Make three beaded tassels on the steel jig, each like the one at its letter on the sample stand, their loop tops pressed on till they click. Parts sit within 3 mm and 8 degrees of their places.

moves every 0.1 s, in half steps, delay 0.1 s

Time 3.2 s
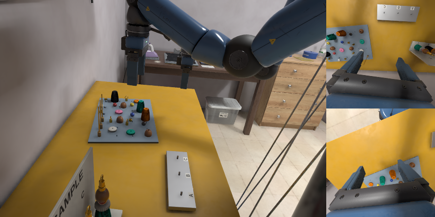C527 R532591497500600500488500401094e601553462 L485562420500600500488500401094e550528380

hold
L499504484500498502500
L498510460501496504500
L496514433502492508500
L496516413501488512500
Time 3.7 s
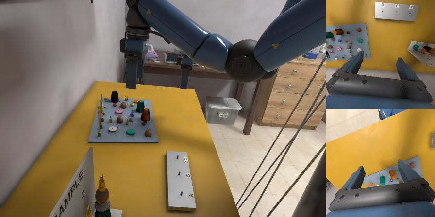C527 R532591497500600500488500401094e601553462 L484564414498600500490500400094e551530378

L499512400499484516500
L506506392500482518500
L510502392500484518500
L510498392499484516500
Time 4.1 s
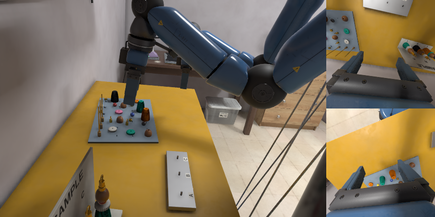C527 R532591496500600500488500401094e601553462 L484566392485599500502500400094e559540366

L512494391497482517500
L513492389495482517500
L515492388495484517500
L516490390495484517500
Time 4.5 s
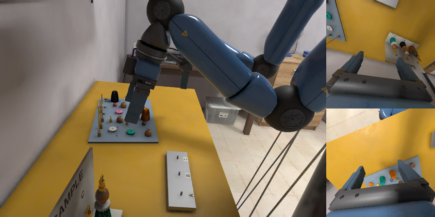C527 R532591497500600500488500401094e601553462 L487565367472596496515500401094e570548356

L517490394495482515500
L514488399495482515500
L513490414497486513500
L511492436496490511500
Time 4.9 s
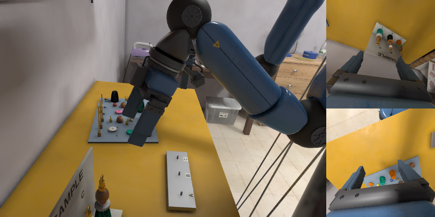C527 R532591496500600500488500401094e601553462 L490562344462592489527500404094e579551349

L506496462497494507500
hold
hold
hold
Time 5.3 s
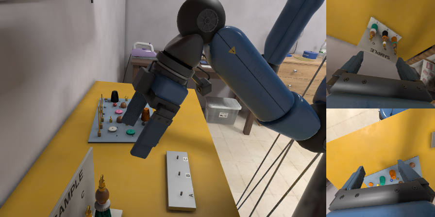C527 R532591497500600500488500401094e601553462 L492562337458590487531501405094e583553346

hold
B500499501
B500495507
L500498500 B500488518
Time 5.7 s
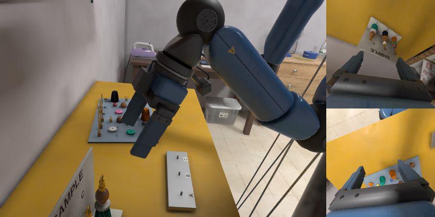C527 R532591496500600500488500401094e601553462 L492562337459590487531500405094e583553347

L500498502 B501479530
B502471540
B502463550
B503458559
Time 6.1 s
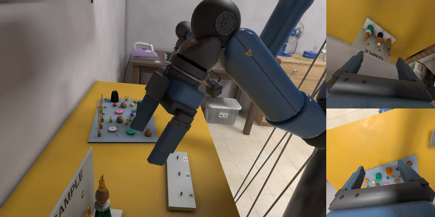C527 R523590496500600500499500400094e596553468 L499562333460590483541501409094e588552351

B504453567
B504450571
B504447575
B505446577
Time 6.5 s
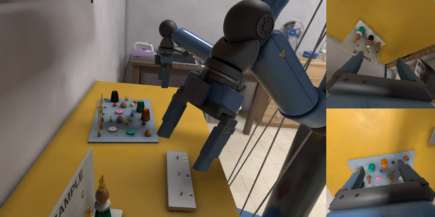C527 R505591493500600500519500402094e583553480 L516561329465590475559500419094e598552364

B505447575
B505449572
B504452569
B503456563
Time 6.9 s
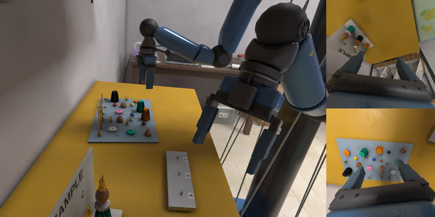C527 R486591485500600500541500409094e565553490 L534561328471590467575500434094e606552381

R501498496 B503462554
B502468545
B501476535
B500484523
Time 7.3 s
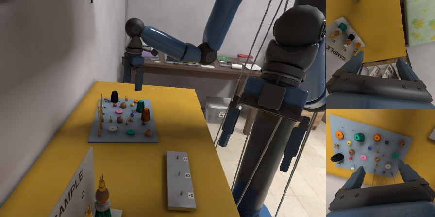C527 R475591477500600500555500416094e551553495 L546561330477590463585500447094e610552394

B500493511
hold
hold
hold
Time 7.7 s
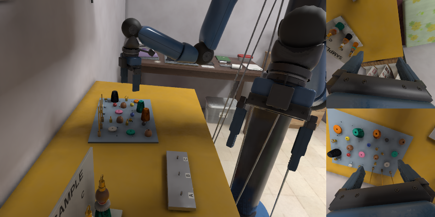C527 R473591475500600500557500418094e547553496 L549561330478590463586500450094e611552397

hold
hold
R484504484500502500500
R471508462500504500460
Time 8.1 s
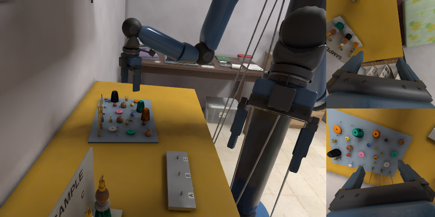C527 R473591475500600500557500418094e547553496 L549561330478590463586500450094e611552397

R459510444500508500460
R448514433500512500460
R443516428500514500500
R440518428499514502460
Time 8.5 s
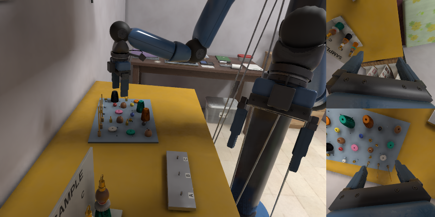C527 R463594462500600501551500414072e538550491 L549561330478590463586500450094e611552397

R441520434497514501460
R447522444497512501471
R456522461499510502500
R467522477499508502500
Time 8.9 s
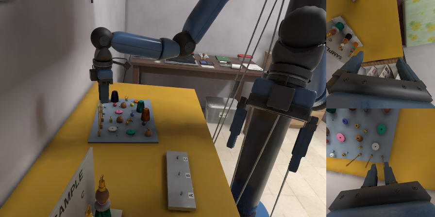C527 R450599448501600500543500410022e524543482 L549561330478590463586500450094e611552397

R483514490
R495502497
R500498500
hold
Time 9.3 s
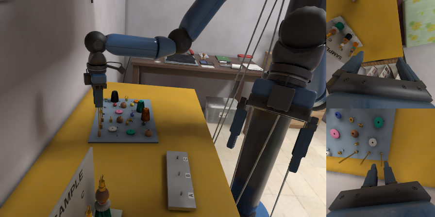C527 R447601446500600500540500408022e520540480 L549562330478590463586500450094e611552397

R502504501
R501520498
R499538497
R498548496
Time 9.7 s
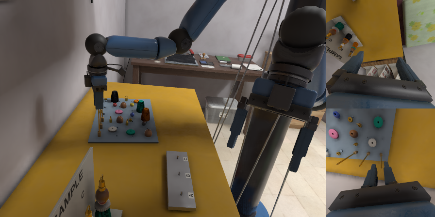C527 R447604446500600500540500408022e520540480 L549561330478590463586500450094e611552397

R498552499
R500544500
R502534501500500500478
R502520501
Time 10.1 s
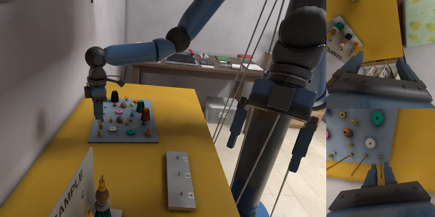C527 R447614445500600500540500408022e518539479 L549561330478590463586500450094e611552397

R500510500
hold
hold
hold
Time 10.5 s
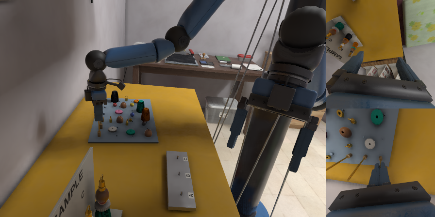C527 R447617445500600500540500408003e517538478 L549561330478590463586500450094e611552397

hold
hold
R502488501
R502476501
R500464500
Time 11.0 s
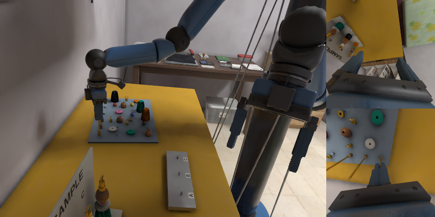C527 R447615445500600500540500408003e518538479 L549562330478590463586500450094e611552397

R503458499
R516460488
R531466474
R544470461
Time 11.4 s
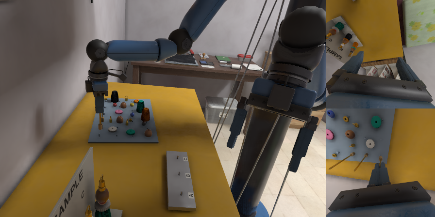C527 R449606444500600500540500408003e520540479 L549561330478590463586500450094e611552397

R554476450
R564480442
R571484437
R576488433
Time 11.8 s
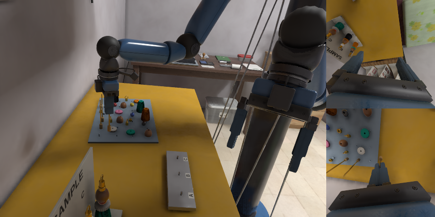C527 R462601432500600500540500408003e528544477 L549562330478590463586500450094e611552397

R578492432
R579494430
R580496429
R581498427
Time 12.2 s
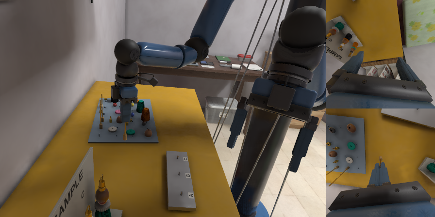C527 R479600417500600500540500408003e536546473 L549561330478590463586500450094e611552397

R581500427
R583504428
R581504427
R579506428
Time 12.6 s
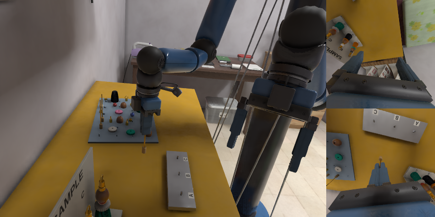C527 R497600401500600500540500408003e542546468 L549561330478590463586500450094e611552397

R580510429
R577514434
R572514435
R565520443
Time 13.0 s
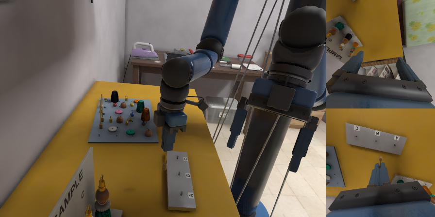C527 R514603385500600500540500408003e546543460 L549561330478590463586500450094e611552397

R557524450
R543526462
R528524475
R514516487
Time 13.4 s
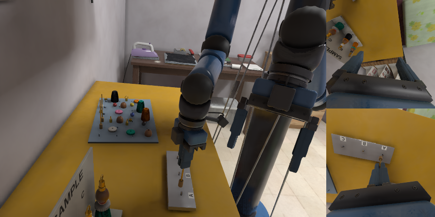C527 R526608375500600500540500408003e549539452 L549562330478590463586500450094e611552397

hold
hold
hold
R498502499
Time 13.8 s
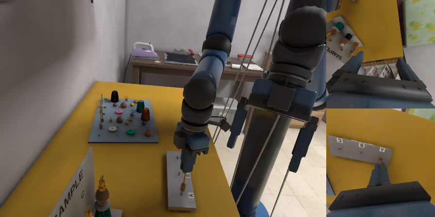C527 R527610374500600500540500408003e550538450 L549561330478590463586500450094e611552397

R497506498
R497508498
R500512500
R500514500
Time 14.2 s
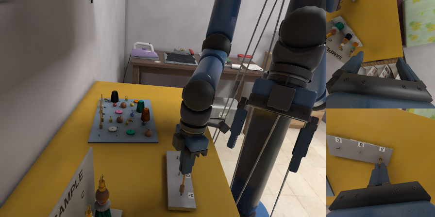C527 R526611374500600500540500408003e549538449 L549562330478590463586500450094e611552397

R502514501500500500519
R500510500
R500506500
R500502500
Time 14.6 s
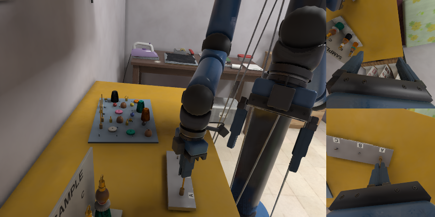C527 R526614374500600500540500408005e549537449 L549561330478590463586500450094e611552397

hold
hold
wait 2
R474496489
R448492482
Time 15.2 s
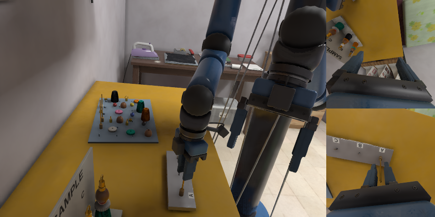C527 R526614374500600500540500408022e549537449 L549561330478590463586500450094e611552397

R430488497
R422486519500502500500
R416482542
R413482558500502500500
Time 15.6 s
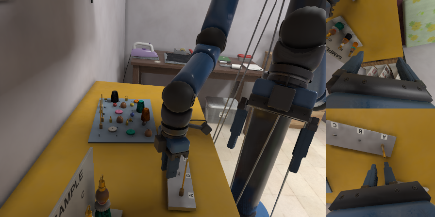C527 R512612374500600500540500408022e542533445 L549562329478590463586500450094e611552397

R415482571500502500500
R422482575500502500500
R427482578
R430482582502502501500
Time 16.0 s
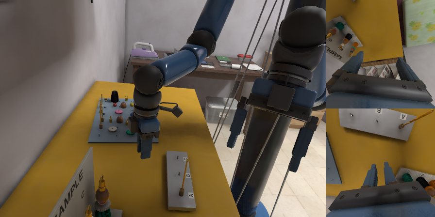C527 R494608388501600499538499408022e536537455 L549561330478590463586500450094e611552397

R432482585502504501500
R437482586
R438482587
R439482589502502501500
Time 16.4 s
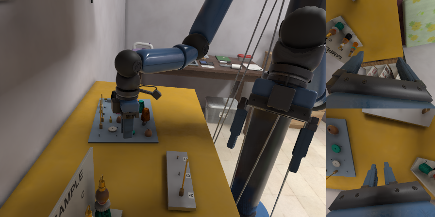C527 R479604407501600499537499407022e533542466 L549562330478590463586500450094e611552397

R442482592
R442484592500502500500
R442484592500504500500
R444486593
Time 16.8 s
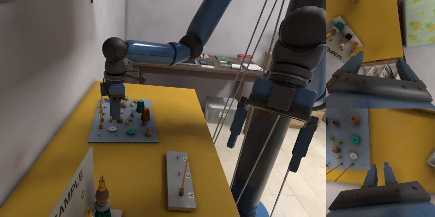C527 R465600427500600499535499407022e530544475 L549561330478590463586500450094e611552397

R443488594
R446492594502502501500
R451496585
R457504574500502500500
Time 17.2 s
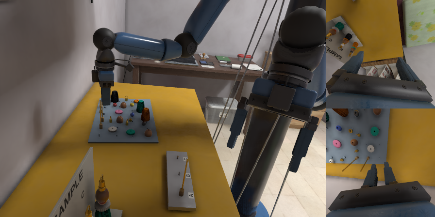C527 R453598448500600499534499406022e525544482 L549561330478590463586500450094e611552397

R467512553500502500500
R477518533
R488514516
hold
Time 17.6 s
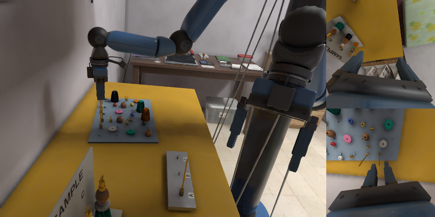C527 R445600460501600499533499405022e521542486 L549561330478590463586500450094e611552397

hold
hold
hold
hold
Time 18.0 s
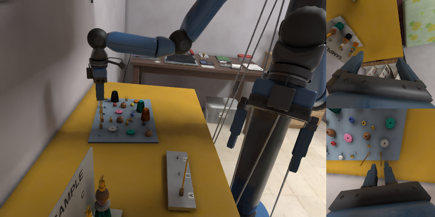C527 R445601461500600500533499405022e521542486 L549561330478590463586500450094e611552397

R501500498
hold
hold
hold
R501518498
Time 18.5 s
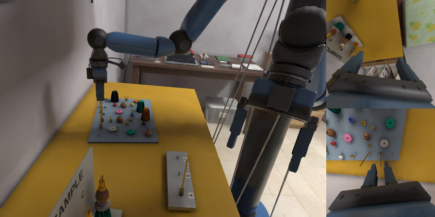C527 R445601460500600500532500405022e521542486 L549561330478590463586500450094e611552397

R501540498
R500552500
R500552500
R500544500
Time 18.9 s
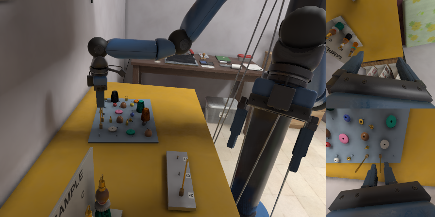C527 R445610460501600500533499405022e520542486 L549561330478590463586500450094e611552397

R500534500500500500478
R500520500
R500508500
R500502500
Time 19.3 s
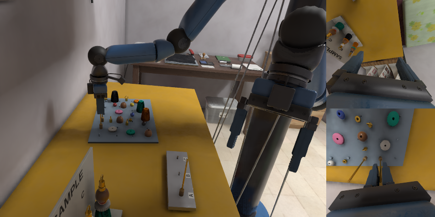C527 R445616460501600500533499405007e519541485 L549561330478590463586500450094e611552397

hold
hold
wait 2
R500490500
R502478501499500502500
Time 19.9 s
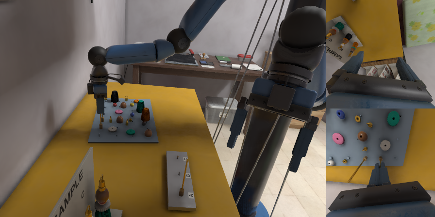C527 R445616460501600500532500405003e519541485 L549561330478590463586500450094e611552397

R502464501
R504456498
R521458484
R541466468
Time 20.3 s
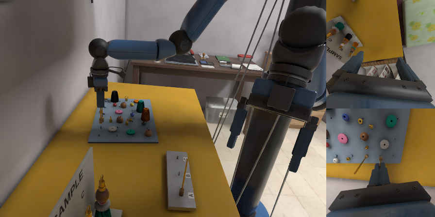C527 R446608460500600499532500405003e521542486 L549561330478590463586500450094e611552397

R558472452
R571476442
R580480438
R584484435
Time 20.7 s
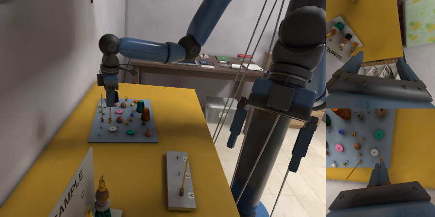C527 R459602449499600500532500405003e530547484 L549562330478590463586500450094e611552397

R585488433
R586490432
R587494430
R586496432
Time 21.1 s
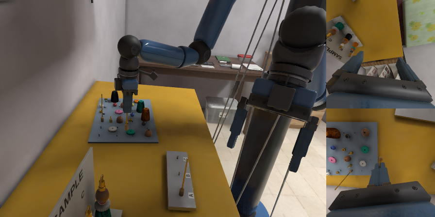C527 R478600434499600500532500405003e541550483 L549561330478590463586500450094e611552397

R586498432
R586502432
R586504432
R586506432
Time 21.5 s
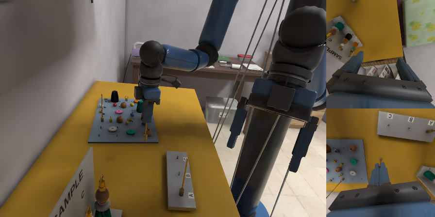C527 R497600418499600500532500405003e547551480 L549561330478590463586500450094e611552397

R586512432
R583516432
R575522437
R567528444
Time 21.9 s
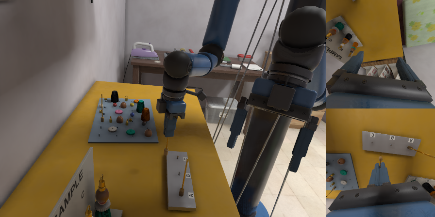C527 R516603404500600500532500405003e552551476 L549561330478590463586500450094e611552397

R552532458
R535530472
R517520487
R505506496
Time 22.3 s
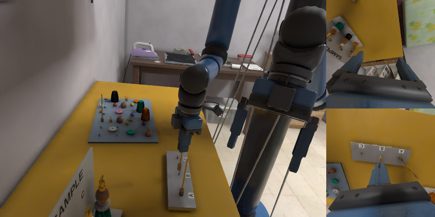C527 R526609395500600500532500405003e554549471 L549562330478590463586500450094e611552397

hold
hold
hold
R500502500
R499506502
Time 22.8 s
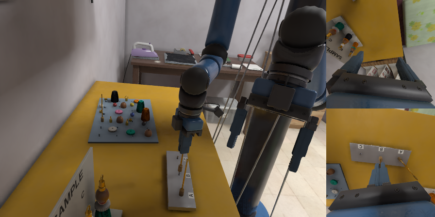C527 R526610395500600499532499405003e554549471 L549561330478590463586500450094e611552397

R499508502
R501512503
R502514501
R500514500500500500518
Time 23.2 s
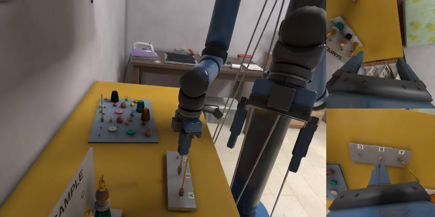C527 R526612395500600500532500405003e554549471 L549561330478590463586500450094e611552397

R500510500
R500506500
hold
hold
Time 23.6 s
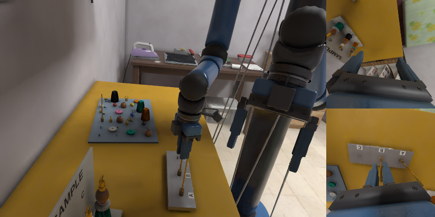C527 R526614395500600500532500405021e554549470 L549561330478590463586500450094e611552397

hold
hold
hold
R475496490
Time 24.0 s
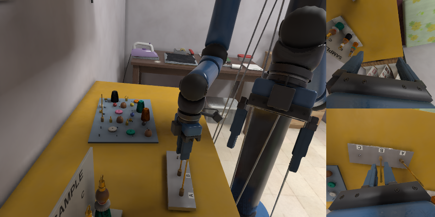C527 R526614395500600500532500405021e554549470 L549561330478590463586500450094e611552397

R450492483
R433490491500502500500
R425490510
R418488529500502500500
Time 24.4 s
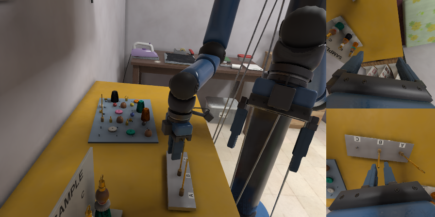C527 R517613393500600500532500405021e550547466 L549561330478590463586500450094e611552397

R415486543500502500500
R413486554500502500500
R413484563
R416484569502502501500
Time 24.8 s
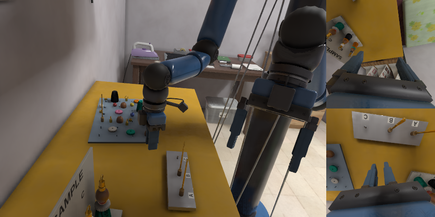C527 R498610402501600499531499405021e543546468 L549561330478590463586500450094e611552397

R421484572501504503500
R425482577
R430480582500502500500
R433478584
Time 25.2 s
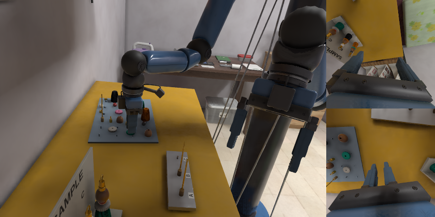C527 R481606418500600499529499404021e538547474 L549562330478590463586500450094e611552397

R437478586502502501500
R437480589502504501500
R441480591
R443482590
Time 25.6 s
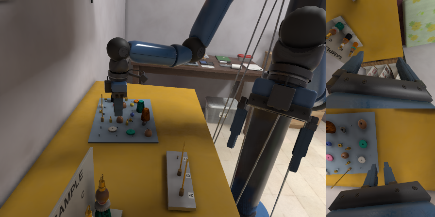C527 R466602437500600499527499404021e533547480 L549561330478590463586500450094e611552397

R444482593502502501500
R444486593
R447490592500502500500
R452496583500504500500
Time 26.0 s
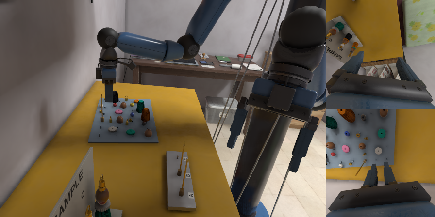C527 R454598457500600500526500403021e528546486 L549561330478590463586500450094e611552397

R458502573
R467512553
R479518532
R491514516
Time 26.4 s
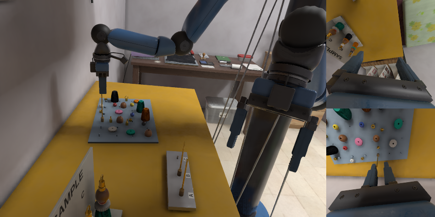C527 R444599473500600499524499403021e522544491 L549561330478590463586500450094e611552397

hold
hold
hold
R500518500
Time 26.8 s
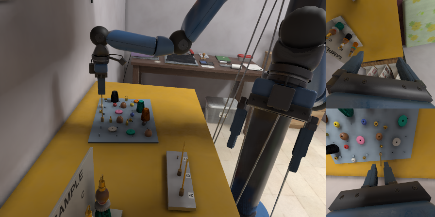C527 R443601475500600500524499403021e521543492 L549561330478590463586500450094e611552397

R498540499
R500552500
R500554500
R500546500
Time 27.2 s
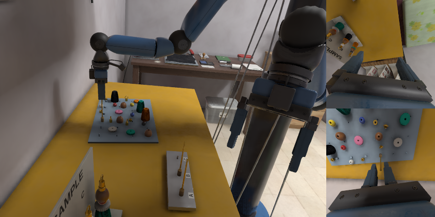C527 R443608475500600500524500403021e521543492 L549561330478590463586500450094e611552397

R500532500500500500478
R500520500
R500510500
hold
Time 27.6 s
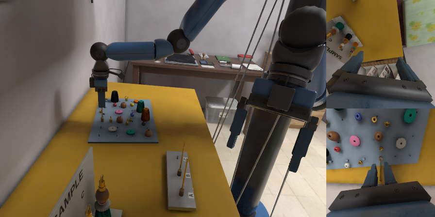C527 R443616475501600500524500403016e519542491 L549561330478590463586500450094e611552397

hold
hold
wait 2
R502490501
R502478501
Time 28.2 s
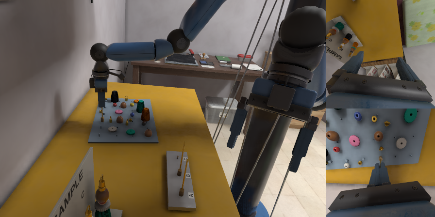C527 R443617475501600500524500403003e519542491 L549561330478590463586500450094e611552397

R500464500
R504456498
R520458486
R538466474
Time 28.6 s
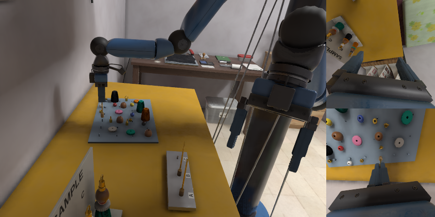C527 R443609475500600500524500403003e521543491 L549561330478590463586500450094e611552397

R557472461
R570476450
R581480443500500500500
R586484439
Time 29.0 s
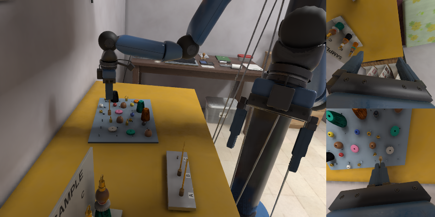C527 R455603467500600500524500403003e531548490 L549561330478590463586500450094e611552397

R590488436
R590492436
R590496436
R590498436
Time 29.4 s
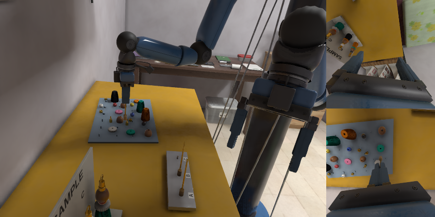C527 R474600453500600500524500403003e544552490 L549561330478590463586500450094e611552397

R591500435
R591502435
R590506436
R590510436
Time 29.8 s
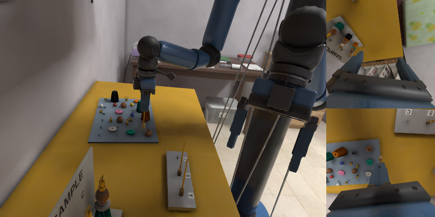C527 R494600439500600500524500403003e554554491 L549561330478590463586500450094e611552397

R590514436
R589518438
R579524444
R568528449
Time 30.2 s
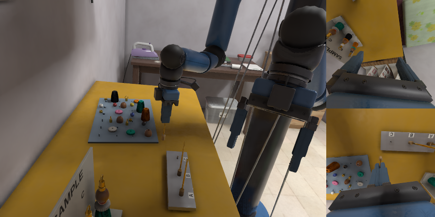C527 R513603425500600500524500403003e558554491 L549561330478590463586500450094e611552397

R552530463
R536530474
R517518487
R505506496
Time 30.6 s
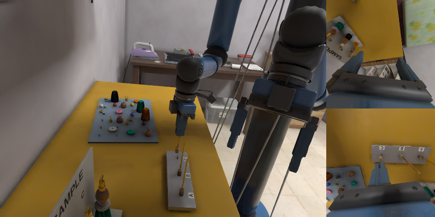C527 R525609417500600500524500403003e560554489 L549561330478590463586500450094e611552397

hold
hold
R500502500
R499504502
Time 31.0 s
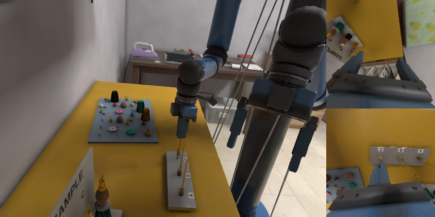C527 R526610416500600500524500403003e560554489 L549561330478590463586500450094e611552397

R499508502
R500512500
R500514500
R500514500500500500519
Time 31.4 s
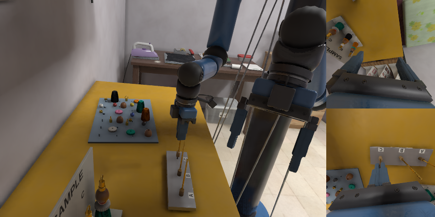C527 R526612417500600500524500403003e560554489 L549561330478590463586500450094e611552397

R500510500
R500506500
hold
hold
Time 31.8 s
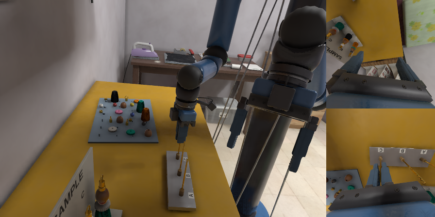C527 R526614417500600500524500403018e560554489 L549561330478590463586500450094e611552397

R500500500
hold
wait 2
R528494504499504502500
R550492513500508504500
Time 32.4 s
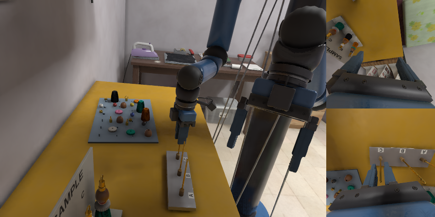C527 R526614416500600500524500403022e560554489 L549562330478590463586500450094e611552397

R541494533499512506500
R514496552498518511528
R485500577498520511500
R466504596498520511500
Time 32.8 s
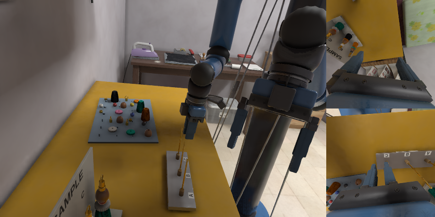C527 R533613425494600499513500401022e564555499 L549561330478590463586500450094e611552397

R454506600500520512500
R446506598500520512500
R441508595500520512500
R437508593501522514500
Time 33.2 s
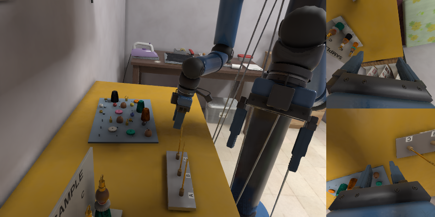C527 R522614447486599500497499400050e573554513 L549561330478590463586500450094e611552397

R435510592504522514500
R434510591504520514500
R430510589504520514500
R430510589504520514500
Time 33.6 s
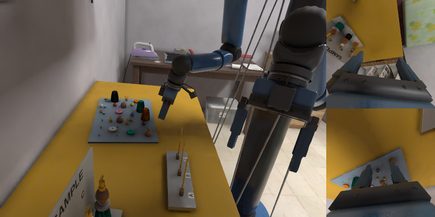C527 R508616467477597504482500402050e582552516 L549561330478590463586500450094e611552397

R433510584505520512500
R441508574505520512500
R453506558504516509500
R467506541503510506500
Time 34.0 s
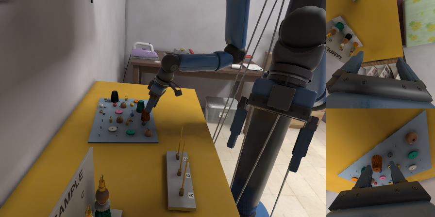C527 R494618484470595510467499406050e585553510 L549561330478590463586500450094e611552397

R482502520502506504500
R493500505
hold
hold
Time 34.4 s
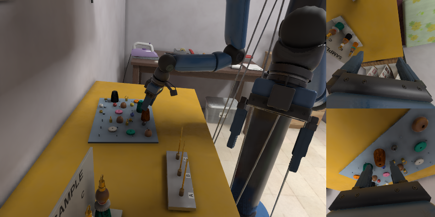C527 R491619488469594512463500407050e584553507 L549561330478590463586500450094e611552397

R500508500
R499518502
R499526502
R500528500500500500472
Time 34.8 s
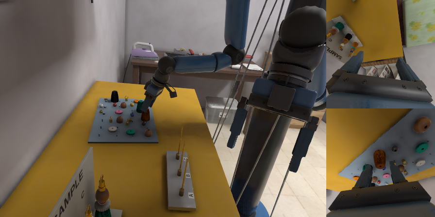C527 R491622488468594512463500407050e584553507 L549561330478590463586500450094e611552397

R500520500
R502510501
hold
hold
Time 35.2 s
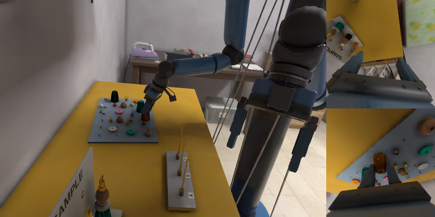C527 R491625488468594512463500407032e583553507 L549561330478590463586500450094e611552397

hold
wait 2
R500484500
R500466496
R507456472500496500500
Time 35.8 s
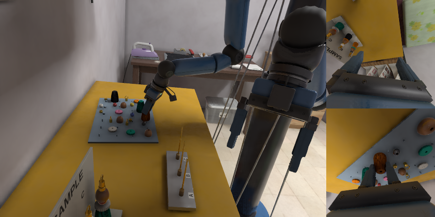C527 R491624488469594512464500407031e583553507 L549562330478590463586500450094e611552397

R515452446500494500500
R519452423500490500500
R522454406500484500500
R524456398500480500500
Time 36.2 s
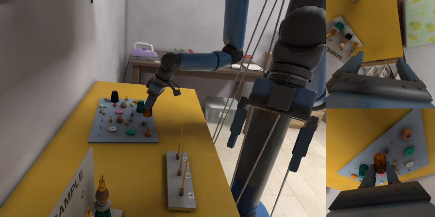C527 R494614478468594511468500405031e582553510 L549561330478590463586500450094e611552397

R524460398498480499500
R527462398498482499500
R528464396498482499500
R526464395498480499500
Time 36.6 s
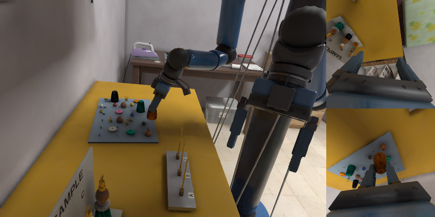C527 R499605456466594507481500402031e574554510 L549561330478590463586500450094e611552397

R527466393498480499500
R527468393498480499500
R529470394500480500500
R529470394500482500500
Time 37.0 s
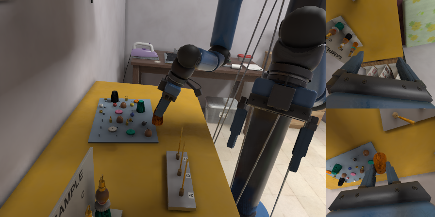C527 R505598433465594501496500400031e565555501 L549561330478590463586500450094e611552397

R531470395499482497500
R531472395499480497500
R533476394498480499500
R537478396498482499500
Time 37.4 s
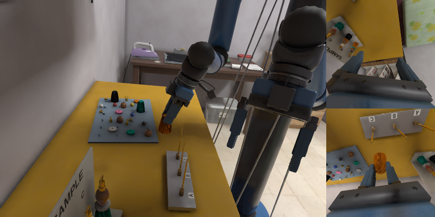C527 R512592410466594497511501401031e559554485 L549561330478590463586500450094e611552397

R539480396498482499500
R541486397500480500500
R543492402500480500500
R536500422498486499500
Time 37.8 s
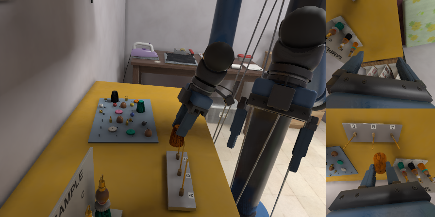C527 R520588387467594492525501403031e558549468 L549561330478590463586500450094e611552397

R527504446498490499500
R515504474
hold
hold
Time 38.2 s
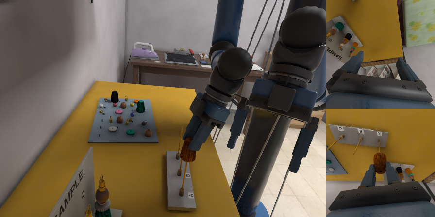C527 R527588374468594490532501405031e558544458 L549562329478590463586500450094e611552397

hold
hold
hold
R498512499
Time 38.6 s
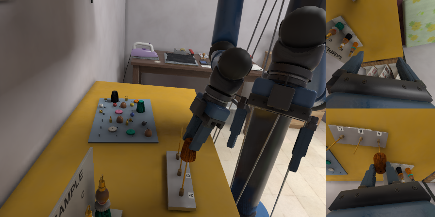C527 R526588374468594489532500405031e558545459 L549561330478590463586500450094e611552397

R498524499
R500526500
R502520501
R501518503
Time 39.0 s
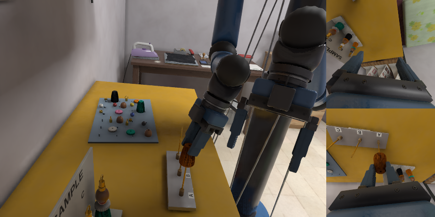C527 R526593374468594489532500405031e558545459 L549561330478590463586500450094e611552397

R500516500
R500524500
R500536500
R500554500
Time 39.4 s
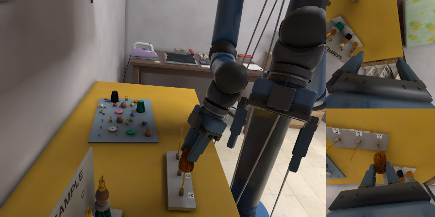C527 R526598374468594489532500405031e558545459 L549561330478590463586500450094e611552397

R500568500
R502576501
R502578501
R500564500
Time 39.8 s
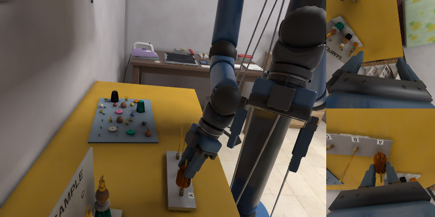C527 R526614374468594490532501405031e558544458 L549561330478590463586500450094e611552397

R500546500498500499519
R500526500
R500510500
hold
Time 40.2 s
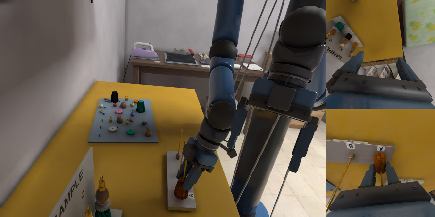C527 R526623374468594489532500405031e558543456 L549562330478590463586500450094e611552397

hold
hold
hold
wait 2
R487476495
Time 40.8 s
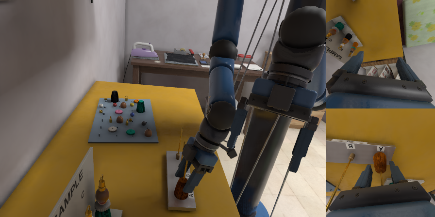C527 R526623374468594489532500405050e558543456 L549562330478590463586500450094e611552397

R471452490
R455444495500502500500
R440448507502504501500
R432456534502506501500
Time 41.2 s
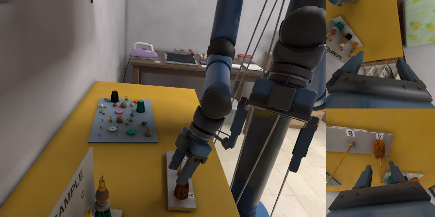C527 R519613373468594489531500405050e556543456 L549561330478590463586500450094e611552397

R429464563499506502500
R436474583499504502500
R442482593500504500500
R447492599500504500500
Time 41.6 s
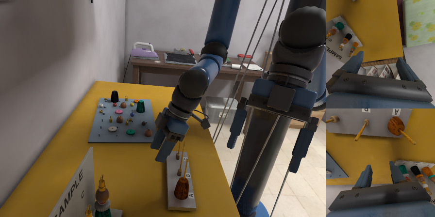C527 R504606387467594490528499404050e552547465 L549562330478590463586500450094e611552397

R453498602502504501500
R459502603502506501500
R462504603
R462508603502504501500
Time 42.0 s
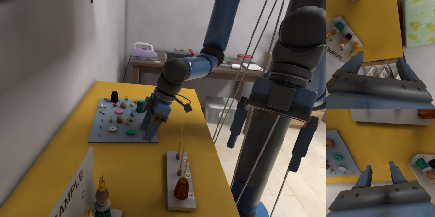C527 R494605409467594491525499403050e554552481 L549562330478590463586500450094e611552397

R463510604502506501500
R465510605500506500500
R465510605500504500500
R463510604502504501500
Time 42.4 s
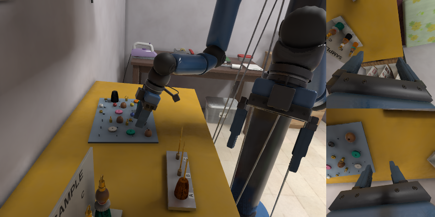C527 R486607432467594492521499402050e559555494 L549561330478590463586500450094e611552397

R463510604502506501500
R464510602
R464512602502504501500
R462510603501506503500
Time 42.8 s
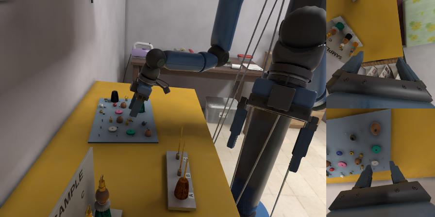C527 R478610455467594493518499402050e565555500 L549561330478590463586500450094e611552397

R461510604502506501500
R461510604500504500500
R462510603500504500500
R460510602502506501500
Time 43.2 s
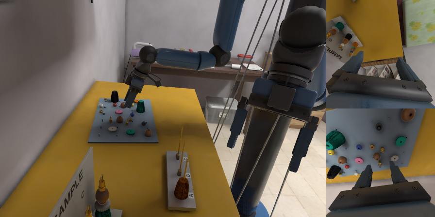C527 R469612478467594494515499401050e567555501 L549561330478590463586500450094e611552397

R457510602502506501500
R457508602502504501500
R457508602502504501500
R457510602502506501500
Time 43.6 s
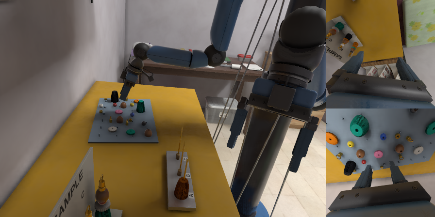C527 R460614501466594495512499401050e561555501 L549561330478590463586500450094e611552397

R455510601
R455512599503504499500
R457512591501506498500
R465514572
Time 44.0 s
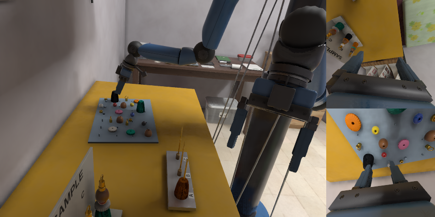C527 R451617522466594497508500400050e550554504 L549561330478590463586500450094e611552397

R474512549502502501500
R486506524502502501500
R496500507
hold
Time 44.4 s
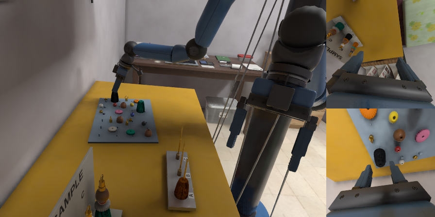C527 R446619532466594497507500400050e542552509 L549561330478590463586500450094e611552397

hold
R500510500
R498520499
R498526499
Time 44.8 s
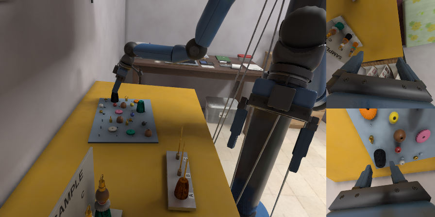C527 R446620532466594498506500400050e541552509 L549561330478590463586500450094e611552397

R500528500500500500472
R500520500
R500510500
hold
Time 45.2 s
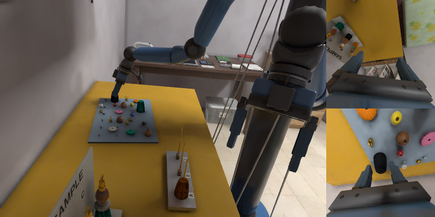C527 R446625532466594498506500400043e540551509 L549561330478590463586500450094e611552397

hold
R502500501
hold
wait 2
R500482500
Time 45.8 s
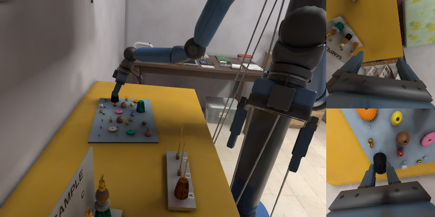C527 R446626532466594498506500400032e540551509 L549561330478590463586500450094e611552397

R502464497
R511458481
R521462464
R531462446
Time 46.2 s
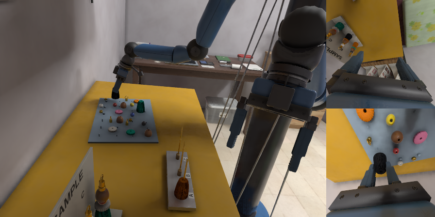C527 R448619529466594498506500400032e543552508 L549561330478590463586500450094e611552397

R539462432
R545462422
R549464415
R554468411
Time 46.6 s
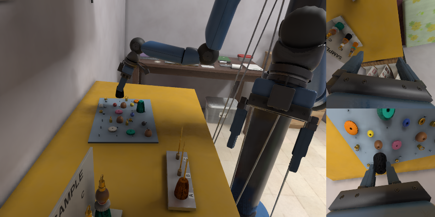C527 R457610513466594498506500400032e554555503 L549561330478590463586500450094e611552397

R555470409
R553472408
R554474406
R554476406
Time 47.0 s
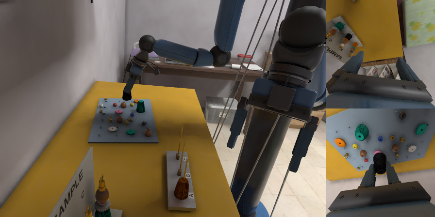C527 R469603493466594498506501400032e567555501 L549561330478590463586500450094e611552397

R553476408
R554478406
R554480406
R554480406
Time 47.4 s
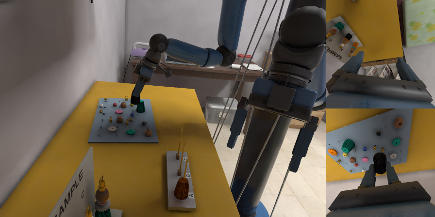C527 R481598473465594498506501400032e574555504 L549561330478590463586500450094e611552397

R553482404
R553482404
R555482405
R555484405
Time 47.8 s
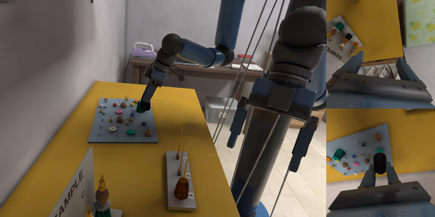C527 R492594453465594498506500400032e572555506 L549561330478590463586500450094e611552397

R555486405
R554486402
R554486402
R556486403
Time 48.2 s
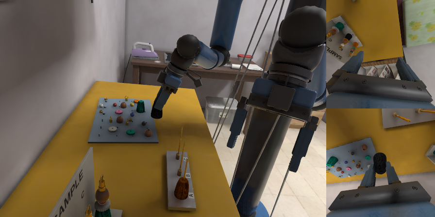C527 R505591432465594498506500400032e565555501 L549561330478590463586500450094e611552397

R556488403
R556490403
R555490405
R550494413
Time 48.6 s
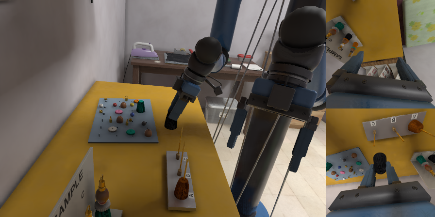C527 R517588411465594498506500400032e561554488 L549561330478590463586500450094e611552397

R543498426
R532502445
R521504464
R510502483
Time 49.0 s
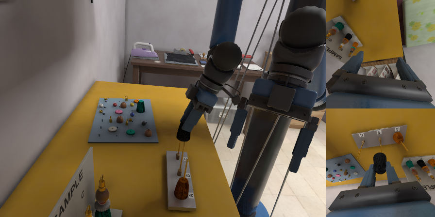C527 R525588396466594498506500400032e560551475 L549562330478590463586500450094e611552397

hold
hold
hold
R500512500
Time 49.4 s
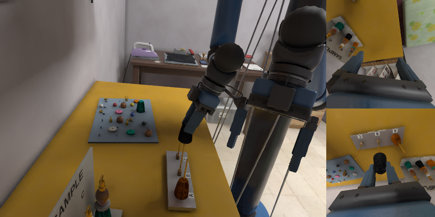C527 R526588395466594498506500400032e560551473 L549561330478590463586500450094e611552397

R500524500
R500526500
R500520500
R500516500
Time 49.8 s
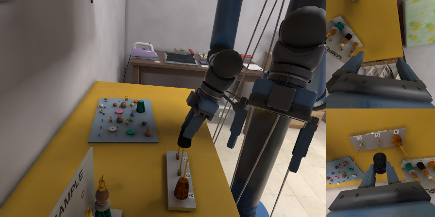C527 R526593395466594498506500400032e560551474 L549562330478590463586500450094e611552397

R500518500
R500524500
R500534500
R502552501
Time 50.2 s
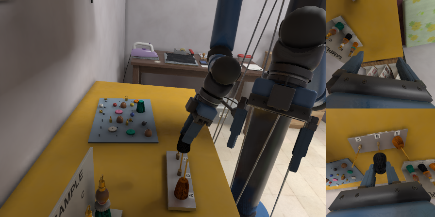C527 R526598395466594498506500400032e560551474 L549561330478590463586500450094e611552397

R502570501
R500578500
R500578500
R500564500
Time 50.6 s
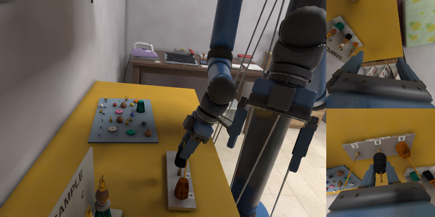C527 R526614395466594498506500400032e561551475 L549561330478590463586500450094e611552397

R502546501500500500518
R500526500
R500510500
hold
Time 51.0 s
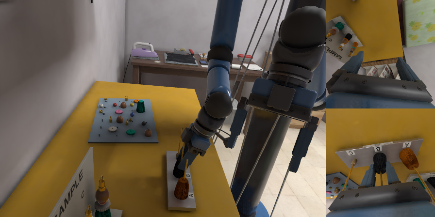C527 R526623395466594498506500400032e560551473 L549561330478590463586500450094e611552397

R502500501
hold
hold
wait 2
R487470499500502500500
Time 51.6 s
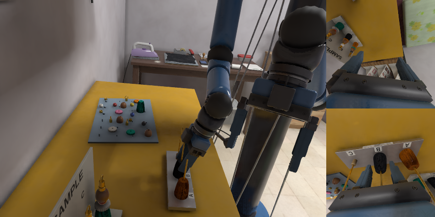C527 R526623395466594498506500400050e560551473 L549561330478590463586500450094e611552397

R472442500499506502500
R460438509499512502500
R448446526500518504500
R439454550501522505500
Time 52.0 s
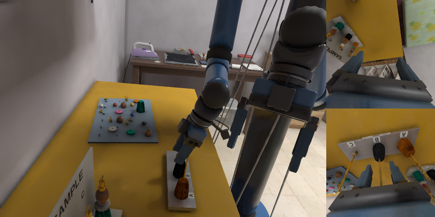C527 R521613396465594499502500400050e559551474 L549561330478590463586500450094e611552397

R436464574501522505500
R442476592501522505500
R449484600501522505500
R456492604501522505500
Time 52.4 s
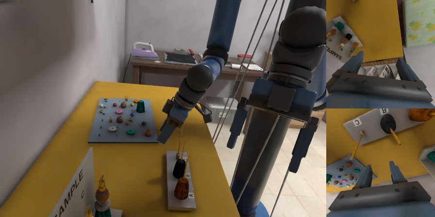C527 R508605410462592505485500401050e558553482 L549562330478590463586500450094e611552397

R461500607501522505500
R466506607502522504500
R468510607502522504500
R473514607503520506500
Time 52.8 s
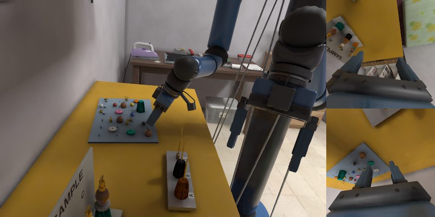C527 R499605434461591512469500405050e562555495 L549561330478590463586500450094e611552397

R475516608503520506500
R476518609504522505500
R478518610502522504500
R479520608502522504500
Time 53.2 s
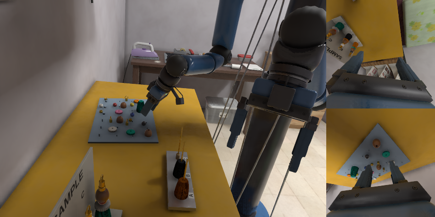C527 R493608458461590520454500411050e569555505 L549561330478590463586500450094e611552397

R478520605504522505500
R479520604504520505500
R481520600504520505500
R483520594504522505500
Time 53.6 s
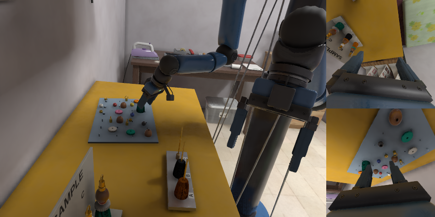C527 R488613481463588528440500420050e577554508 L549561330478590463586500450094e611552397

R484518588504522505500
R485516577504522505500
R487514566504520505500
R491510548503516502500
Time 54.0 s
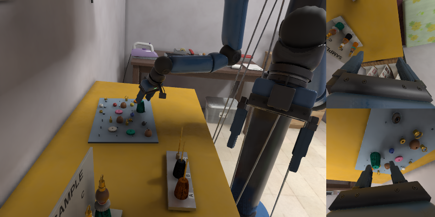C527 R485617501465587536428500431050e580554506 L549561330478590463586500450094e611552397

R494506531503510502500
R495504516
hold
hold
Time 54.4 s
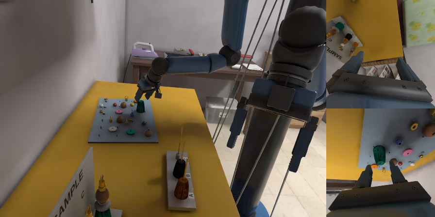C527 R483618508467585541422500437050e579554504 L549561330478590463586500450094e611552397

R500498500
R500500500
R500512500
R501522498
R501528498
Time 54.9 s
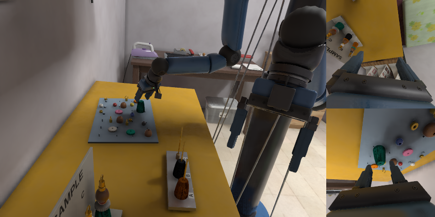C527 R483619508467585541422500437050e579554504 L549561330478590463586500450094e611552397

R500528500500502500472
R500520500
R500510500
R498504499
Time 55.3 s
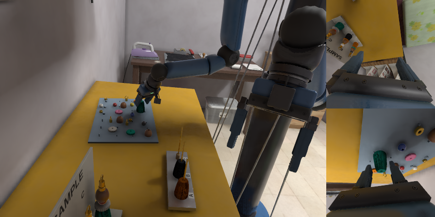C527 R483625508468585541422500438050e577554504 L549561330478590463586500450094e611552397

hold
hold
hold
hold
R500484500
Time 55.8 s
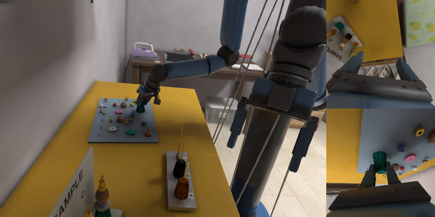C527 R483625508468585541422500438031e577554504 L549561330478590463586500450094e611552397

R502466497
R512456479500496500500
R521454456500492500500
R530454436500486500500
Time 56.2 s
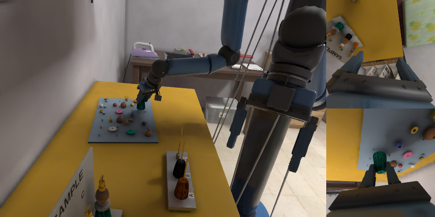C527 R484619506467585540423500437031e579554505 L549562330478590463586500450094e611552397

R535454423500480500500
R540454415500478500500
R541456408498476499500
R542460407498476499500
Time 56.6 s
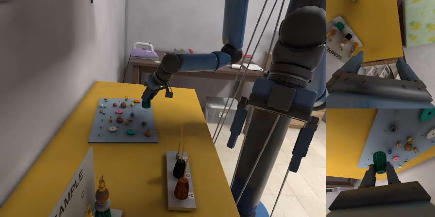C527 R492609490461585536432500427031e582553511 L549561330478590463586500450094e611552397

R541462406498476499500
R542464404500476500500
R543466402501478498500
R544466400499476497500
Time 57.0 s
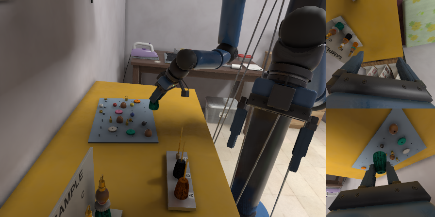C527 R501600469455585528446500416031e577553515 L549561330478590463586500450094e611552397

R545466401498476499500
R545468401498476499500
R546472400500476500500
R546474400500476500500
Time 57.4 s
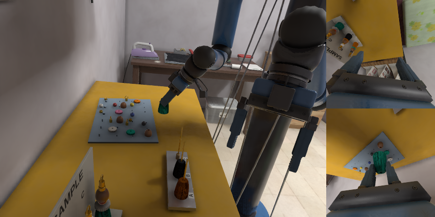C527 R511593448451585520462500407031e569555510 L549561330478590463586500450094e611552397

R545476401499478497500
R542482407499478497500
R538488418500476500500
R532496437500482500500
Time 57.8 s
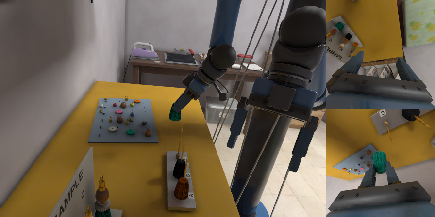C527 R521588427449585511479500402031e565555497 L549561330478590463586500450094e611552397

R522504457498488499500
R510504478
hold
R500500500
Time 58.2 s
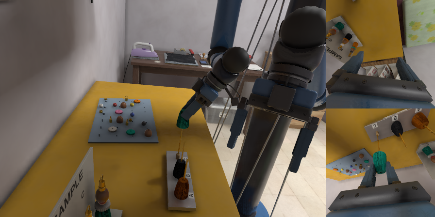C527 R526588417448585506489500401031e564555491 L549562330478590463586500450094e611552397

hold
R500502500
R500512500
R500522500
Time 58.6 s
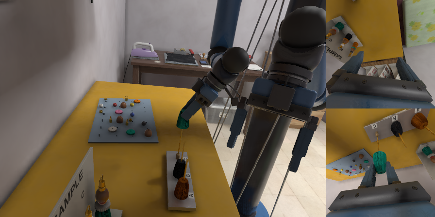C527 R526589416448585506489500401031e564555491 L549561330478590463586500450094e611552397

R500524500
R500522500
R501518503
R502516501
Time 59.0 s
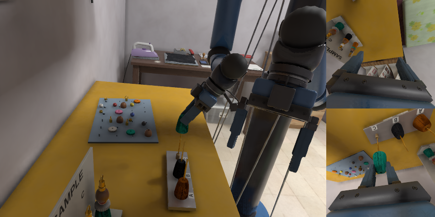C527 R526593416448585506489500401031e564555492 L549561330478590463586500450094e611552397

R500524500
R500536500
R500552500
R500568500
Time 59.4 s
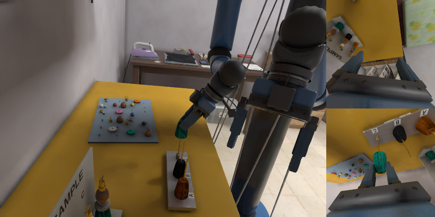C527 R526599417448585506489500401031e564555492 L549561330478590463586500450094e611552397

R500578500
R500578500
R502562501
R502546501500498500519
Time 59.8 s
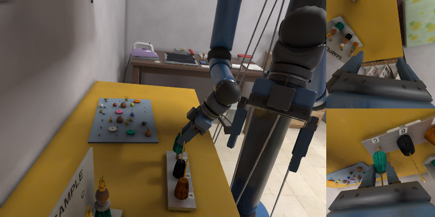C527 R526616416448585506489500401031e564555492 L549561330478590463586500450094e611552397

R500526500
R500512500
hold
hold
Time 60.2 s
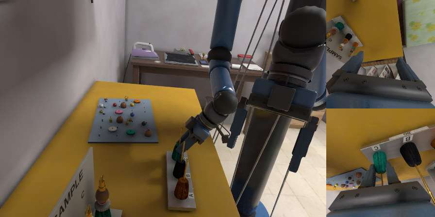C527 R526623417448585506489500401034e564555491 L549561330478590463586500450094e611552397

hold
hold
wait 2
R498476499499504497500
R492452502499506495500
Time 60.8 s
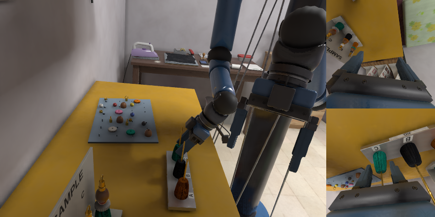C527 R526623417448585506490500401050e564555491 L549561330478590463586500450094e611552397

R471452511498510487500
R449466521498514480500
R431480536496518479500
R421494549496518479500
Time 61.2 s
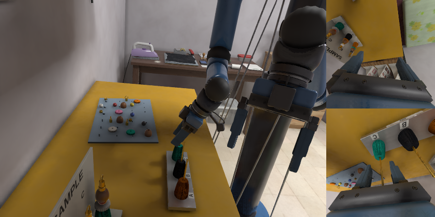C527 R519614419457590508482500402050e563555492 L549561330478590463586500450094e611552397

R421508561496516479500
R423516566495516481500
R425524570494518483500
R428530569492518482500
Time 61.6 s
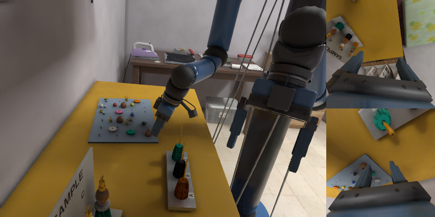C527 R502615431473596509469500405050e561555494 L549562330478590463586500450094e611552397

R430534568492516482500
R434538566492516482500
R441544558492516482500
R450544550491516483500
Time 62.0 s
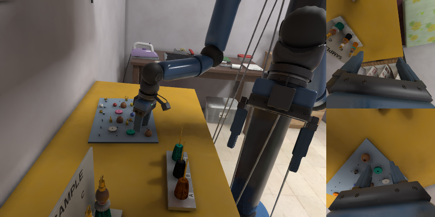C527 R487622446489599505457500410050e555554493 L549561330478590463586500450094e611552397

R465538537494514487500
R476530525495508493500
R490516513498504496500
R498504503
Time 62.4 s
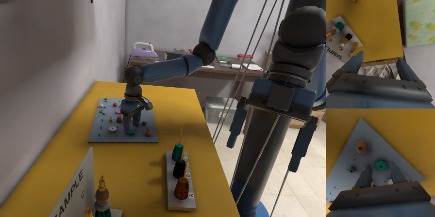C527 R478631455500600500449500414050e547553491 L549561330478590463586500450094e611552397

R500500500502500501500
hold
R501500498
R501510498
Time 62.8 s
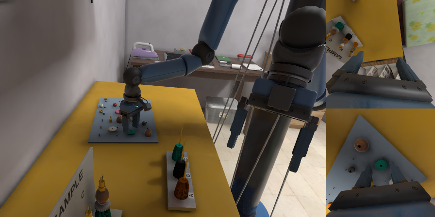C527 R478632456500600500448500415050e546553491 L549561330478590463586500450094e611552397

R501522498500500500475
R500518500
R500508500
hold
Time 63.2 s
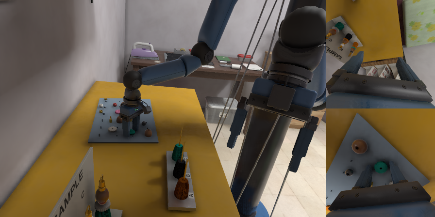C527 R478635455500600500448500415050e546552491 L549561330478590463586500450094e611552397

R500500500
R500500500
hold
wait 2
R500482500
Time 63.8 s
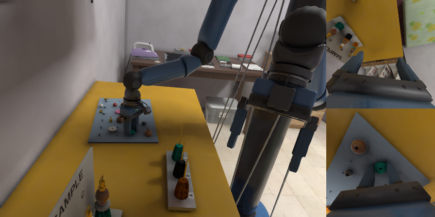C527 R478635455500600500448500415036e545552490 L549561330478590463586500450094e611552397

R502466497
R512458484500498500500
R522456466500494500500
R531454451500490500500
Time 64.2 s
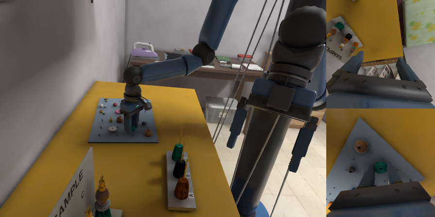C527 R479629454500600500449500414036e547553491 L549561330478590463586500450094e611552397

R538454439501488498500
R544454428501486498500
R546454420498484499500
R548456417498484499500
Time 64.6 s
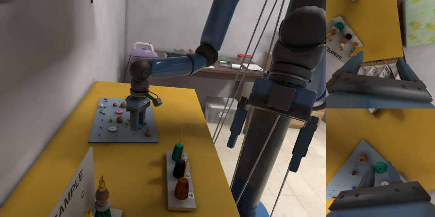C527 R487619441500600501456500410036e550553489 L549561330478590463586500450094e611552397

R552458414498484499500
R555460414500484500500
R553462413500484500500
R553464413499484497500
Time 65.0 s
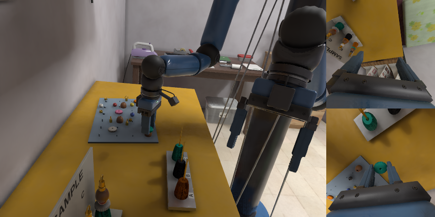C527 R498610422499600500468500405036e550552483 L549561330478590463586500450094e611552397

R554466411499484497500
R553468408498484499500
R553470408500484500500
R554474411500484500500
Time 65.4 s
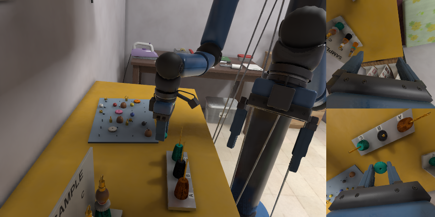C527 R510602402500600500480500402036e549549472 L549561330478590463586500450094e611552397

R554478411498486499500
R550484418498486499500
R543492430498484499500
R533500447498488499500
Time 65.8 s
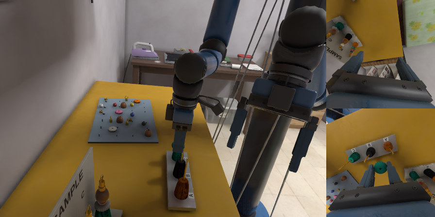C527 R521598383500600500491500400036e549543457 L549561330478590463586500450094e611552397

R521504464500492500500
R510504483
R505500496
hold
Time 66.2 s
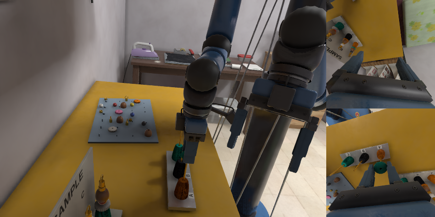C527 R526598374500600501498501400036e550538450 L549562330478590463586500450094e611552397

hold
hold
hold
R498502499
R498506499
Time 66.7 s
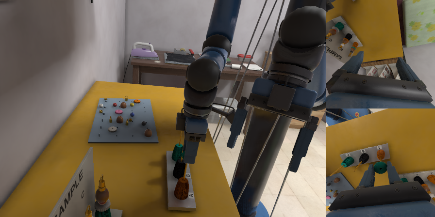C527 R527598374500600500498500400036e550539450 L549561330478590463586500450094e611552397

R499508502
R499514502
R500524500
R500534500
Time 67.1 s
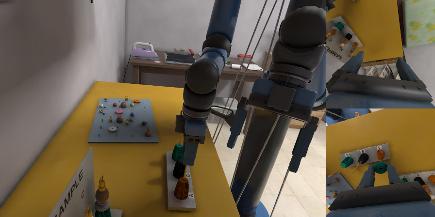C527 R526600374500600500498500400036e550538450 L549561330478590463586500450094e611552397

R500552500
R500566500
R502558501
R502544501498500499514
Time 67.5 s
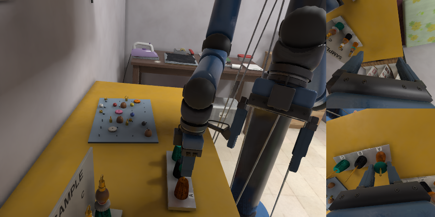C527 R526611374500600501498501400036e549537449 L549561330478590463586500450094e611552397

R500526500
R500510500
R500502500
hold
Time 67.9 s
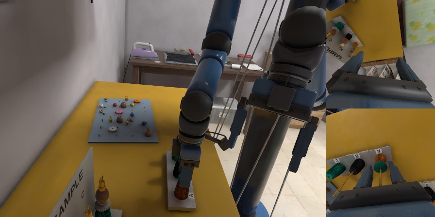C527 R526618374500600500498500400050e549536447 L549561330478590463586500450094e611552397

R500500500
hold
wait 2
R486482501
R468464507
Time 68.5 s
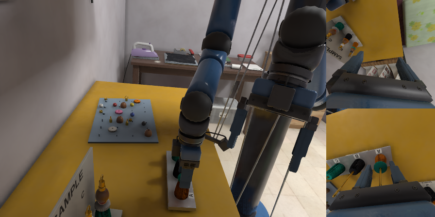C527 R526618374500600500498500400050e549536447 L549562330478590463586500450094e611552397

R457462526
R452470551
R453478577
R455484594
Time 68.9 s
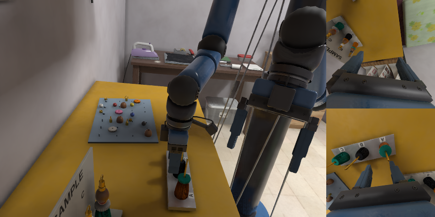C527 R516610382500600500498500400050e547540453 L549562329478590463586500450094e611552397

R461490604
R464496606
R468502607
R471504606502500501500
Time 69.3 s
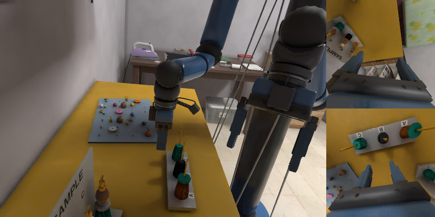C527 R508608404501600499498499400050e548549471 L549561330478590463586500450094e611552397

R472506609
R475508608
R476510609
R476510609
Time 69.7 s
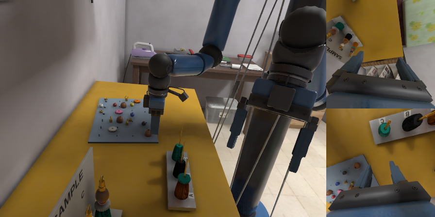C527 R502610428500600499498499400050e554553487 L549562330478590463586500450094e611552397

R476510609
R476510606
R476512606
R477512607
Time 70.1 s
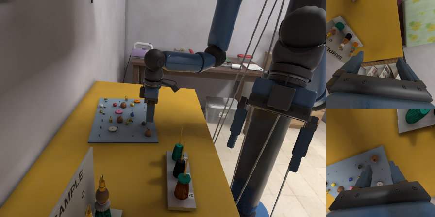C527 R497612451500600499498499400050e561555497 L549561330478590463586500450094e611552397

R476512609
R475512608
R475514608
R474514605
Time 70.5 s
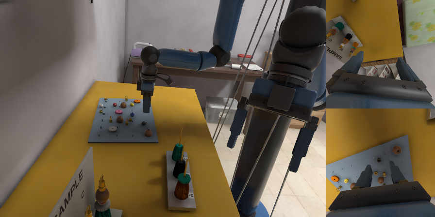C527 R491614475500600499498499400050e567555501 L549561330478590463586500450094e611552397

R475516608
R473516607
R474518605
R473520607
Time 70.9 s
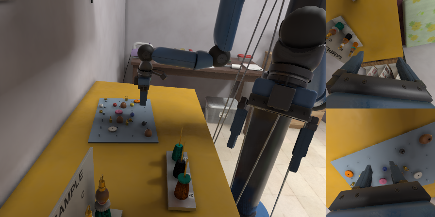C527 R486618498500600499498499400050e566555501 L549561330478590463586500450094e611552397

R473524607
R472528604
R472532597
R474536584
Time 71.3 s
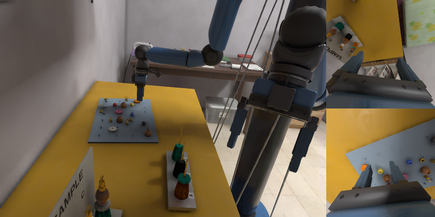C527 R480624521500600499498499400050e559555502 L549561330478590463586500450094e611552397

R479538564
R484534544
R491520523
hold
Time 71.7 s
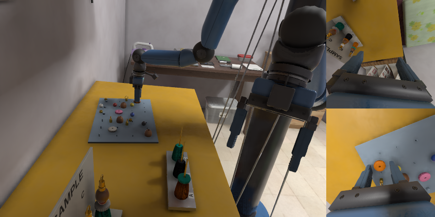C527 R477631534500600500498500400050e550554506 L549561330478590463586500450094e611552397

hold
hold
R498512499
R497522501500500500475
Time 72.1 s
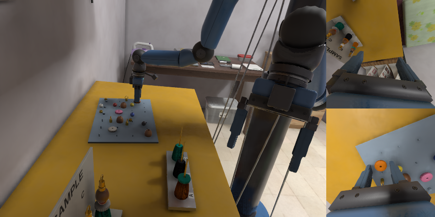C527 R476632534500600500498500400050e549554507 L549561330478590463586500450094e611552397

R497518501
R497510501
R500504500
hold
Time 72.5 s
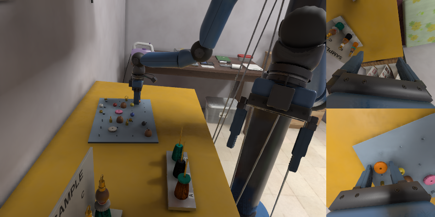C527 R476636534500600500498500400040e548553507 L549561330478590463586500450094e611552397

hold
hold
hold
hold
R500482500
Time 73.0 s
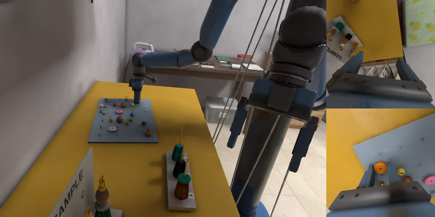C527 R476636534500600500498500400036e548553507 L549561330478590463586500450094e611552397

R502464497
R508456479
R517456459
R522456441
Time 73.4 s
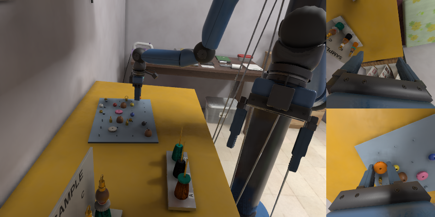C527 R477628531500600500498500400036e551554506 L549561330478590463586500450094e611552397

R526456427
R530456416
R533456406
R535458403
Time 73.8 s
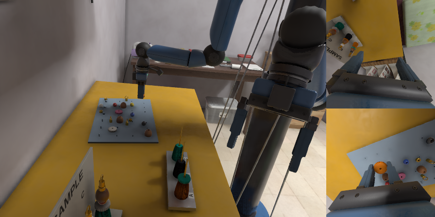C527 R483618514500600501498501400036e561555502 L549561330478590463586500450094e611552397

R535462403
R536466401
R536468401
R537470399
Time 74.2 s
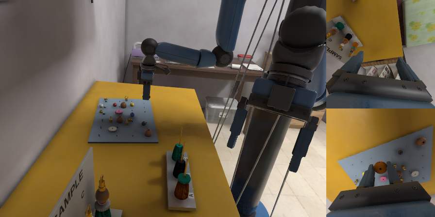C527 R491610493500600501498501400036e570555501 L549561330478590463586500450094e611552397

R537472399
R536474398
R537476396
R537476396
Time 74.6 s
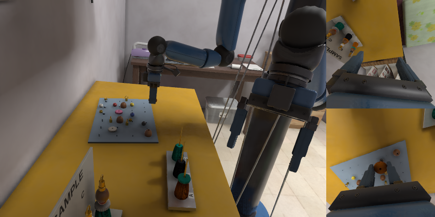C527 R499604471500600501498501400036e571555503 L549561330478590463586500450094e611552397

R537478396
R537482396
R535484395
R536486394
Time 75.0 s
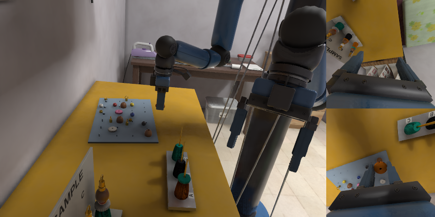C527 R507599448500600501498501400036e566555501 L549561330478590463586500450094e611552397

R538488395
R538490395
R538492395
R539496393
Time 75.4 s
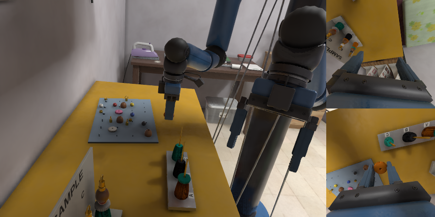C527 R515597425500600501498501400036e559555492 L549561330478590463586500450094e611552397

R538500395
R535502403
R533504415
R527508433
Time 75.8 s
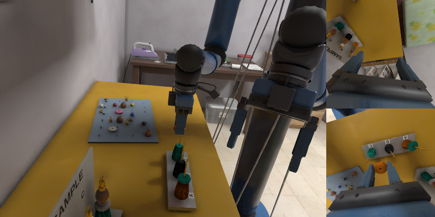C527 R523597404500600501498501400036e555552478 L549562330478590463586500450094e611552397

R518508453
R510504475
hold
hold
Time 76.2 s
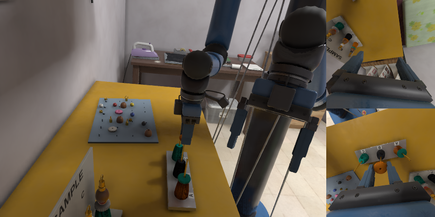C527 R526598395500600500498500400036e554549470 L549562330478590463586500450094e611552397

hold
hold
hold
R500502500
R498504499
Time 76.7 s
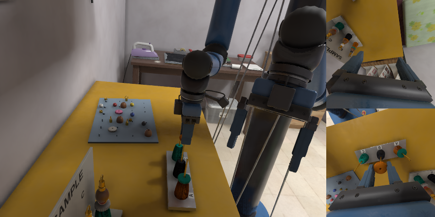C527 R526598395500600500498500400036e554549470 L549561330478590463586500450094e611552397

R498508499
R500514500
R500524500
R500536500
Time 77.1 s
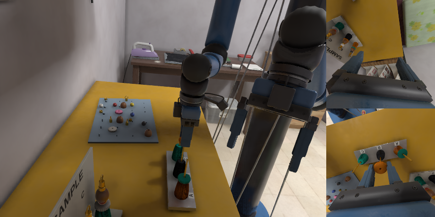C527 R526601395500600500498500400036e554549470 L549561330478590463586500450094e611552397

R500552500
R502564501
R502558501
R500544500499500502514
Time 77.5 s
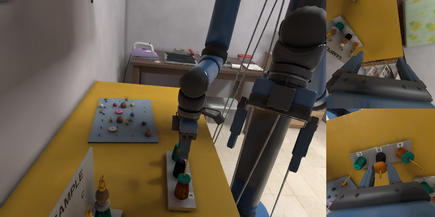C527 R526613395500600500498500400036e554549470 L549561330478590463586500450094e611552397

R500526500
R500512500
hold
hold
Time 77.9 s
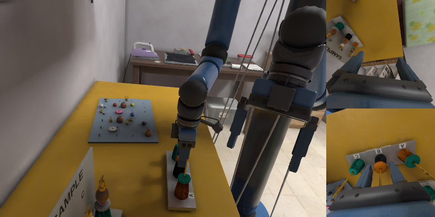C527 R526618395500600500498500400050e554549470 L549561330478590463586500450094e611552397

hold
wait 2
R486482501
R467466504500498500500
R452466519500494500500
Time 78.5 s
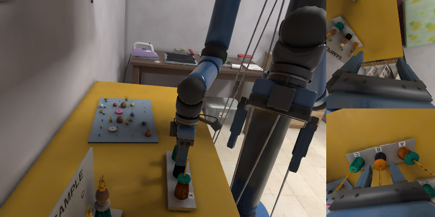C527 R524616395500600500498500400050e553549470 L549561330478590463586500450094e611552397

R440474537501492498503
R430484554501492498500
R424494564500492500500
R423504573499492502500
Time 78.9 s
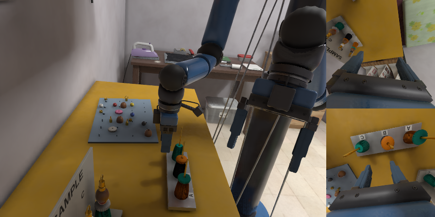C527 R510611404501600500504500400053e550549473 L549562330478590463586500450094e611552397

R424510576500492500500
R424514576502492501500
R425516577502494501500
R427520578502494501500
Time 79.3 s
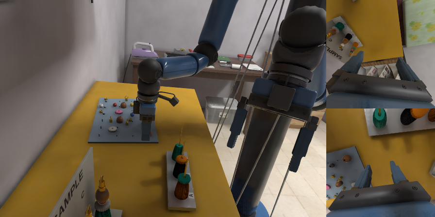C527 R493613421501600500510500400053e547551480 L549561330478590463586500450094e611552397

R425522577501492503500
R425524577499492502500
R428526576500492500500
R432530574502492501500
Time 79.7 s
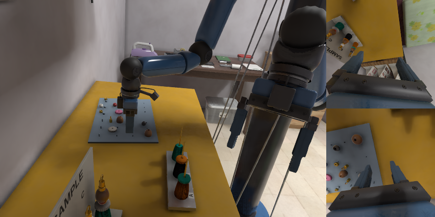C527 R476618438501600499515499401053e542551484 L549561330478590463586500450094e611552397

R435534569502492501500
R442536561502492501500
R448538553501494503500
R463536541501496503500
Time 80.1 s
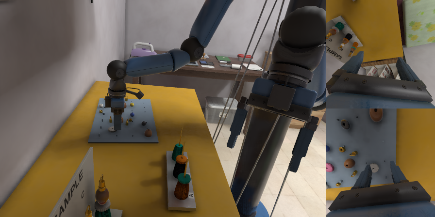C527 R463626453501600500522500402053e534548485 L549561330478590463586500450094e611552397

R475528527500496500500
R488516514
R496504502
hold
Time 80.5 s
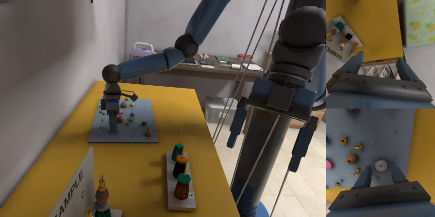C527 R458632458501600500524500403053e528546486 L549561330478590463586500450094e611552397

hold
R499512497
R497522498500500500473
R497518498
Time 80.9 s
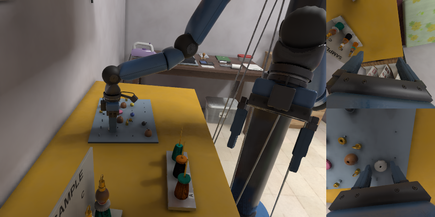C527 R458633458500600500524500403053e527545485 L549561330478590463586500450094e611552397

R500510500
hold
hold
hold
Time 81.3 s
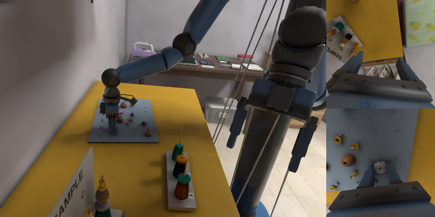C527 R458635458500600500524500403036e525544485 L549562330478590463586500450094e611552397

hold
hold
hold
R500482500
R504464498
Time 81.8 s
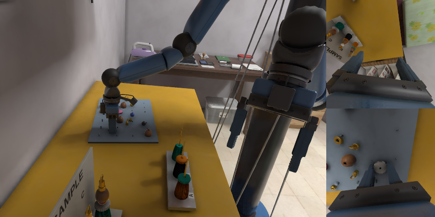C527 R458635458501600500524500403035e525544485 L549562330478590463586500450094e611552397

R527452485
R552446470
R570444459
R578444453500500500500
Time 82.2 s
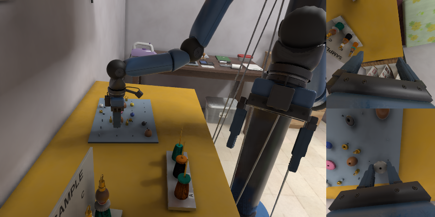C527 R465624453500600500524500403035e534549487 L549561330478590463586500450094e611552397

R585448450
R587450449
R586454451
R586454448
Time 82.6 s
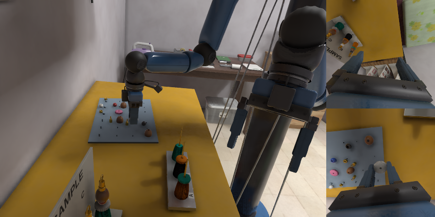C527 R483612442499600500524500403035e547553489 L549562330478590463586500450094e611552397

R588456447
R588458447
R591462446
R591466446
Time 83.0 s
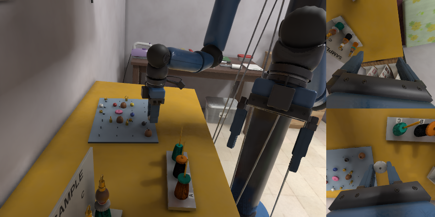C527 R502603431499600500524500403035e555554490 L549561330478590463586500450094e611552397

R588472447
R585478450
R571492458
R551504467
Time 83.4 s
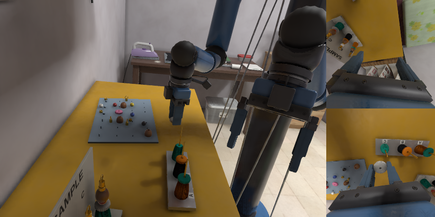C527 R521597420499600500524500403035e558554489 L549561330478590463586500450094e611552397

R529506482
hold
hold
hold
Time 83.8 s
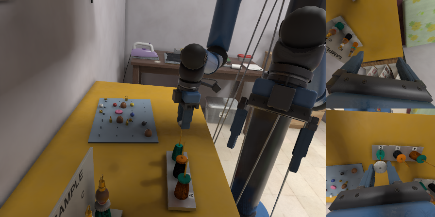C527 R526598417500600500524500403035e559554488 L549561330478590463586500450094e611552397

R500500500
hold
R500502500
R498504499
R498508499
R500514500
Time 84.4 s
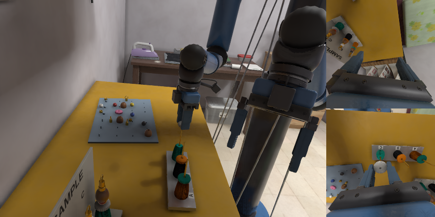C527 R526599416500600500524500403035e559554488 L549561330478590463586500450094e611552397

R499524502
R500536500
R500552500
R502564501
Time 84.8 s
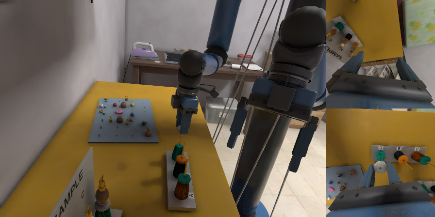C527 R526604416500600500524500403035e559554488 L549561330478590463586500450094e611552397

R500558500
R500544500500500500514
R500526500
R500512500
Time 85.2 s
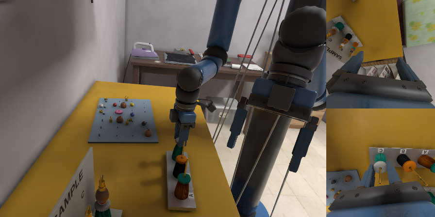C527 R526617416500600500524500403035e560554489 L549561330478590463586500450094e611552397

hold
hold
hold
hold
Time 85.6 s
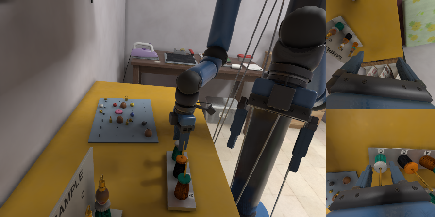C527 R526618416500600500524500403049e560554489 L549561330478590463586500450094e611552397

hold
R486482496
R470466496
R454466512500502500500
R444474537500504500500
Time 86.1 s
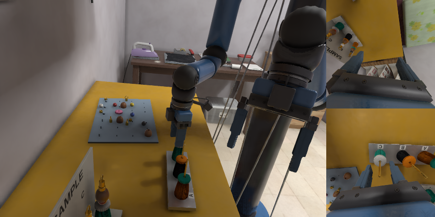C527 R521613416500600500524500403049e558554487 L549561330478590463586500450094e611552397

R435482560500506500500
R432488578
R435494589500504500500
R438500591501504503496
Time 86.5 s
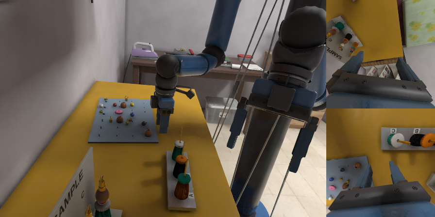C527 R507610430501600500520499402049e558554491 L549562330478590463586500450094e611552397

R440504592501504503500
R442508593502504501500
R445510595502504501500
R447512596502504501500
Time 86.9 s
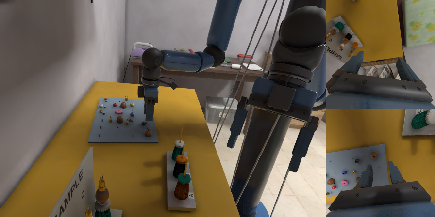C527 R494611451500600499517499401045e559555496 L549561330478590463586500450094e611552397

R448514597502506501500
R448516597
R448518597502504501500
R451518597502504501500
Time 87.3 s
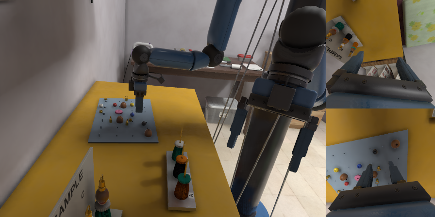C527 R482614472500600499514499401045e558555498 L549561330478590463586500450094e611552397

R451520597502504501500
R451522597502504501500
R449524596502504501500
R451526597502504501500
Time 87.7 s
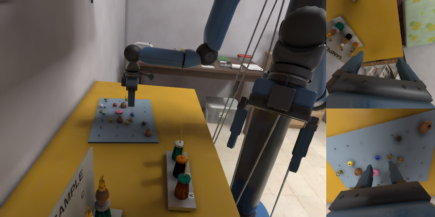C527 R472619493501600499511499401045e552554499 L549561330478590463586500450094e611552397

R455528590502504501500
R459530578502504501500
R470528559502504501500
R479526541
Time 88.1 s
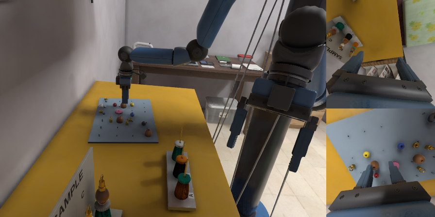C527 R462625512500600499507499400045e542552503 L549561330478590463586500450094e611552397

R488516521
R496504507
hold
hold
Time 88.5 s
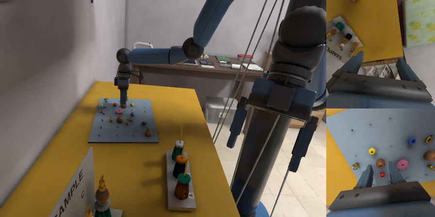C527 R460628516500600500507500400045e537551505 L549561330478590463586500450094e611552397

R500512500
R499524502
R499528502
R500528500500500500474
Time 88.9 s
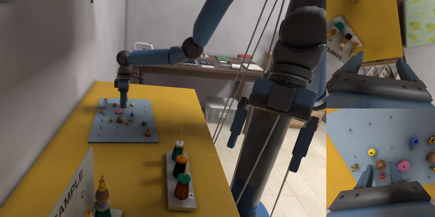C527 R460632516500600500507500400045e537550505 L549561330478590463586500450094e611552397

R500520500
R498510499
hold
hold
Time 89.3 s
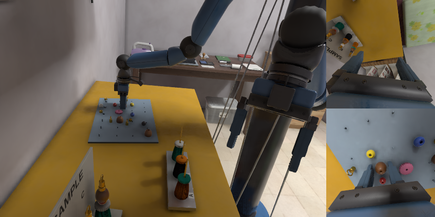C527 R460635516500600500507500400034e535550505 L549561330478590463586500450094e611552397

hold
hold
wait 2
R502482501
R503464495
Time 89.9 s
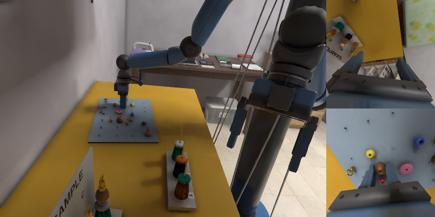C527 R460635516500600500507500400030e535550505 L549561330478590463586500450094e611552397

R514458471
R528458444
R538460423
R543464409
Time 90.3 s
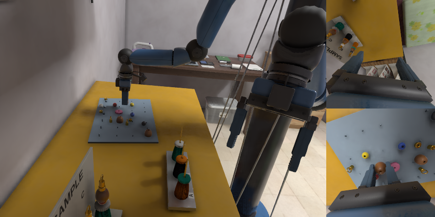C527 R464626508500600500507500400030e541552503 L549561330478590463586500450094e611552397

R543468405
R544470403
R544472403
R545474401
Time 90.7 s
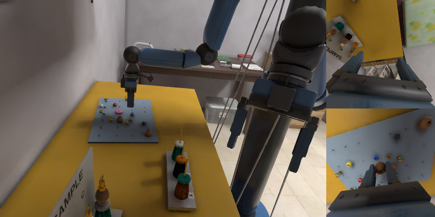C527 R474619487500600501507501400030e552554499 L549562330478590463586500450094e611552397

R546476400
R546476400
R545478401
R547478402
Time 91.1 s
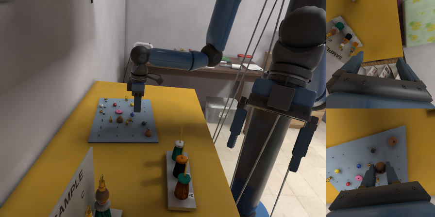C527 R484613465500600501507501400030e557555497 L549561330478590463586500450094e611552397

R546478400
R546478400
R546478400
R545478401
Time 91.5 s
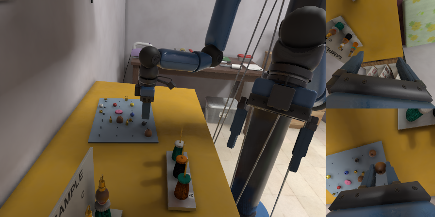C527 R494608444500600500507500400030e557555494 L549561330478590463586500450094e611552397

R545480401
R545480399
R545480399
R546480400
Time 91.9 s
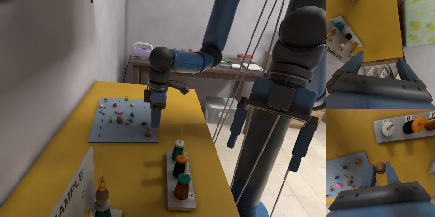C527 R504604422500600500507500400030e553553486 L549561330478590463586500450094e611552397

R546480400
R546482400
R546484400
R548484401
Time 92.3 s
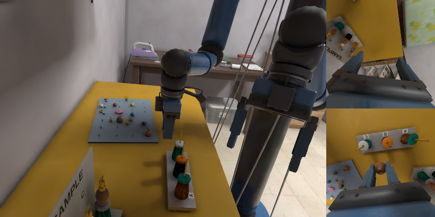C527 R514600400500600500507500400030e550549473 L549561330478590463586500450094e611552397

R547488402
R544492408
R536496426
R527500446
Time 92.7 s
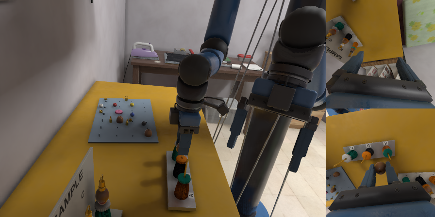C527 R524598379500600500507500400030e550542456 L549562330478590463586500450094e611552397

R515502474
R504500493
hold
hold
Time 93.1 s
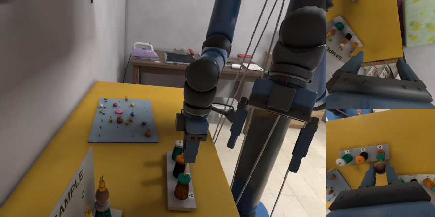C527 R526598374500600500507500400030e550539451 L549562330478590463586500450094e611552397

hold
hold
R501502498
R501506498
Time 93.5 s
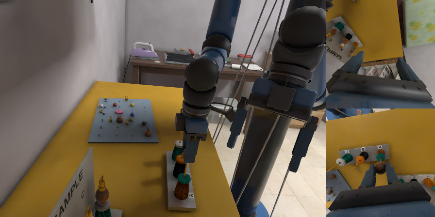C527 R526598374500600500507500400030e550539451 L549562330478590463586500450094e611552397

R500510500
R499514502
R501520503
R502528501
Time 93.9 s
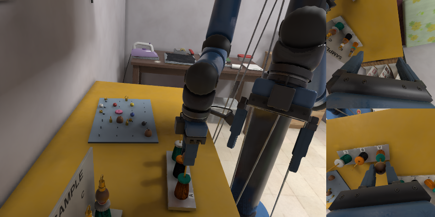C527 R526601374500600500507500400030e550538450 L549561330478590463586500450094e611552397

R500544500
R500552500
R500548500
R500536500500500500513
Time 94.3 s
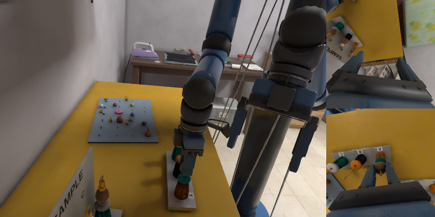C527 R526611374500600500507500400030e550538449 L549561330478590463586500450094e611552397

R500522500
R500510500
hold
hold
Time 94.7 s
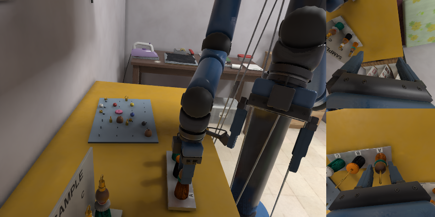C527 R526615374500600500507500400043e549536448 L549561330478590463586500450094e611552397

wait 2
R487470499
R472442500
R462444513
R458462533500502500503
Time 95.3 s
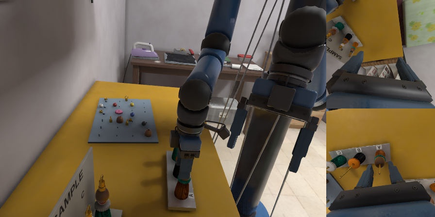C527 R523609374500600500507500400043e548537449 L549562330478590463586500450094e611552397

R456480565
R459494592
R465508605
R472516609
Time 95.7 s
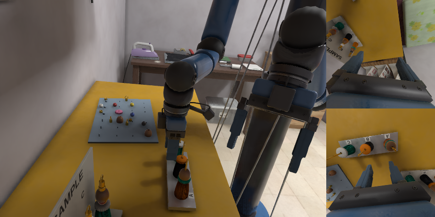C527 R514604386500600500506500400046e547543460 L549562329478590463586500450094e611552397

R477522607
R479526601
R478530598
R480530595
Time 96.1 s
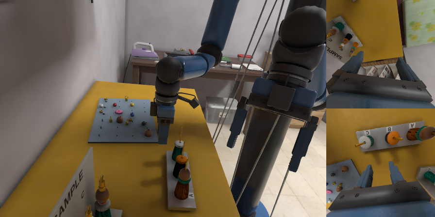C527 R508608410500600499506499400046e551551478 L549561330478590463586500450094e611552397

R480532590
R479534587
R479534585
R480532579
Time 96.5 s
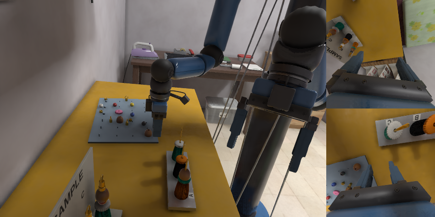C527 R504615430501600500506500400046e556554490 L549561330478590463586500450094e611552397

R481532572
R482532568
R483530557
R485528549
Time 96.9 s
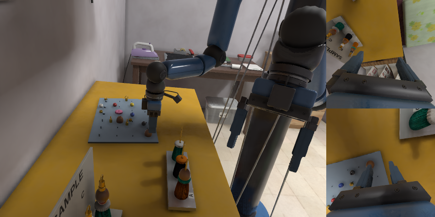C527 R499622446501600500506500400046e561555497 L549561330478590463586500450094e611552397

R488524537
R491518523
R496510511
hold
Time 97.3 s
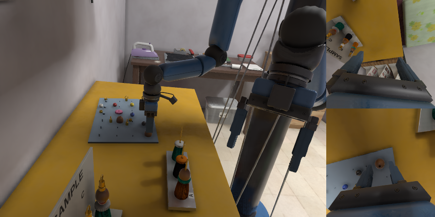C527 R497628454501600500506500400046e562555498 L549561330478590463586500450094e611552397

hold
hold
R500510500
R500524500
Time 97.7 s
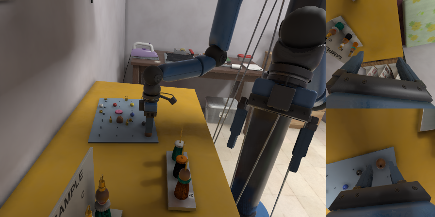C527 R496628455500600500506500400046e562555499 L549561330478590463586500450094e611552397

R500530500
R500528500500500500473
R500518500
R500510500
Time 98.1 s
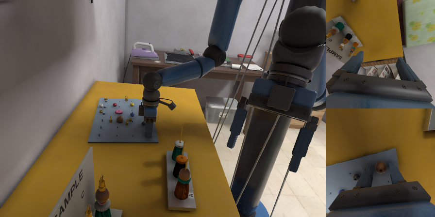C527 R496635455500600500506500400046e561555498 L549561330478590463586500450094e611552397

hold
R500500500
hold
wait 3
R500482500
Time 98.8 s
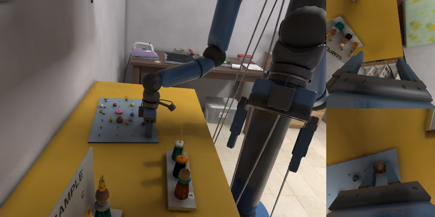C527 R496635455500600500506500400030e560555498 L549561330478590463586500450094e611552397

R501464498
R508454486
R516448472
R521444459
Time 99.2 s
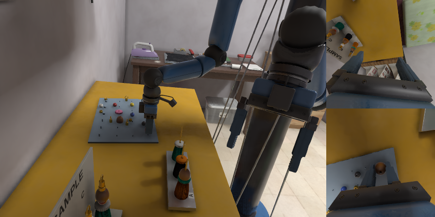C527 R497629454500600500506500400030e562555498 L549561330478590463586500450094e611552397

R526442448
R531440435
R535442428
R539444421
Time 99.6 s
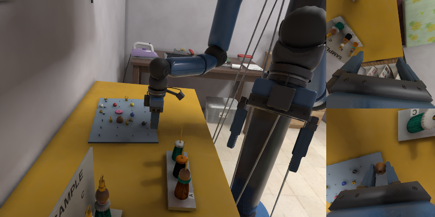C527 R503616442500600500506500400030e561555497 L549561330478590463586500450094e611552397

R542448416
R542452411
R543456409
R546462409
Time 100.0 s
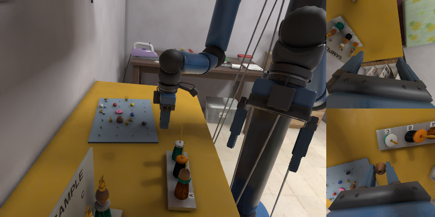C527 R512604424500600500506500400030e557554489 L549561330478590463586500450094e611552397

R545470410
R543480418
R539490428
R530498444
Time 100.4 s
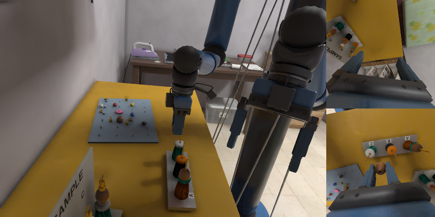C527 R521598405500600501506501400030e554551476 L549562330478590463586500450094e611552397

R521504459
R510504478
R503500495
hold
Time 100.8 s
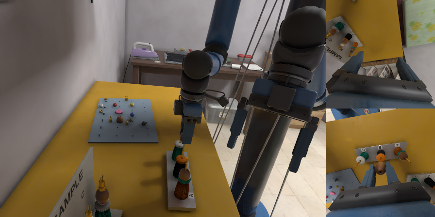C527 R526598395500600500506500400030e554549470 L549562330478590463586500450094e611552397

hold
hold
hold
R500502500
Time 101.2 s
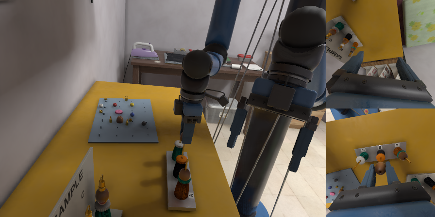C527 R526598395500600500506500400030e554549470 L549561330478590463586500450094e611552397

R500506500
R500510500
R500514500
R500520500
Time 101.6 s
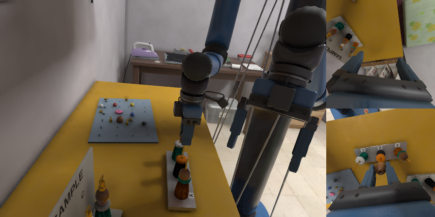C527 R526600395500600500506500400030e554549470 L549561330478590463586500450094e611552397

R500528500
R500544500
R500554500
R499548502
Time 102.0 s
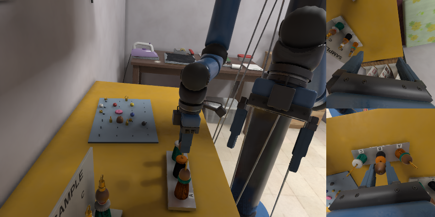C527 R526608395501600500506500400030e554549470 L549561330478590463586500450094e611552397

R500536500499500502513
R500522500
R502510501
hold
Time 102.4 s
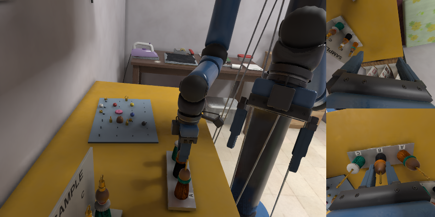C527 R526615395500600500506500400030e554549470 L549561330478590463586500450094e611552397

hold
hold
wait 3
R485468498
R470440499
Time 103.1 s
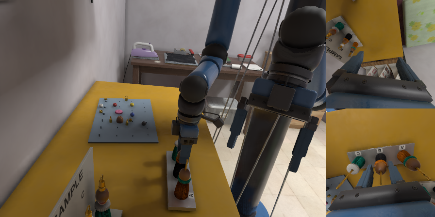C527 R526615395500600500506500400043e554549470 L549561330478590463586500450094e611552397

R461444512
R458464533
R454482564
R453494589
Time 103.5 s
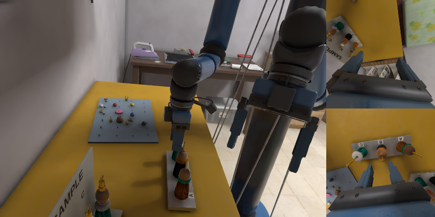C527 R518605398500600500506500400043e552549471 L549562330478590463586500450094e611552397

R458506601
R461512600
R462514598
R461516595500500500492
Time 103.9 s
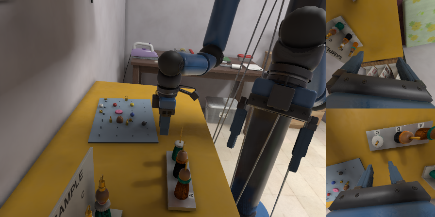C527 R509605419500600499506499400043e554553485 L549561330478590463586500450094e611552397

R459518592
R457520591502500501500
R453518589
R452516588
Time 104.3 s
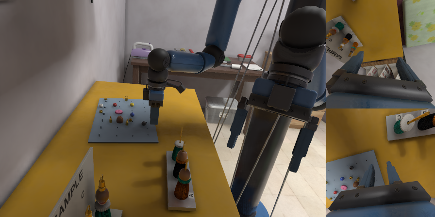C527 R500609439500600499506499400035e558555494 L549561330478590463586500450094e611552397

R450516587
R448516586
R446516585
R445514584
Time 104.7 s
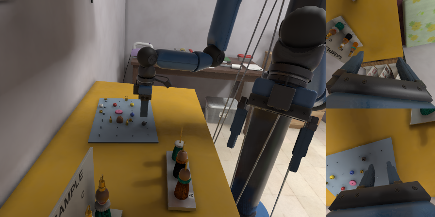C527 R489612459500600499506499400035e559555497 L549561330478590463586500450094e611552397

R445514584
R444514581
R444514581
R443514578
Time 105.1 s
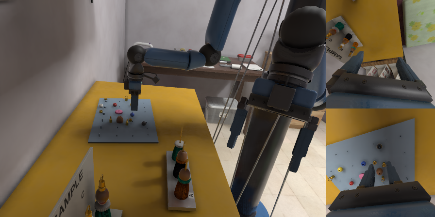C527 R477616477500600499506499400035e554555498 L549561330478590463586500450094e611552397

R444514576
R445514575
R447516571
R450518566
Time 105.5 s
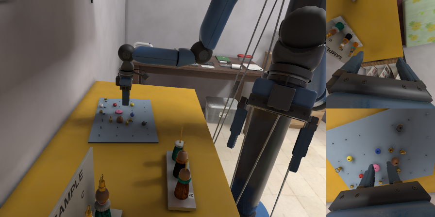C527 R465619494500600499506499400035e544553499 L549561330478590463586500450094e611552397

R454522564
R458524557
R464524551
R469526542
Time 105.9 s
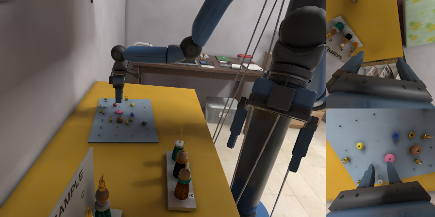C527 R455624508500600500506499400035e533549503 L549561330478590463586500450094e611552397

R478526531
R485522522
R493512512
hold
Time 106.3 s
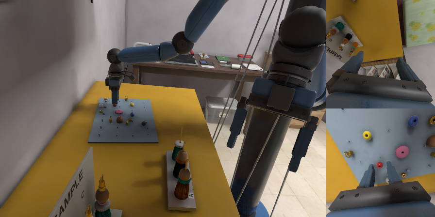C527 R450630515500600500506500400035e525546506 L549561330478590463586500450094e611552397

hold
hold
R501516498
R498532499500500500474
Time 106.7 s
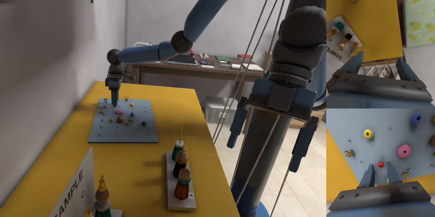C527 R449630516500600500506500400035e524545506 L549561330478590463586500450094e611552397

R500526500
R500512500
hold
hold
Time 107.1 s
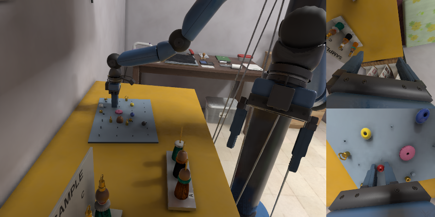C527 R449635516500600500506500400020e522544506 L549561330478590463586500450094e611552397

hold
hold
hold
hold
R500482500
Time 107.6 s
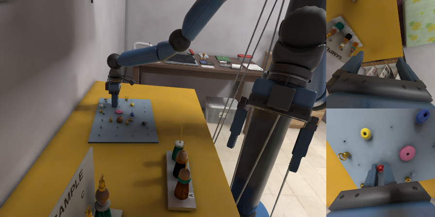C527 R449635516500600500506500400020e522544506 L549561330478590463586500450094e611552397

R502464497
R515458481
R531460462
R544460444
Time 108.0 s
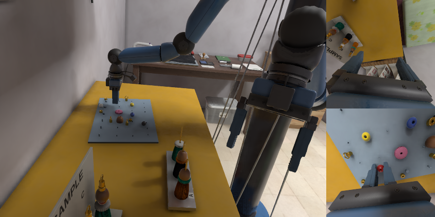C527 R451628513500600500506500400020e527546505 L549561330478590463586500450094e611552397

R552460433
R560462424
R563464419
R564466417
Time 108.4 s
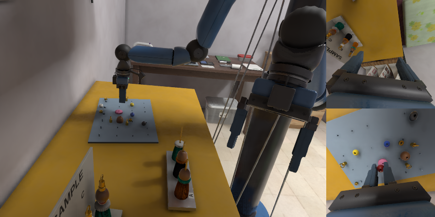C527 R463619498499600500506500400020e541552501 L549562330478590463586500450094e611552397

R565468415
R567470416
R568472415
R568474415
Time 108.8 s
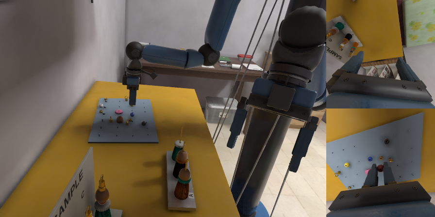C527 R477612480499600500506500400020e554555498 L549561330478590463586500450094e611552397

R566474413
R566476413
R568478415
R568478415
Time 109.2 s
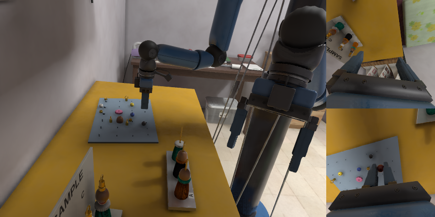C527 R492607461499600500506501400020e562555499 L549561330478590463586500450094e611552397

R568478415
R566478413
R567478412
R567480412
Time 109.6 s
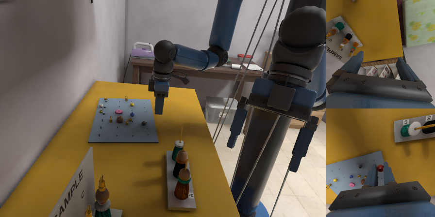C527 R506602442499600500506500400020e563555499 L549561330478590463586500450094e611552397

R566484413
R561488418
R556490426
R546494441
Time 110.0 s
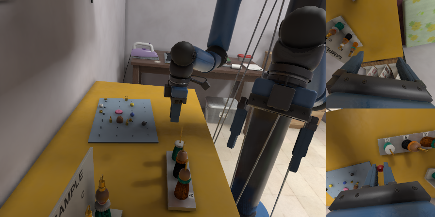C527 R520598424499600500506500400020e561555493 L549561330478590463586500450094e611552397

R531498458
R516500477
hold
hold
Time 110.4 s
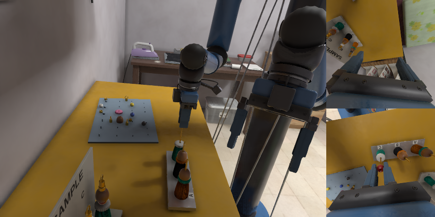C527 R526598416500600500506500400020e559554488 L549562330478590463586500450094e611552397

hold
hold
R500502500
R500506500
R500510500
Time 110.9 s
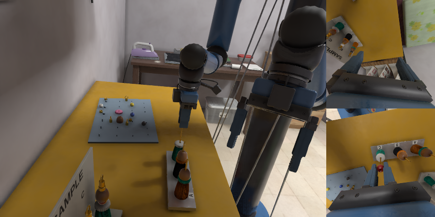C527 R526598417500600500506500400020e559554488 L549561330478590463586500450094e611552397

R500514500
R500520500
R500528500
R500542500
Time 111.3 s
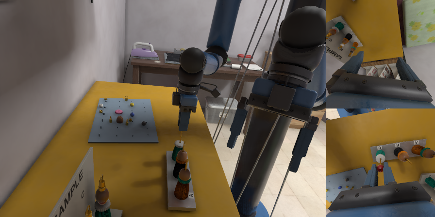C527 R526602416500600500506500400020e559554488 L549561330478590463586500450094e611552397

R500552500
R502548501
R502536501500500500514
R500522500
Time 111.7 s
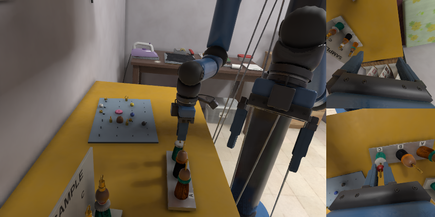C527 R526612417500600500506500400020e560554489 L549561330478590463586500450094e611552397

R500510500
R500504500
hold
hold
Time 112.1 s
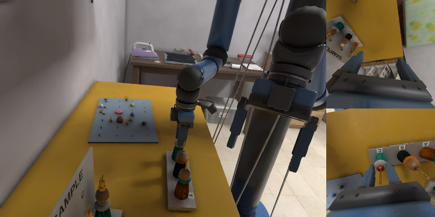C527 R526615417500600500506500400034e560554489 L549561330478590463586500450094e611552397

hold
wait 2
R471490497500496500500
R443484499500494500503
R432488514500488500500
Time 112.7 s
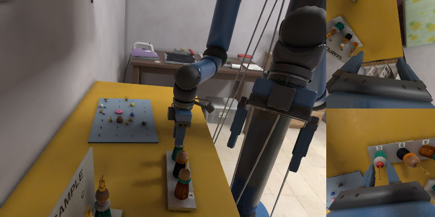C527 R522614416500600500508500400034e559554488 L549561330478590463586500450094e611552397

R435496536500482500500
R439502557500480500500
R444506576500480500500
R449512588499480502500
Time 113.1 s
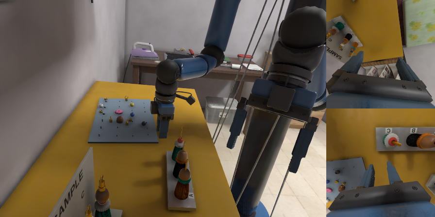C527 R507613425501600500521500402037e556554488 L549562329478590463586500450094e611552397

R454518596501480503500
R459522599502480501500
R463526601502480501500
R466530598502480501500
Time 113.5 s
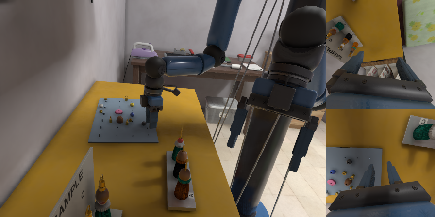C527 R498618447501600500536499407037e559555496 L549561330478590463586500450094e611552397

R469532598502480501500
R476534590501480503500
R482536580501480503500
R488534560502484501500
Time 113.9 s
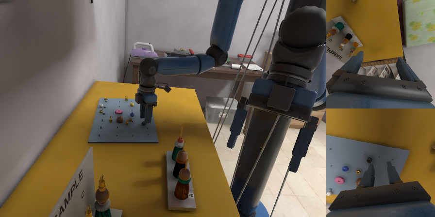C527 R491625467500600499550499413037e563555500 L549561330478590463586500450094e611552397

R493530540502490501500
R496518519
R499506506
R500500500500500500500
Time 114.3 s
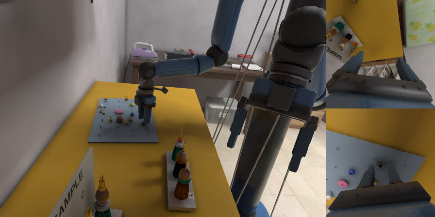C527 R490630474500600500556500417037e564555500 L549561330478590463586500450094e611552397

hold
R500502500
R499516502
R499530502500500500473
R500524500
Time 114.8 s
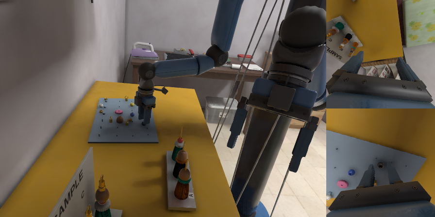C527 R490632475500600500556500417037e564555500 L549561330478590463586500450094e611552397

R500512500
hold
hold
hold
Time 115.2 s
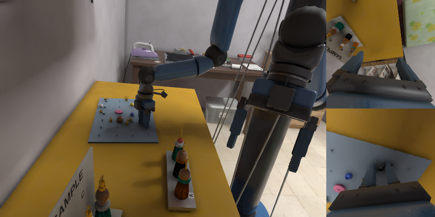C527 R490635475500600500556500417022e563555500 L549562330478590463586500450094e611552397

hold
hold
hold
R500482500
R502464497
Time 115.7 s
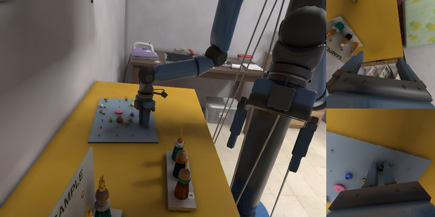C527 R490635475500600500556500417020e563555500 L549562330478590463586500450094e611552397

R509454473
R519452444
R526450423
R529452410
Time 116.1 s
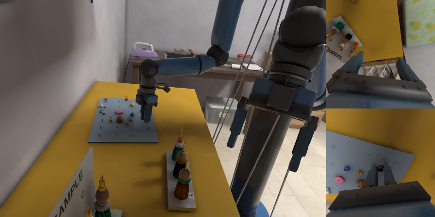C527 R493625466500600500556500417020e564555500 L549561330478590463586500450094e611552397

R530454404
R531458402
R532462401
R532464401
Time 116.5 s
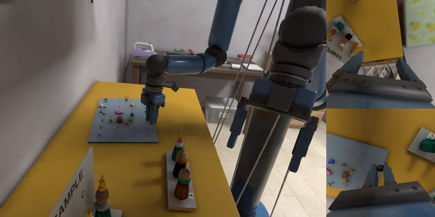C527 R499615445500600500556501417020e561555498 L549561330478590463586500450094e611552397

R533466399
R533468399
R534470397
R534472397
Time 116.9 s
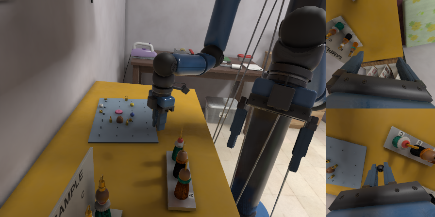C527 R507608423500600500556500417020e556554489 L549561330478590463586500450094e611552397

R536474398
R536476398
R538478397
R542480399
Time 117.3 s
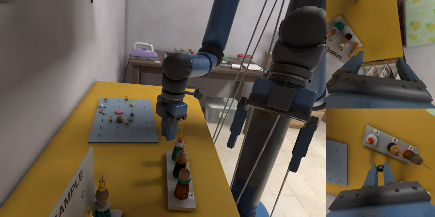C527 R514602401500600500556500417020e551550474 L549561330478590463586500450094e611552397

R544480400
R543482405
R536486422
R527492446
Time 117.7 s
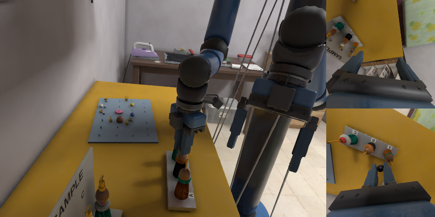C527 R524599379500600500556500417020e550542457 L549561330478590463586500450094e611552397

R513496473
R504498493
hold
hold
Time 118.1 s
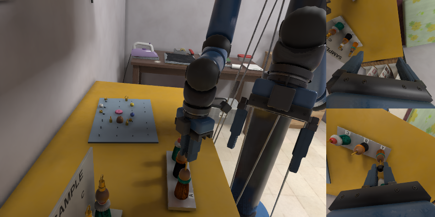C527 R526598374500600500556500417020e550539451 L549562330478590463586500450094e611552397

hold
hold
R501502498
R501506498
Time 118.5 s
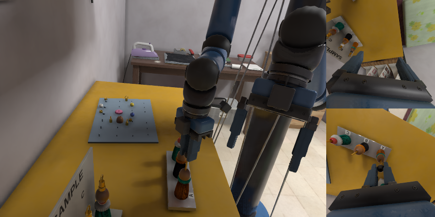C527 R526598374500600500556500417020e550539451 L549562330478590463586500450094e611552397

R500508500
R500512500
R501522503
R502528501
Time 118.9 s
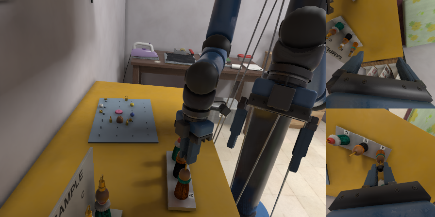C527 R526601374500600500556500417020e550539450 L549561330478590463586500450094e611552397

R500534500
R500532500500500500514
R500522500
R500510500
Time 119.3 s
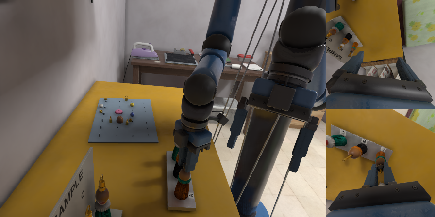C527 R526608374500600500556500417021e550538450 L549562330478590463586500450094e611552397

hold
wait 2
R500500500
hold
hold
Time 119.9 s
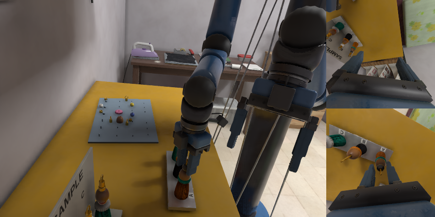C527 R526609374500600500556500417034e550538450 L549561330478590463586500450094e611552397

R498464499499502502500
R496432500499504502500
R491428508499508502500
R481438521498512503500
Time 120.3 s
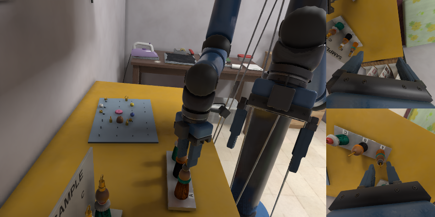C527 R526599374499600499554500416034e550539451 L549562330478590463586500450094e611552397

R460448546497514505500
R440460572500514504500
R434476586500514504500
R432490590500514504500
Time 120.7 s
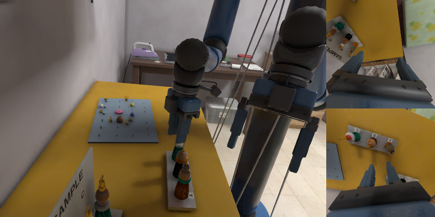C527 R516589385496600497545500411034e549543458 L549562330478590463586500450094e611552397

R434502591500514504500
R434510591499514506496
R435516589499514506500
R436520588500514504500
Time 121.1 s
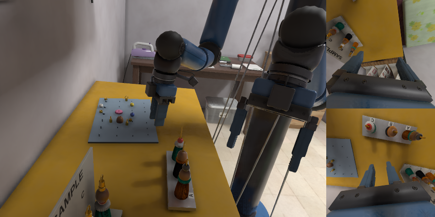C527 R501590405492600496535499406034e548549472 L549561330478590463586500450094e611552397

R436524588499514506500
R436528588499514506500
R437530588499514506500
R438530587500514507500
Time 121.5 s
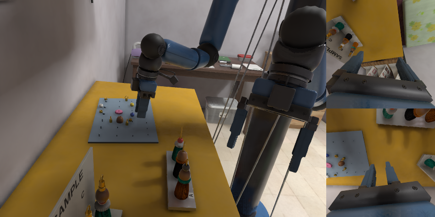C527 R487595424488599496525499403030e548552482 L549561330478590463586500450094e611552397

R439532585501514505500
R439534585500514504500
R437534586499514506500
R438534584500514507500
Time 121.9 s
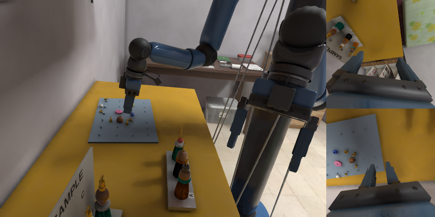C527 R473603443484599497514499401030e549553489 L549561330478590463586500450094e611552397

R438534584500514507500
R439536585500514507500
R439536585500514507500
R439538582501514505500
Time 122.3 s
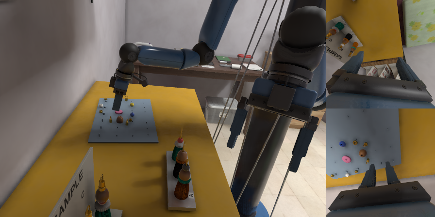C527 R460611462479598499504500400030e547553493 L549561330478590463586500450094e611552397

R439538582501514505500
R440540581500514507500
R442540577500516507500
R446540573501514505500
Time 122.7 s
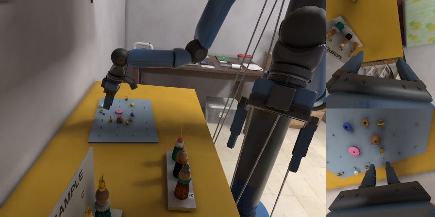C527 R446620480475597501493500400030e540551495 L549561330478590463586500450094e611552397

R451540564501514505500
R459538555501514505500
R468532539501510505500
R478526526501506505500
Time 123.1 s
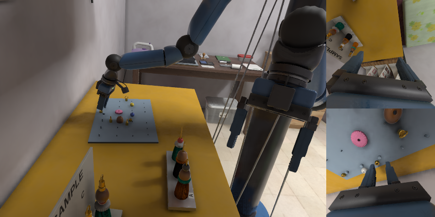C527 R437628494472596505483500401030e530548497 L549561330478590463586500450094e611552397

R490514513501504503500
hold
hold
R501510498
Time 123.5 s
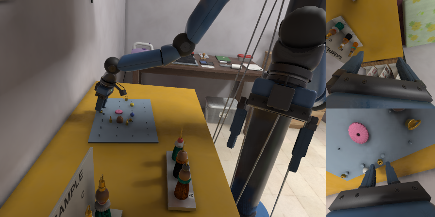C527 R434631497471595506480500402030e526546498 L549561330478590463586500450094e611552397

R501518498500500500477
R500516500
R498508499
R500502500
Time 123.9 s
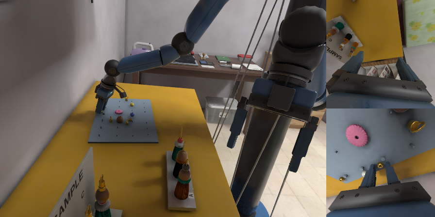C527 R435634496471596506480500402028e525546498 L549561330478590463586500450094e611552397

R500500500
hold
hold
hold
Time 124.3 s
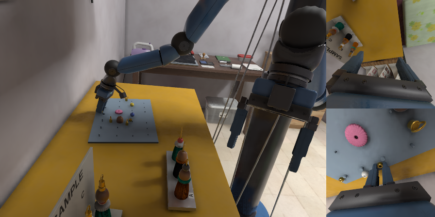C527 R434634496471595506480500402015e524545498 L549561330478590463586500450094e611552397

hold
R502482501
R504466498
R514460483
R531460467500498500500
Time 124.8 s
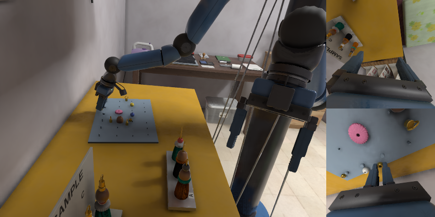C527 R435630496471595506480500402015e527547498 L549561330478590463586500450094e611552397

R544462452
R554464439500496500500
R563464430
R569466424500496500500
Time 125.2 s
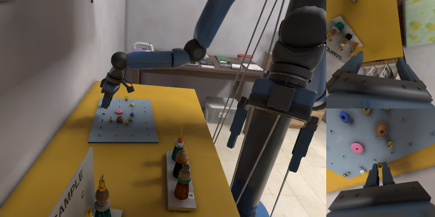C527 R445621484470595505483500402015e538551496 L549561330478590463586500450094e611552397

R571470421501496498500
R571472421499496497500
R571472421498496499500
R572474419498496499500
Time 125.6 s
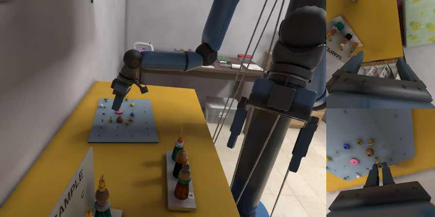C527 R461614467471595505485500401015e551554495 L549561330478590463586500450094e611552397

R572476419500496500500
R572478419500496500500
R571478417498494499500
R572478419
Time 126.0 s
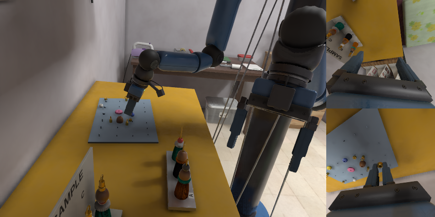C527 R477609449470595504488500401015e558555495 L549561330478590463586500450094e611552397

R573478418501496498500
R573480418501496498500
R573480417498496499500
R573480418498496499500
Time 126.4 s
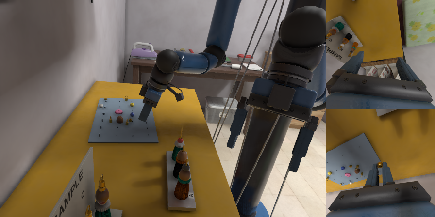C527 R493604431470595503491501400015e559555493 L549561330478590463586500450094e611552397

R571480416498496499500
R573482417500496500500
R573482418501496498500
R573484417499496497500
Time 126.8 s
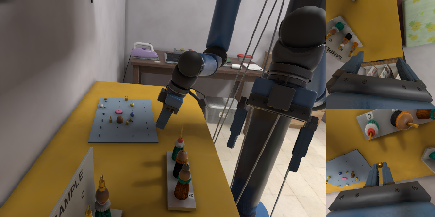C527 R509600414470595502494500400015e558554486 L549561330478590463586500450094e611552397

R565486427498496499500
R555490437500496500500
R541494452500496500500
R530498469
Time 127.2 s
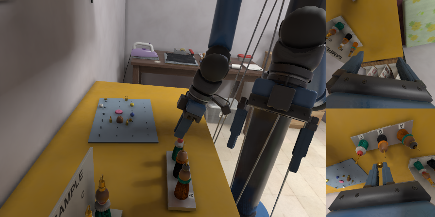C527 R522597398470595501497500400015e559551476 L549562330478590463586500450094e611552397

R516500484
hold
hold
hold
hold
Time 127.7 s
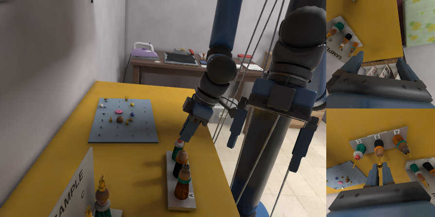C527 R525597395470595501498500400015e559551472 L549561330478590463586500450094e611552397

R500500500
R497504501
R497508501
R500514500
R502522501
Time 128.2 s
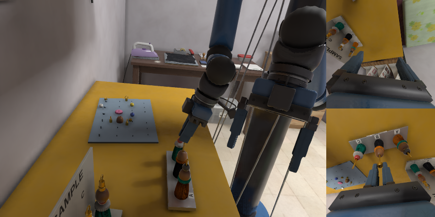C527 R524598395470595501498500400015e559551473 L549561330478590463586500450094e611552397

R502530501
R500532500
R500532500498500499513
R500522500
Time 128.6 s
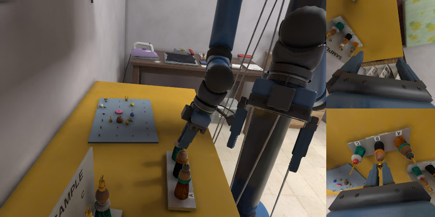C527 R525604395470595501498500400015e559551473 L549561330478590463586500450094e611552397

R500512500
hold
hold
hold
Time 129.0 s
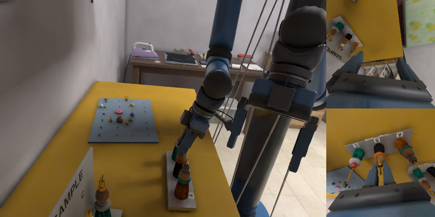C527 R524608395470596500498500400025e559551473 L549561330478590463586500450094e611552397

hold
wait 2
R477486500
R452474502
R441476519501500498500
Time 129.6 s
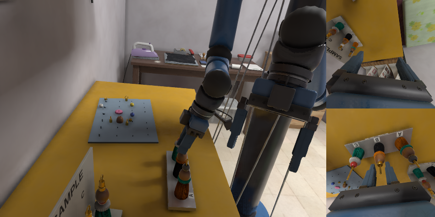C527 R523607395470596500498500400028e559551473 L549561330478590463586500450094e611552397

R439484538502500497518
R437492556
R438498571499500497500
R440506583
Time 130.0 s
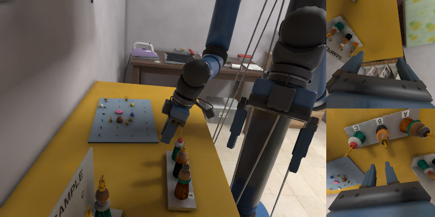C527 R509603403472596501498500400028e555551476 L549562330478590463586500450094e611552397

R442512589501500498500
R443516592501500498500
R444520590
R445524591501500498500
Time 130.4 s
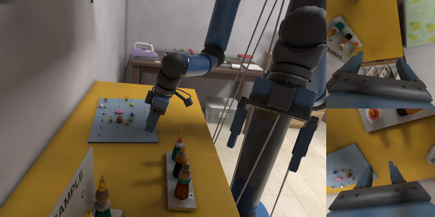C527 R496605422475597500498500400046e556554487 L549561330478590463586500450094e611552397

R447526592501500498500
R445526591501500498500
R445528591501500498500
R446530589
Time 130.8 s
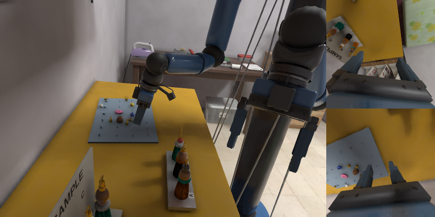C527 R484611442476597500498500400046e558555494 L549561330478590463586500450094e611552397

R447532587501500498500
R446534585
R446534582501500498500
R452534576
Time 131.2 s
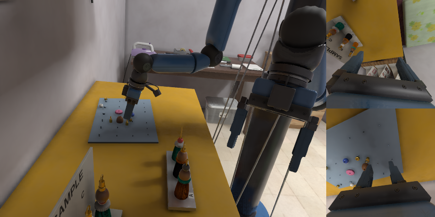C527 R472618461478598500498500400046e556555496 L549561330478590463586500450094e611552397

R458532566501502498500
R468530548
R477526533500500500500
R490516517
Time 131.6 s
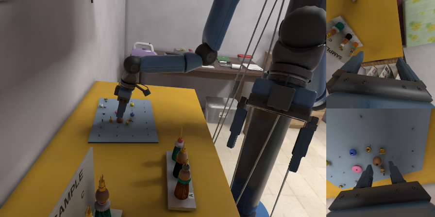C527 R463625476480598500498500400046e550554497 L549561330478590463586500450094e611552397

hold
R500498500
hold
R500502500
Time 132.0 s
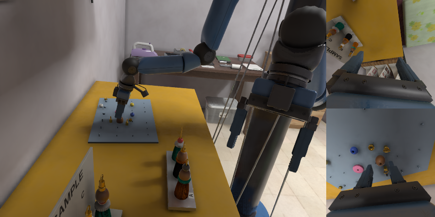C527 R461627478480598500498500400046e549554497 L549561330478590463586500450094e611552397

R500510500
R499516497
R499524497
R500528500500500500474
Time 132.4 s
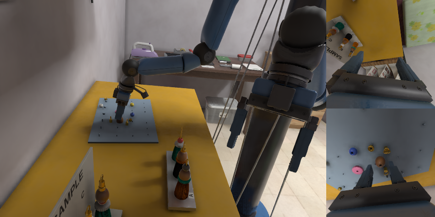C527 R461629478480598500498500400046e549554497 L549561330478590463586500450094e611552397

R502520501
R500508500
R500502500
hold
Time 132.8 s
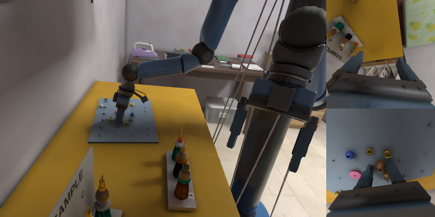C527 R461634478480598500498500400039e547553496 L549561330478590463586500450094e611552397

hold
hold
hold
R500482500
R504464498
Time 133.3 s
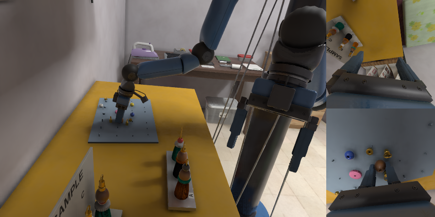C527 R461633478480598500498500400031e547553496 L549561330478590463586500450094e611552397

R513448485
R525440468
R541438450
R557442438
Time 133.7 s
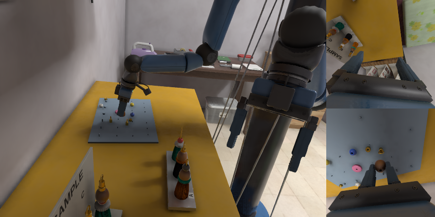C527 R465622473479598500498500400031e552554497 L549561330478590463586500450094e611552397

R567448432
R570454432
R573458429
R576462428
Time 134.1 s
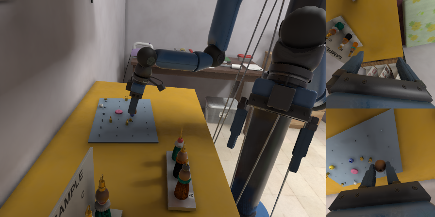C527 R479610458479598501498500400031e560555498 L549562330478590463586500450094e611552397

R579466428
R579470428
R579472428
R580472426
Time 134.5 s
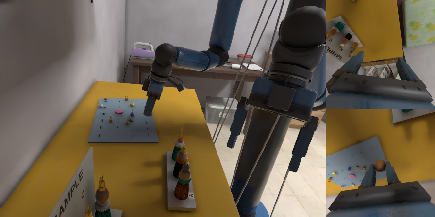C527 R496603442479598501498500400031e564555499 L549561330478590463586500450094e611552397

R580474426
R579478428
R577482431
R572486435
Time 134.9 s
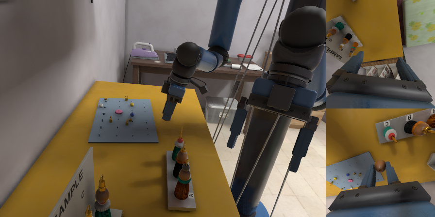C527 R514597427479598501498500400031e563555497 L549561330478590463586500450094e611552397

R557494450
R540502463
R521504480
hold
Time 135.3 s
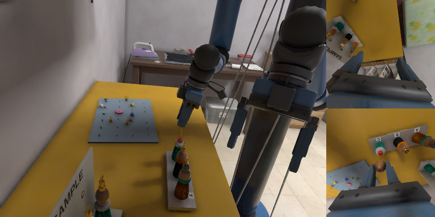C527 R525596417480598501498500400031e562555491 L549562330478590463586500450094e611552397

hold
hold
R500502500
R500506500
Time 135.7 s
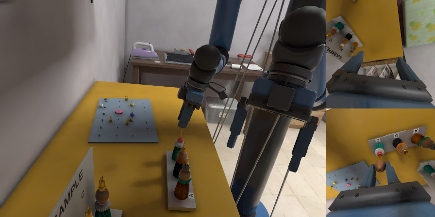C527 R525597417480598500498500400031e562555491 L549561330478590463586500450094e611552397

R500510500
R500512500
R500516500
R500522500
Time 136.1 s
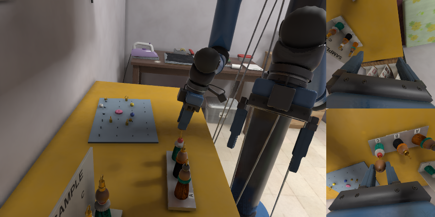C527 R525599416480598500498500400031e562555491 L549561330478590463586500450094e611552397

R500530500
R500536500
R502532501
R502524501500500500513
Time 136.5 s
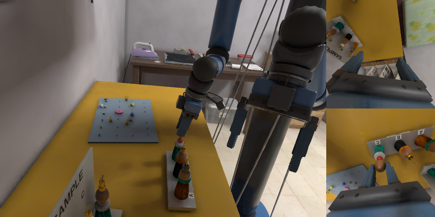C527 R525606417480598501498500400031e562555492 L549561330478590463586500450094e611552397

R500516500
R500508500
R500502500
hold
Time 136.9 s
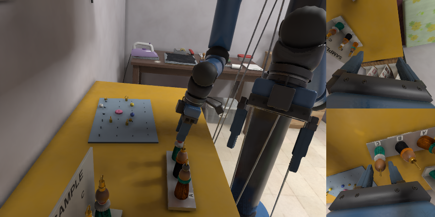C527 R525609416480598500498500400044e562555492 L549561330478590463586500450094e611552397

hold
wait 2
R477488500501502498500
R453478505499506497500
R443480523500510496500
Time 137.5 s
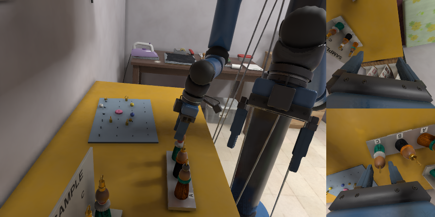C527 R521607417481598501497500400044e562555491 L549561330478590463586500450094e611552397

R442490545500516496500
R439502569499518495500
R443510587500518493479
R448516595499518495500
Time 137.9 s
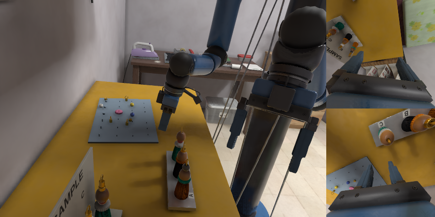C527 R508606428486599502485500401044e560555493 L549562330478590463586500450094e611552397

R451522597499518495500
R456526597500518496500
R457528595500516496500
R457534595499516495500
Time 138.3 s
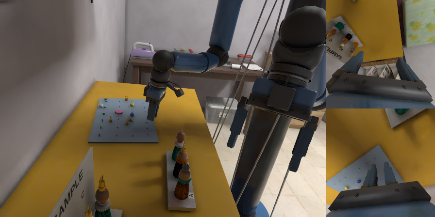C527 R498611450491600502472500404023e564555499 L549561330478590463586500450094e611552397

R456536592499518495500
R453542589499518495500
R448546586499518495500
R443550578499518495500
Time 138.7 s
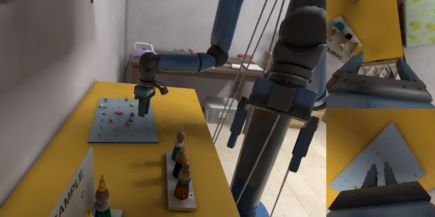C527 R487620469496600501459499409023e564555500 L549561330478590463586500450094e611552397

R441552565500518496500
R446546541499514497500
R458534517499508497500
R476518505
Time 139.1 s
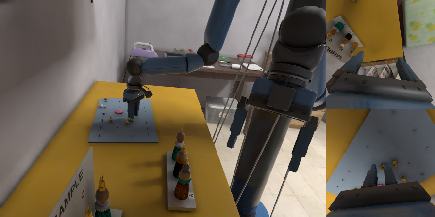C527 R476631481500600500449500414023e554554498 L549561330478590463586500450094e611552397

hold
R500500500
hold
hold
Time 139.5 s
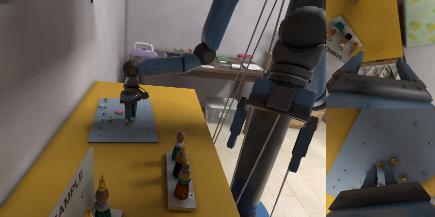C527 R474632482501600500448500414023e550554498 L549561330478590463586500450094e611552397

R498510499
R498518499500500500484
R500516500
R500508500
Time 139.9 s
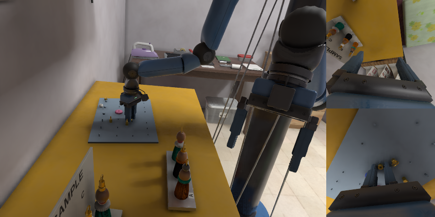C527 R474635482501600500448500414023e549554497 L549561330478590463586500450094e611552397

hold
R503500499
hold
R500500500
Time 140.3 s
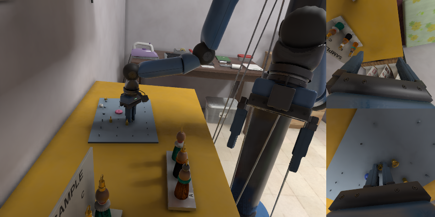C527 R474635481500600500448500414015e548554497 L549561330478590463586500450094e611552397

hold
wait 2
R500484500
R503466499
R511454488
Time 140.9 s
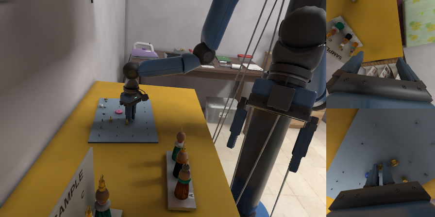C527 R474633481500600500448500414015e549554497 L549562330478590463586500450094e611552397

R522452474500496500500
R532452456500492500500
R536454438500488500500
R541456425500488500500
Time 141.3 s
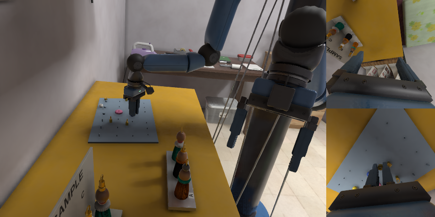C527 R479622474500600500452500412015e554555498 L549561330478590463586500450094e611552397

R543456414500488500500
R543458409498486499500
R544462408498486499500
R544466403498488499500
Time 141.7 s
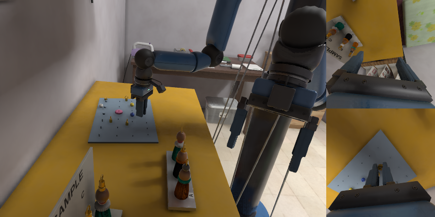C527 R488613455499600500461500408015e558555496 L549561330478590463586500450094e611552397

R544470403499488497500
R544472403499488497500
R544474400498486499500
R544476400498486499500
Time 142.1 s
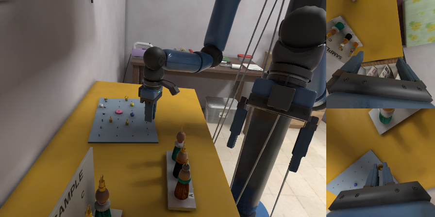C527 R498606434500600500470500405015e555554491 L549561330478590463586500450094e611552397

R544478400500488500500
R546480400500488500500
R546482400498486499500
R546484400498486499500
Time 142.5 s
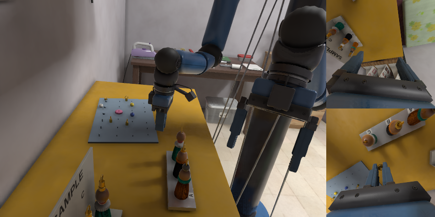C527 R508602412500600501479501402015e552552481 L549561330478590463586500450094e611552397

R545484401498488499500
R545486401498488499500
R547488402498488499500
R544490412500488500500
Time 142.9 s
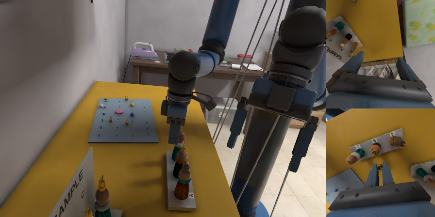C527 R518599390500600500489500401015e550547466 L549561330478590463586500450094e611552397

R537494424500488500500
R528498444498490499500
R519500463498494499500
R508500482
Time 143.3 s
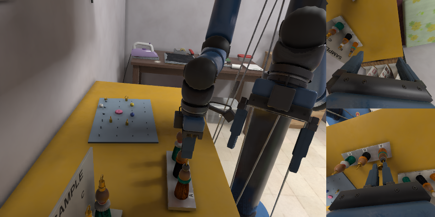C527 R526598375500600501497501400015e550540452 L549562329478590463586500450094e611552397

R502498497500498500500
hold
hold
hold
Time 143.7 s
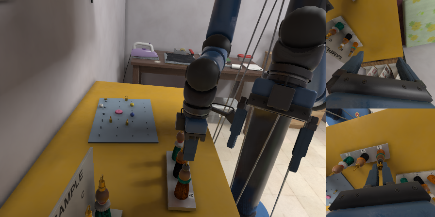C527 R526598374500600500498500400015e550538450 L549561330478590463586500450094e611552397

hold
R500502500
R500506500
R500510500
R500512500
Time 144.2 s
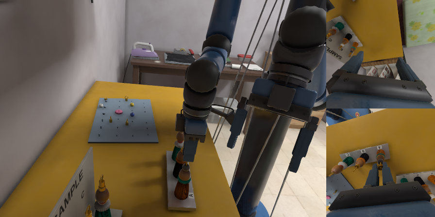C527 R526599374500600501498501400015e550538450 L549561330478590463586500450094e611552397

R500518500
R500522500500500500510
R500518500498500499508
R500510500
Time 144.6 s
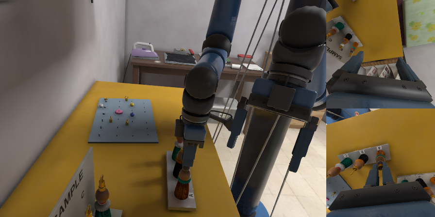C527 R526603374500600501498501400015e550538450 L549561330478590463586500450094e611552397

hold
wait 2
R502500501
hold
hold
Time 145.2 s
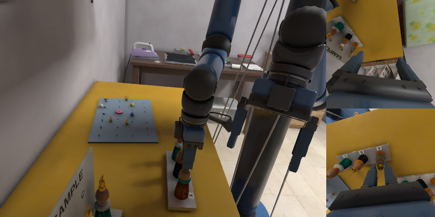C527 R526604374501600500498500400023e550538450 L549561330478590463586500450094e611552397

hold
R488472500501500503500
R475448504
R463448520501500503500
R453462542500500504500
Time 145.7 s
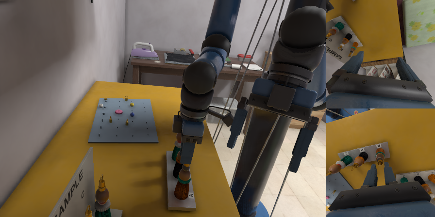C527 R524598374499600500498500400023e549538450 L549561330478590463586500450094e611552397

R441476565500500504500
R436488583501500505500
R435498592501500505500
R439504594501500505513
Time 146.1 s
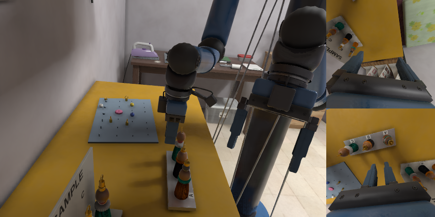C527 R512592387496600500498500400023e547543460 L549562330478590463586500450094e611552397

R440510592501500505500
R442514593501500505500
R442516592501500505500
R442518592500500507500
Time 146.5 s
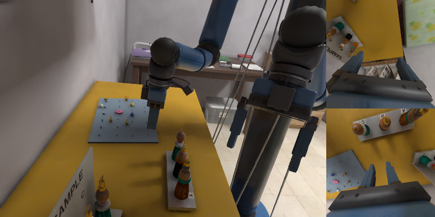C527 R498594408492600500498500400036e547549473 L549561330478590463586500450094e611552397

R442520592500500507500
R443522594501502505500
R441522593501502505500
R442522592500500507500
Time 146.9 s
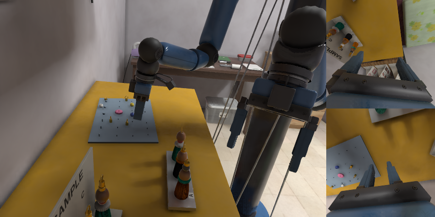C527 R485599428488599500498500400036e549552484 L549561330478590463586500450094e611552397

R443524590500500507500
R443524590501500505500
R441524591501500505500
R441526591500500507500
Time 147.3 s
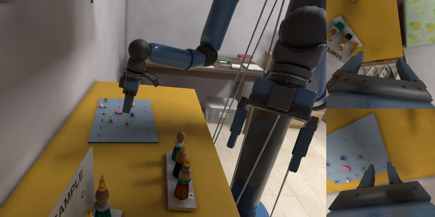C527 R473604448484599500498500400036e550553491 L549561330478590463586500450094e611552397

R441526591500500507500
R442526589501500505500
R440526588501500505500
R438528587500500507500
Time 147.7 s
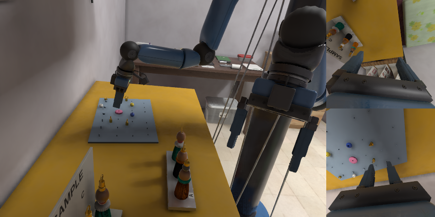C527 R460610468480598500498500400036e547553494 L549561330478590463586500450094e611552397

R440530588500500507500
R440532588501500505500
R441534586501500505500
R440534583500500507500
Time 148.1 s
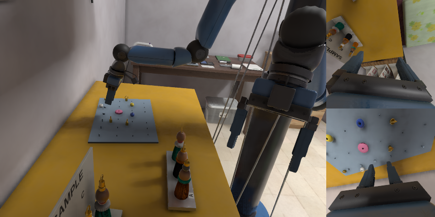C527 R447617488476597500498500400036e540552498 L549561330478590463586500450094e611552397

R446536577500500507500
R452538567500502507500
R464534551
R474528533501500503500
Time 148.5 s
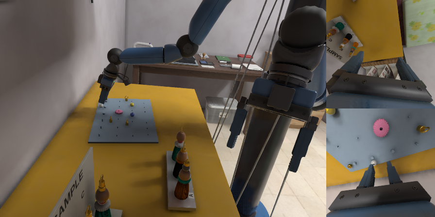C527 R435625505472596500498500400036e529548502 L549561330478590463586500450094e611552397

R486516517
hold
hold
hold
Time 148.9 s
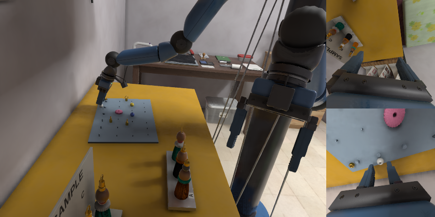C527 R432629510471596500498500400036e524545504 L549561330478590463586500450094e611552397

R500516500
R498532499500500500474
R498526499
R498512499
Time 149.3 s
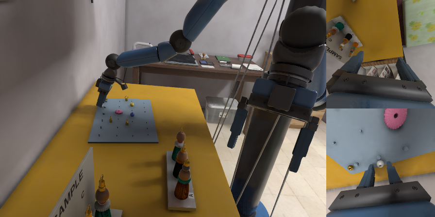C527 R432633510471596501498500400036e522544504 L549561330478590463586500450094e611552397

hold
hold
hold
hold
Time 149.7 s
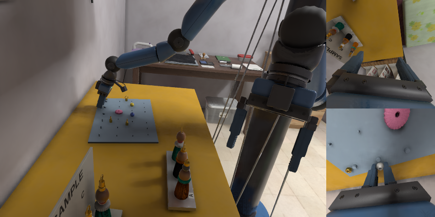C527 R431634510471596501498500400020e521543504 L549561330478590463586500450094e611552397

hold
hold
R500482500
R504464498
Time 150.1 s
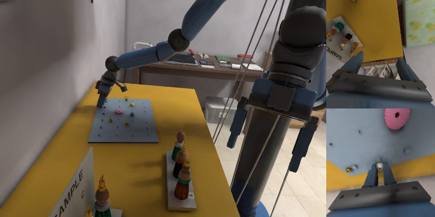C527 R431634510471596501498500400019e521543504 L549561330478590463586500450094e611552397

R516460484
R529462466
R542464448
R551466435
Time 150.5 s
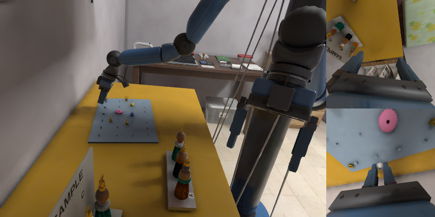C527 R435626506471596501498500400019e529548502 L549561330478590463586500450094e611552397

R559468426
R565470420
R569472417
R570474416
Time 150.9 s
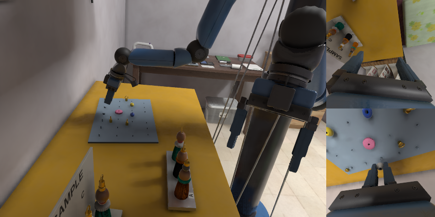C527 R447619490470596501498500400019e544553498 L549562330478590463586500450094e611552397

R568476415
R568478415
R570478416
R570480416
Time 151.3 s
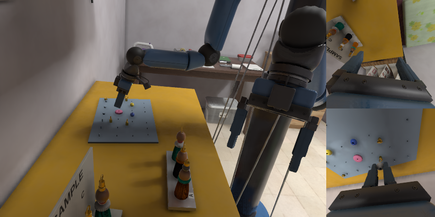C527 R462613472470595501498500400019e555555497 L549561330478590463586500450094e611552397

R568482415
R568480414
R571480414
R571482414
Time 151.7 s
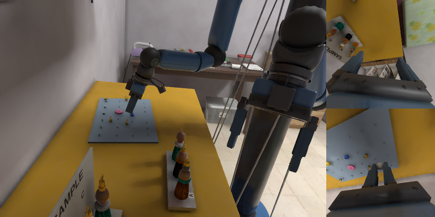C527 R477609454470595501498500400019e561555498 L549561330478590463586500450094e611552397

R571484414
R569482413
R569482413
R569484413
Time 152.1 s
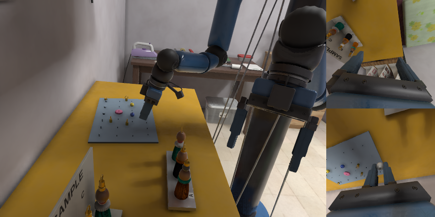C527 R493604435470595501498500400019e561555496 L549561330478590463586500450094e611552397

R569484413
R571482414
R571482414
R568484415
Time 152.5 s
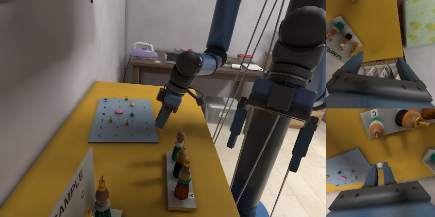C527 R508601417470595501498500400019e559554488 L549561330478590463586500450094e611552397

R563486423
R554488434
R540492451
R526494467
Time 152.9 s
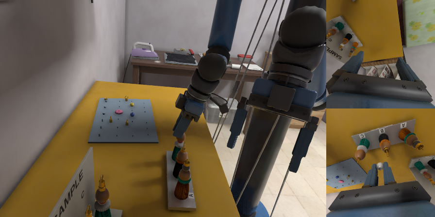C527 R521598400470595501498500400019e559552476 L549562330478590463586500450094e611552397

R514498483
R505498496500500500500
hold
hold
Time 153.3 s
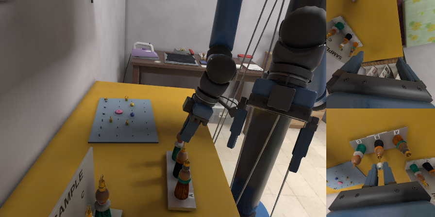C527 R525597395471596501498500400019e559551473 L549562330478590463586500450094e611552397

R500500500
hold
R500502500
hold
R500506500
R498510499
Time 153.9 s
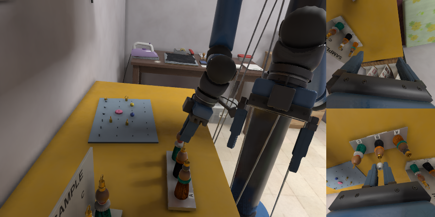C527 R525597395471596501498500400019e559551473 L549562330478590463586500450094e611552397

R498514499
R500518500
R502522501
R502524501
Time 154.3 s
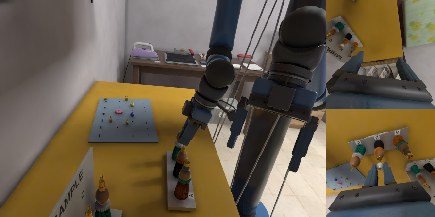C527 R525600395471596501498500400019e559551473 L549561330478590463586500450094e611552397

R502520501500500500515
R500512500
hold
R500502500
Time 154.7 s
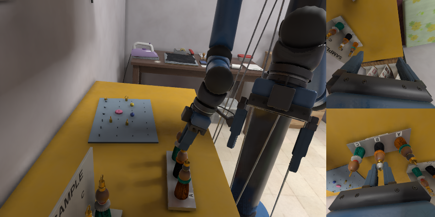C527 R525605395470596501498500400019e559551473 L549561330478590463586500450094e611552397

hold
hold
hold
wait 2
R478492501500502500500
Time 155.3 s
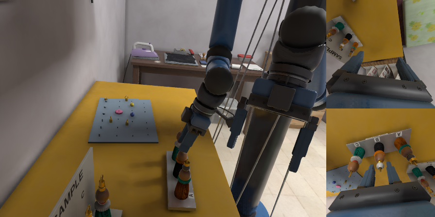C527 R525605395471596501498500400034e559551473 L549561330478590463586500450094e611552397

R458486505500504500500
R445486524499508502500
R439490546501510503500
R438492568501512503500
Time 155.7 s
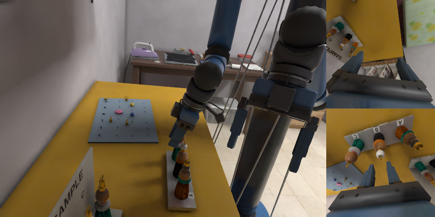C527 R515603399470595502493500400034e557551473 L549562330478590463586500450094e611552397

R439494582499512502500
R441496591501512503500
R442498593501512503500
R443502594501512503500
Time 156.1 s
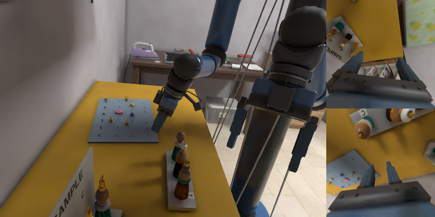C527 R502602417469595505484500401034e557553483 L549561330478590463586500450094e611552397

R445504595501514503496
R447504596501514503500
R448506597502512504500
R448508597502512504500
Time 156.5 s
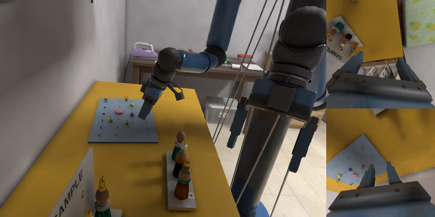C527 R490602438469595508475499403034e559555493 L549562330478590463586500450094e611552397

R447508596502512501500
R447510596502512501500
R447512596501512503500
R445514595502512504500
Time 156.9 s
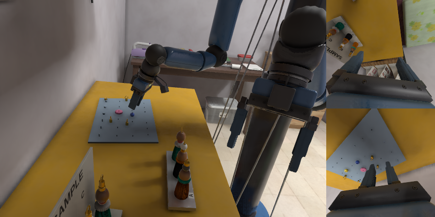C527 R478605460469594511466500406030e562555498 L549561330478590463586500450094e611552397

R446516594502514504500
R446518594501514503500
R443518594501512503500
R442520592503512502500
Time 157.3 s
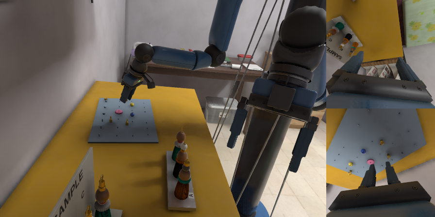C527 R466608481468594514457499410030e561555499 L549561330478590463586500450094e611552397

R442522592503512502500
R442522592501512503500
R442524591501514503500
R442528589503514502500
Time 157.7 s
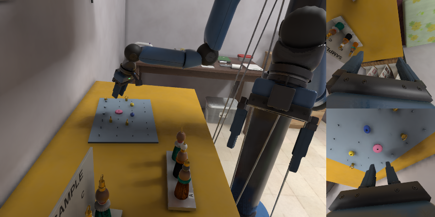C527 R454613501469593518449500414030e553554499 L549561330478590463586500450094e611552397

R443532587503512502500
R445534584501512503500
R447536580501512503500
R452538571501512503500
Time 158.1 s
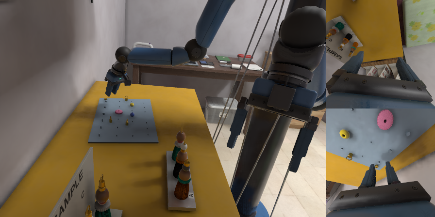C527 R442621520470593522441500419030e540552502 L549561330478590463586500450094e611552397

R459540559502512501500
R467536545502510501500
R476528530502506501500
R489516515
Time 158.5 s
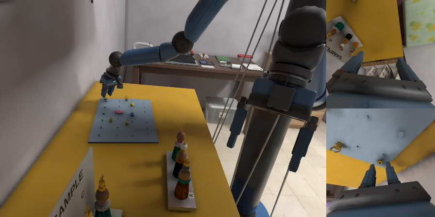C527 R434629533471592525435500424030e525546506 L549561330478590463586500450094e611552397

hold
hold
hold
R498510499
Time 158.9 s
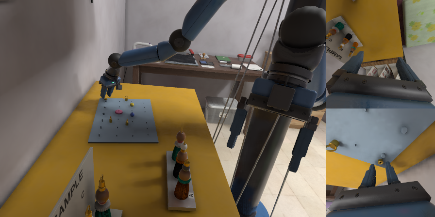C527 R433631534471592526434500425030e522544507 L549561330478590463586500450094e611552397

R496520500499500502477
R497516501
R500508500500500500500
R500502500
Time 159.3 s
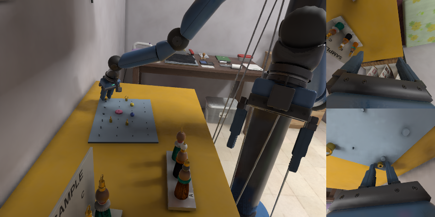C527 R432634534471592525434500425030e520543508 L549561330478590463586500450094e611552397

hold
hold
hold
hold
hold
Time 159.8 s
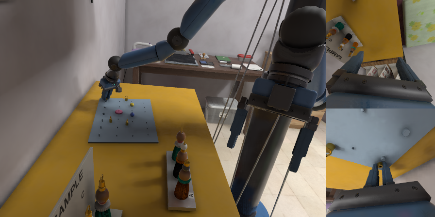C527 R432634534470592525434500425014e520543508 L549561330478590463586500450094e611552397

R500482500
R504464498
R515458481500498500500
R530462464500496500500
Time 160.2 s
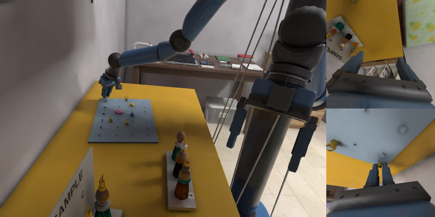C527 R433629533470592525434500425014e523544507 L549561330478590463586500450094e611552397

R542464448500492500500
R551464435500488500500
R559466426500486500500
R563470419500486500500
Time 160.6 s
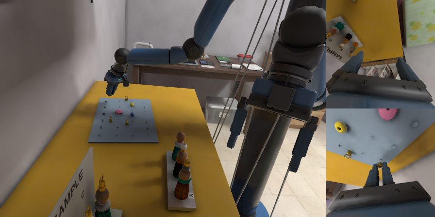C527 R443621521468592523440500420014e537551503 L549561330478590463586500450094e611552397

R567472416501486498500
R567472416501486498500
R568474415500484500500
R568478415498484499500
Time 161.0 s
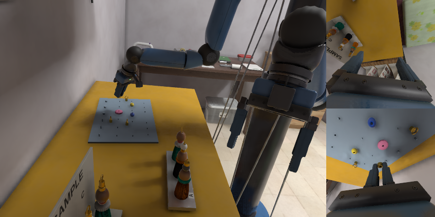C527 R457614502466592521449501414014e554555500 L549561330478590463586500450094e611552397

R568480415498486499500
R566478413498486499500
R566478413500486500500
R568480415500486500500
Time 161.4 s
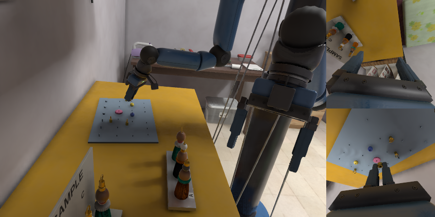C527 R472609483464592516459500409014e567555501 L549561330478590463586500450094e611552397

R568482415498484499500
R569482413498484499500
R567482412498486499500
R567482412498486499500
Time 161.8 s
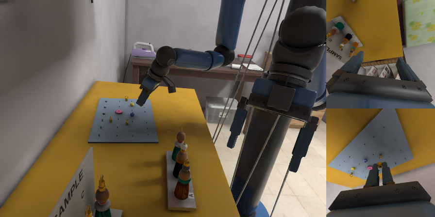C527 R487605465462592512469500405014e572555506 L549561330478590463586500450094e611552397

R569484413499486497500
R569484413499484497500
R567484412498484499500
R567484412500486500500
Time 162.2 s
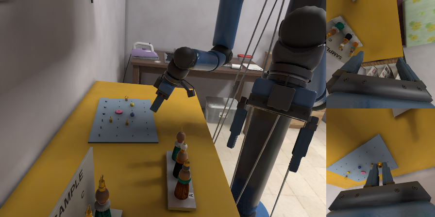C527 R502601446462592508480500402014e570555507 L549561330478590463586500450094e611552397

R570484411500486500500
R569486413499486497500
R562488420499486497500
R552492431498486499500
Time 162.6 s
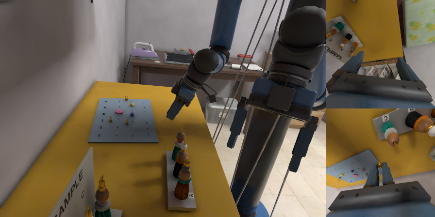C527 R517597427461592504490500400014e565555501 L549561330478590463586500450094e611552397

R540496447498488499500
R528500463500492500500
R515500481500496500500
hold
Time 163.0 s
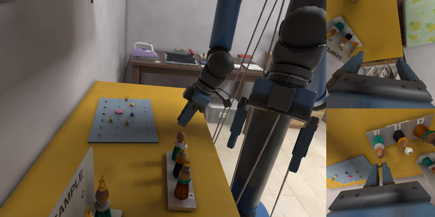C527 R524597417460592501498500400014e564555494 L549561330478590463586500450094e611552397

R500500500
hold
hold
hold
R500502500
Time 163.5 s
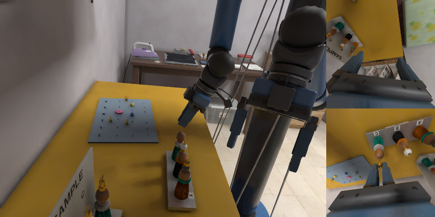C527 R525597417461592501498500400014e564555494 L549561330478590463586500450094e611552397

R500504500
R500508500
R500514500
R500520500
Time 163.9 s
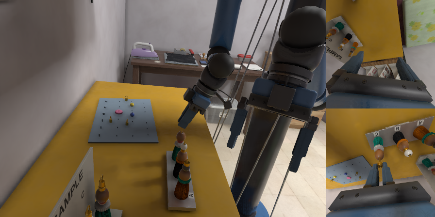C527 R524598417461592501498500400014e564555494 L549561330478590463586500450094e611552397

R500524500500500500513
R500518500
R500510500
hold
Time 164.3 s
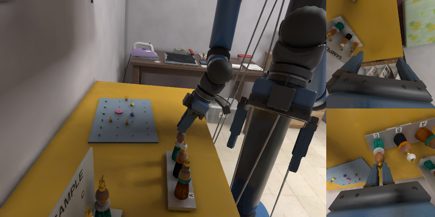C527 R524603416461592501498500400014e564555494 L549561330478590463586500450094e611552397

hold
hold
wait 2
R502474501
R501450503499498497500
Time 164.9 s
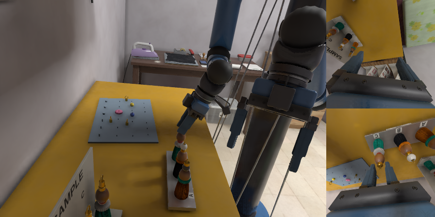C527 R524603416461592501498500400027e564555494 L549561330478590463586500450094e611552397

R490450522500494493500
R475466548500492493500
R461484575500494493500
R452494590502494492500
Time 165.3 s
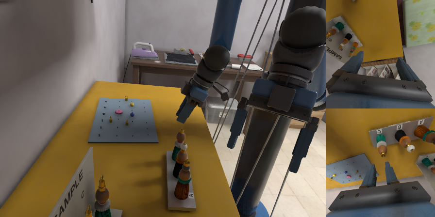C527 R522594421464593499502500400027e564555498 L549562329478590463586500450094e611552397

R448504595502492492500
R448510595500492493500
R449514593501492494500
R449518593502492492494
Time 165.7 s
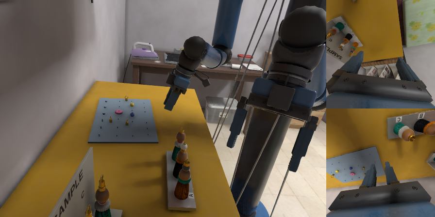C527 R511594442471596497507499400027e571555509 L549561330478590463586500450094e611552397

R448522595502492492500
R448524595501492494500
R449526593503494495500
R447526592504494493500
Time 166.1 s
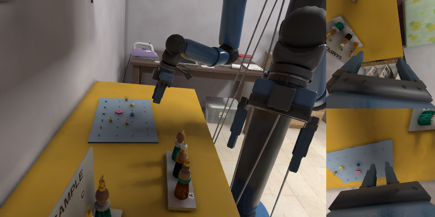C527 R500598462477597496514499401022e578554510 L549561330478590463586500450094e611552397

R447528592502492492500
R447530592502492492500
R449530593504492493500
R450530591504492493500
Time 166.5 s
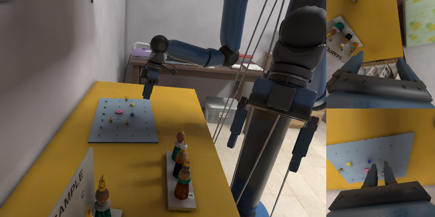C527 R488605483483598495520499402021e576555503 L549561330478590463586500450094e611552397

R447532592504492493500
R447532592504494493500
R447532592504494493500
R447534592505492491500
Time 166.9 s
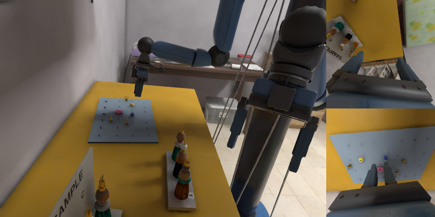C527 R477611503489599496525499403021e564555501 L549561330478590463586500450094e611552397

R450534591505492491500
R452534588504492493500
R454536580504492493500
R460534569504492493500
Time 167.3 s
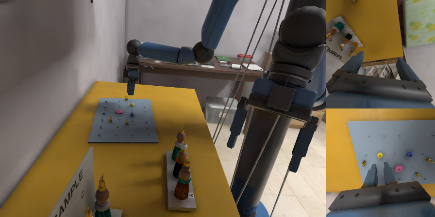C527 R467619522495600498531499405021e547553505 L549561330478590463586500450094e611552397

R470530552503494495500
R481524533504498498500
R491514516504498498500
hold
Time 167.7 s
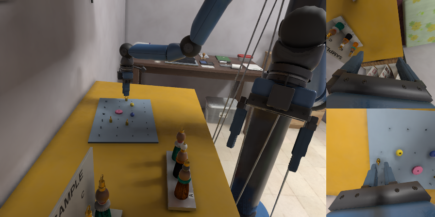C527 R460626534500600499535499406021e534549511 L549561330478590463586500450094e611552397

hold
R500498500
hold
hold
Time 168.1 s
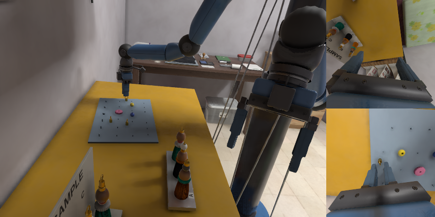C527 R460627535500600500536500407021e533549511 L549561330478590463586500450094e611552397

R497500501
R497500501
hold
hold
R502504501
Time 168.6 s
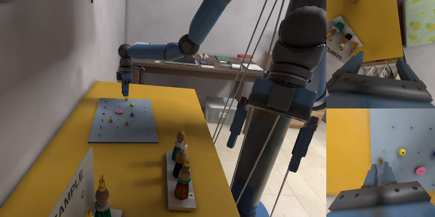C527 R459627535500600500536500407021e533549511 L549561330478590463586500450094e611552397

R502510501
R502520501
R500526500500500500478
R499520502
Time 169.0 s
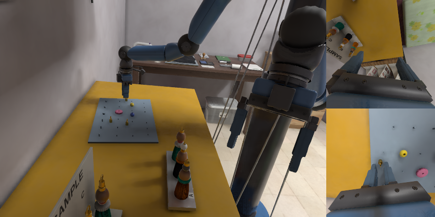C527 R459630535500600500536500407021e532548511 L549561330478590463586500450094e611552397

R499510502
hold
hold
hold
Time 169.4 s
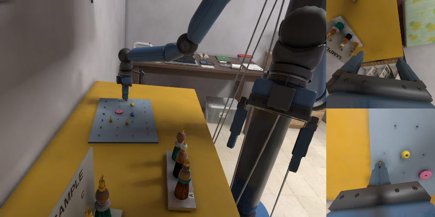C527 R459632535500600500536500407003e531548512 L549561330478590463586500450094e611552397

hold
hold
R501500498
hold
R503500499
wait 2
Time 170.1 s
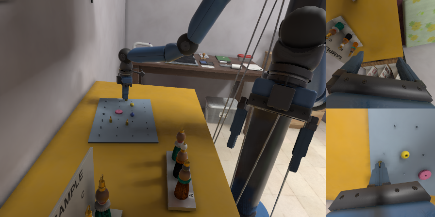C527 R459632535500600500536500407003e532548512 L549561330478590463586500450094e611552397

hold
R500484500
R502466497
R510460475500498500500
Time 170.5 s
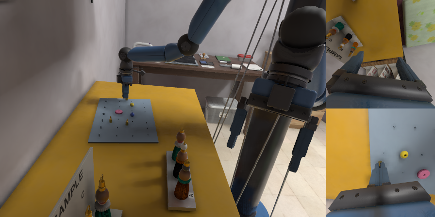C527 R460630535500600500536500407003e532548511 L549561330478590463586500450094e611552397

R521462452500494500500
R528464431500488500500
R535466416500482500500
R539470405498478499500
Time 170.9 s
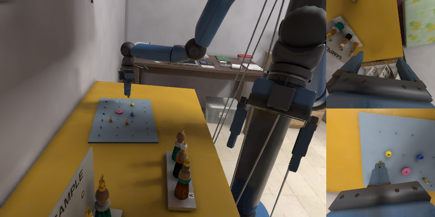C527 R464621523500600501542501409003e540552507 L549561330478590463586500450094e611552397

R541472401498478499500
R541474401498478499500
R542478399498478499500
R542480399498478499500
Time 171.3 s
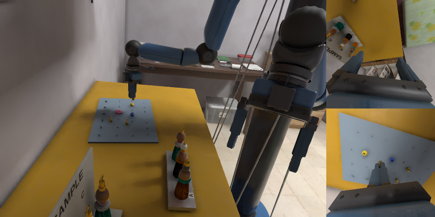C527 R473615502500600501556501417003e552554501 L549561330478590463586500450094e611552397

R542480399498478499500
R543480398498478499500
R541482397498478499500
R543482398498478499500
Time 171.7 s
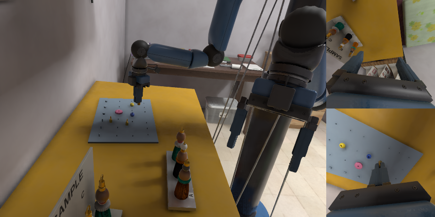C527 R482611480500600501569501428003e559555499 L549561330478590463586500450094e611552397

R542482399498478499500
R543482398498478499500
R541482397498478499500
R541484397498478499500
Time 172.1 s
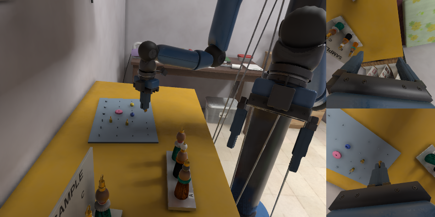C527 R492607458500600501580500440003e561555498 L549561330478590463586500450094e611552397

R541484397498478499500
R541484397498478499500
R541482397498478499500
R541482397500478500500
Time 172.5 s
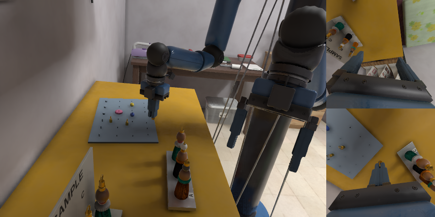C527 R501603435500600500589500454003e557555493 L549561330478590463586500450094e611552397

R541484397500478500500
R543484398498478499500
R543484398498478499500
R541484397498478499500
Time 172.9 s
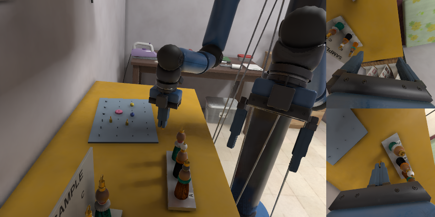C527 R510600413500600501595500470003e553552482 L549561330478590463586500450094e611552397

R541484397498478499500
R541484397498478499500
R542486399498478499500
R540488407500478500500
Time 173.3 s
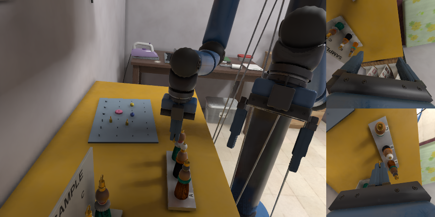C527 R519596390500600500599500486003e550547466 L549561330478590463586500450094e611552397

R534490418500478500500
R525494436498484499500
R519498455498490499500
R510498478
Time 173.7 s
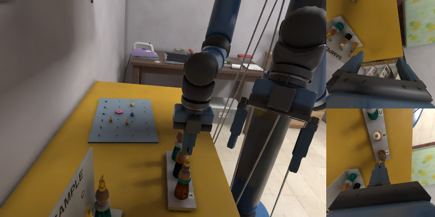C527 R526595374500600501600500500003e549539451 L549562329478590463586500450094e611552397

R503498495
hold
hold
hold
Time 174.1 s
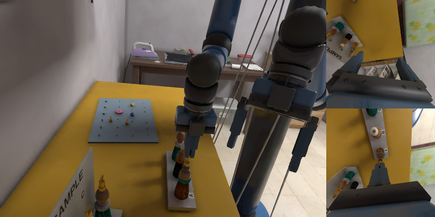C527 R526595372500600500600500501003e550537449 L549561330478590463586500450094e611552397

R500502500
R500504500
R500508500
R500510500
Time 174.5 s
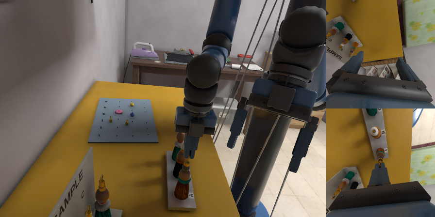C527 R526596372500600500600500501003e550537449 L549562330478590463586500450094e611552397

R500510500
R500506500
hold
hold
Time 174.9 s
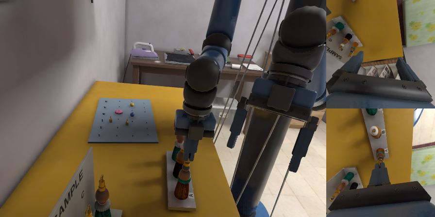C527 R526598372500600500600500501003e549537449 L549561330478590463586500450094e611552397

R502500501
R502504501
R500510500
R500512500
R501518503
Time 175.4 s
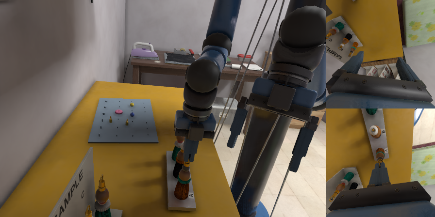C527 R526598372500600500600500501003e550537448 L549561330478590463586500450094e611552397

hold
R499518502
hold
hold
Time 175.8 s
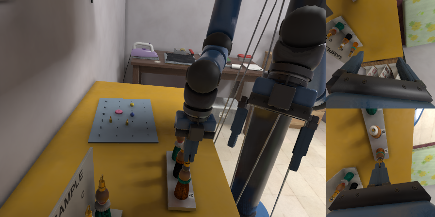C527 R526598372500600500600500501003e549537448 L549561330478590462586500450094e611552397

R501508503
R501502503500500500519
R500500500
hold
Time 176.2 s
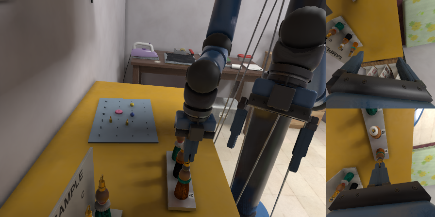C527 R526598372500600501600500501003e550537448 L549562330478590463586500450094e611553397

hold
hold
hold
hold
hold
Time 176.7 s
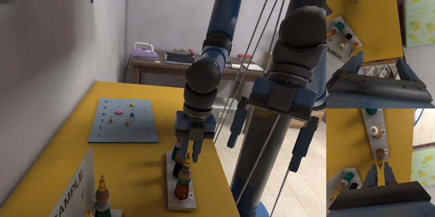C527 R526598372500600500600500501022e550537448 L549561330478590463586500450094e611552397

R499474513
R499452530
R492458546
R480476562500502500500
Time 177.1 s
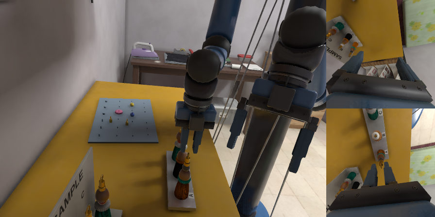C527 R526592376500600500600500501022e550539451 L549562329478590463586500450094e611552397

R465492577
R453504586
R445512591500502500500
R443518592
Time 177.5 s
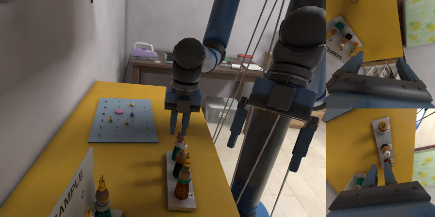C527 R518591393500600500600500500022e550546464 L549561330478590463586500450094e611552397

R443524592
R444526593502502501500
R445528591
R445532591
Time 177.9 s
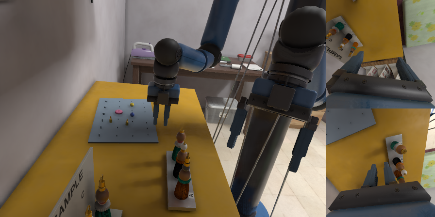C527 R505596414500600500600500498022e550551477 L549561330478590463586500450094e611552397

R446534589500502500500
R447536587
R448540586502502501500
R450542587
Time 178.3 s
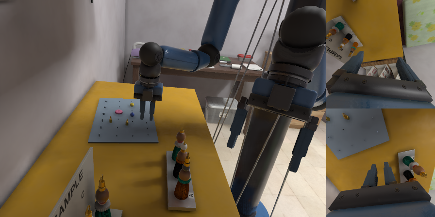C527 R493604433501600499600499497022e551553487 L549561330478590463586500450094e611552397

R448544586502502501500
R449546584
R450548582
R452548579501502503500
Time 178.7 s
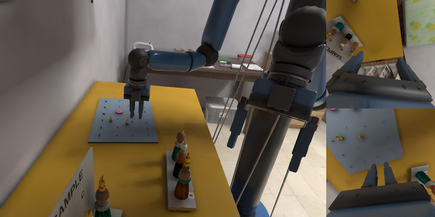C527 R482614452501600500600499496022e551554492 L549561330478590463586500450094e611552397

R456546572
R461544563502502501500
R472536548
R481526533500502500500
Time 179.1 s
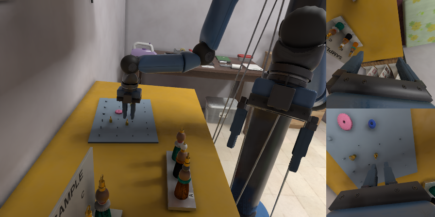C527 R473624467501600500600499495022e548553494 L549561330478590463586500450094e611552397

R489512515
R496504502
hold
hold
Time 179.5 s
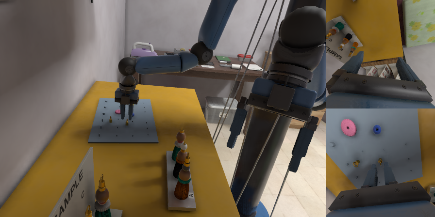C527 R471627470500600500600500494022e546553494 L549561330478590463586500450094e611552397

R502504501
R501510503
R499520502
R498524499500500500478
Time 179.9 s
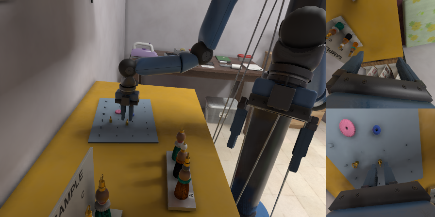C527 R471629471500600500600500494022e546553494 L549561330478590463586500450094e611552397

R500520500
R500510500
hold
hold
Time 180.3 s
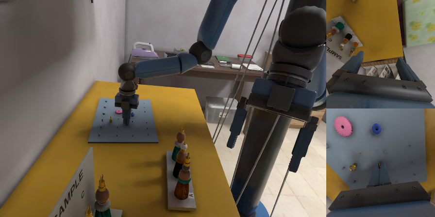C527 R471632470501600500600499494003e544553494 L549561330478590463586500450094e611552397

hold
hold
R500482500
R503464495
R519456474
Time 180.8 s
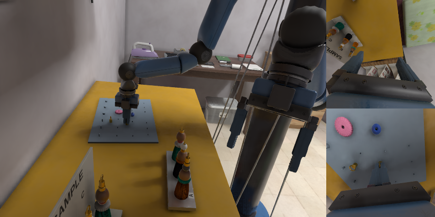C527 R471631470500600500600500494003e545553494 L549561330478590463586500450094e611552397

R537454452
R551452432500498500500
R557454422
R559458418500498500500
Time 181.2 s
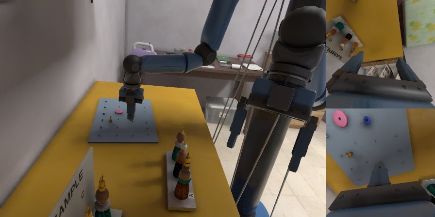C527 R478620461500600500600500495003e550554494 L549561330478590463586500450094e611552397

R560460417498496499500
R561462415
R561464415
R561464415500498500500
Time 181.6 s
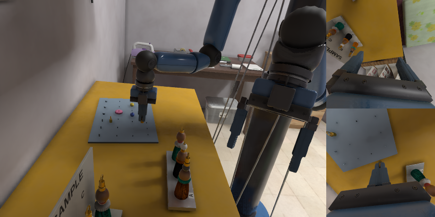C527 R491611443499600500600501497003e554554492 L549561330478590463586500450094e611552397

R562466413501496498500
R562468413
R560468412498498499500
R562468413498498499500
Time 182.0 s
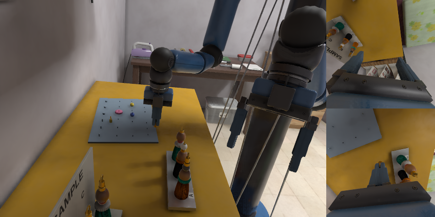C527 R505604424500600501600500498003e554553486 L549561330478590463586500450094e611552397

R562470413
R562472413498498499500
R559476418498496499500
R548482433
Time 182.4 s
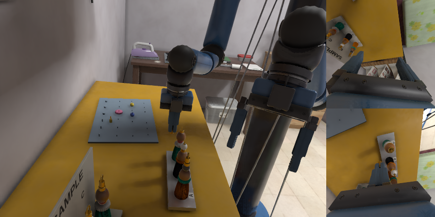C527 R518597405500600500600500500003e553551476 L549561330478590463586500450094e611552397

R536490449
R518496473
R505498491
hold
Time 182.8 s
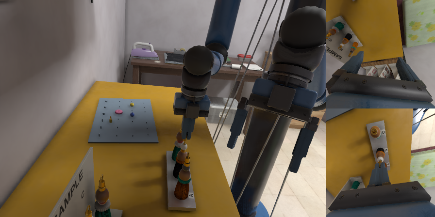C527 R526595393500600500600500501003e553548468 L549562329478590463586500450094e611552397

hold
R499500502
R501502503
R502504501
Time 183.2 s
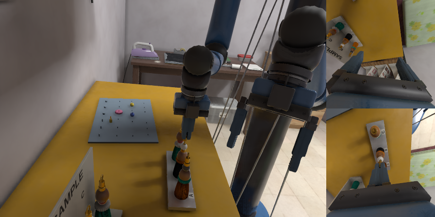C527 R526595394500600500600500501003e553548468 L549561330478590463586500450094e611552397

R500508500
R499510502
R499510502
R500508500
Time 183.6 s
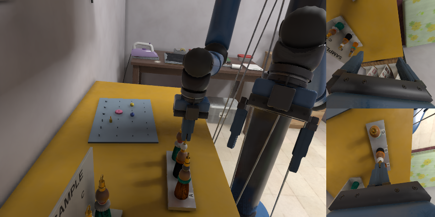C527 R526597394500600500600500501003e553548468 L549562330478590463586500450094e611552397

hold
hold
R502500501
R502504501
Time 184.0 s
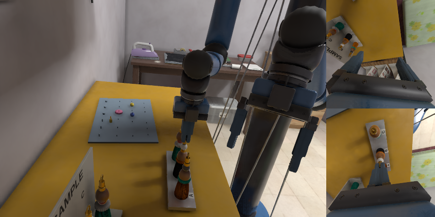C527 R526598394500600500600500501003e553548468 L549561330478590463586500450094e611552397

R500508500
R500512500
R500516500
R499518502
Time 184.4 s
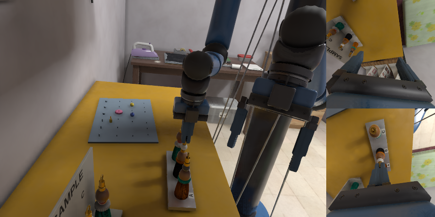C527 R526598393500600499600500501003e553548468 L549561330478590463586500450094e611552397

hold
hold
R501508503
R501502503501500498519
R500500500
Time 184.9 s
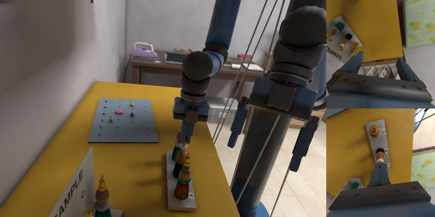C527 R526599394500600500600500501003e554548468 L549561330478590463586500450094e611552397

R500498500500500500500
hold
hold
hold
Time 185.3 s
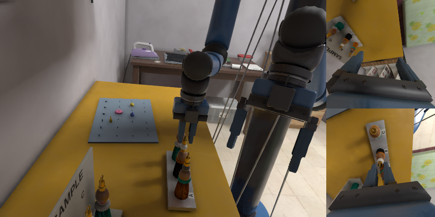C527 R526598394500600500600500501022e553548468 L549562330478590463586500450094e611553397

hold
hold
R500474512500498500500
R499452525
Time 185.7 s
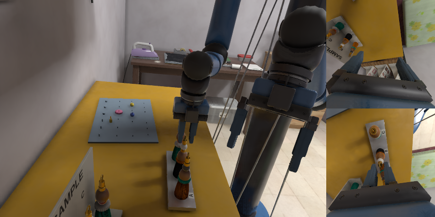C527 R526598394500600500600500501022e554548468 L549561330478590463586500450094e611552397

R487456539497496501500
R471470550497494501500
R453488561498492499500
R440500567498492499500
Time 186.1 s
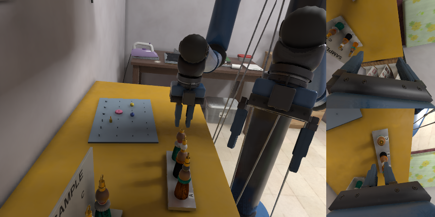C527 R522589403500600498600500505022e554550474 L549561330478590463586500450094e611552397

R433512572498492499500
R427520574500494500500
R425526574499494502500
R426530573497492501500
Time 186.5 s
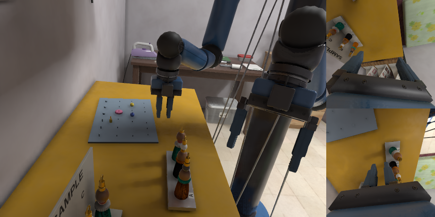C527 R506592419501600497599499510022e553552482 L549561330478590463586500450094e611552397

R427534574497492501500
R427536574499494502500
R427538571499494502500
R428540569497492501500
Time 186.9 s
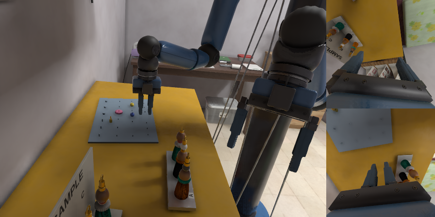C527 R490600435501600495599500516022e551553488 L549561330478590463586500450094e611552397

R428542572497492501500
R429544570499492502500
R431544571500494500500
R431544571500494500500
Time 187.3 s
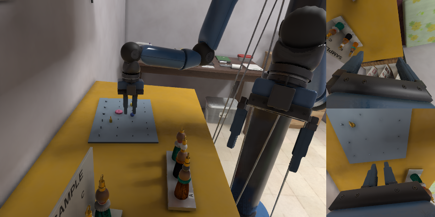C527 R475609451502600493598500522022e546553491 L549561330478590463586500450094e611552397

R433546568499492502500
R435546564497492501500
R443544559497494501500
R449540552499494502500
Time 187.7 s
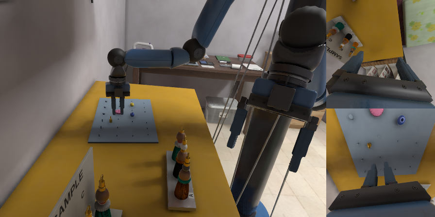C527 R461620466503600491596499527022e537550492 L549561330478590463586500450094e611552397

R462532538499494502500
R473524526
R488514514
hold
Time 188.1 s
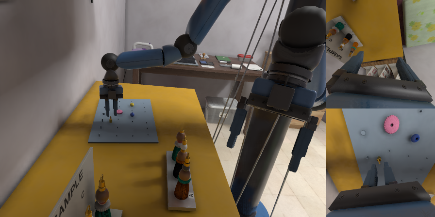C527 R453626473503599490595500530022e528547494 L549561330478590463586500450094e611552397

R500498500
hold
hold
hold
R500504500
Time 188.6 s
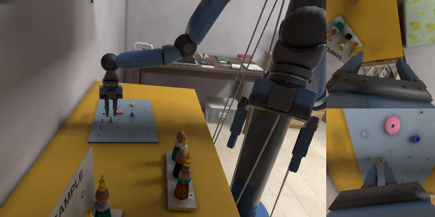C527 R453626474503599490595500530022e527547494 L549561330478590463586500450094e611552397

R498512499
R498520499500498500500
R500524500500498500478
R500520500500500500500
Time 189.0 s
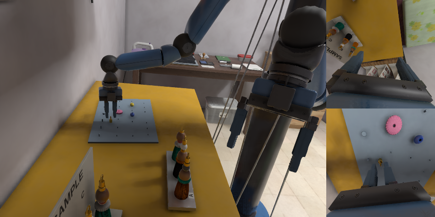C527 R453629473503599490595500531022e526546493 L549561330478590463586500450094e611552397

R500510500
hold
R502500501
hold
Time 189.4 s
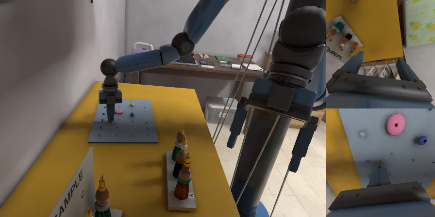C527 R453632473503599490595500531003e525545493 L549561330478590463586500450094e611552397

hold
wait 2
R500482500
R505464496
R523454481500502500500
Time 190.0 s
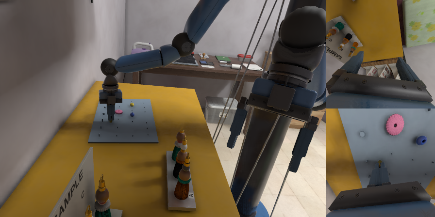C527 R453630473503599490595500531003e526546493 L549562330478590463586500450094e611552397

R547452463
R567452448500506500500
R576452440500510500500
R581454436498510499500
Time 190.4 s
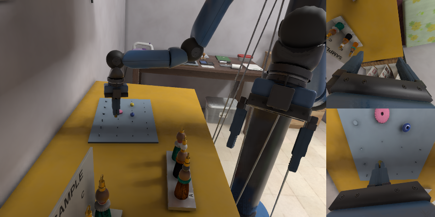C527 R462620466502600491596501528003e537550493 L549561330478590463586500450094e611552397

R579458435499510497500
R579462435499510497500
R582464434498510499500
R583464432498510499500
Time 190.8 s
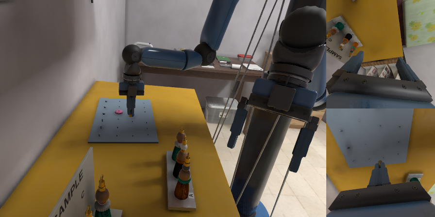C527 R479610452502600491598500520003e550554493 L549561330478590463586500450094e611552397

R583464432499510497500
R585466433499510497500
R585468433498510499500
R583468432498510499500
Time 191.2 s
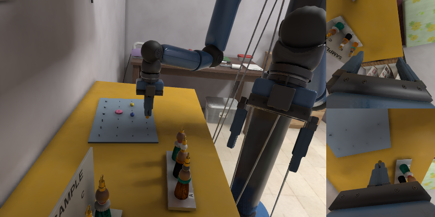C527 R497603438501600490599500513003e558555494 L549561330478590463586500450094e611552397

R582470434501510498500
R582474434501510498500
R578478437498508499500
R565486447498506499500
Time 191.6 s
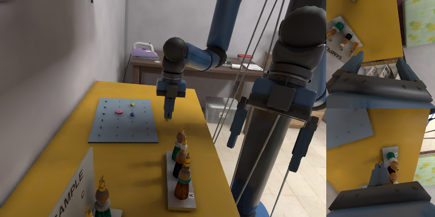C527 R515596424500600491600500505003e560555493 L549561330478590463586500450094e611552397

R548496461498506499500
R526500478
hold
R501500498
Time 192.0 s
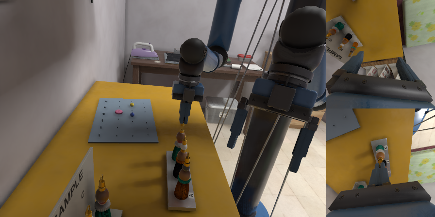C527 R526595415500600490600501501003e560555491 L549562330478590463586500450094e611552397

hold
hold
R501502498
R499504497
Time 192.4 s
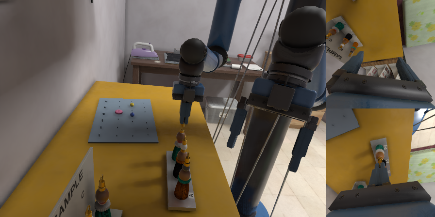C527 R526595415500599490600500501003e560555491 L549561330478590463586500450094e611552397

R498506499
R499510502
R501512503
R502508501
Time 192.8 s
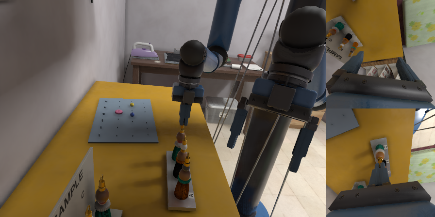C527 R526596415500599490600500501003e560555491 L549561330478590463586500450094e611552397

hold
hold
R500500500
R500504500
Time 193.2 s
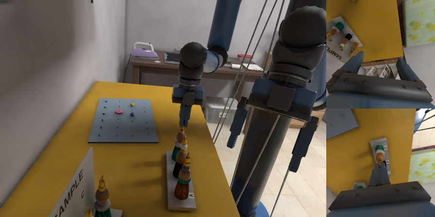C527 R526597415500599490600500501003e561555491 L549561330478590463586500450094e611552397

R500508500
R500512500
R499518502
R501518503
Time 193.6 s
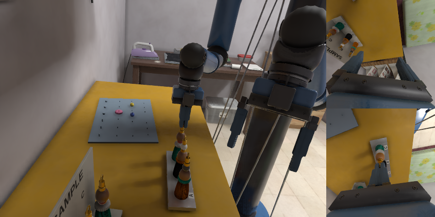C527 R526598415500599489600501501003e561555491 L549561330478590463586500450094e611552397

hold
R500516500501500498500
hold
hold
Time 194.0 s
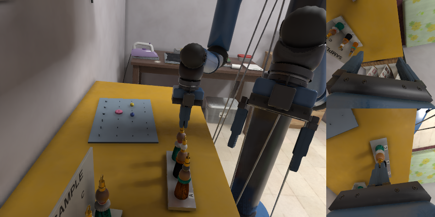C527 R526598414500599490600501501003e561555491 L549561330478590463586500450094e611552397

R501508503
R501502503500500500519
R500500500
R500498500
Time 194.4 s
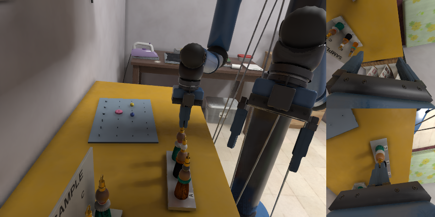C527 R526598415500600490600500501003e561555491 L549562330478590463586500450094e611553397

hold
hold
hold
hold
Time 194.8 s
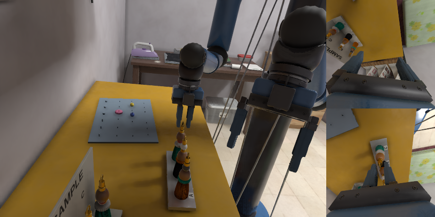C527 R526598415500600490600500501022e561555491 L549561330478590463586500450094e611552397

R500478512498500499540
R498458527496500500540
R486446536491500499540
R470444540488500500540
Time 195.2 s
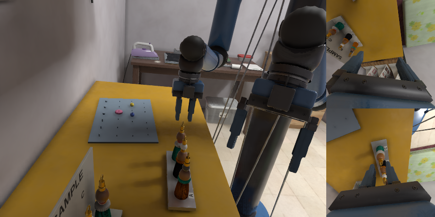C527 R525592418500599487600500501038e561555493 L549562329478590463586500450094e611552397

R460446541487500499540
R456452539487500499535
R460462530490500501500
R469474521493500500500
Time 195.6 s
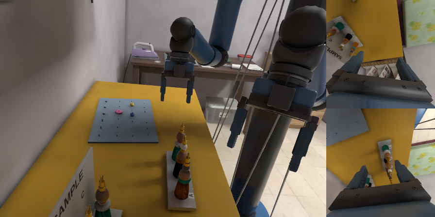C527 R517580427500597477600500501085e563555497 L549561330478590463586500450094e611552397

R484486512
R495496504
hold
hold
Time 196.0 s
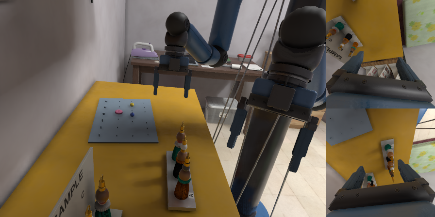C527 R513578429500597475600500501094e562555497 L549561330478590463586500450094e611552397

hold
hold
hold
hold
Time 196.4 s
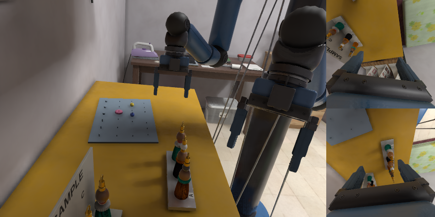C527 R513578429500597475600500501094e562555497 L549561330478590463586500450094e611552397

hold
hold
hold
hold
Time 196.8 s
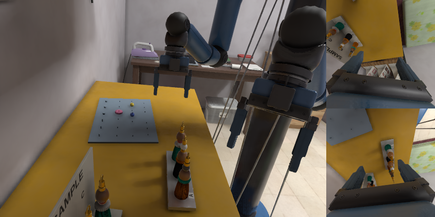C527 R513578429500597475600500501094e562555497 L549561330478590463586500450094e611552397

done
